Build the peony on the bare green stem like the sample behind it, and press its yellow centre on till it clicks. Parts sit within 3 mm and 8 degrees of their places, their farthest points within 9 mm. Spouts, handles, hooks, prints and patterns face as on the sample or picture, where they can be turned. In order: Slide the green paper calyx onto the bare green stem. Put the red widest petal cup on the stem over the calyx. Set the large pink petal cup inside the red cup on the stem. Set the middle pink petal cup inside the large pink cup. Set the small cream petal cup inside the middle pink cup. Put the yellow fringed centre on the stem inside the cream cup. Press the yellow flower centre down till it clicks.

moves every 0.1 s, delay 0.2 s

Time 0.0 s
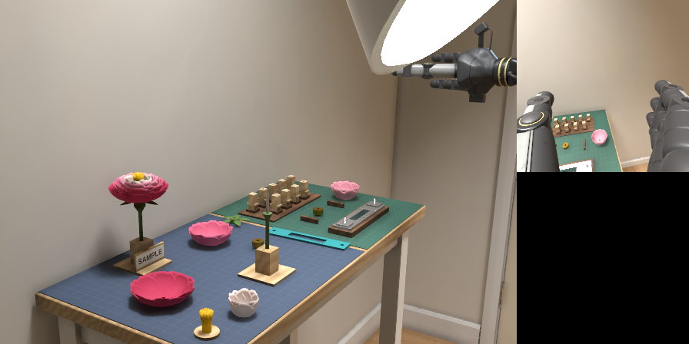C516 R592542619426507567567510574152t500408676i530590678m500590678r470590678e625423576

hold
Ri500503499r500503499
Ri500513494r500513494
Ri500520490r500520490
Ri500528482r500528482
Ri500522485r500522485
Ri500515489r500515489
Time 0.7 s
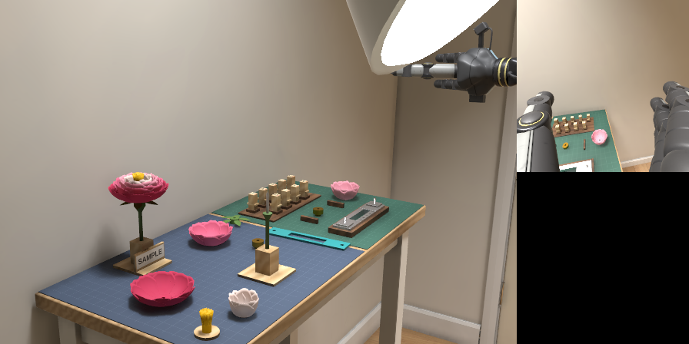C516 R592542619426507567567510574152t500408676i530605672m500590678r470605672e625423576

Ri500508494r500508494
hold
hold
R496502501498500500500t500504500m500497500
R491506503496499500500t500507500m500493500
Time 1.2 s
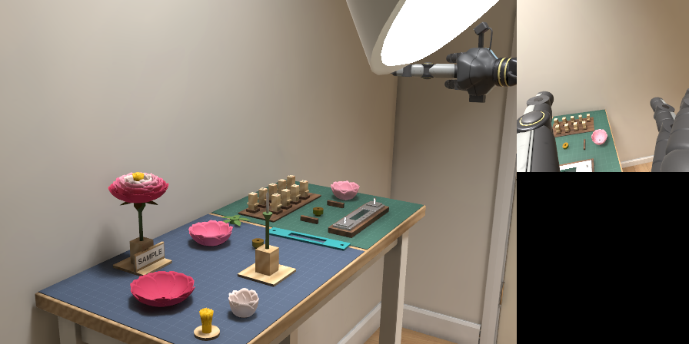C516 R592542619426507567567510574152t500407676i530624658m500590678r470624658e625423576

R483511506492498500500t500510500m500490500
R475517508488498501500t500511500m500489500
R468520509484499501500t500510499m500490499
R464523509482499500500t500508499m500490499
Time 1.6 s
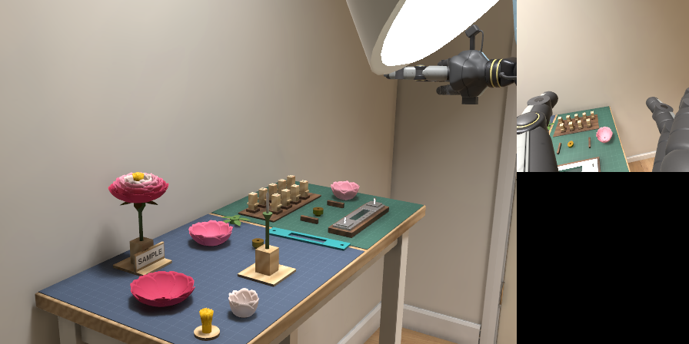C516 R587545621424512564565517574142t500416676i530623658m500581679r470623658e622423577

R463523508482499499500t500506499m500489499
R464523507482499498500t500506500m500489500
R465522505481500498500t500507500m500489500
R464522504481501498500t500508500m500489500e464495506
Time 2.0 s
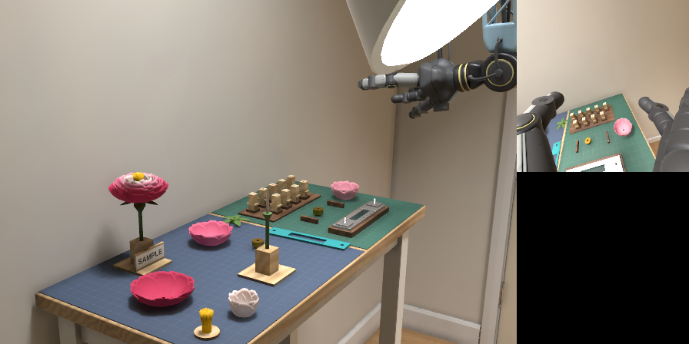C516 R572556624423527558564536568120t500425676i530623658m500568678r470623658e611423580

R464522502482501497500t500508500m500488500
R464521501482502497500t500509500m500488500
R466520500482503496500t500509500m500488498
R467520498482503496500t500509500m500488492
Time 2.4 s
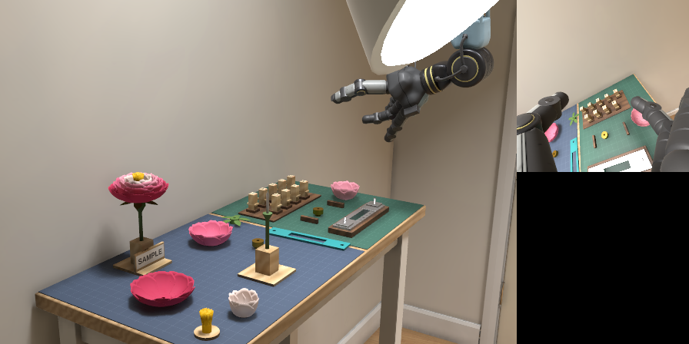C516 R556566626424544549565551555098t500433676i530623658m500555678r470623658e597421583

R467519496482504495500t500509500m500488487
R467518495483505495500t500509500m500489485
R468517494483505494500t500509500m500490490
R469516493484505494500t500510497m500490495
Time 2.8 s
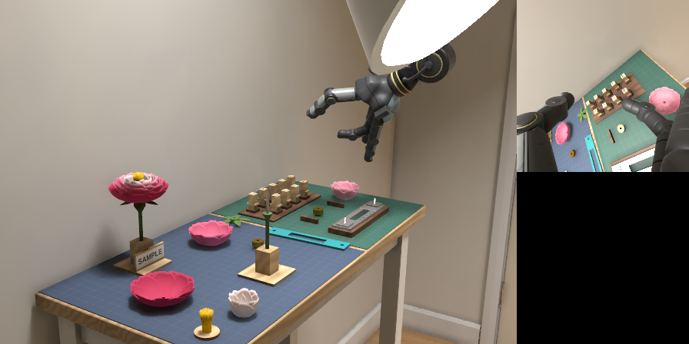C516 R542575625430559539571560536073t500442676i530623658m500539668r470623658e584420584

R469515492484506493500t500511491m500491498
R470515490484507492500t500512487m500494499
R470514489485508492500t500511484m500496499
R472513488486508492500t500510489m500498500
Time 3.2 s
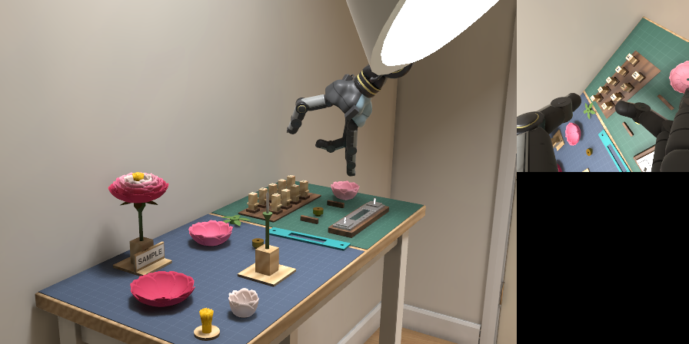C516 R528583621438573528578561515049t500455671i530623658m500527660r470623658e571418583

R472512487486508491500t500509494
R473511486487509490500t500507498
R473510485488509490500t500506500
R474510483488510490500t500494503m500499499
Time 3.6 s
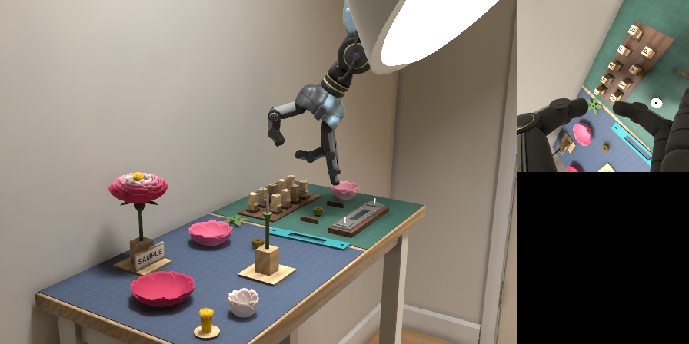C516 R517589616451585518586551492034t500468657i530623658m500525660r470623658e559417581

R479508486491509491500t500503501m500500499
R486505490494506493500t500503500m500501500
R489504491495504495500m500500501
R491504493496504496500e523509507
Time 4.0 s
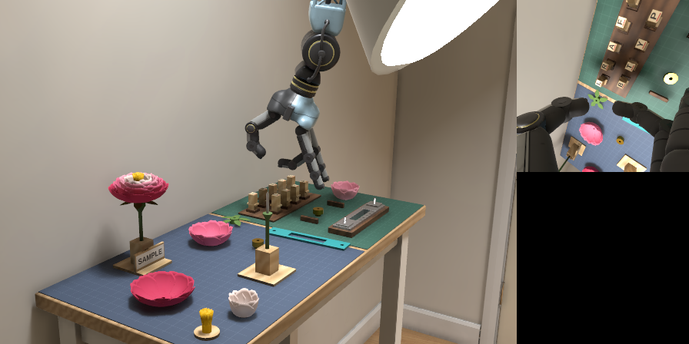C516 R507593609465593510589537473032t500469659i530623658m500524659r470623658e551417579

R491504493497505496500e539516511
R487505491496507493500e538521511
R482506486494509491500e514522507
R477510481493511489500e482517501
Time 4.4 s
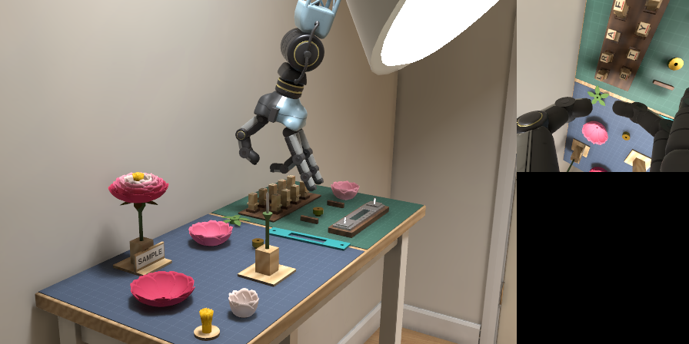C516 R503595606472596507589528465028t500473658i530623658m500524660r470623658e561421582

R475514481494512488500
R477519483496511488500
R481525487498510489500
R485528492499508492500
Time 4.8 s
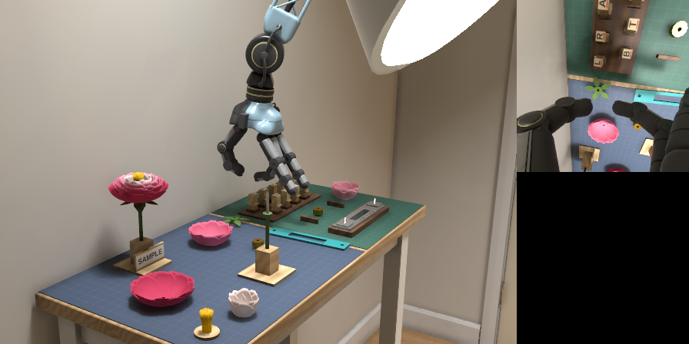C516 R494600599489599501585510448028t500473658i530623658m500524660r470623658e558429584

R489527495499505495500
R495520498500502498500
R498513500
R499507500
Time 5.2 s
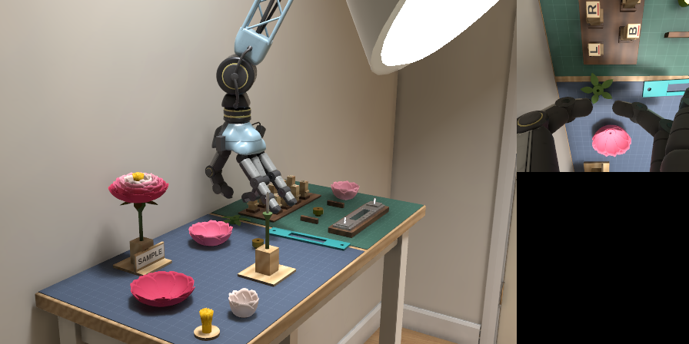C516 R488611595500600499580500440028t500473658i530623658m500524660r470623658e545440582

hold
hold
hold
R500501500
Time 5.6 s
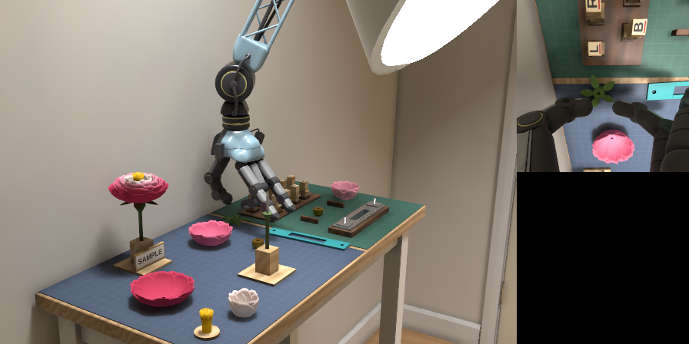C516 R488614595500600500580500440028t500473658i530623658m500524660r470623658e543444582

R499501501500501500500
R498502501500502500500
R498503502500503500500
R498504501500503500500
R498504501500503500500
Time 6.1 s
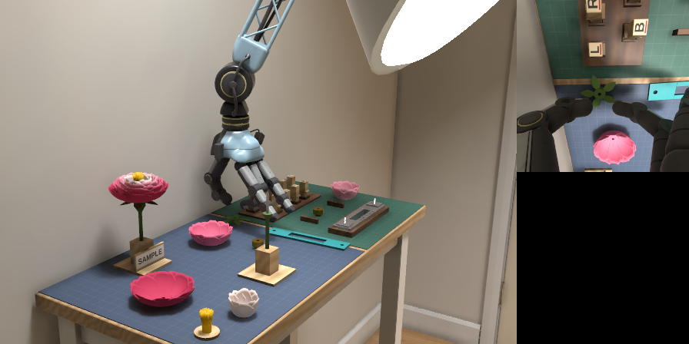C516 R488614596500600500579500439028t500473658i530623658m500524660r470623658e542444582

R498505501500503500500
R499505501
R500505501500502500500
R500505500500503501500
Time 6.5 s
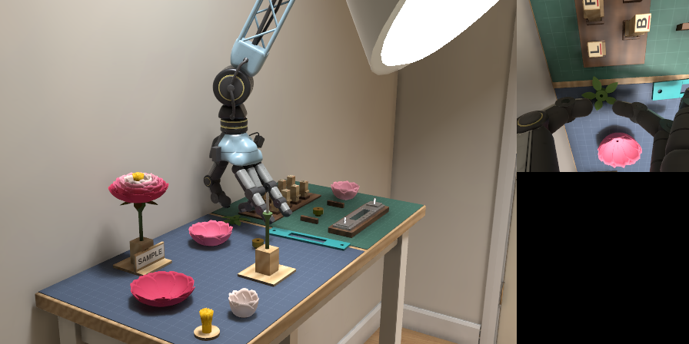C516 R487616596500600500576500435028t500473658i530623658m500524660r470623658e542446582

R500505499500503501500
R500505500500502500500
R500505500
R500504500
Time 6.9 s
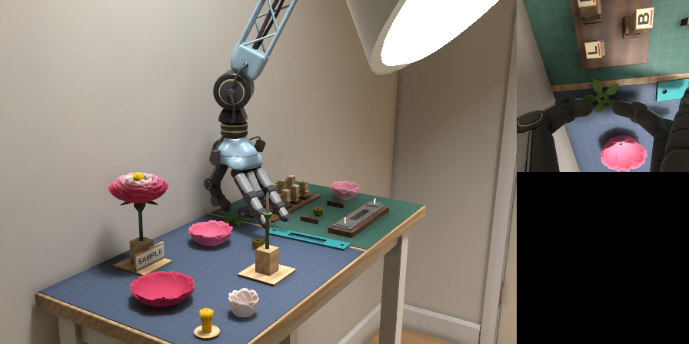C516 R487619597499600500574500433028t500473658i530623658m500524660r470623658e542448582

R500503500
R500502500
R500502500
R500502500
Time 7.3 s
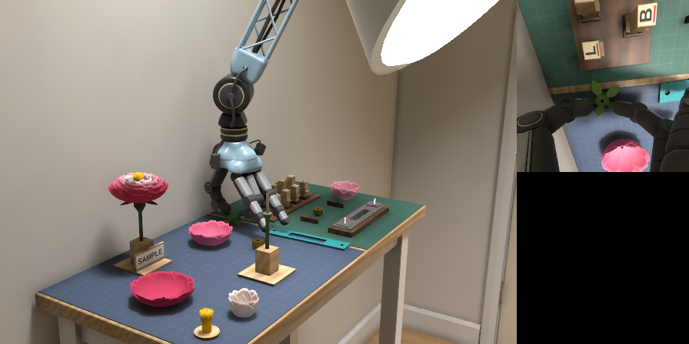C516 R486620597499600500573500432028t500473658i530623658m500524660r470623658e541450582

R501502500
R501502500
R500502499
R500502499
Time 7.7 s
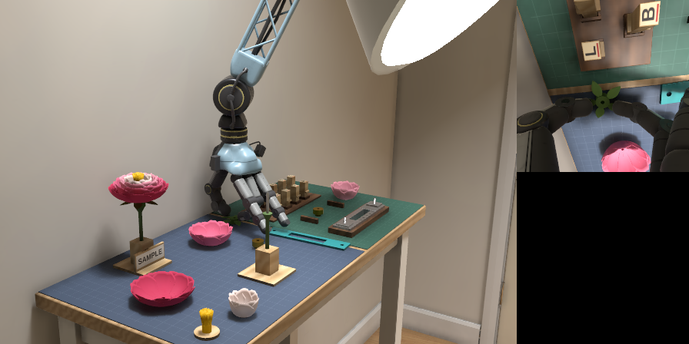C516 R487621597499600500573500432028t500473658i530623658m500524660r470623658e541451582

R500502500
R500500500
Rm500501500
hold
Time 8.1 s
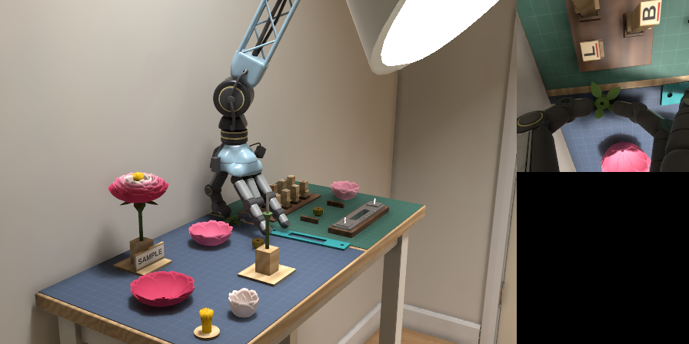C516 R487622597499600500573500432028t500473658i530623658m500524660r470623658e541452582

hold
hold
hold
Rt500502500m500498500
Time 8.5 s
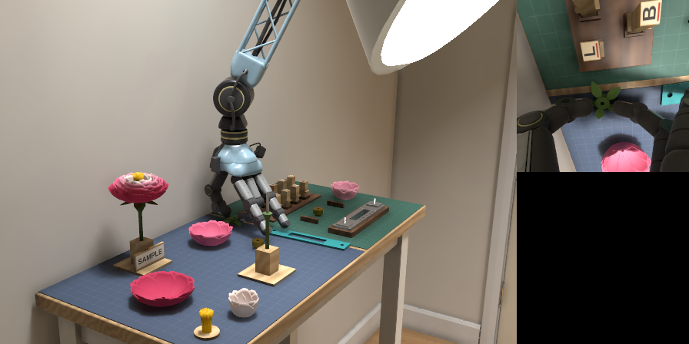C516 R487622597499600500573500432028t500473658i530623658m500524660r470623658e541452582

Rt500505500m500495500
Rt500508500m500491500
Rm500493500
Rt500501499i500500499m500498499r500500499
Rt500501499i500496503m500498499r500496503
Rt500501499i500494505m500497498r500494505
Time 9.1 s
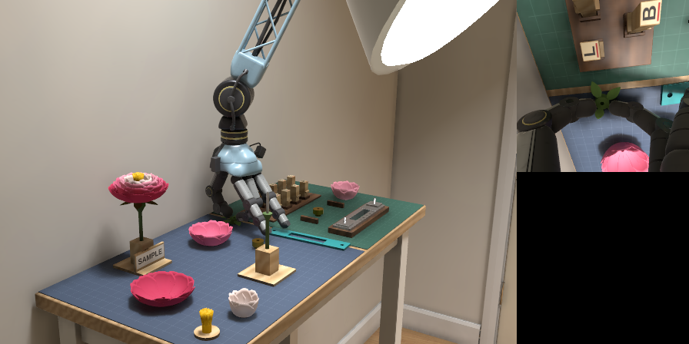C516 R487622597499600500573500432015t500479658i530623658m500518660r470623658e541452582

Ri500496503r500496503
Rt500502499i500499501r500499501
Ri500499500m500497499r500500499
Rr500501499
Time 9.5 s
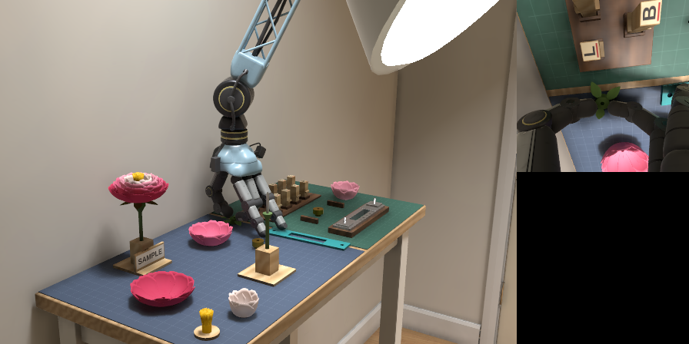C516 R487622597499600500573500432014t500480658i530615665m500517659r470615665e541452582

hold
Ri500495503r500495503
Ri500492505
R500495500e499494500
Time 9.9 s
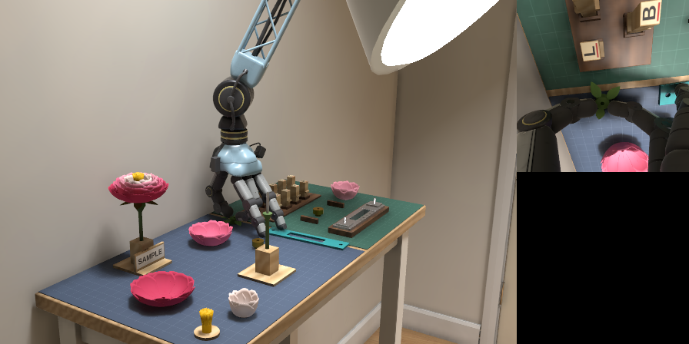C516 R487622597500600500573500432014t500480658i530614666m500517659r470614666e541452582

R500487500r500495503e499486500
R500479500e499479500
R500475500e500475500
R500472500e500472500
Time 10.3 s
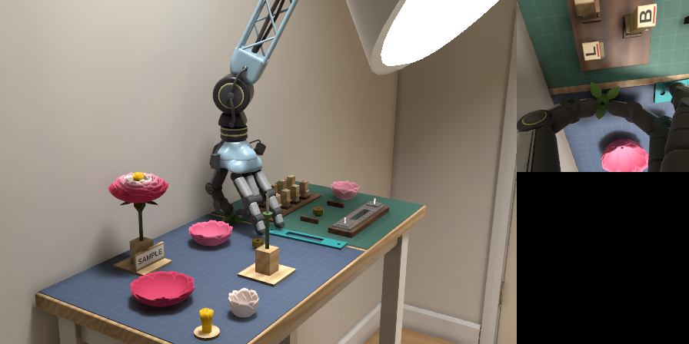C516 R487620597500600500573500432014t500480658i530608669m500517659r470609669e541449581

R500474500e500474500
R500478500e500478500
R500483500e500483500
R499490500e500490500
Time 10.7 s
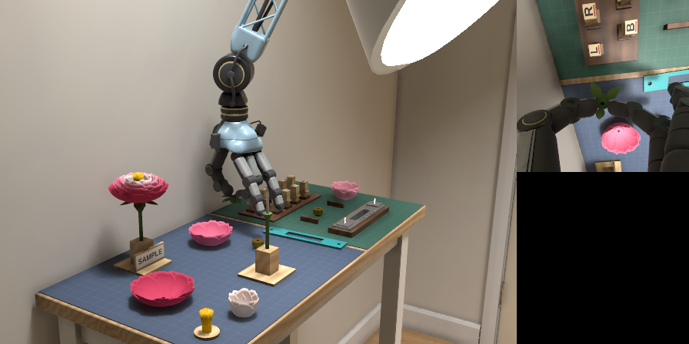C516 R487608597499600500573500432014t500480658i530606670m500517659r470606671e541437581

Re500497500
hold
hold
hold
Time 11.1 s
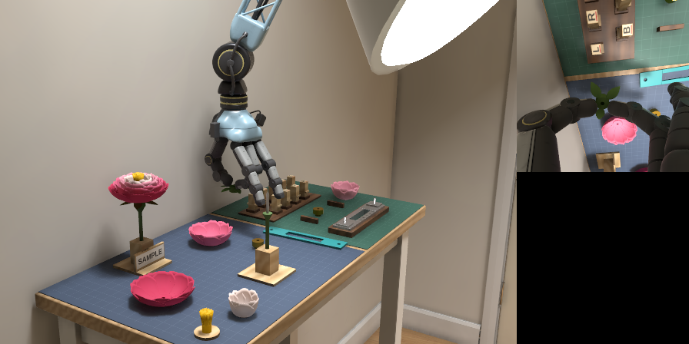C516 R486603597499600500573500432014t500480658i530606670m500517659r470606671e541433581

R500498500
R500492499
R501485498500499500500
R503476490500495500500
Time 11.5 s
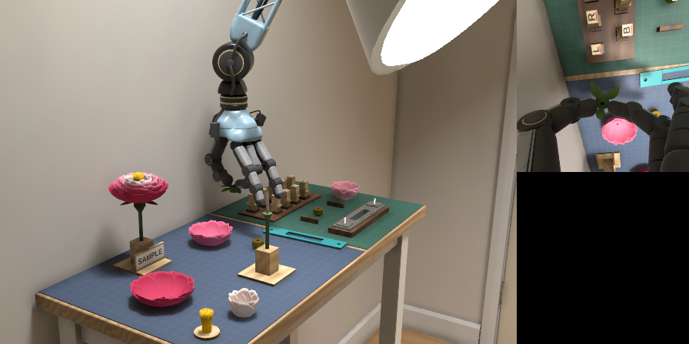C516 R486603597499600500573500432014t500480658i530606670m500517659r470606671e541433581

R505469480500489500500
R507468469500485500500
R508471462500482500500
R509475458500481500500
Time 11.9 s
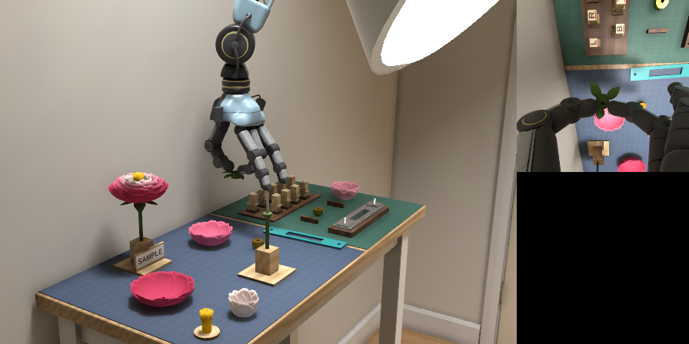C516 R488592591499600500580501441014t500480658i530606670m500517659r470605671e541422581

R510478457500481499500
R510480456500481499500
R510481455500481499500e479472483
R510482454499482499500
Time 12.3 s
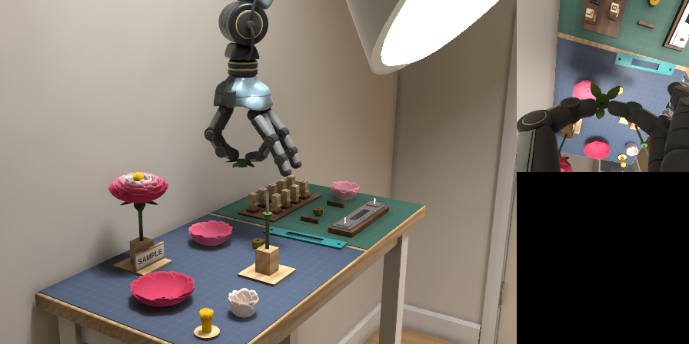C516 R492581573499600501594501466014t500480658i530606670m500517659r470605671e533405575

R512484454499482499500
R512487453500481500500
R511489452500481500500
R511491452499484500500e504502502
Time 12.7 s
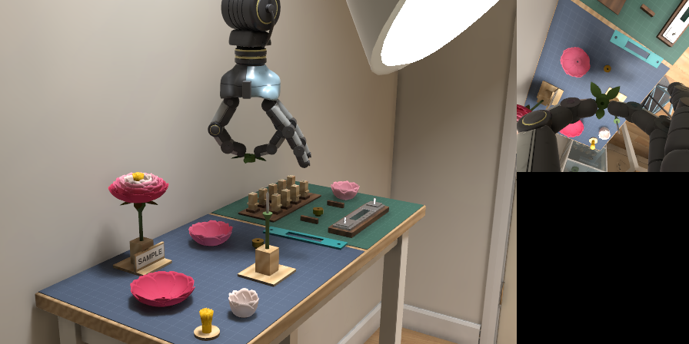C516 R496575555499600501599501489014t500480658i530606670m500517659r470605671e526395569

R510495454499487500500e502508503
R509504462499492500500e502517506
R507510472e501523507
R504512484e502521507
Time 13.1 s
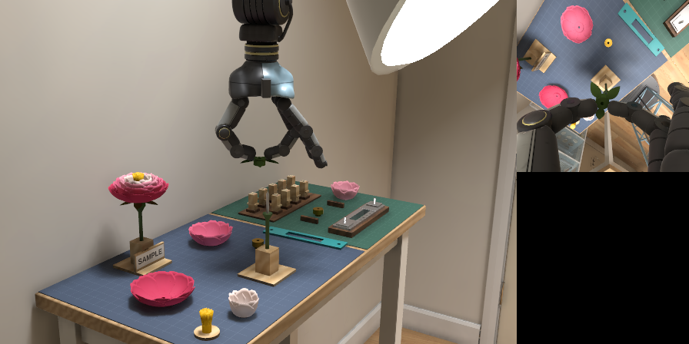C516 R501571533499600501599501516014t500480658i530606670m500517659r470605671e529395570

R502511494e500516504
R501507499e500509502
Re500503500
hold
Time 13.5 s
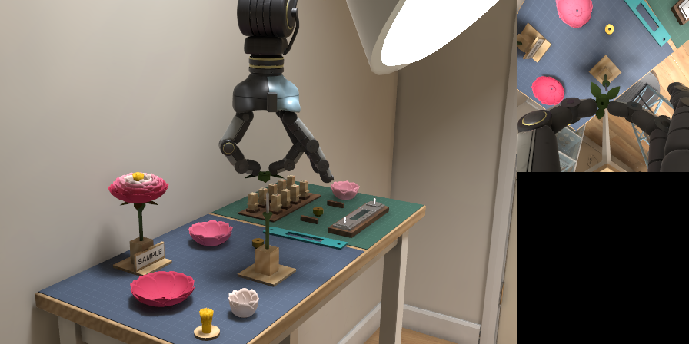C516 R502576527499600500599501516014t500480658i530606670m500517659r470605671e529404573

R500500500
hold
R502502501
R504503503
R504506503
R503509502
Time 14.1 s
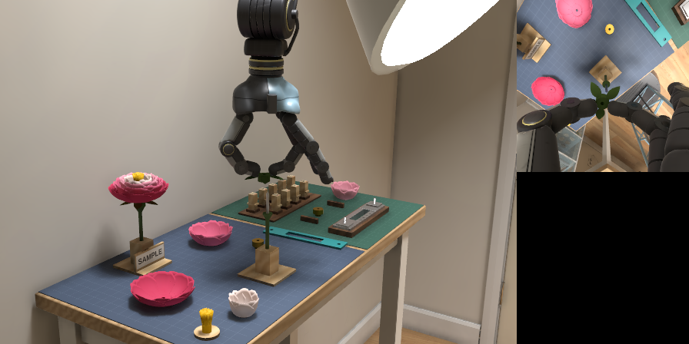C516 R503576527499600500599501516014t500480658i530606670m500517659r470605671e529404574

R502510501
R501508500
R500506500
R500504500
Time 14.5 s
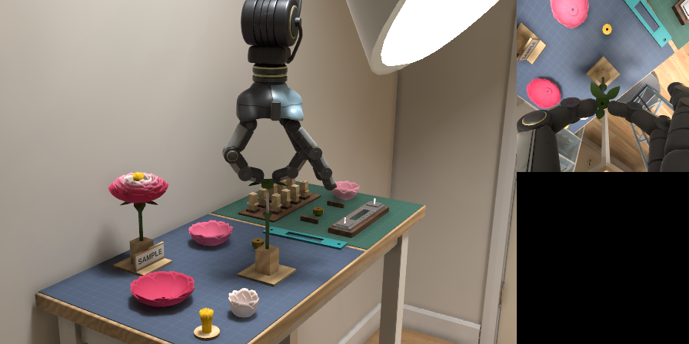C516 R504579528499600500599501516014t500480658i530606670m500517659r470605671e530408575

R500504500
R500504500
hold
hold
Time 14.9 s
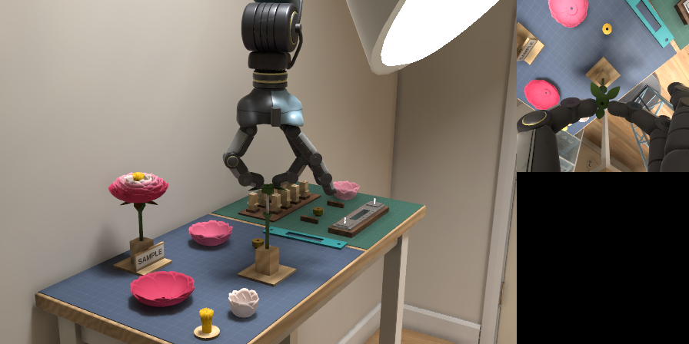C516 R504582528499600500599501516014t500480658i530606670m500517659r470605671e530410575

hold
R500503500
R500507500
R500510500
R500512499
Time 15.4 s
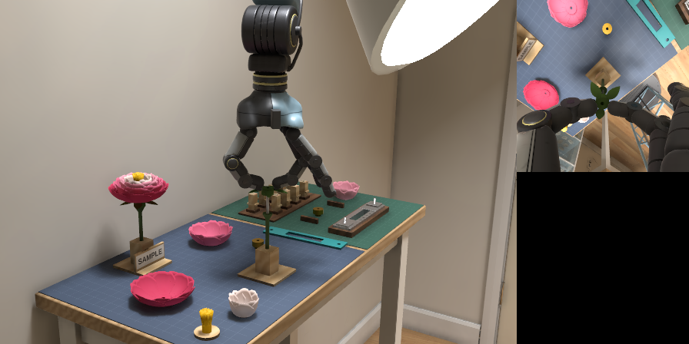C516 R504583528499600500599501516014t500480658i530606670m500517659r470605671e530412576

R500513499
R500512500
R500509500
R500506500
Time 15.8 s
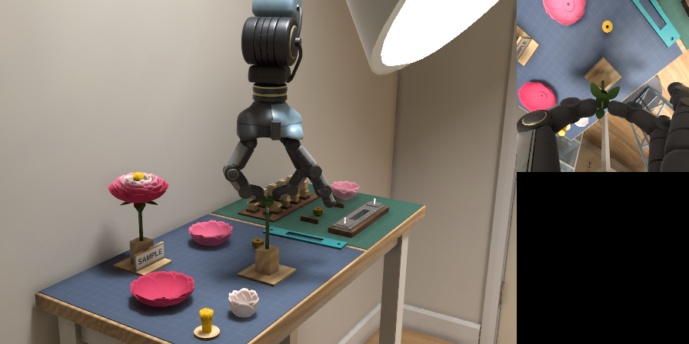C516 R504588528499600500599501516014t500480658i530606670m500517659r470605671e530417576

hold
hold
hold
Rm500498499
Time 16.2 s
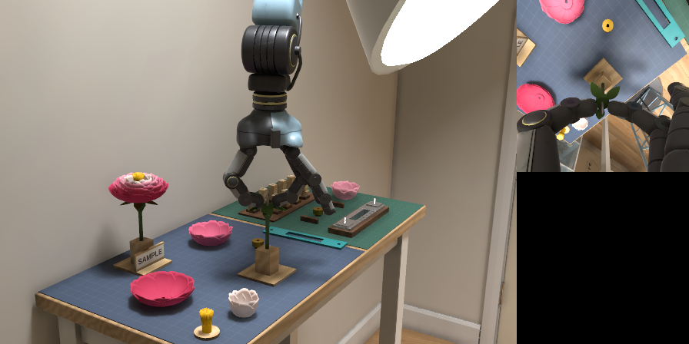C516 R504591528499600500599501516014t500480658i530606670m500517659r470605671e530420577

Rt500499500m500499500
Rm500501500
hold
Rt500498500i500502499m500503500r500502499
Rt500496500i500510493m500505500r500510493
Ri500513491r500514490
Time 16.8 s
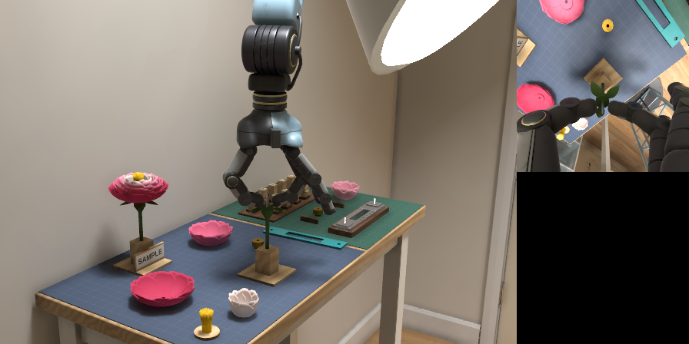C516 R504591528499600500599501516016t500479658i530606670m500518660r470605671e530420577

Ri500513490r500514490
Ri500510493r500510492
Ri500507495r500506495
R500499500t500497500m500503500
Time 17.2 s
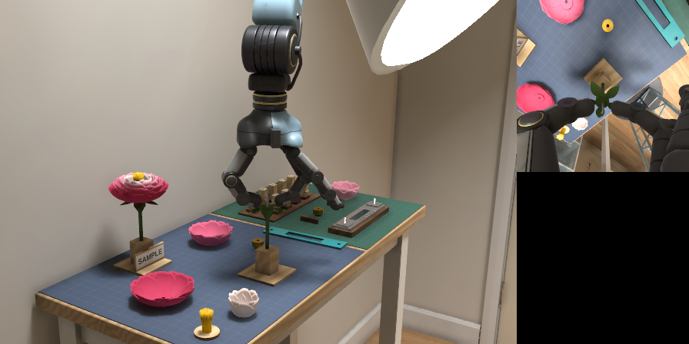C516 R504591528499600500599501516023t500476658i530619661m500522660r470620661e530420577

R500497500t500494500i500501499m500506500r500502498
R500493500501499500500t500490501m500509501e502496500
R501490500503496501500t500489502i500502498m500511502r500501499
R501489499505491502500
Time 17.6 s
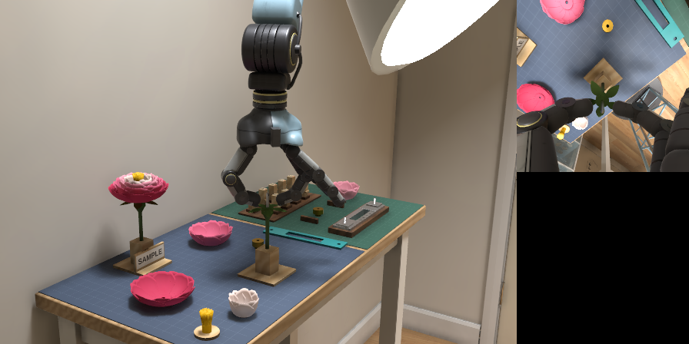C516 R504590528499600500599501516030t500472657i530623659m500526660r470624658e530419577

R501489498507487503500
R500489499508485504500
R501489499509484505500
R501489499509484505500
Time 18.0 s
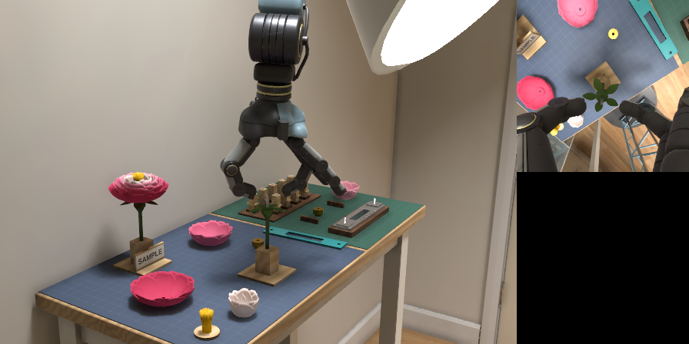C516 R504586528496600507596502528048t500464659i530623659m500535661r470624657e531417577

R501489499509485504500
R501489499509485504500
R501489499508485504500
R502489499508485504500
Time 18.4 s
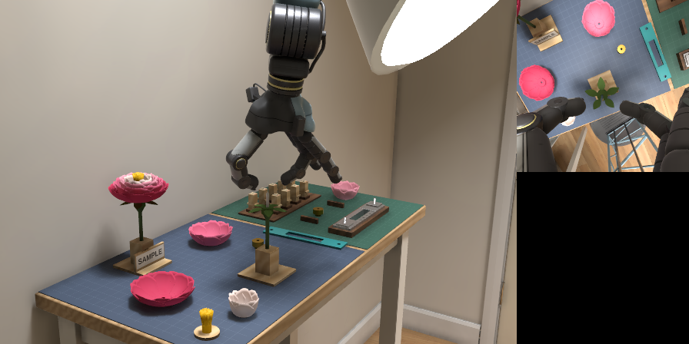C516 R504581528486598517586503551049t500463659i530623659m500535662r470624657e531416577

R502490500509484504500
R501491499508486504500
R501493499505491503500
R501496499503495502500
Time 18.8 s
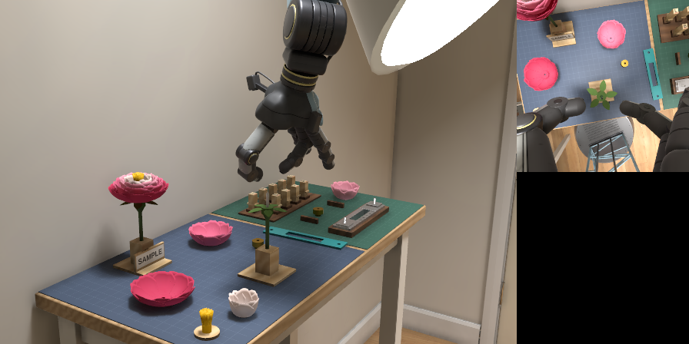C516 R505576528474593526570499572050t500463659i530623659m500535662r470624657e529416576

hold
hold
hold
hold
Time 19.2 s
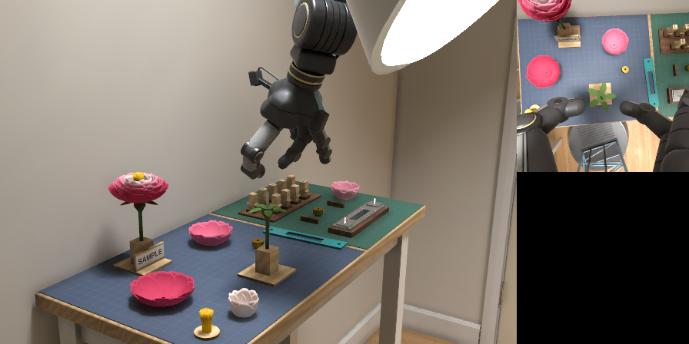C516 R505574528470592527565498576050t500463659i530623659m500535662r470624657e529416576

Rt500498502m500502502
Rt500487511m500514511
Rt500467518m500534517
Rt500457516m500545514
Rt500458507m500539506
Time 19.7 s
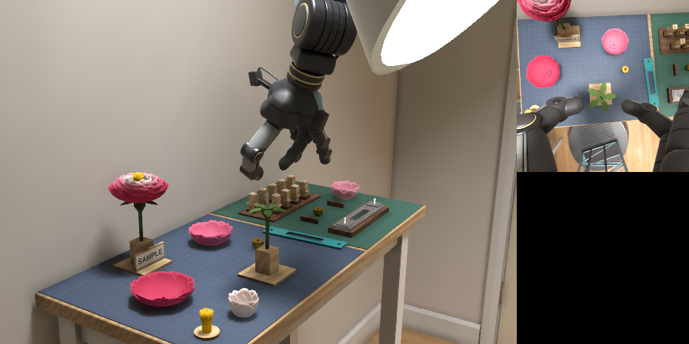C516 R505574528470592527565498576064t500456665i530623659m500543668r470624657e529417576

hold
Rt500486497m500510499
hold
hold
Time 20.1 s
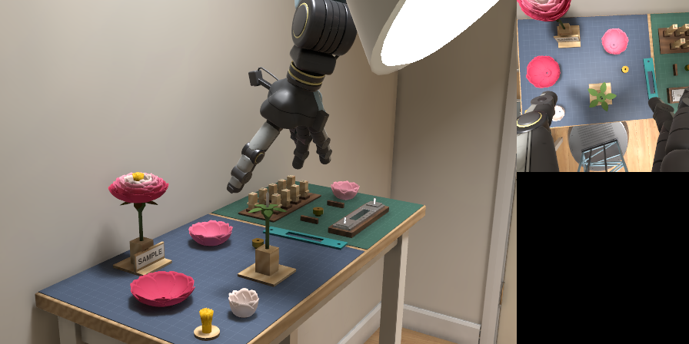C516 R505574528470592527565498576152t500411677i530623659m500588678r470624657e529417576

R492502500500499500500t500502500i500502498m500496500
R482505499500498500500t500505500m500492500
R469507496500497499500t500509500m500489500
R459509491499496499500t500510500m500489500
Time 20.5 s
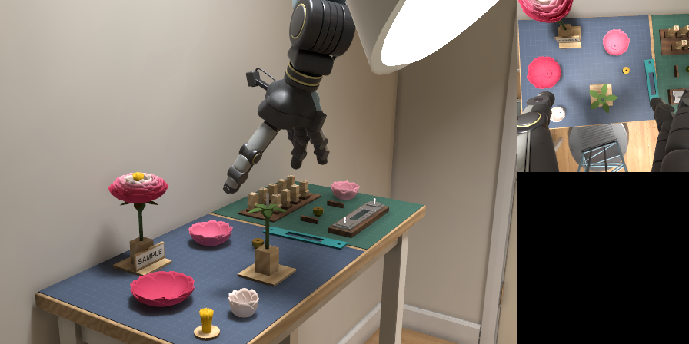C516 R503575528470591527564498577152t500410676i530623659m500588678r470624657e528417575

R451509485499495499500t500510500m500490500
R450508480500494499500t500508500m500496500
R451508474500494499500t500507499m500496499
R454512470499494499500t500501500m500497500
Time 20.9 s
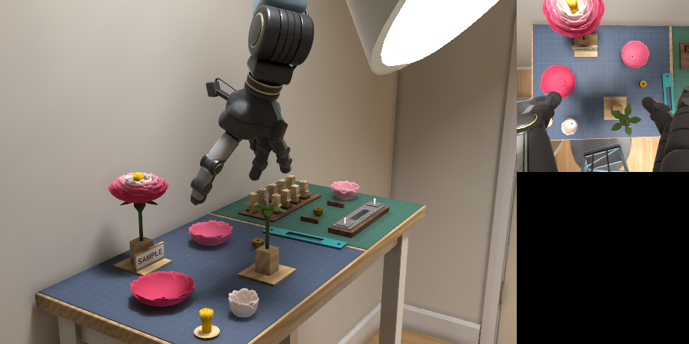C516 R484579523470592524559498581130t500421676i530622659m500574679r470624657e515417569

R460519468499494500500t500506502i500500499m500481502r500497503
R467527468499494500500t500497500i500503497m500499500r500501500
R476537473499495499500t500501499m500501499e477539481
R484544479499495499500t500501499i500503497e483545486
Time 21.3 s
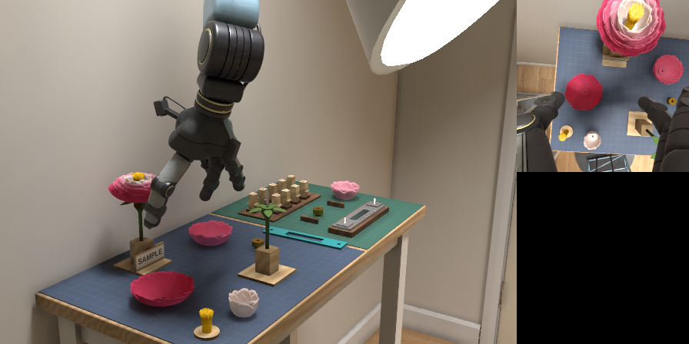C516 R466586510469593521552498586116t500426677i530620661m500565679r470623658e497421556

R492543488499496500500i500503497
R497536495500497501500i500503497
R500526498i500503497m500501500
R501516500i500503497
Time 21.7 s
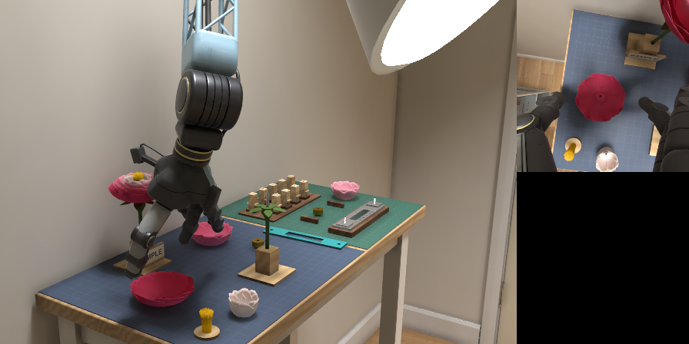C516 R459603502469593518546498589120t500427676i530619662m500570678r470625657e489438549

R500507501
Ri500503497
hold
hold
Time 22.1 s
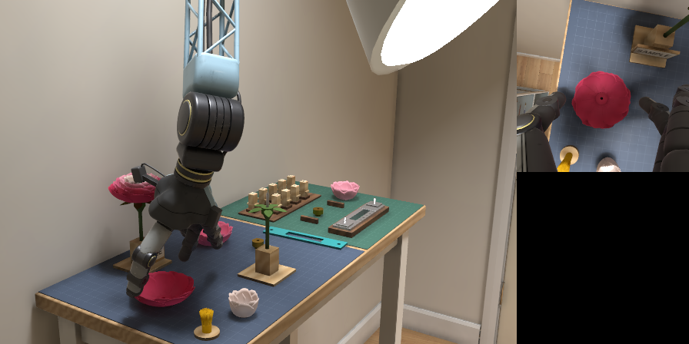C516 R459610502468593518545498589120t500427676i530617664m500571678r470625657e489446548

R501502500
R502505500i500506495
R502508500
R501510501
R501511500i500505496
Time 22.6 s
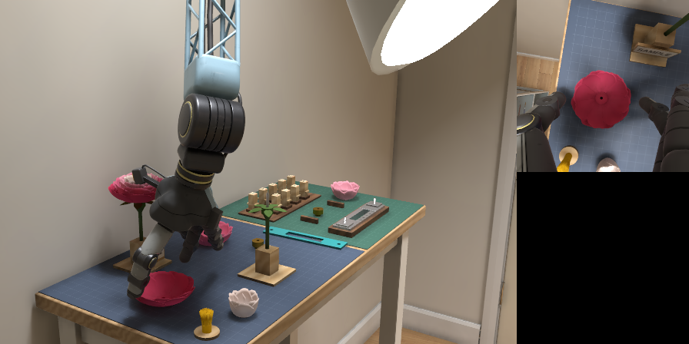C516 R460611502468593518546498589120t500427676i530616665m500571678r470625657e489447548

R501510500t500502499i500507494m500498500
R500508500t500505499m500494500
R500505500t500508499m500491500
Rt500510500m500489500
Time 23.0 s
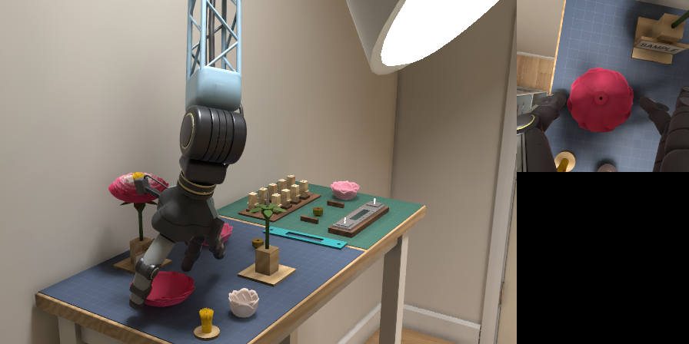C516 R460615502468593518546498589120t500427676i530621661m500570678r470625657e490451548

Rt500509500m500494500
Rt500500501m500494500
Rt500495501m500496501r500499501
Rt500496500i500498502r500497503
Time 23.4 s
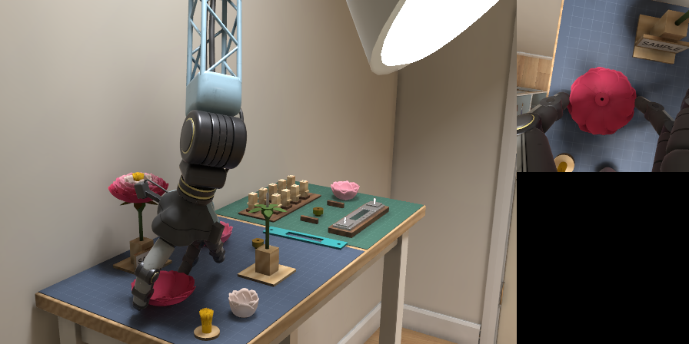C516 R460616502468593518545498589102t500436676i530625657m500561678r470625657e490452548

Rt500501500i500496503m500495500r500496504
Rm500495500
Rt500503500i500497502r500497502
Rt500504500i500495504m500496500r500498502
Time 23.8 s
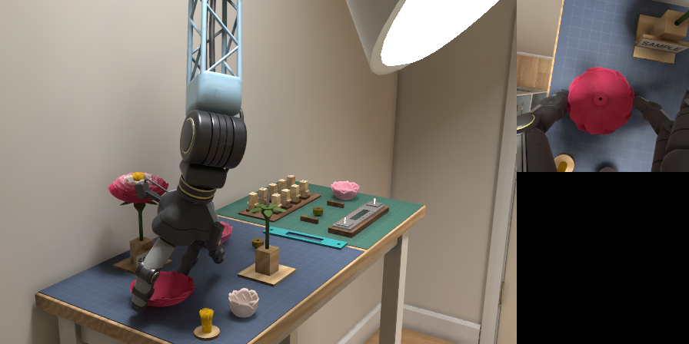C516 R460616502468593518546498589102t500432676i530623659m500558678r470623659e490452548

R500499500t500503500r500498502
R500492500r500496503
R500483500r500499501
R500471500500501500500
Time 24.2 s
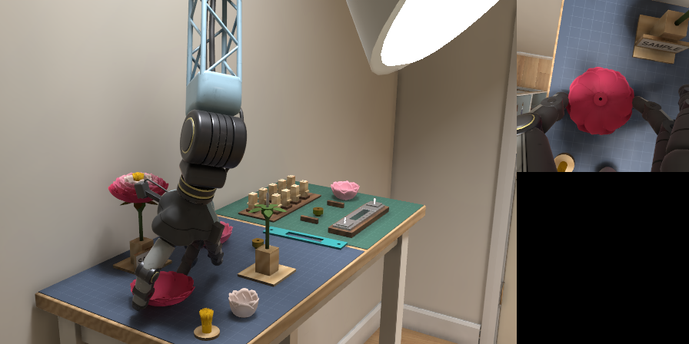C516 R460616502468593518546498589100t500434676i530617663m500557678r470620661e490452548

R501461501500503500500
R503454503500504499500
R506451504500504499500
R510451506500505500500
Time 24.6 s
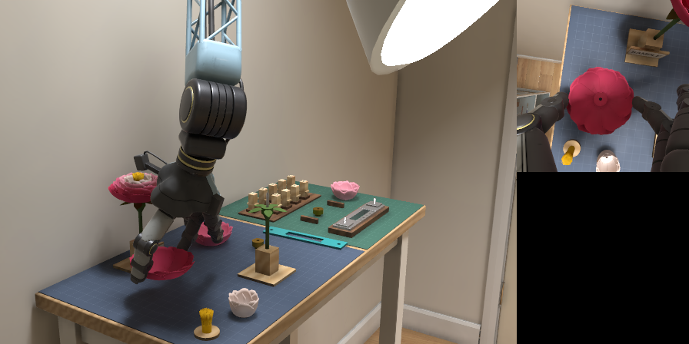C516 R461602503468593519548498588099t500434676i530616664m500557678r470619662e490442549

R516453509500505500500
R523458514500505500500
R529463517500505499500t500503500m500495500
R535470521500505499500e531472521
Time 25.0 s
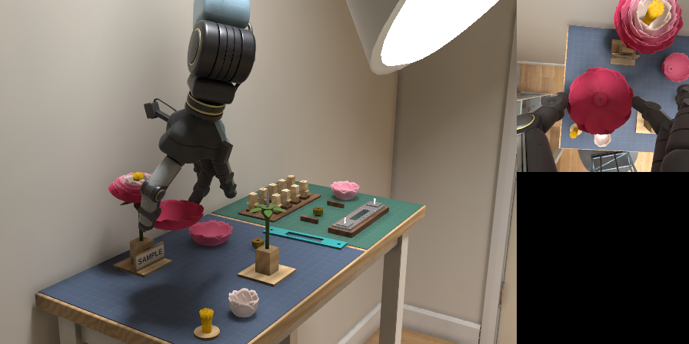C516 R466581506470593521554498584099t500434676i530616664m500556678r470619662e493422553

R538477523500505500500e535479524
R541484525500505500500e536487523
R543490525500505500500
R544497526500504500500
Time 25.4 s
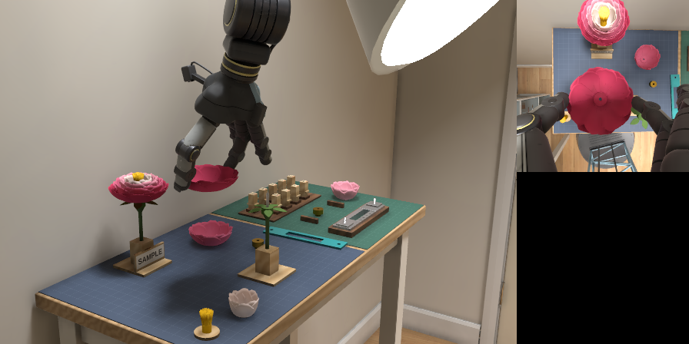C516 R479570514472593523559498581098t500435676i530616664m500556678r470619662e506409561

R542502525500503500500
R535509521
R525515514500501499500
R513515507
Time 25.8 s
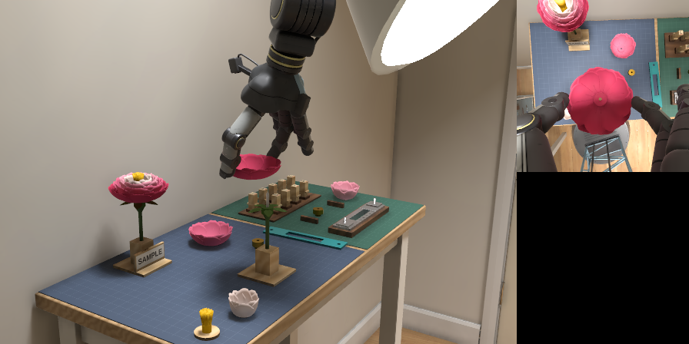C516 R500569526473593524564499577097t500435676i530616664m500555678r470619662e523407571

R505512502
R501507501
hold
hold
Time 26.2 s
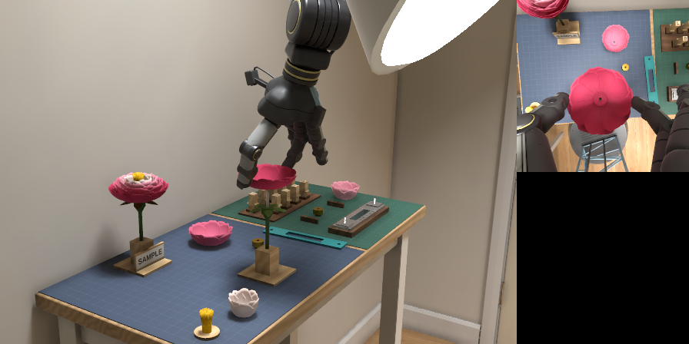C516 R505574529474593524564498577097t500435676i530616664m500555678r470619662e529413575

hold
R500501500
R501503500
R501503500
R500503500
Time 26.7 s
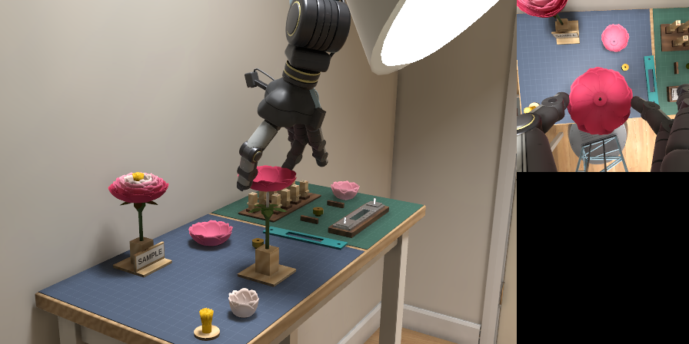C516 R505575529474593524564498576096t500435676i530616664m500555678r470619662e529414575

R500503500
R500503499
R500503500
R500504500t500504501m500496500
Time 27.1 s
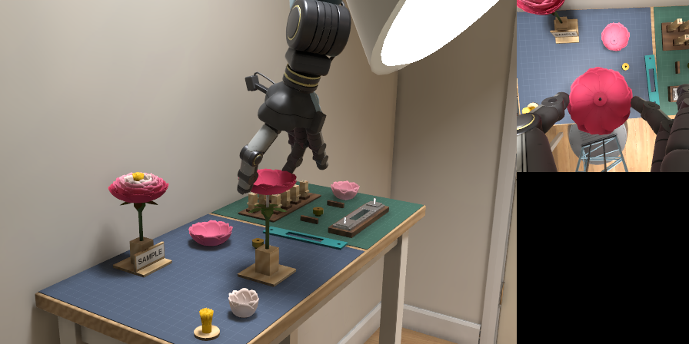C516 R505576529474593524564498576096t500435676i530616664m500554678r470619662e528415575

hold
hold
hold
R500503500
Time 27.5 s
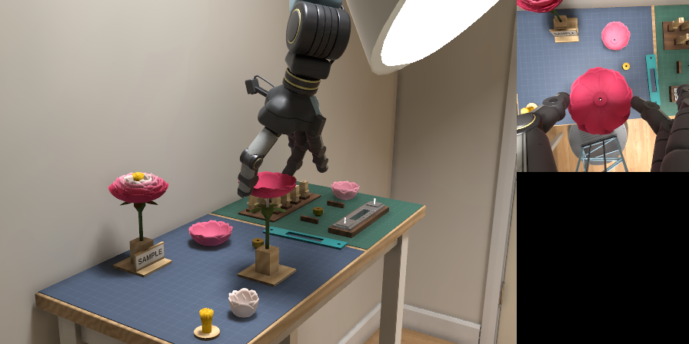C516 R505578529474593524564498576095t500436676i530616664m500554678r470619662e528417576

R500507500
R500510500
R500511500
R500509500
R500505500
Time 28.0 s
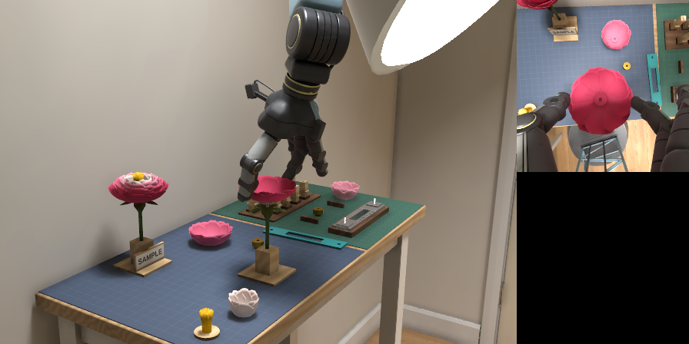C516 R505580529474593524564498576095t500436676i530616664m500554678r470619662e528419576

R500502500
hold
hold
Rt500502500m500497500
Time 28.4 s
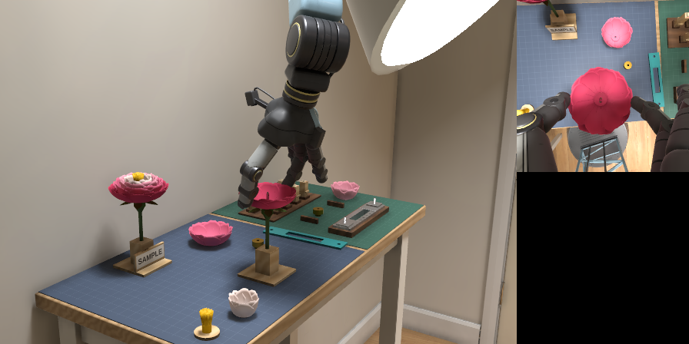C516 R505583529474593524564498576094t500437676i530616664m500554678r470619662e528422576

Rt500501500m500499500
Rt500499500m500501500
hold
Rt500498500m500501500
Rm500501500
Rt500496500m500503500
Rt500494500i500503498m500509500r500502498
Rt500492500i500506495m500512500r500504497
Rt500495500i500506495r500504496
Rt500498500i500505495r500505496
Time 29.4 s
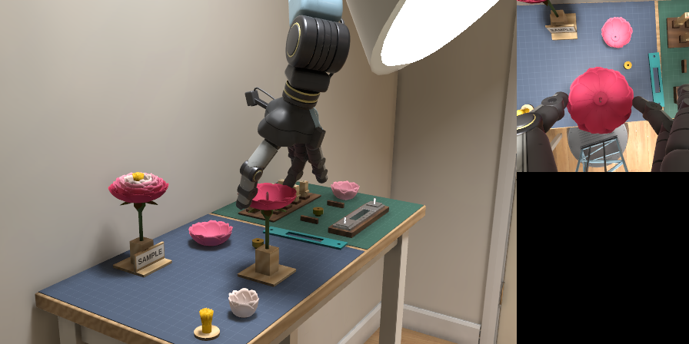C516 R505583529474593524564498576106t500432677i530618663m500561678r470619662e528422576

Rt500501499i500504497
Rr500502498
Rr500501499
hold
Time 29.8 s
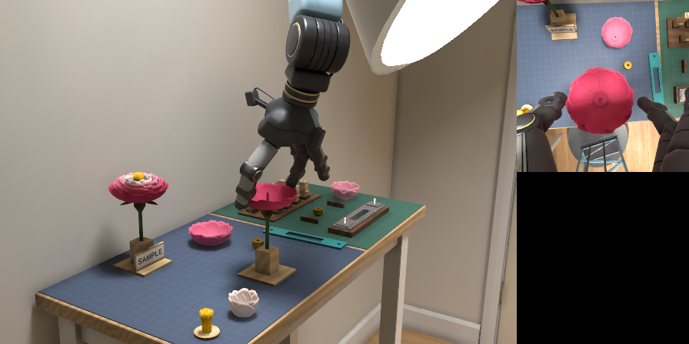C516 R505583529474593524564498576115t500430676i530624657m500568678r470624658e528422576

hold
R500493500
R498486502
R491484512
R482488523501498501500t500502500m500499500
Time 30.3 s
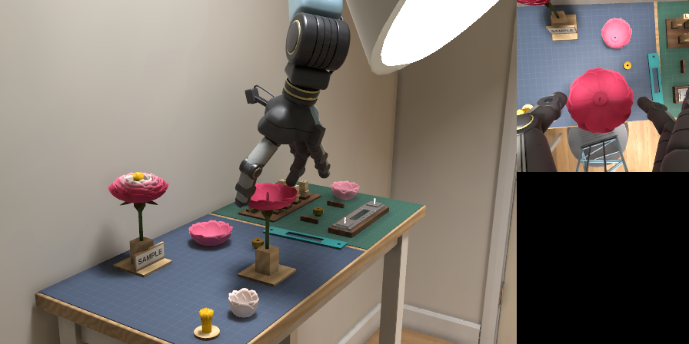C516 R505581529474593524564498576115t500430676i530624657m500568678r470624657e528421576

R475499532501497501500t500505500m500496500
R472511537500497501500
R471519537500497501500t500504500m500496500
R473523536t500503500m500496500
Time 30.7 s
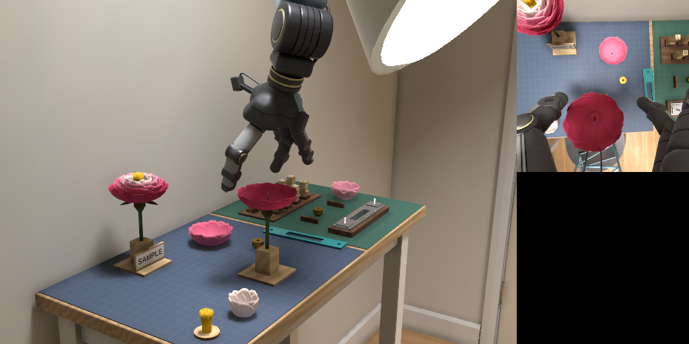C516 R496578540472593525562498578111t500432676i530624657m500566678r470624657e528412575

R474527533501497501500
R475530531501497501500t500502500i500500499
R477533530501497501500i500499500m500495500r500499501
R480535527500497501500t500508501i500496503m500486500r500495505
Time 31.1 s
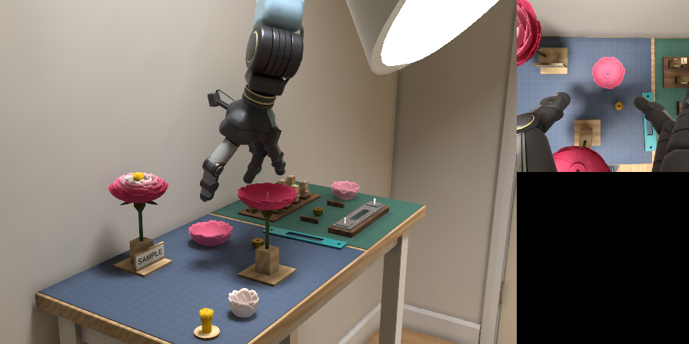C516 R485589555470592524559498581104t500435676i530624657m500562678r470624657e526416574

R485532520t500501500i500501499m500500499r500501500
R490527513501499500500i500502499m500504500
R494520507t500498500
R498514502
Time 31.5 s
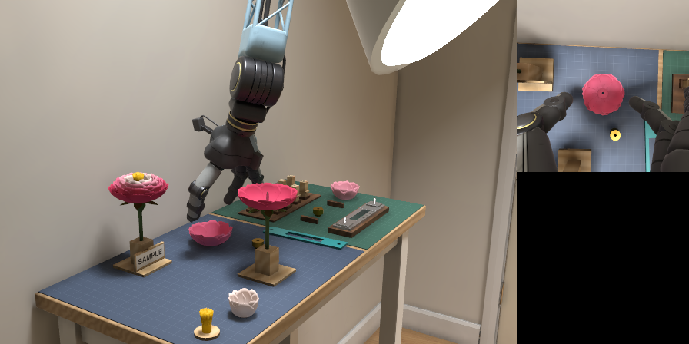C516 R477604565469592523556499583094t500438676i530622658m500555678r470623658e524428575

R500506500m500501500
R501502499
hold
hold
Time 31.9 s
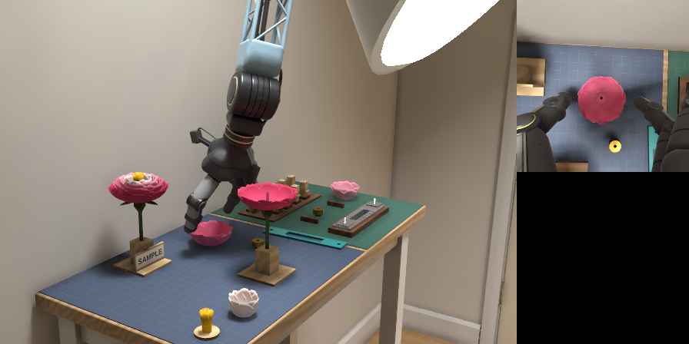C516 R476609566469592523556498583101t500437676i530625657m500561678r470624657e523435574

R500502500
R500505500
R501508500
R501510500
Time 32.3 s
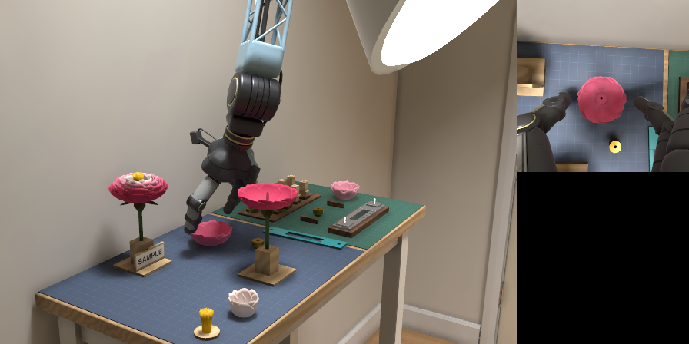C516 R476609566469592523556498583101t500437676i530625657m500561678r470624657e523435574

R500511500
R500510500t500502500m500499500
R500507500t500506500m500495500
R500505500t500509500m500492500
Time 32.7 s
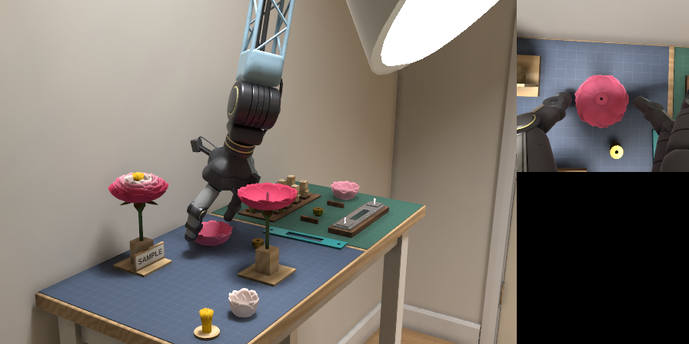C516 R476614566469592523556498583101t500437676i530625657m500561678r470624657e523439574

Rt500511500m500489500
Rm500490500
Rt500499500m500495500
Rt500494500m500498500
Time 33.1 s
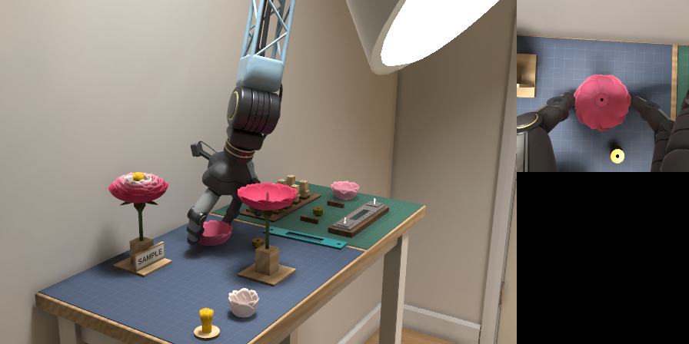C516 R476616567469592523556498583084t500445676i530625657m500552678r470624657e523442574

Rt500495500i500498502m500498500r500498502
Rt500501500i500496503m500495500r500497503
Rt500502500i500496504r500496503
hold
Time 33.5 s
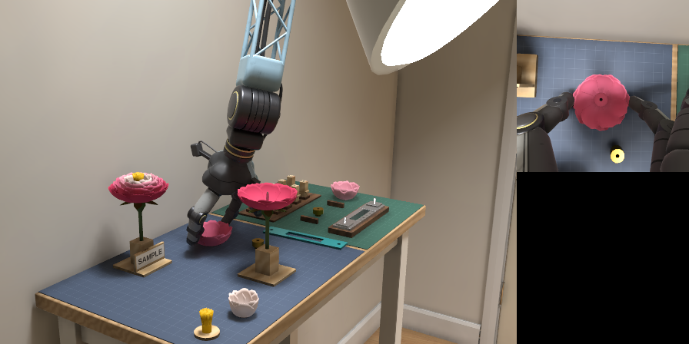C516 R476616567469592523556498583085t500442676i530624658m500550678r470623658e523441574

Rt500502500i500496503r500498501
R500499500i500497502r500496503
R500492500i500497502
R501483499i500498502m500497500
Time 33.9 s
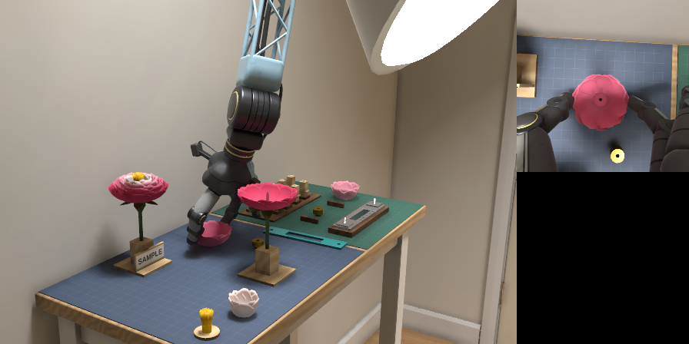C516 R476616567469592523556498583082t500442676i530620661m500548678r470620661e523441574

R503471496500501500500
R506461492
R509455488500502500500t500503500i500501499
R512454484499503500500i500503498
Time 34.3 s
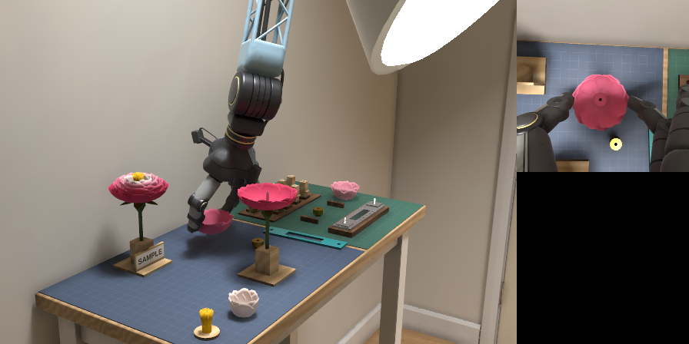C516 R477606565469592524557498582082t500443676i530617664m500548678r470616664e523435574

R515454481500503500500
R517455479500503500500
R519458476500502500500
R521461473500502500500
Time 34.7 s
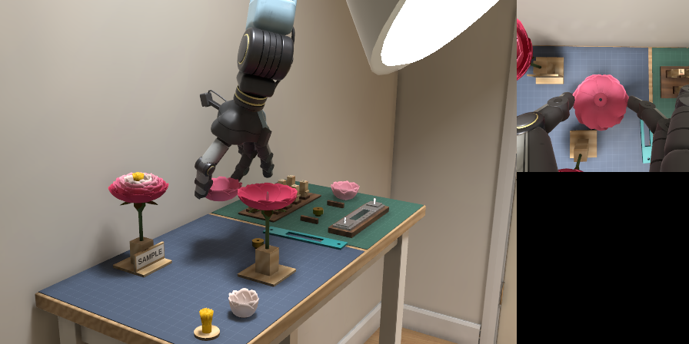C516 R483586558470592525560498580081t500443676i530618663m500547678r470616664e525416574

R523466469500503500500
R526472466500503500500
R529483463500503500500
R529494462m500496500
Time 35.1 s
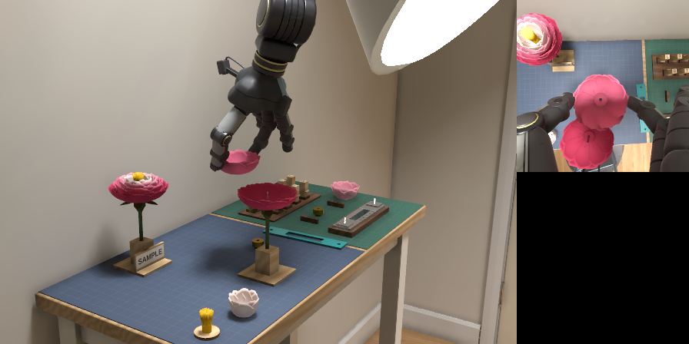C516 R492570546470592526563498578081t500444676i530617663m500547678r470616664e529402573

R524506468499501500500
R518515476
R511517486
R505513493
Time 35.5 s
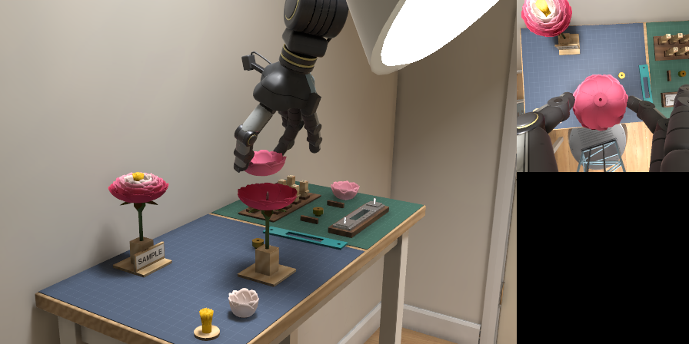C516 R503569531471592527565499576080t500444676i530617663m500547678r470616664e530406574

R501507498
hold
hold
hold
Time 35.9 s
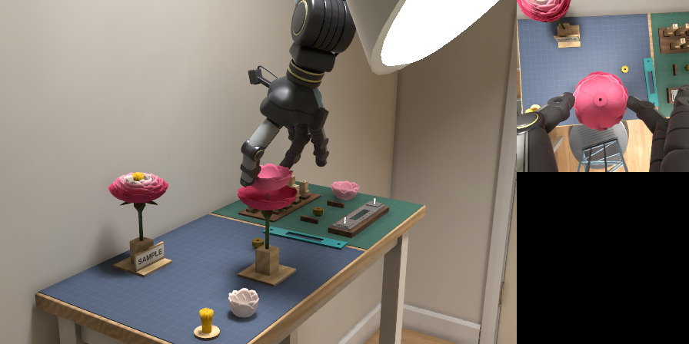C516 R505574529471592526565499576079t500444676i530617663m500546679r470616664e530415576

R500501500
R500502500
R500503500
R500503501
R500503501
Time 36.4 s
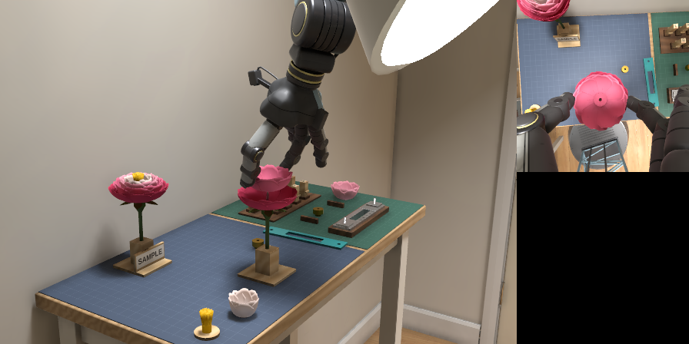C516 R505574529471592526565499576079t500444676i530617663m500546679r470616664e530415576

R500503500t500503500m500497499
R501504499
R501504499
R500502500
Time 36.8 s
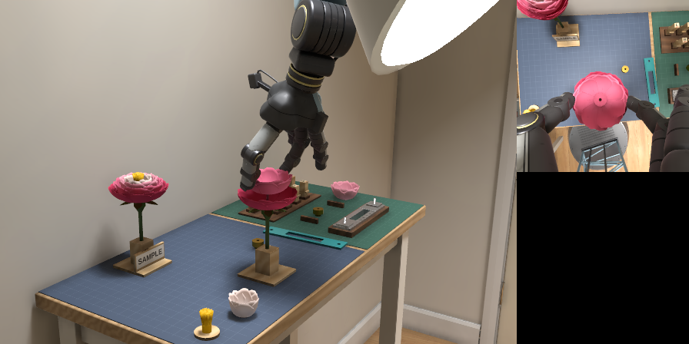C516 R505575529471592526565499576079t500444676i530617663m500546678r470616664e530416576

hold
R500500500
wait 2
R500504500
R500507499
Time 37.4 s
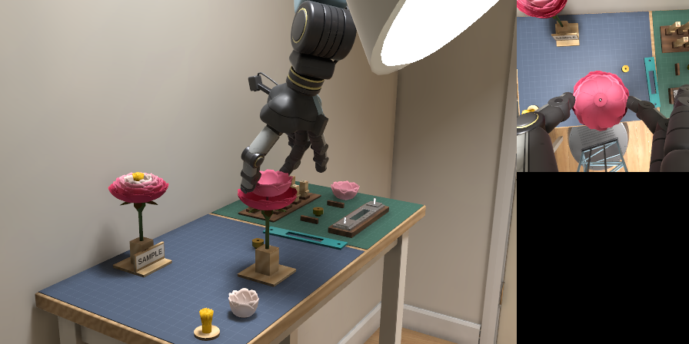C516 R505577529471592526565499576078t500444676i530617663m500546678r470616664e530418576

R500507499
R500505500
hold
hold
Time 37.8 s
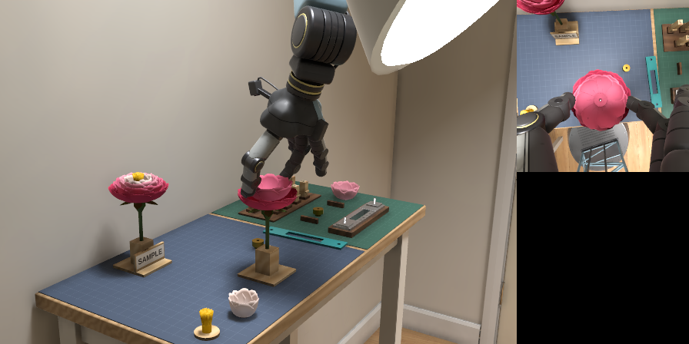C516 R505579529471592526565499576078t500445676i530617663m500546678r470616664e529420576

R500500500
hold
Rt500502500m500498500
Rt500501500i500501500m500499500
Rt500499500m500501500
hold
Rt500498500i500500501m500501500
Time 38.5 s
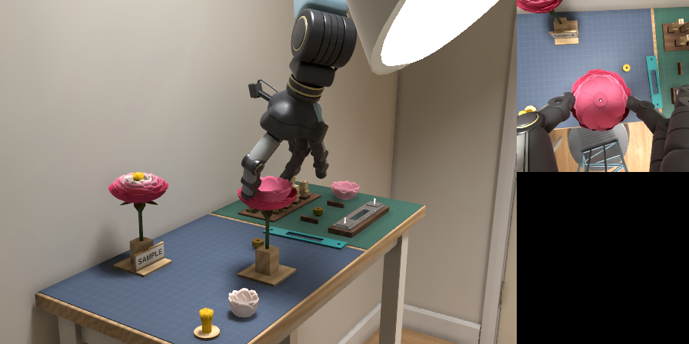C516 R505580529471592526565499576078t500445676i530618663m500546678r470616664e529421577

Rt500498500i500501500m500501500
Rt500496500i500499501m500503500
Rt500493500i500502498m500509500r500503498
Ri500505496m500510500r500506496
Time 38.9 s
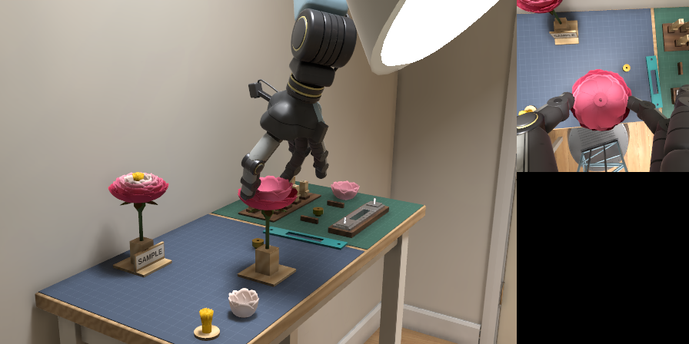C516 R505580529471592526565499576081t500443676i530618663m500547678r470616664e529421577

Rt500496500i500505495r500506495
Rt500499500i500505496r500505496
Rt500501500i500505496m500502500r500504497
Rt500502500
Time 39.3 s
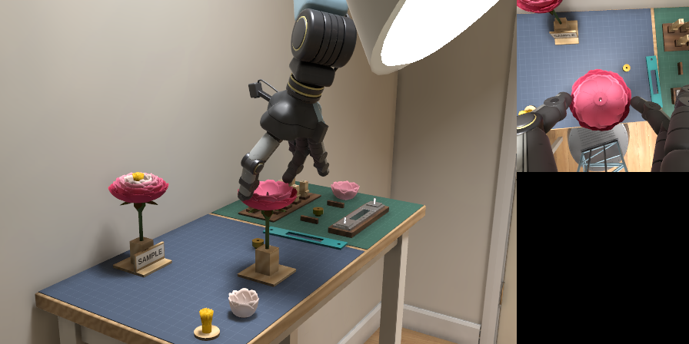C516 R505580529471592526565499576096t500437676i530619662m500557678r470621661e529421577

Rt500502500i500504496
Rt500502500
hold
hold
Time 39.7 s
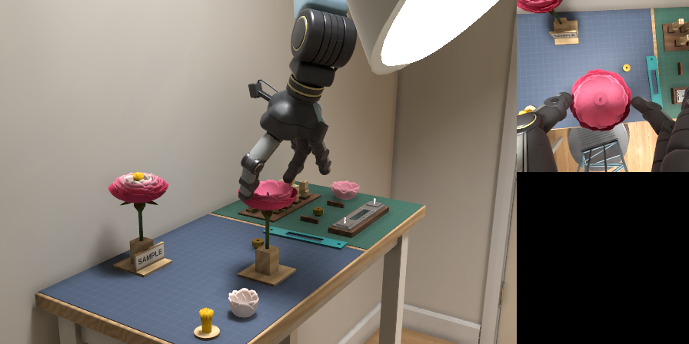C516 R505580529471592526565499576096t500438676i530623658m500558678r470624657e529421577

R500492500
R501485504
R507483517500501500500
R515486531500502500500t500501500m500498500
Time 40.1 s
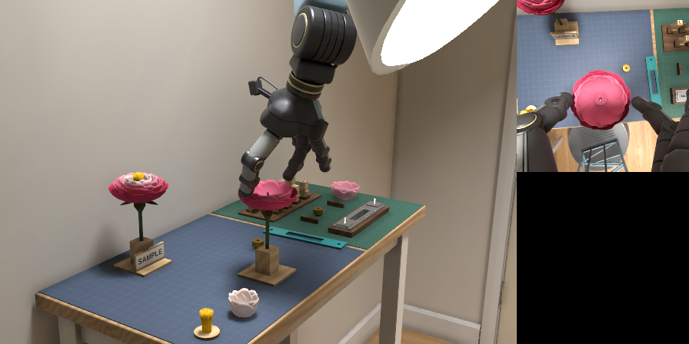C516 R505577529471592526565499576095t500439676i530624657m500558678r470625657e529420576

R520491542500504500500t500504500m500495500
R521497546501505500500
R522501547501505500500t500504500m500495500
R521503548500505500500t500503500m500496500
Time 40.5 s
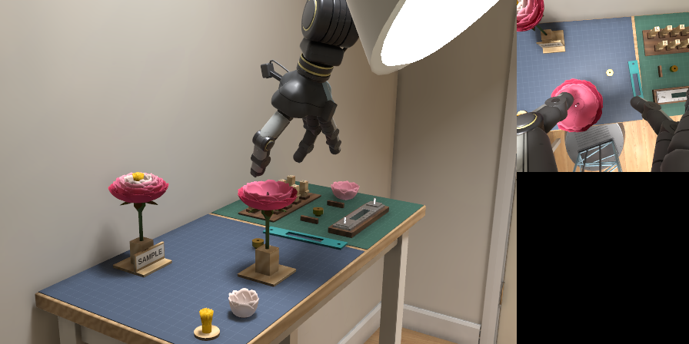C516 R512572543472592528568498573091t500441676i530624657m500555678r470625657e539409579

R522505548500506500500
R521506548501506500500t500502500
R521507548501506500500t500499500
R521508548501506500500t500504500i500498502m500493500r500498502
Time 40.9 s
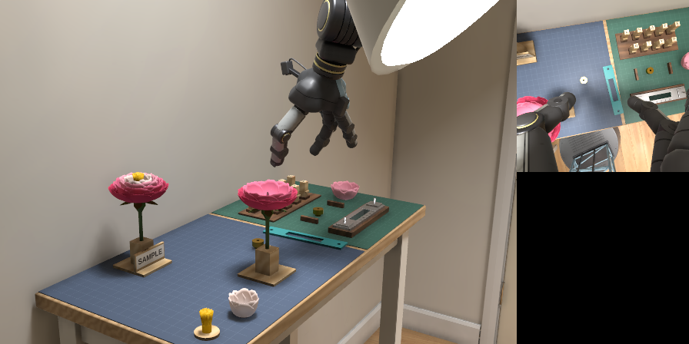C516 R521574564474592531574498567084t500444676i530624657m500551678r470625657e554403581

R522509547501506500500t500501500i500501500m500500501r500500501
R521509547501505501500m500499500
R520510547501505501500t500502500m500503500
R521511547501506500500
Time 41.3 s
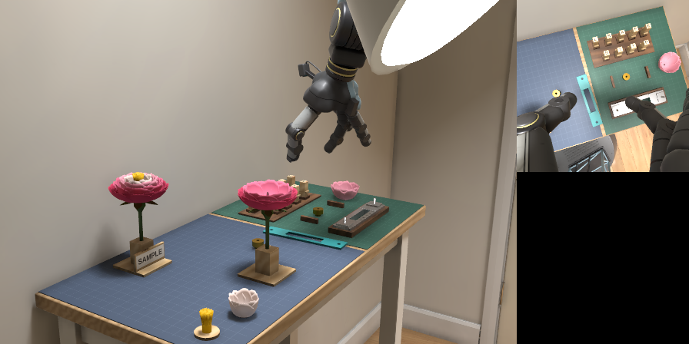C516 R530578585477591534579498561080t500445676i530625657m500548678r470625657e566403583

R521513546501506500500r500501499
R521514546501506500500
R521515545501506500500
R521516545501506500500
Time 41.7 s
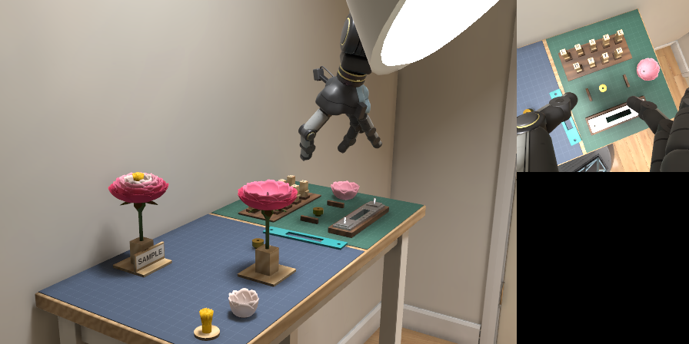C516 R539583605479591536584498554080t500447676i530624658m500550678r470623658e576406585

R520518544501506500500
R519521544501505500500
R518525542501505500500
R517527538501505500500
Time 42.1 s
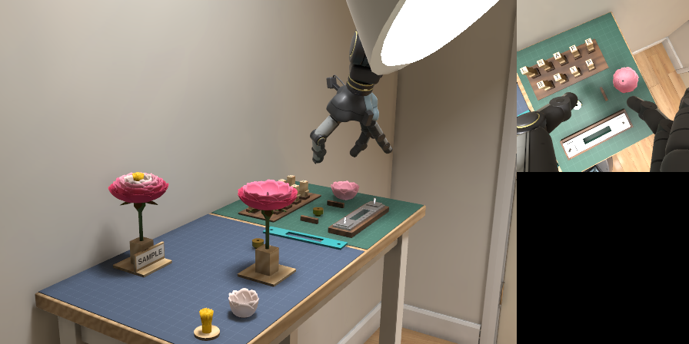C516 R547590623482591538588498547080t500447676i530624658m500550678r470623658e583414586

R513528528
R508526518
R504521508
R501514503
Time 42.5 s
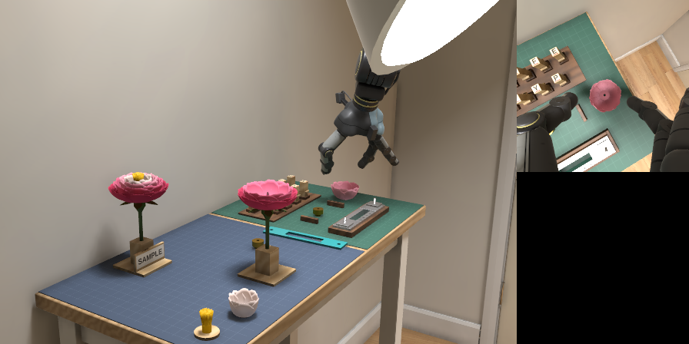C516 R555603640484591539591498542080t500447676i530624658m500550678r470623658e587428587

R499507500
hold
hold
hold
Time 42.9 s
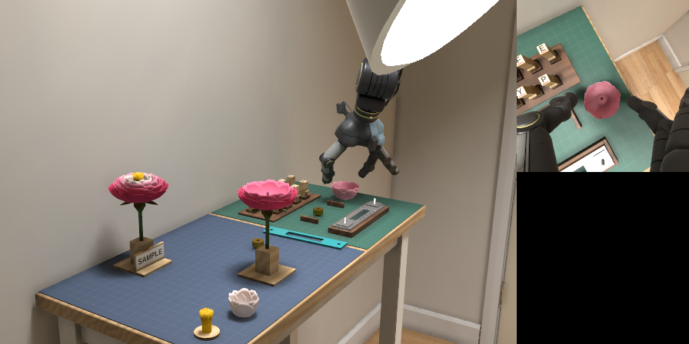C516 R556608641484590540591498542080t500447676i530624658m500550678r470623658e588435587

hold
R500502500
R501505500
R501508500
R500510501
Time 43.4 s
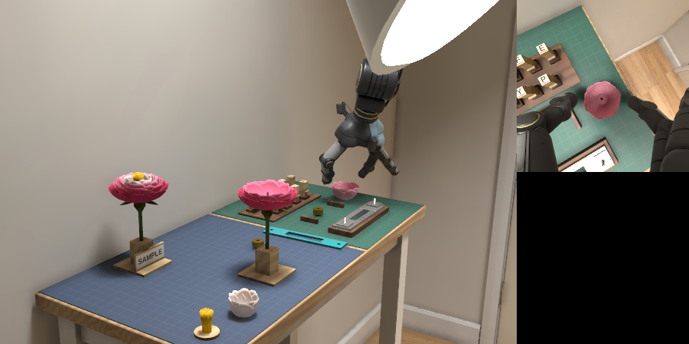C516 R556608641484590540591497542080t500447676i530624658m500550678r470623658e588435587

R500511500
R500510500t500501500m500498500
R500507500t500505500m500495500
R500505500t500508500m500491500
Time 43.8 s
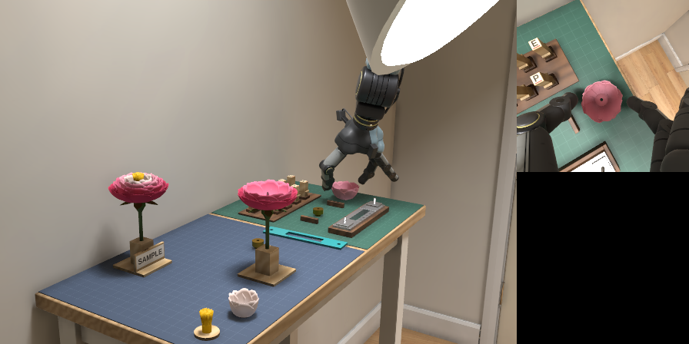C516 R556613641484590540591498542080t500447676i530624658m500550678r470623658e588440587

Rt500511500m500489500
Rt500501500i500501499m500498500
Rt500502499i500499501m500497499r500499500
R500500499t500502499i500498502m500496499r500498502
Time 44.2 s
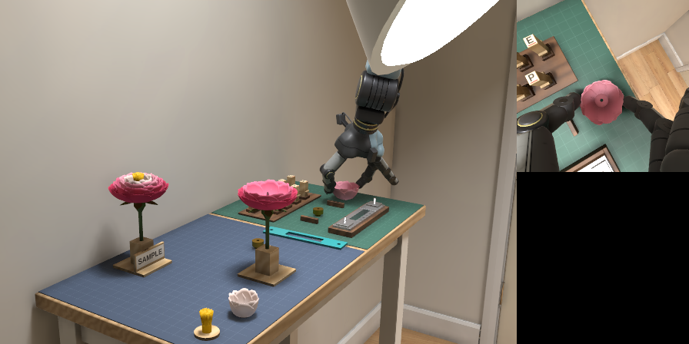C516 R556615642484590540591497542064t500454676i530624658m500541678r470623658e588442587

Ri500497502r500498502
Rt500503500m500497500
Ri500498501
Ri500496503r500499500
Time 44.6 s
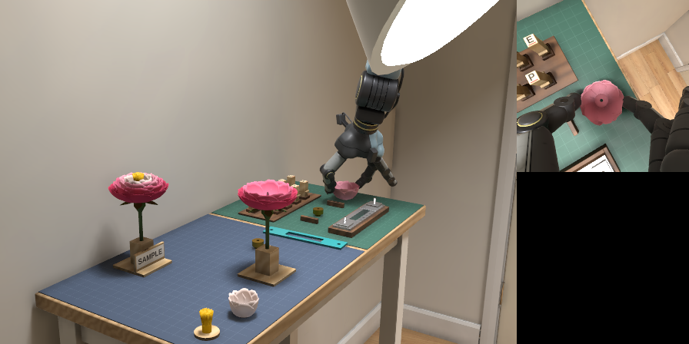C516 R556615641484590540591497542063t500454676i530620661m500541678r470620661e588442587

hold
R500498500
R499492499m500497500r500497502
R498484496
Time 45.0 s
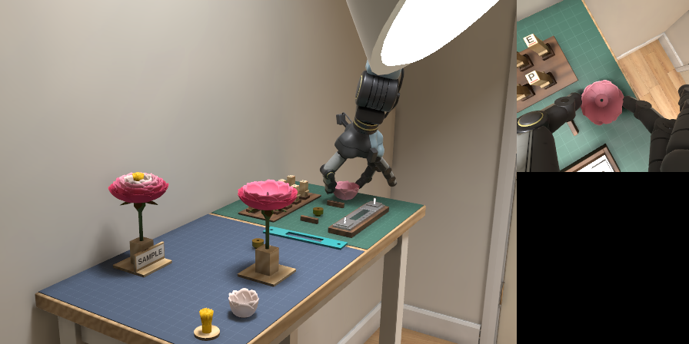C516 R556615641484590540591497542062t500455676i530617663m500541678r470619662e588442587

R494476486
R488471474500498500500
R484471464500496500500
R482473459499494500500
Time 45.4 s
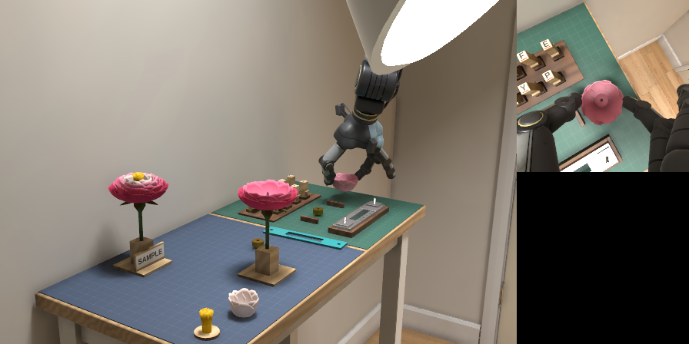C516 R555609639484590540591497542062t500455676i530616664m500541678r470616663e587435587

R481475456499494500500
R480476456499494500500
R479478455500493500500
R479478455500493500500e485479497
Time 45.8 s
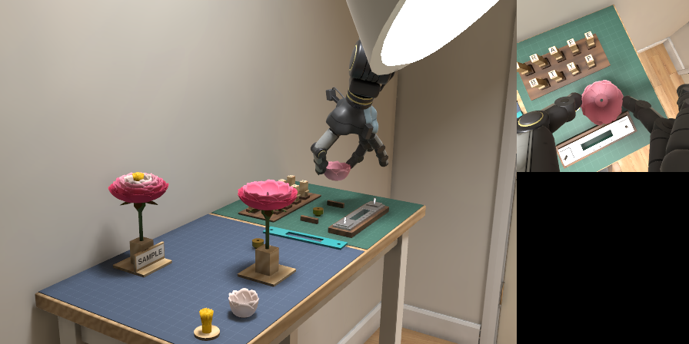C516 R546595620481590538587497549062t500455676i530616664m500540678r470616664e584421587

R480479454499494501500e484481497
R479480454499494501500e484482497
R479481454499494500500e484484497
R479482454500494500500e482487497
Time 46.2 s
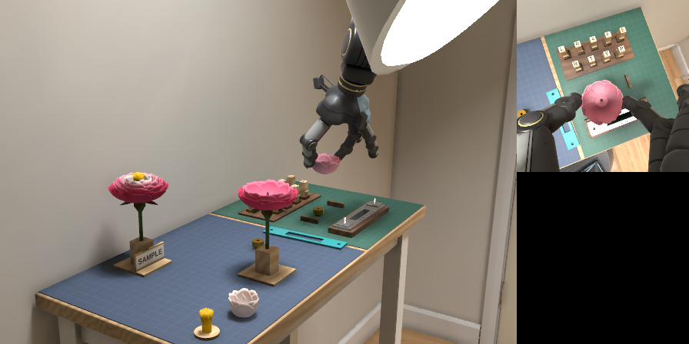C516 R537586600477590536582498557061t500455676i530616664m500540678r470616664e578412586

R479482454500494500500
R479482453499494500500
R479483453499494500500
R479484453500494500500
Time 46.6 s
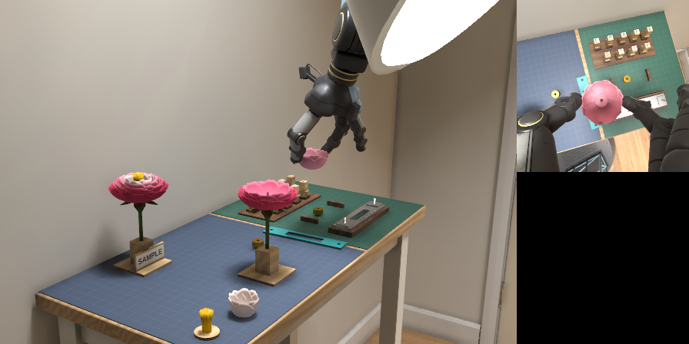C516 R528578580474590534577497564061t500456676i530616664m500540678r470616664e569406584

R478485453500494500500
R478486453500493500500
R478488453500494500500
R479490453499494501500
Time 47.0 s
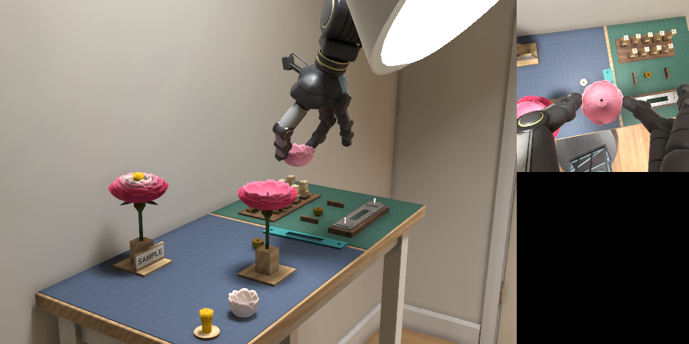C516 R518571559471590532570497571061t500456676i530616664m500540678r470616664e558403582

R478493452t500502500m500497499
R479497453500498500500
R482506461
R487514472
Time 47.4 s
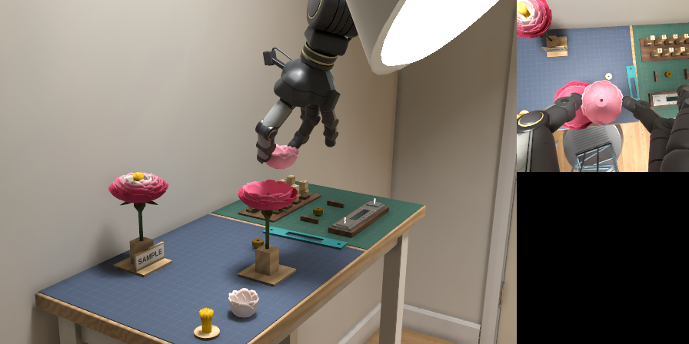C516 R509567539469590529565498576061t500456676i530616664m500540678r470616664e544405579

R494516485
R498513495
R499507500
hold
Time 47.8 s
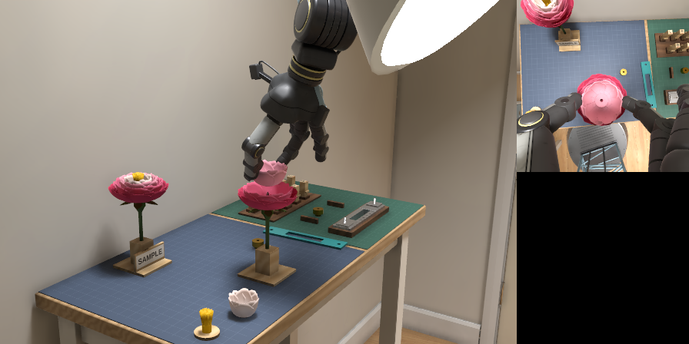C516 R505572529469590529565498576061t500456676i530616664m500539678r470616664e531416577

hold
hold
R501501500
R500502500
R500503500
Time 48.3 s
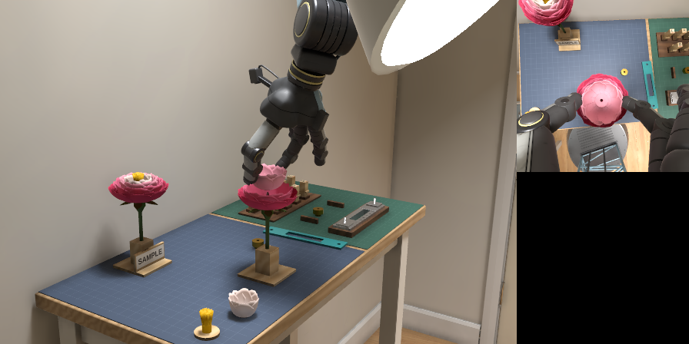C516 R504573529469590529565498576060t500456676i530616664m500539678r470616664e531418577

R500503500
R500503500
R500503500
R500504500
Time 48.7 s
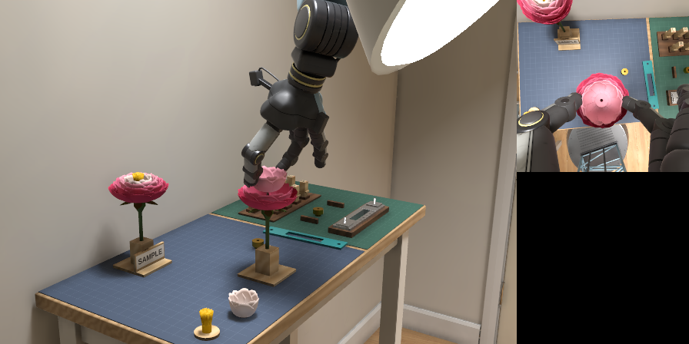C516 R504574528469590529565498576060t500456676i530616664m500539678r470616664e531419577

R500504500
hold
hold
hold
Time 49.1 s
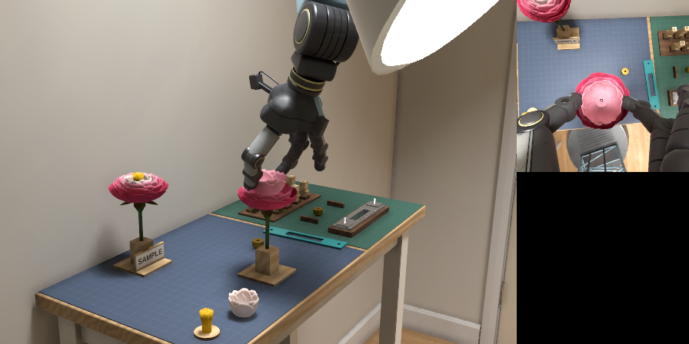C516 R504576529469590529565498576060t500456676i530616664m500539678r470616664e531421577

hold
R500502499
R500504499
R500504500
R501503500
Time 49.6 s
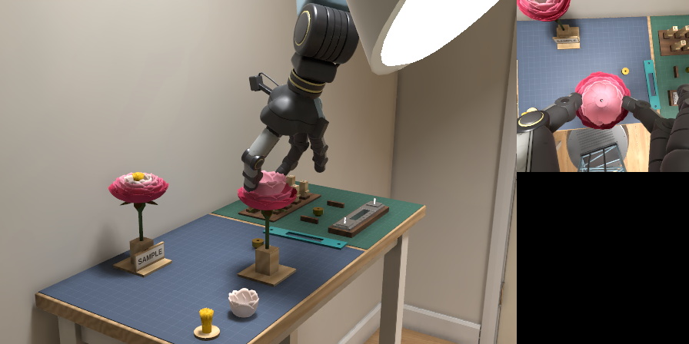C516 R504577528469590529565498576060t500456676i530616664m500539678r470616664e531421577

hold
hold
hold
hold
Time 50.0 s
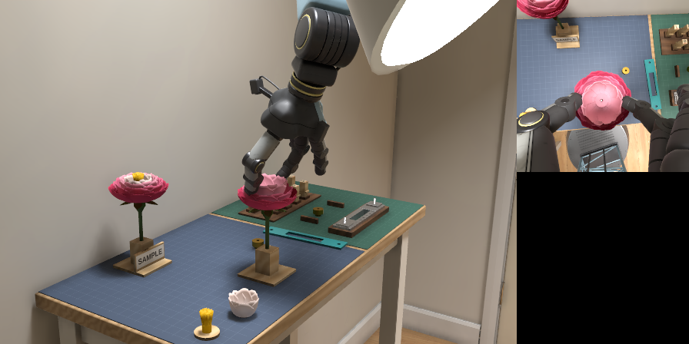C516 R505578528469590529565498576060t500456676i530616664m500539678r470616664e531423577

Rt500501500m500499500
Rt500499500m500499500
Rm500501500
Rt500499500m500501500
Rt500499500m500502500
Rt500498500m500502500
Rt500495500i500501500m500505500r500501500
Rt500495500i500504497m500506500r500504497
Ri500506495r500506495
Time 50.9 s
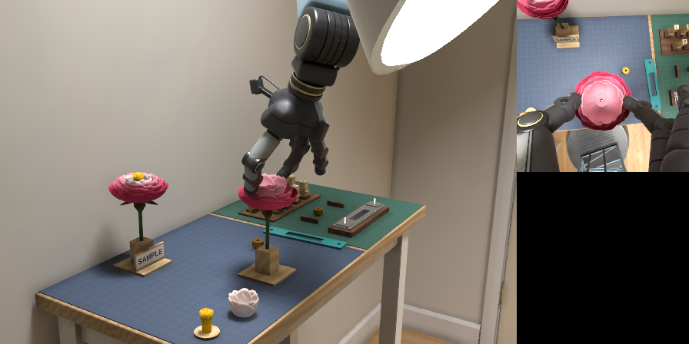C516 R505578528469590529565498576064t500454676i530616664m500542678r470616664e531423577

Rt500499500i500505495r500506495
Ri500503497r500505496
Rr500503497
hold
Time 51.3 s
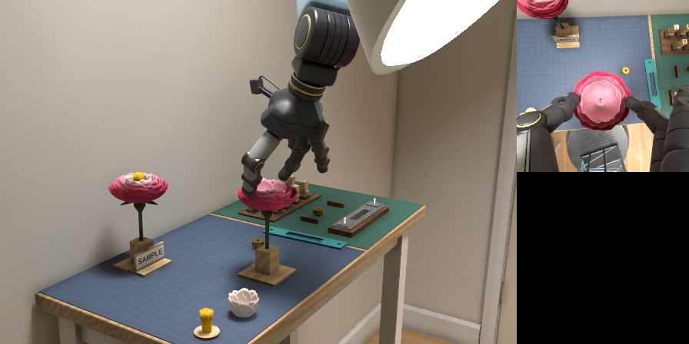C516 R505578528469590529565498576073t500450676i530618663m500547678r470621660e531423577

Rr500501499
hold
hold
hold
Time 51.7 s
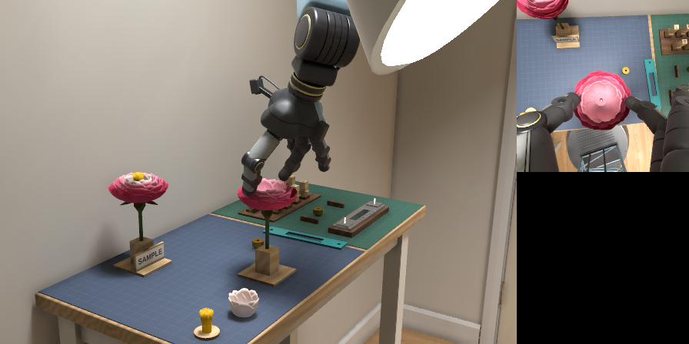C516 R505578528469590529565498576073t500450676i530616665m500547678r470624657e531423577

R500492500
R502485497
R513488486500501500500i500506495
R524496474499502499500t500502500i500509492m500498500
R528507466499503499500t500505500m500495500
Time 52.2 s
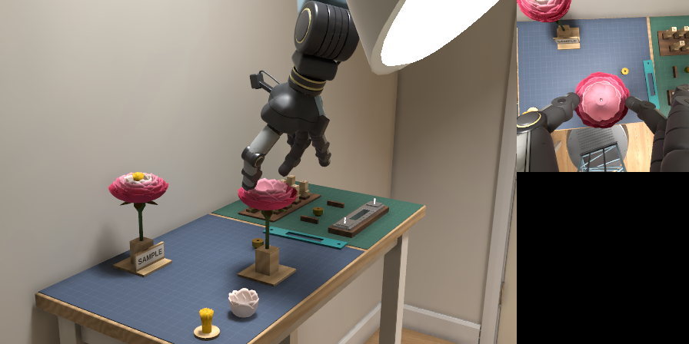C516 R505575528469590529565498576073t500450676i530616665m500547678r470625657e531420577

R527517462499504499500
R523525459499504499500t500505500m500495500
R518529459499504498500m500496500r500499501
R508532460499504498500t500510499i500502498m500485498r500495505
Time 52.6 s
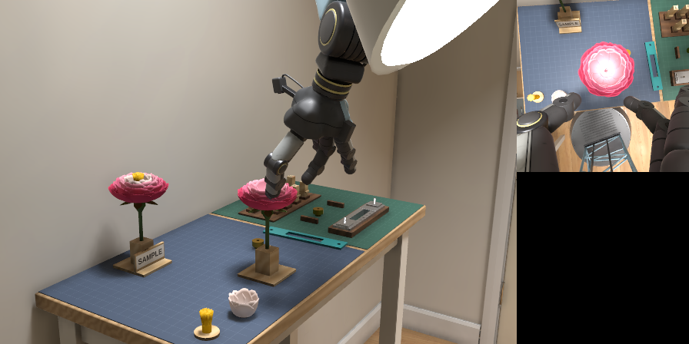C516 R516577515471591529568498573067t500453676i530620662m500544678r470625657e531434578

R496534462499504499500t500501500i500505495m500499500r500500501
R482534468499504499500t500501500i500503497r500501499
R470532474499504498500t500498500i500503497
R460528483499504498500e484523483
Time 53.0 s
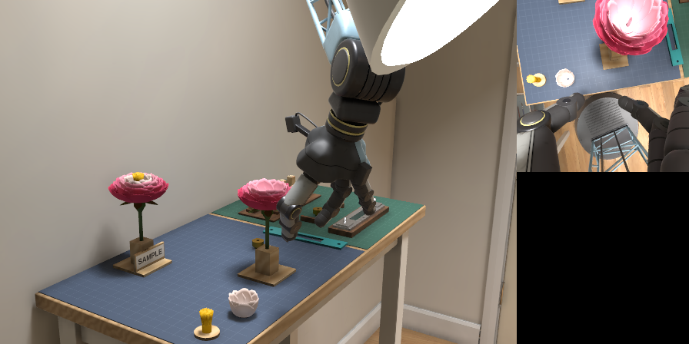C516 R520589499474592529572498570053t500459676i530619662m500535677r470623659e525461572

R456523490498504499500t500499500i500507494r500503497
R460518496
R468514500499501500500i500507494
R480511501
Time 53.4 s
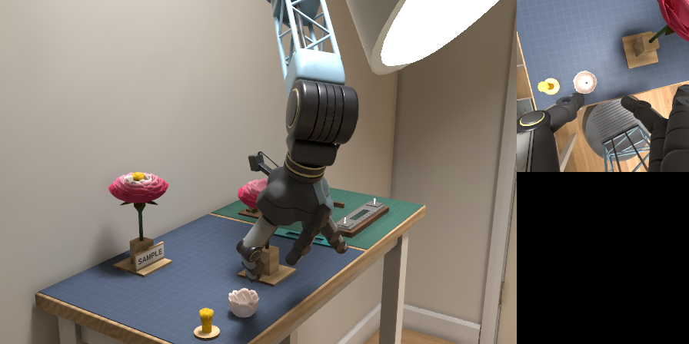C516 R504603489479593530577497564059t500458676i530618663m500540678r470622660e518473564

R490509501
R497505500
hold
R500500500
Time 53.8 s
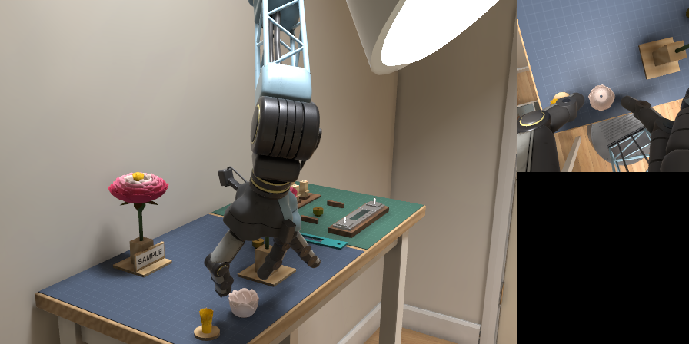C516 R494608489480593529577497563059t500458676i530624657m500540678r470622659e515474561

hold
hold
R501503500e495499498
R501506500e490497495
R500508501e487497492
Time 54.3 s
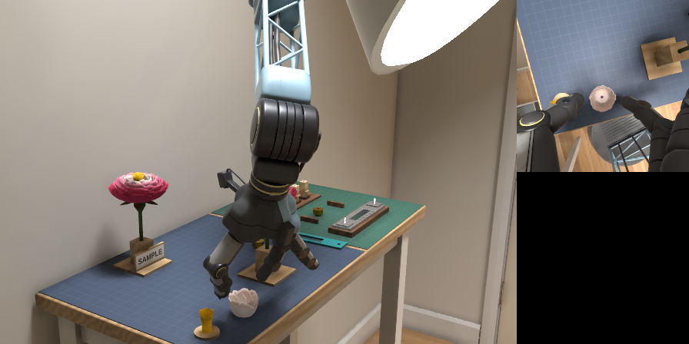C516 R494609489479593529577497564059t500458676i530625657m500540678r470622659e515474561

R500510501e488499492
R500511500e493503494
R500510500t500501500m500499500r500503497e498505496
R501507500t500505500m500495500
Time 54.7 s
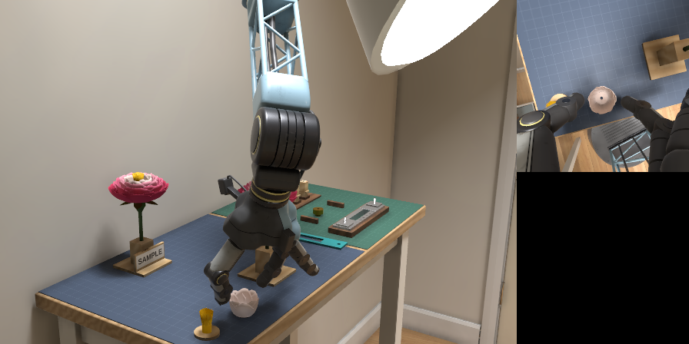C516 R494612490479593529577498564059t500458676i530625657m500540678r470622659e510473558

R501505500t500508500m500492500
Rt500511500m500489500r500503497
Rt500502500m500498500r500503497
Rt500502500i500498502m500498500r500501499
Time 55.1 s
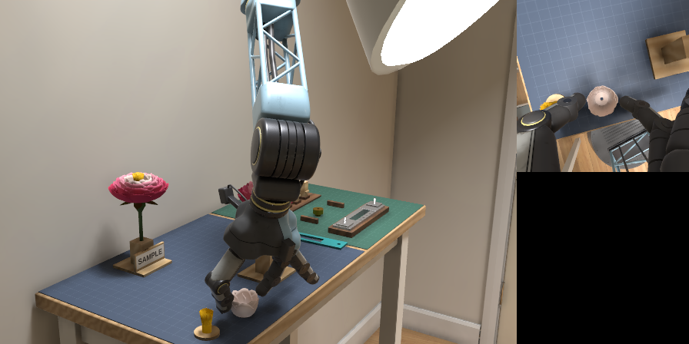C516 R494616490479593529577497564052t500461676i530625657m500536678r470621660e510475557

Rt500502499i500497503m500497499r500500499
Ri500496503r500499500
Ri500497503
Rt500502500i500498502m500497500
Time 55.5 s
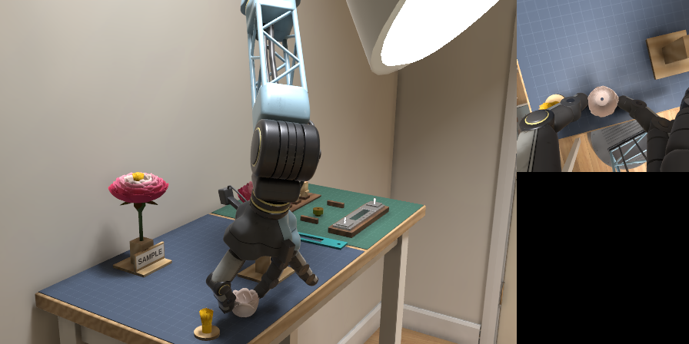C516 R494616490479593529577497564045t500465676i530624658m500533678r470620661e510475557

Ri500496503
Ri500498502r500505496
R500499500
R501492500
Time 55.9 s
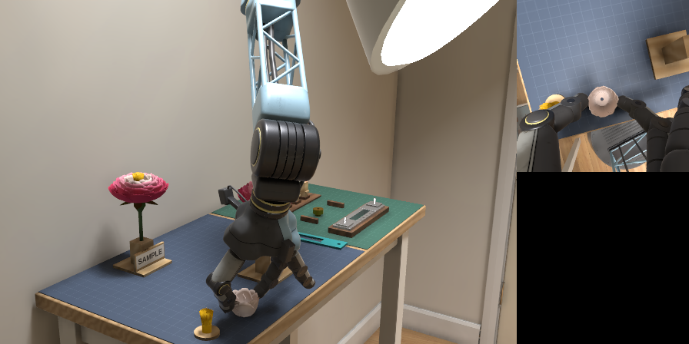C516 R494616490479593529577497564043t500466675i530621661m500532678r470614666e510475557

R504483500
R516476499500499500500
R530472499500498500500
R540470503500497500500
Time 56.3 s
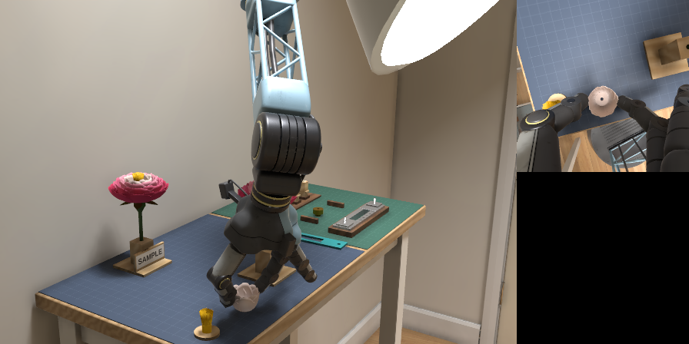C516 R494613490479593529577497564043t500466676i530617664m500532678r470617664e510473558

R544470507500496500500
R541467515500495500500
R534465521500495500500
R522464529501496500500
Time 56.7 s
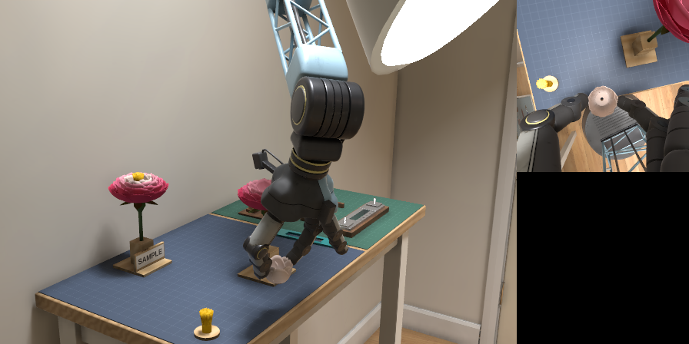C516 R510600491478594528574498567043t500466676i530617663m500532678r470617664e514466564

R510464535501497499500
R498467537500497499500
R488472537500496500500
R480475538500496500500
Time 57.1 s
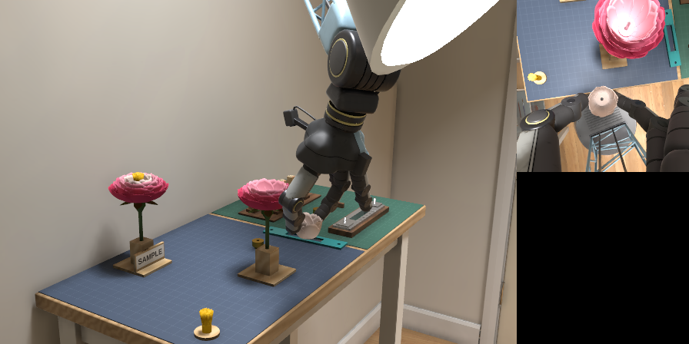C516 R520584502476593527570498572043t500466676i530618663m500532678r470617664e521447572

R473478540500496500500
R471484537
R474493529
R481502520
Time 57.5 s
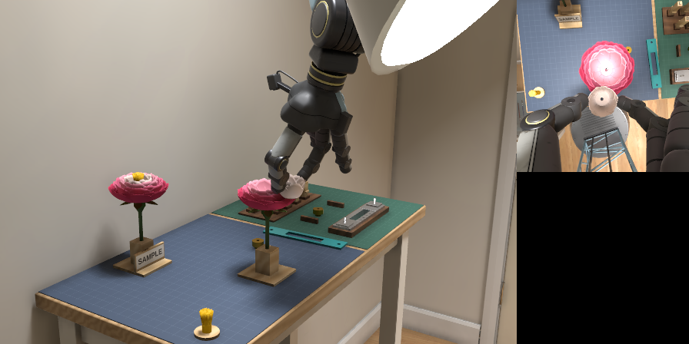C516 R513573519474593525565498576043t500466676i530618663m500532678r470617664e525419575

R491508510
R497508503
hold
hold
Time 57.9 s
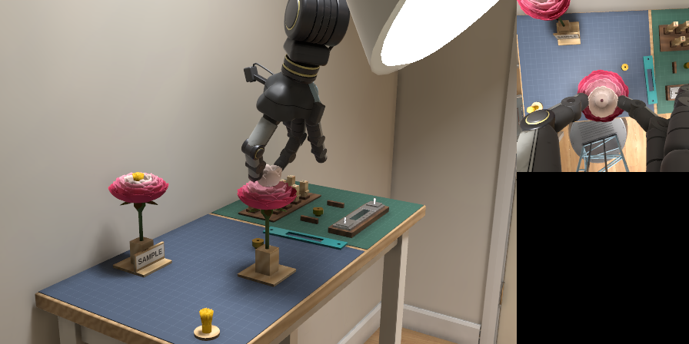C516 R504573528474594525565498576043t500466676i530618663m500532678r470617664e525411573

R500500500
R499501502
R498502504
R499503503
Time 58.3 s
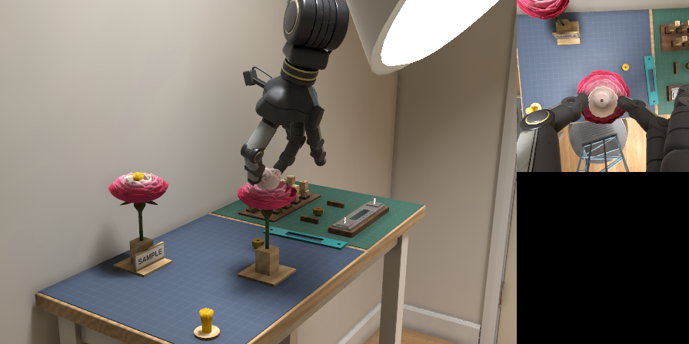C516 R504574528474593525565498576043t500466676i530618663m500532678r470617664e525412573

R500503501
R500503499
R500503499
R500504500
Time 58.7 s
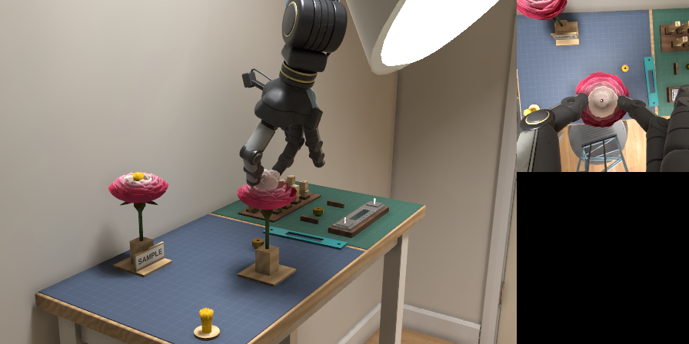C516 R504575529474593525565498576043t500466676i530618663m500532678r470617664e525412573

R500504500
hold
hold
R500500500
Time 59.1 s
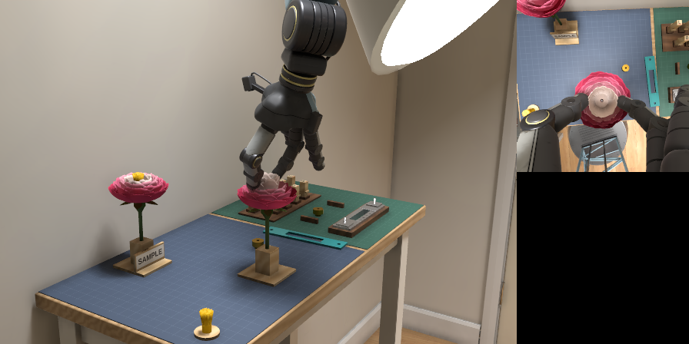C516 R504577529474593525565498576043t500466676i530618663m500532678r470617664e525414574

hold
Rr500502498
Rt500501500m500499500r500501499
Rt500499500i500501500m500501500r500501500
hold
Rt500498500m500501500
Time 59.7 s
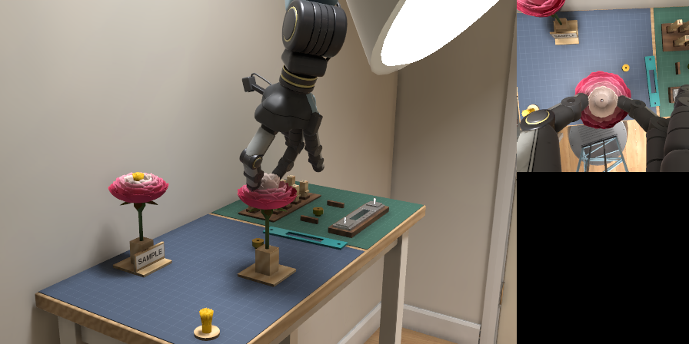C516 R504577529474593525565498576043t500466676i530618663m500532678r470615665e525414574

Rt500498500i500501500m500502500r500501499
Rt500496500i500498502m500504500r500499501
Rt500496500i500499501m500506500r500498502
Rm500504500r500499501
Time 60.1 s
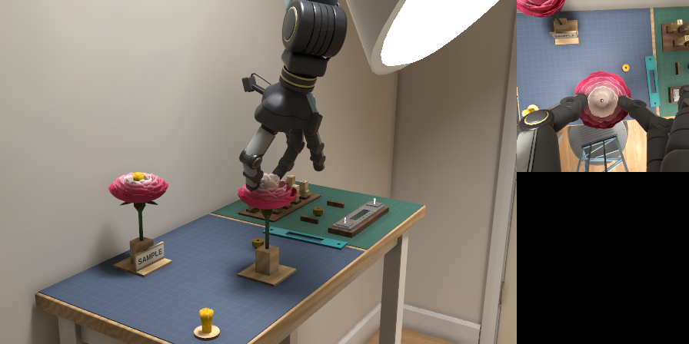C516 R504577529474593525565498576046t500464676i530619662m500533678r470617664e525414574

Ri500502498r500502498
Ri500506495r500506495
Ri500505495r500506495
Ri500505496r500509493
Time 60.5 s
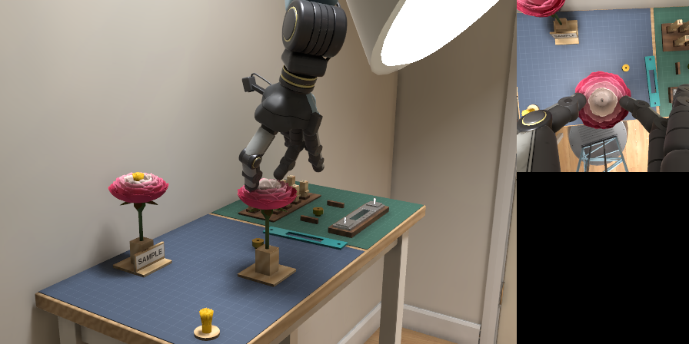C516 R504577529474593525565498576053t500461676i530616665m500538678r470615665e525414574

Ri500505496r500505496
Rr500504496
R500499500i500505496
R500493500i500504496
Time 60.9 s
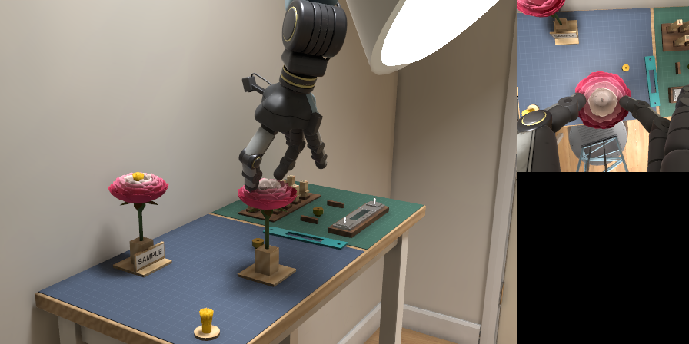C516 R504577529474593525565498576054t500461676i530620661m500538678r470623659e525414574

R500485497500499500500i500503497
R499481485500498500500r500501499
R497482470500496499500t500502500m500498500e484493490
R494489459501495499500t500505500m500495500
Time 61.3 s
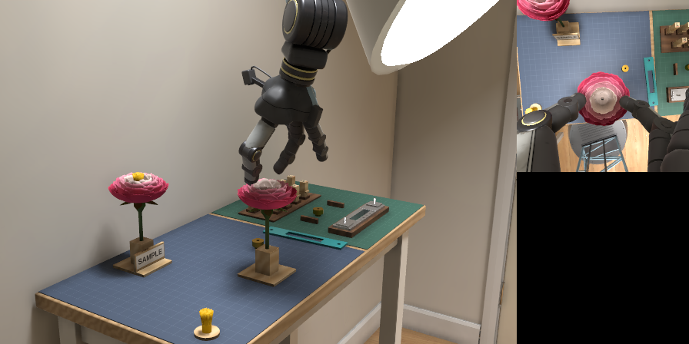C516 R504574529474593525565498576054t500461676i530624658m500538678r470624657e525411573

R491498453501494500500t500508500m500491500
R489505451500493500500m500494500
R487509452500493500500t500507499i500498502m500490498r500498502
R486512453501493500500t500501500i500500501m500499500r500500501
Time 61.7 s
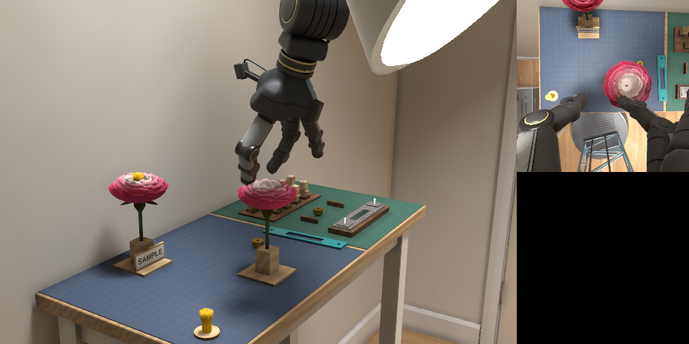C516 R501569510473593523558497581043t500466676i530625657m500532678r470625657e514413568

R484516455501493500500t500503500m500497500
R481520458500493500500t500505499i500499501m500493499r500499501
R480524462500493500500t500515496i500496503m500478493r500496504
R479530467500493500500t500501500i500501499m500500501r500501499
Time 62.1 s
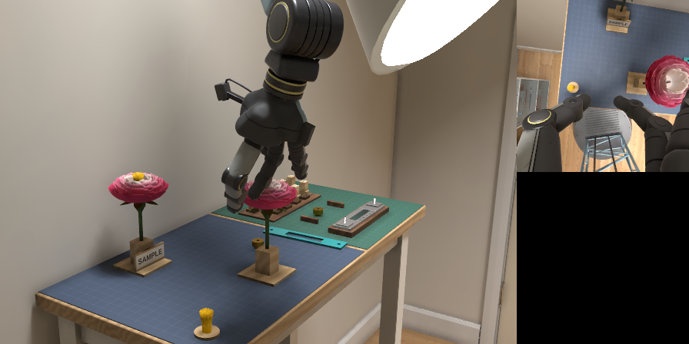C516 R494575490471593521549496587035t500469676i530624658m500527678r470624657e497427556

R479535472500493499500t500498501i500503497m500506502
R480540479500493499500i500505496
R483542487500493500500i500505496
R489538494500495501500
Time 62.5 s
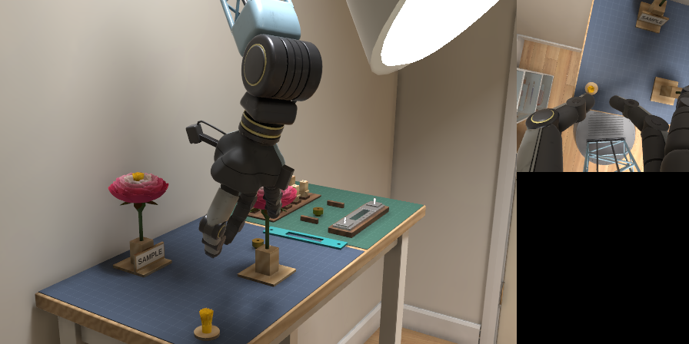C516 R485589477470593519540495592026t500474675i530621660m500523677r470624658e484440543

R495532498i500501499e501527495
R498522499500499500500i500501499e503520499
R500514500e503513500
R500506500e501505500
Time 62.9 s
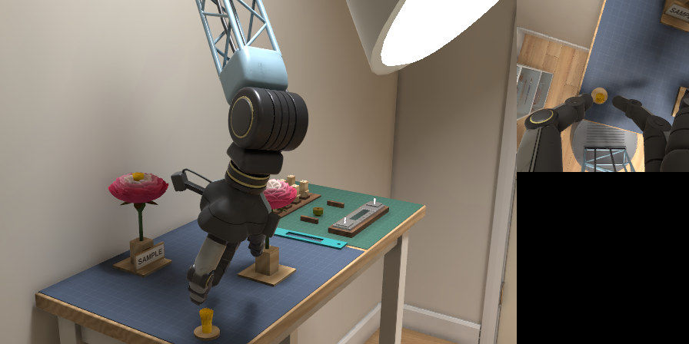C516 R481605474468593517534494594031t500472676i530623658m500526678r470624657e481453537

R500502500e500501500
Re500500500
hold
hold
R501502499
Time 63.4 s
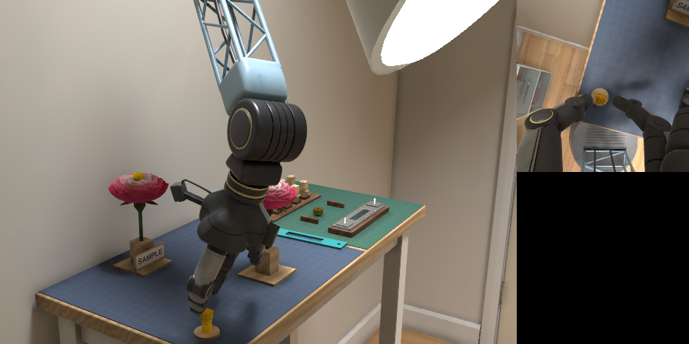C516 R480607474468593517534494594031t500472676i530623658m500526678r470624657e481457536

R501505499
R501509499
R501511500
R500511500
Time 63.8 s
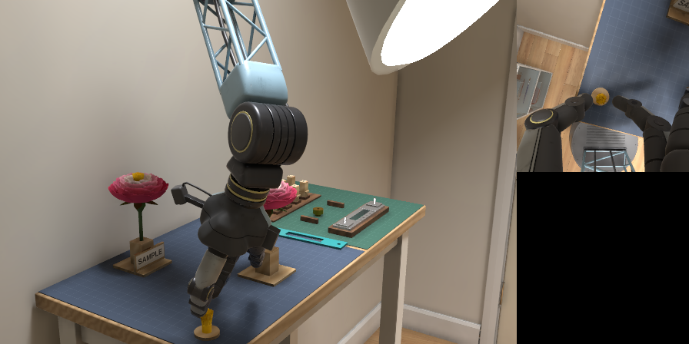C516 R481609474468593517534494594031t500472676i530623658m500526678r470624657e481458536

R500510500t500501500m500499500
R501507500t500504500m500495500
R500504501t500508500m500492500
R500502501t500511500m500489500
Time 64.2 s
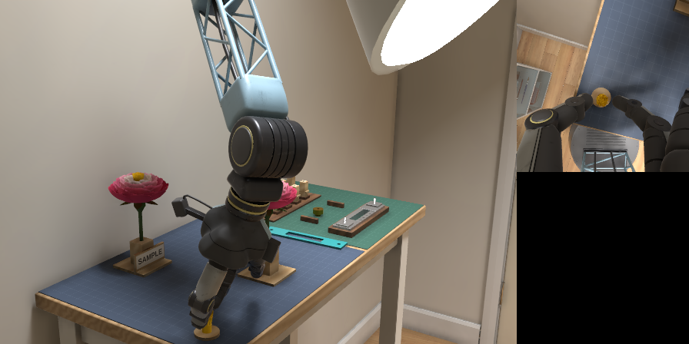C516 R481613473468593517534494594030t500472676i530623658m500526678r470624657e482462535

R500501500t500501500i500501499m500498499
Rt500502499i500498501m500496498r500496503
Rt500503499i500496503m500495498r500494505
Ri500496503r500493506
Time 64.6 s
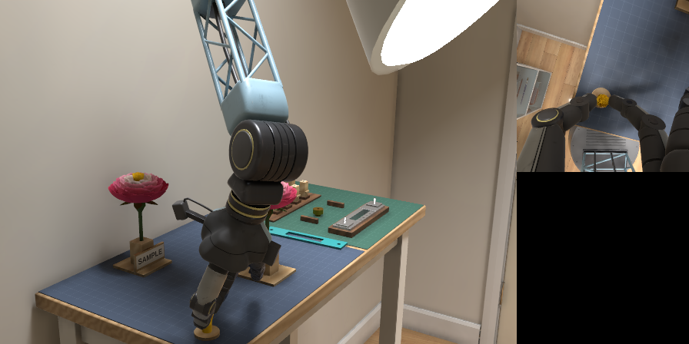C516 R481614474468593517534494594017t500478676i530623659m500519678r470624657e482463535

Ri500499501r500492506
Rr500493505
hold
Ri500501499r500496502
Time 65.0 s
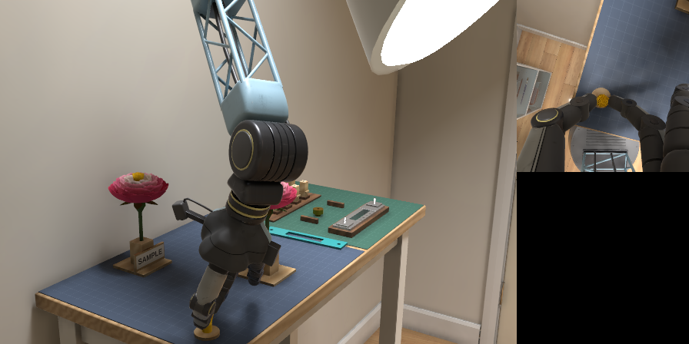C516 R481614474468593517534494594015t500479676i530615666m500518678r470616664e482463535

hold
R500496500
R500488500i500499501r500500501
R500477501499501500500
R501466502499503500500
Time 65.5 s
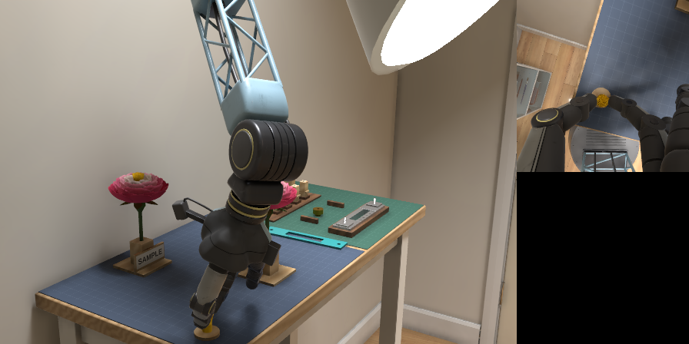C516 R481614474468593517534494594015t500479676i530616664m500518678r470610667e482462535

R503458506500505500500i500500499
R505454511500507500500
R507455519500508500500r500501499
R511458526500507500500
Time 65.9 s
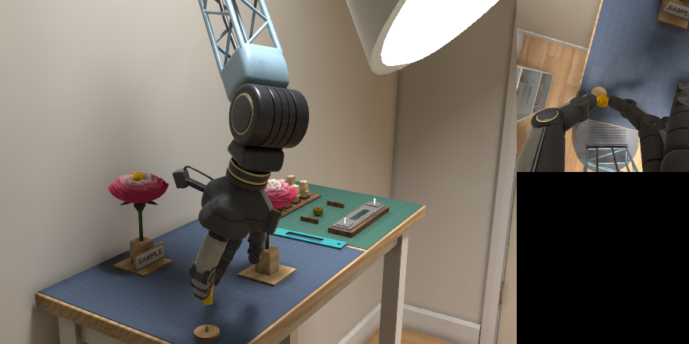C516 R481602474469593517537495593015t500479676i530615665m500518678r470611668e482451539

R514463532500507500500
R516468537500508500500r500499500
R517473540501508499500
R517477542501507499500
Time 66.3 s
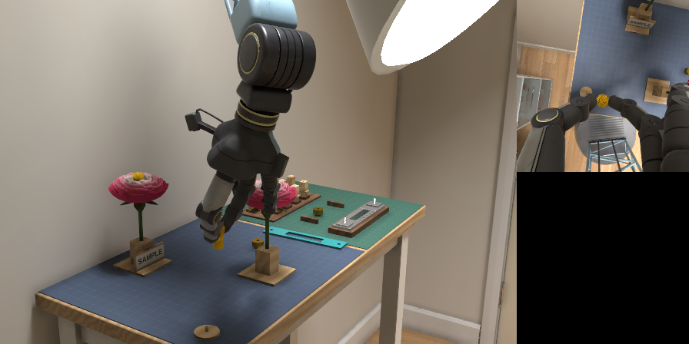C516 R485584483471593520546495588015t500479676i530611668m500518678r470611667e489433549

R518481544500507500500e538468528
R519485545500508500500e541471528
R520489546500507500500e541475524
R520494546500506500500e540478521
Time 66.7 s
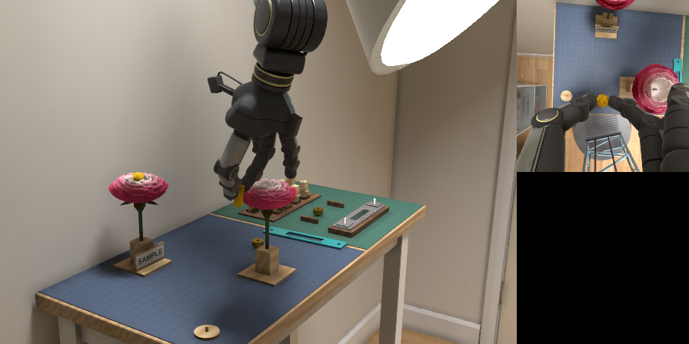C516 R493571503474593524557495582015t500479676i530611668m500518678r470610668e503418561

R518500541500504500500e535484518
R514507533e526495513
R509511522e516503509
R504512511e508509506
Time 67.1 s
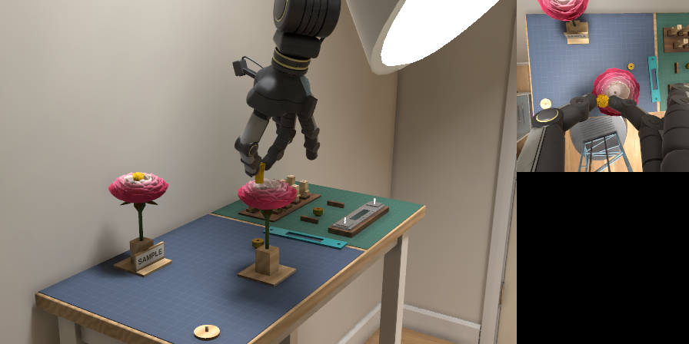C516 R502569523476593526564495577015t500479676i530611668m500518678r470610668e520409570

R501509502
hold
R500501500
hold
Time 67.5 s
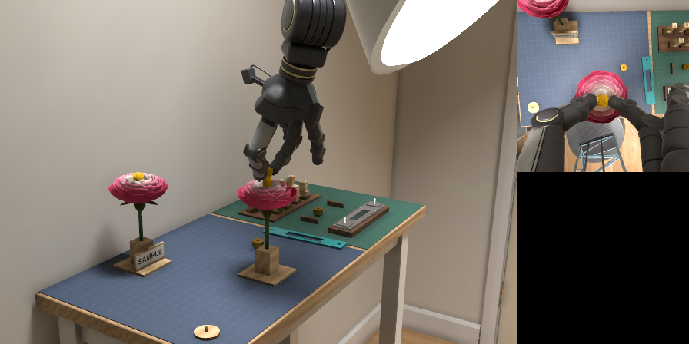C516 R504573529476594526564495577015t500479676i530611668m500518678r470610668e525411573

hold
R500500500
R500502501
R501503501
R501503500
R500503499
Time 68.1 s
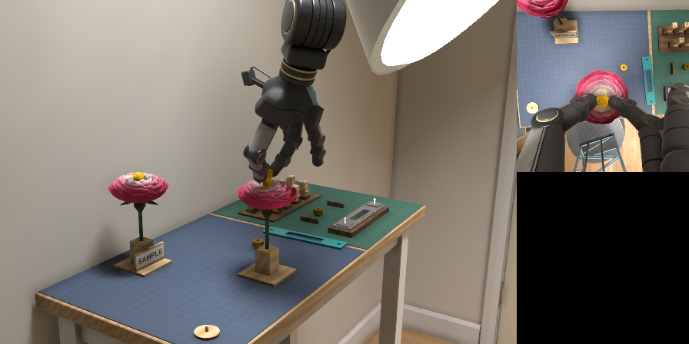C516 R504574529476593526564495577015t500479676i530611668m500518678r470610668e525412573

R500503499
R500503500
R500502500
hold
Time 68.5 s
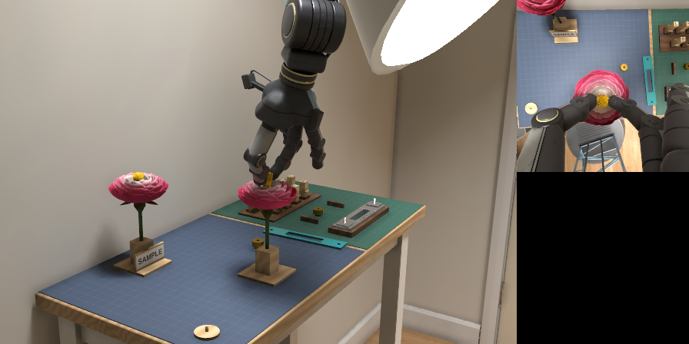C516 R504575529476593526564495577015t500479676i530611668m500518678r470610668e525414573

hold
R500500500t500502499i500505496m500496499
Rt500501500i500502499m500499500
Rt500499500i500501500m500501500
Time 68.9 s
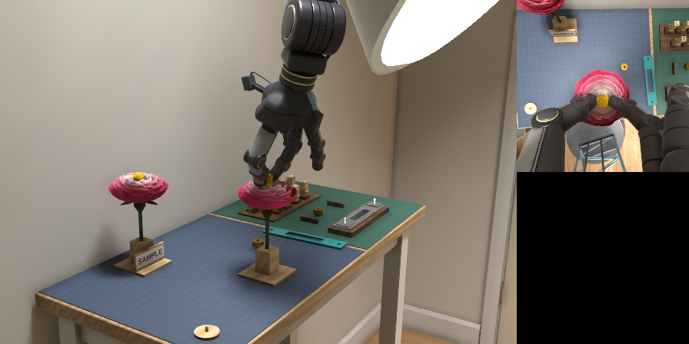C516 R504576529476593526564495577015t500479676i530611668m500518678r470610668e525414573

hold
Rt500499500m500501500
Rt500498500m500501500
Rm500501500
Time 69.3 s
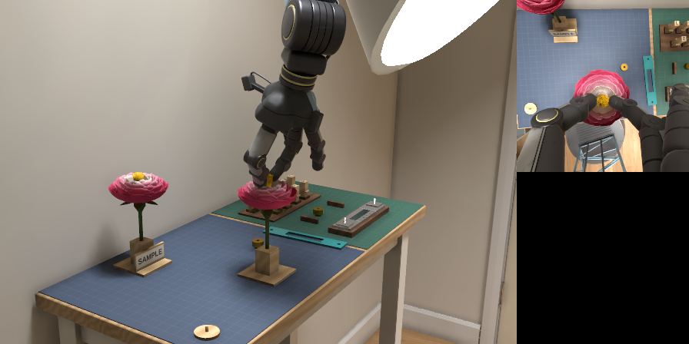C516 R504576529476593526564495577018t500478676i530611668m500519678r470610668e525414573

hold
Ri500507494m500501500r500507495
Ri500507495m500502500r500510493
Ri500506496r500510493
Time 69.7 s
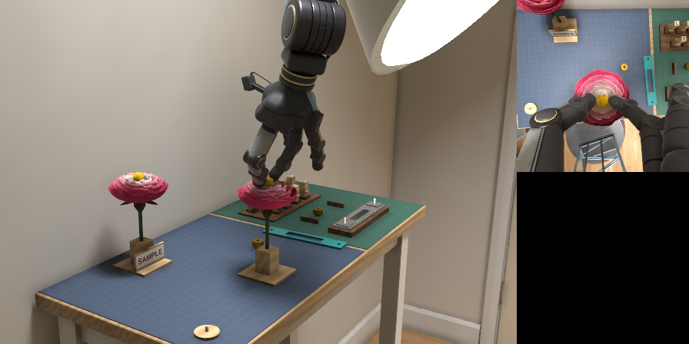C516 R504576529476593526564495577020t500477676i530610669m500520678r470610668e525414573

Ri500512490r500508494
Ri500509492r500505496
R501500500i500508493r500504497
R502498501501501505500
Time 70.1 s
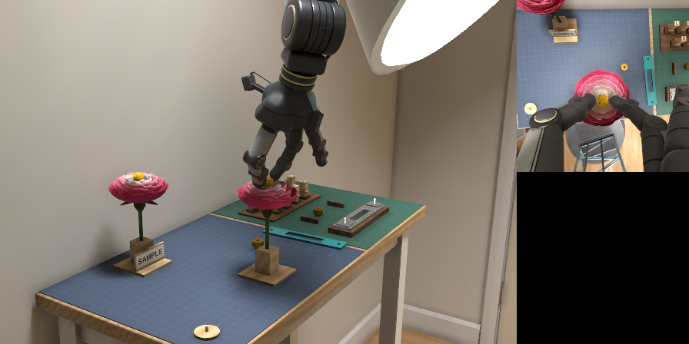C516 R504576529476593526564495577022t500476676i530616664m500522678r470621660e525414573

R503495502502501510500
R502495501501500508500i500501499
R501498500
R499500499500500501500
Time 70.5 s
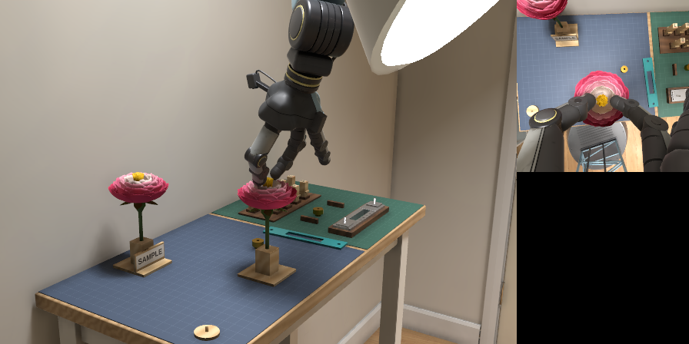C516 R505575529470591528565498576022t500476676i530624657m500522678r470625657e530417576

Rt500502500m500498500
Rt500505500m500495500
hold
Rt500505500m500495500
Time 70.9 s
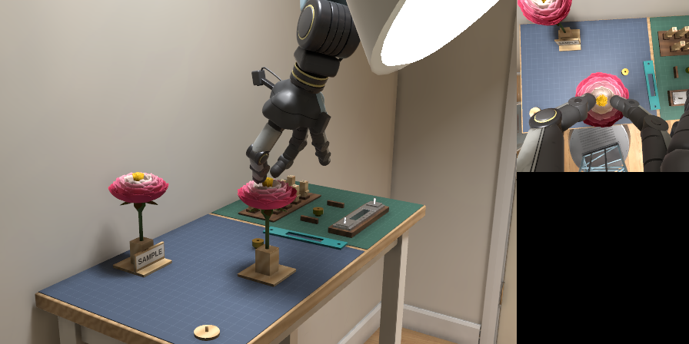C516 R505574529467590528565500576022t500477676i530624657m500522678r470625657e533418578

Rt500505500m500495500
R500500500t500505500m500495500
Rt500505500m500495500
Rt500505500m500495500
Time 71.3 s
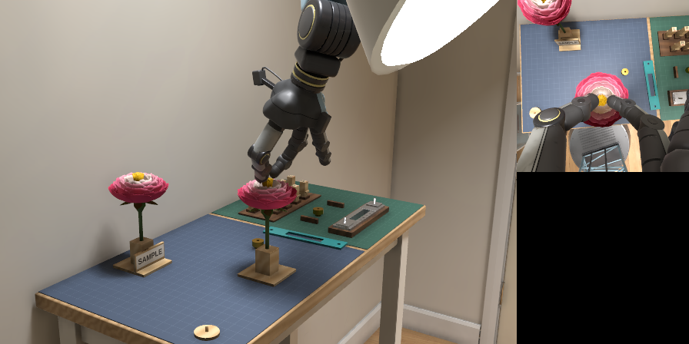C516 R505574529467590528565500576011t500482676i530624657m500516678r470625657e533418578

Rt500505500m500495500
Rt500505500m500495500
Rt500503499i500499501m500496498
Rt500506498i500495505m500491496r500497503
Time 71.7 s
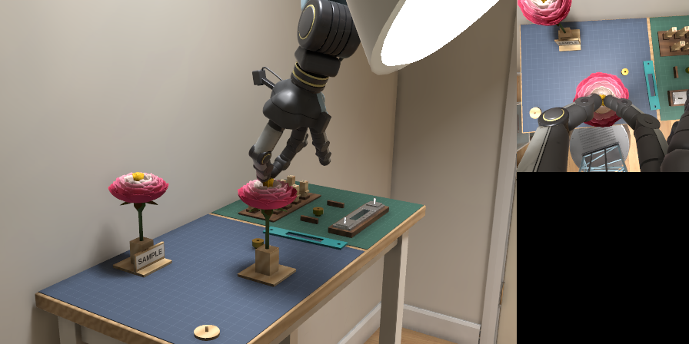C516 R505574529467590528565500576000t500487676i530624657m500510678r470625657e533418578

Rt500510496i500493506m500485493r500493506
Rt500510496i500493506m500484493r500491507
Rt500507497i500492506m500489496r500490508
R500502500t500505498i500492506m500491497r500493505
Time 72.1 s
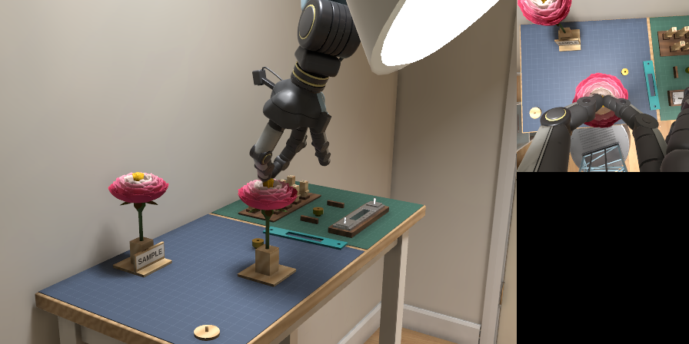C516 R505574529467590528565500576000t500489676i530621660m500509678r470622660e533418578

R500503500i500492506r500497502
R500505500t500506497i500492505m500489495r500499501
R500506500t500507497i500492505m500488495r500501499
R500507501t500509496m500486494r500501499
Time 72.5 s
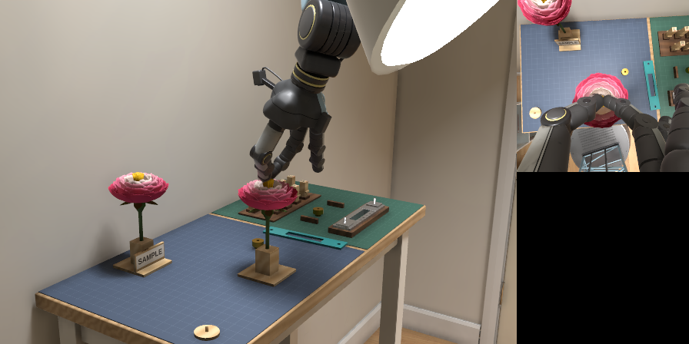C516 R505574529467590528565500576000t500489676i530612667m500509678r470608670e533418578

R500507501t500510496i500493504m500484493
R500508501t500511495m500483492r500497502
Rm500482491r500495503
Ri500497501
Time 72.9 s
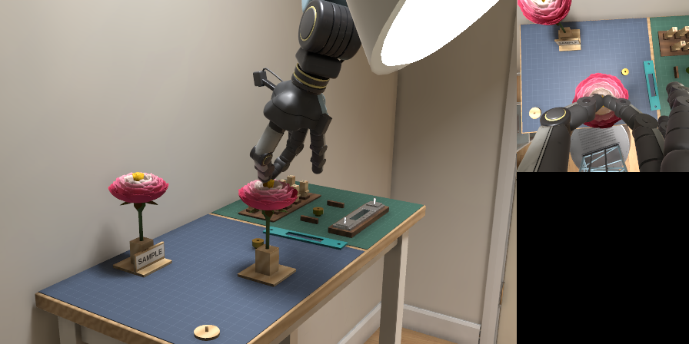C516 R505575529467590528565500576000t500489676i530605672m500509678r470608670e533419578

Rr500498501
R499506501m500482492r500499500
R499502501t500502498i500506497m500492496r500505497
R499496500t500486501i500516490m500512500r500513491
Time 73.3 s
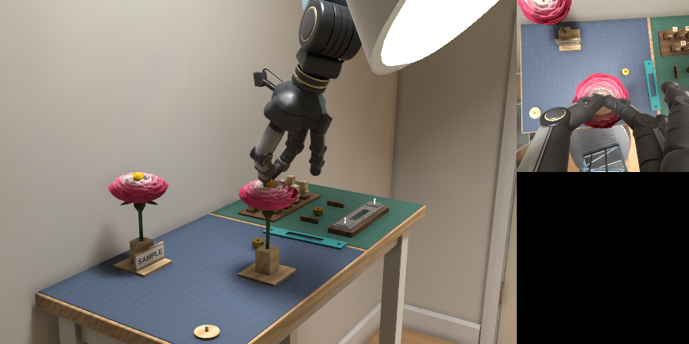C516 R505575529467590528565501576000t500489675i530598675m500509678r470603673e533419578

R497486497t500477501i500516490m500525501r500515489
R494477493t500479501i500516489m500527501r500513490
R489474487t500482500i500513490r500512491
R484476482i500510492m500508500
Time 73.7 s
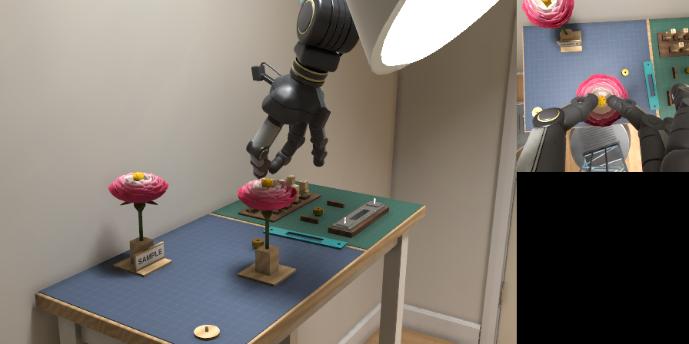C516 R504571528467590528565500576023t500476676i530612666m500523678r470615665e533416577

R481481479
R480484477500500499500
R479486476
R479488476t500499500
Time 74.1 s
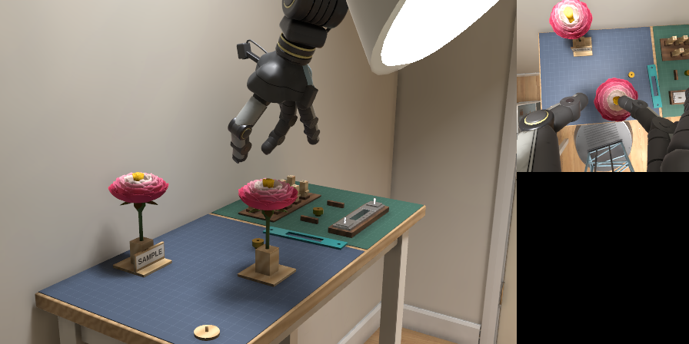C516 R497561520467590528565500576049t500463676i530624658m500535678r470624657e525408572

R483490479
R486492484
R490494489
R494496493
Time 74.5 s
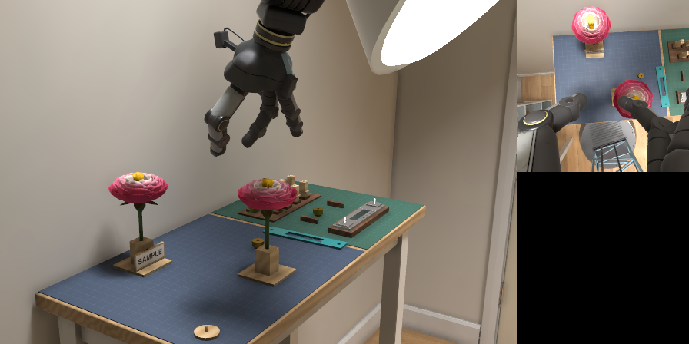C516 R489556511468591528565500576049t500463676i530624657m500535678r470624657e514404565

hold
hold
hold
R500500500
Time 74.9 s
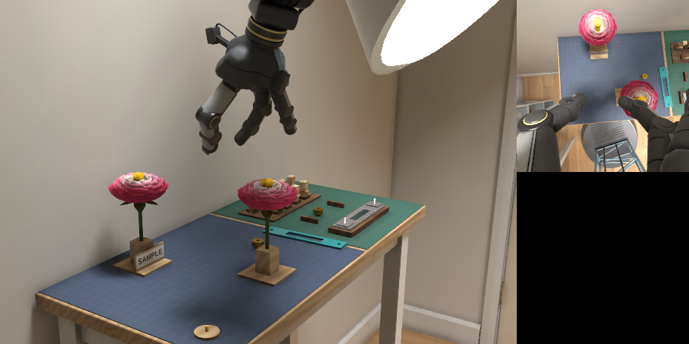C516 R487555508468591528565500576050t500462676i530624657m500535678r470624657e510403563

hold
hold
hold
hold
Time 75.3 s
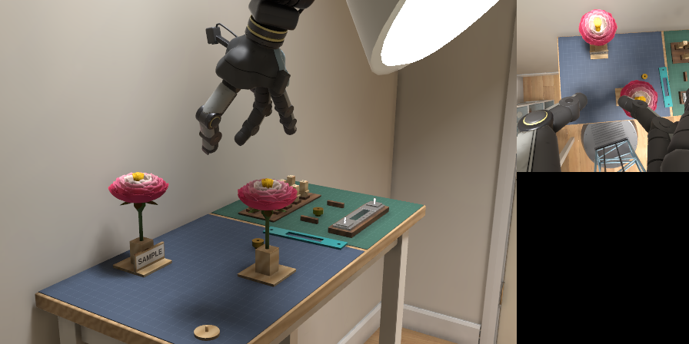C516 R487555508468591528565500576050t500462676i530624657m500535678r470624657e511403563

hold
hold
hold
hold
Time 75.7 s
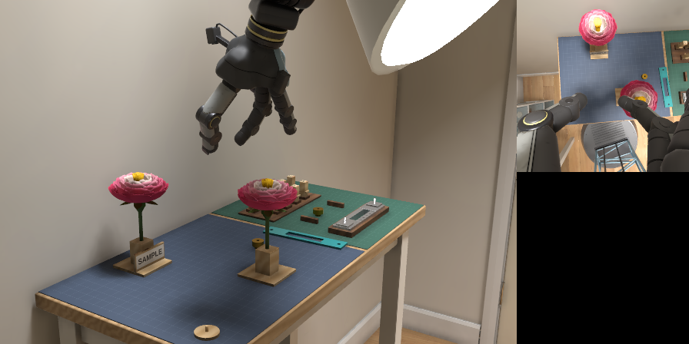C516 R487555508468591528565500576050t500462676i530624657m500535678r470624657e511403563

done
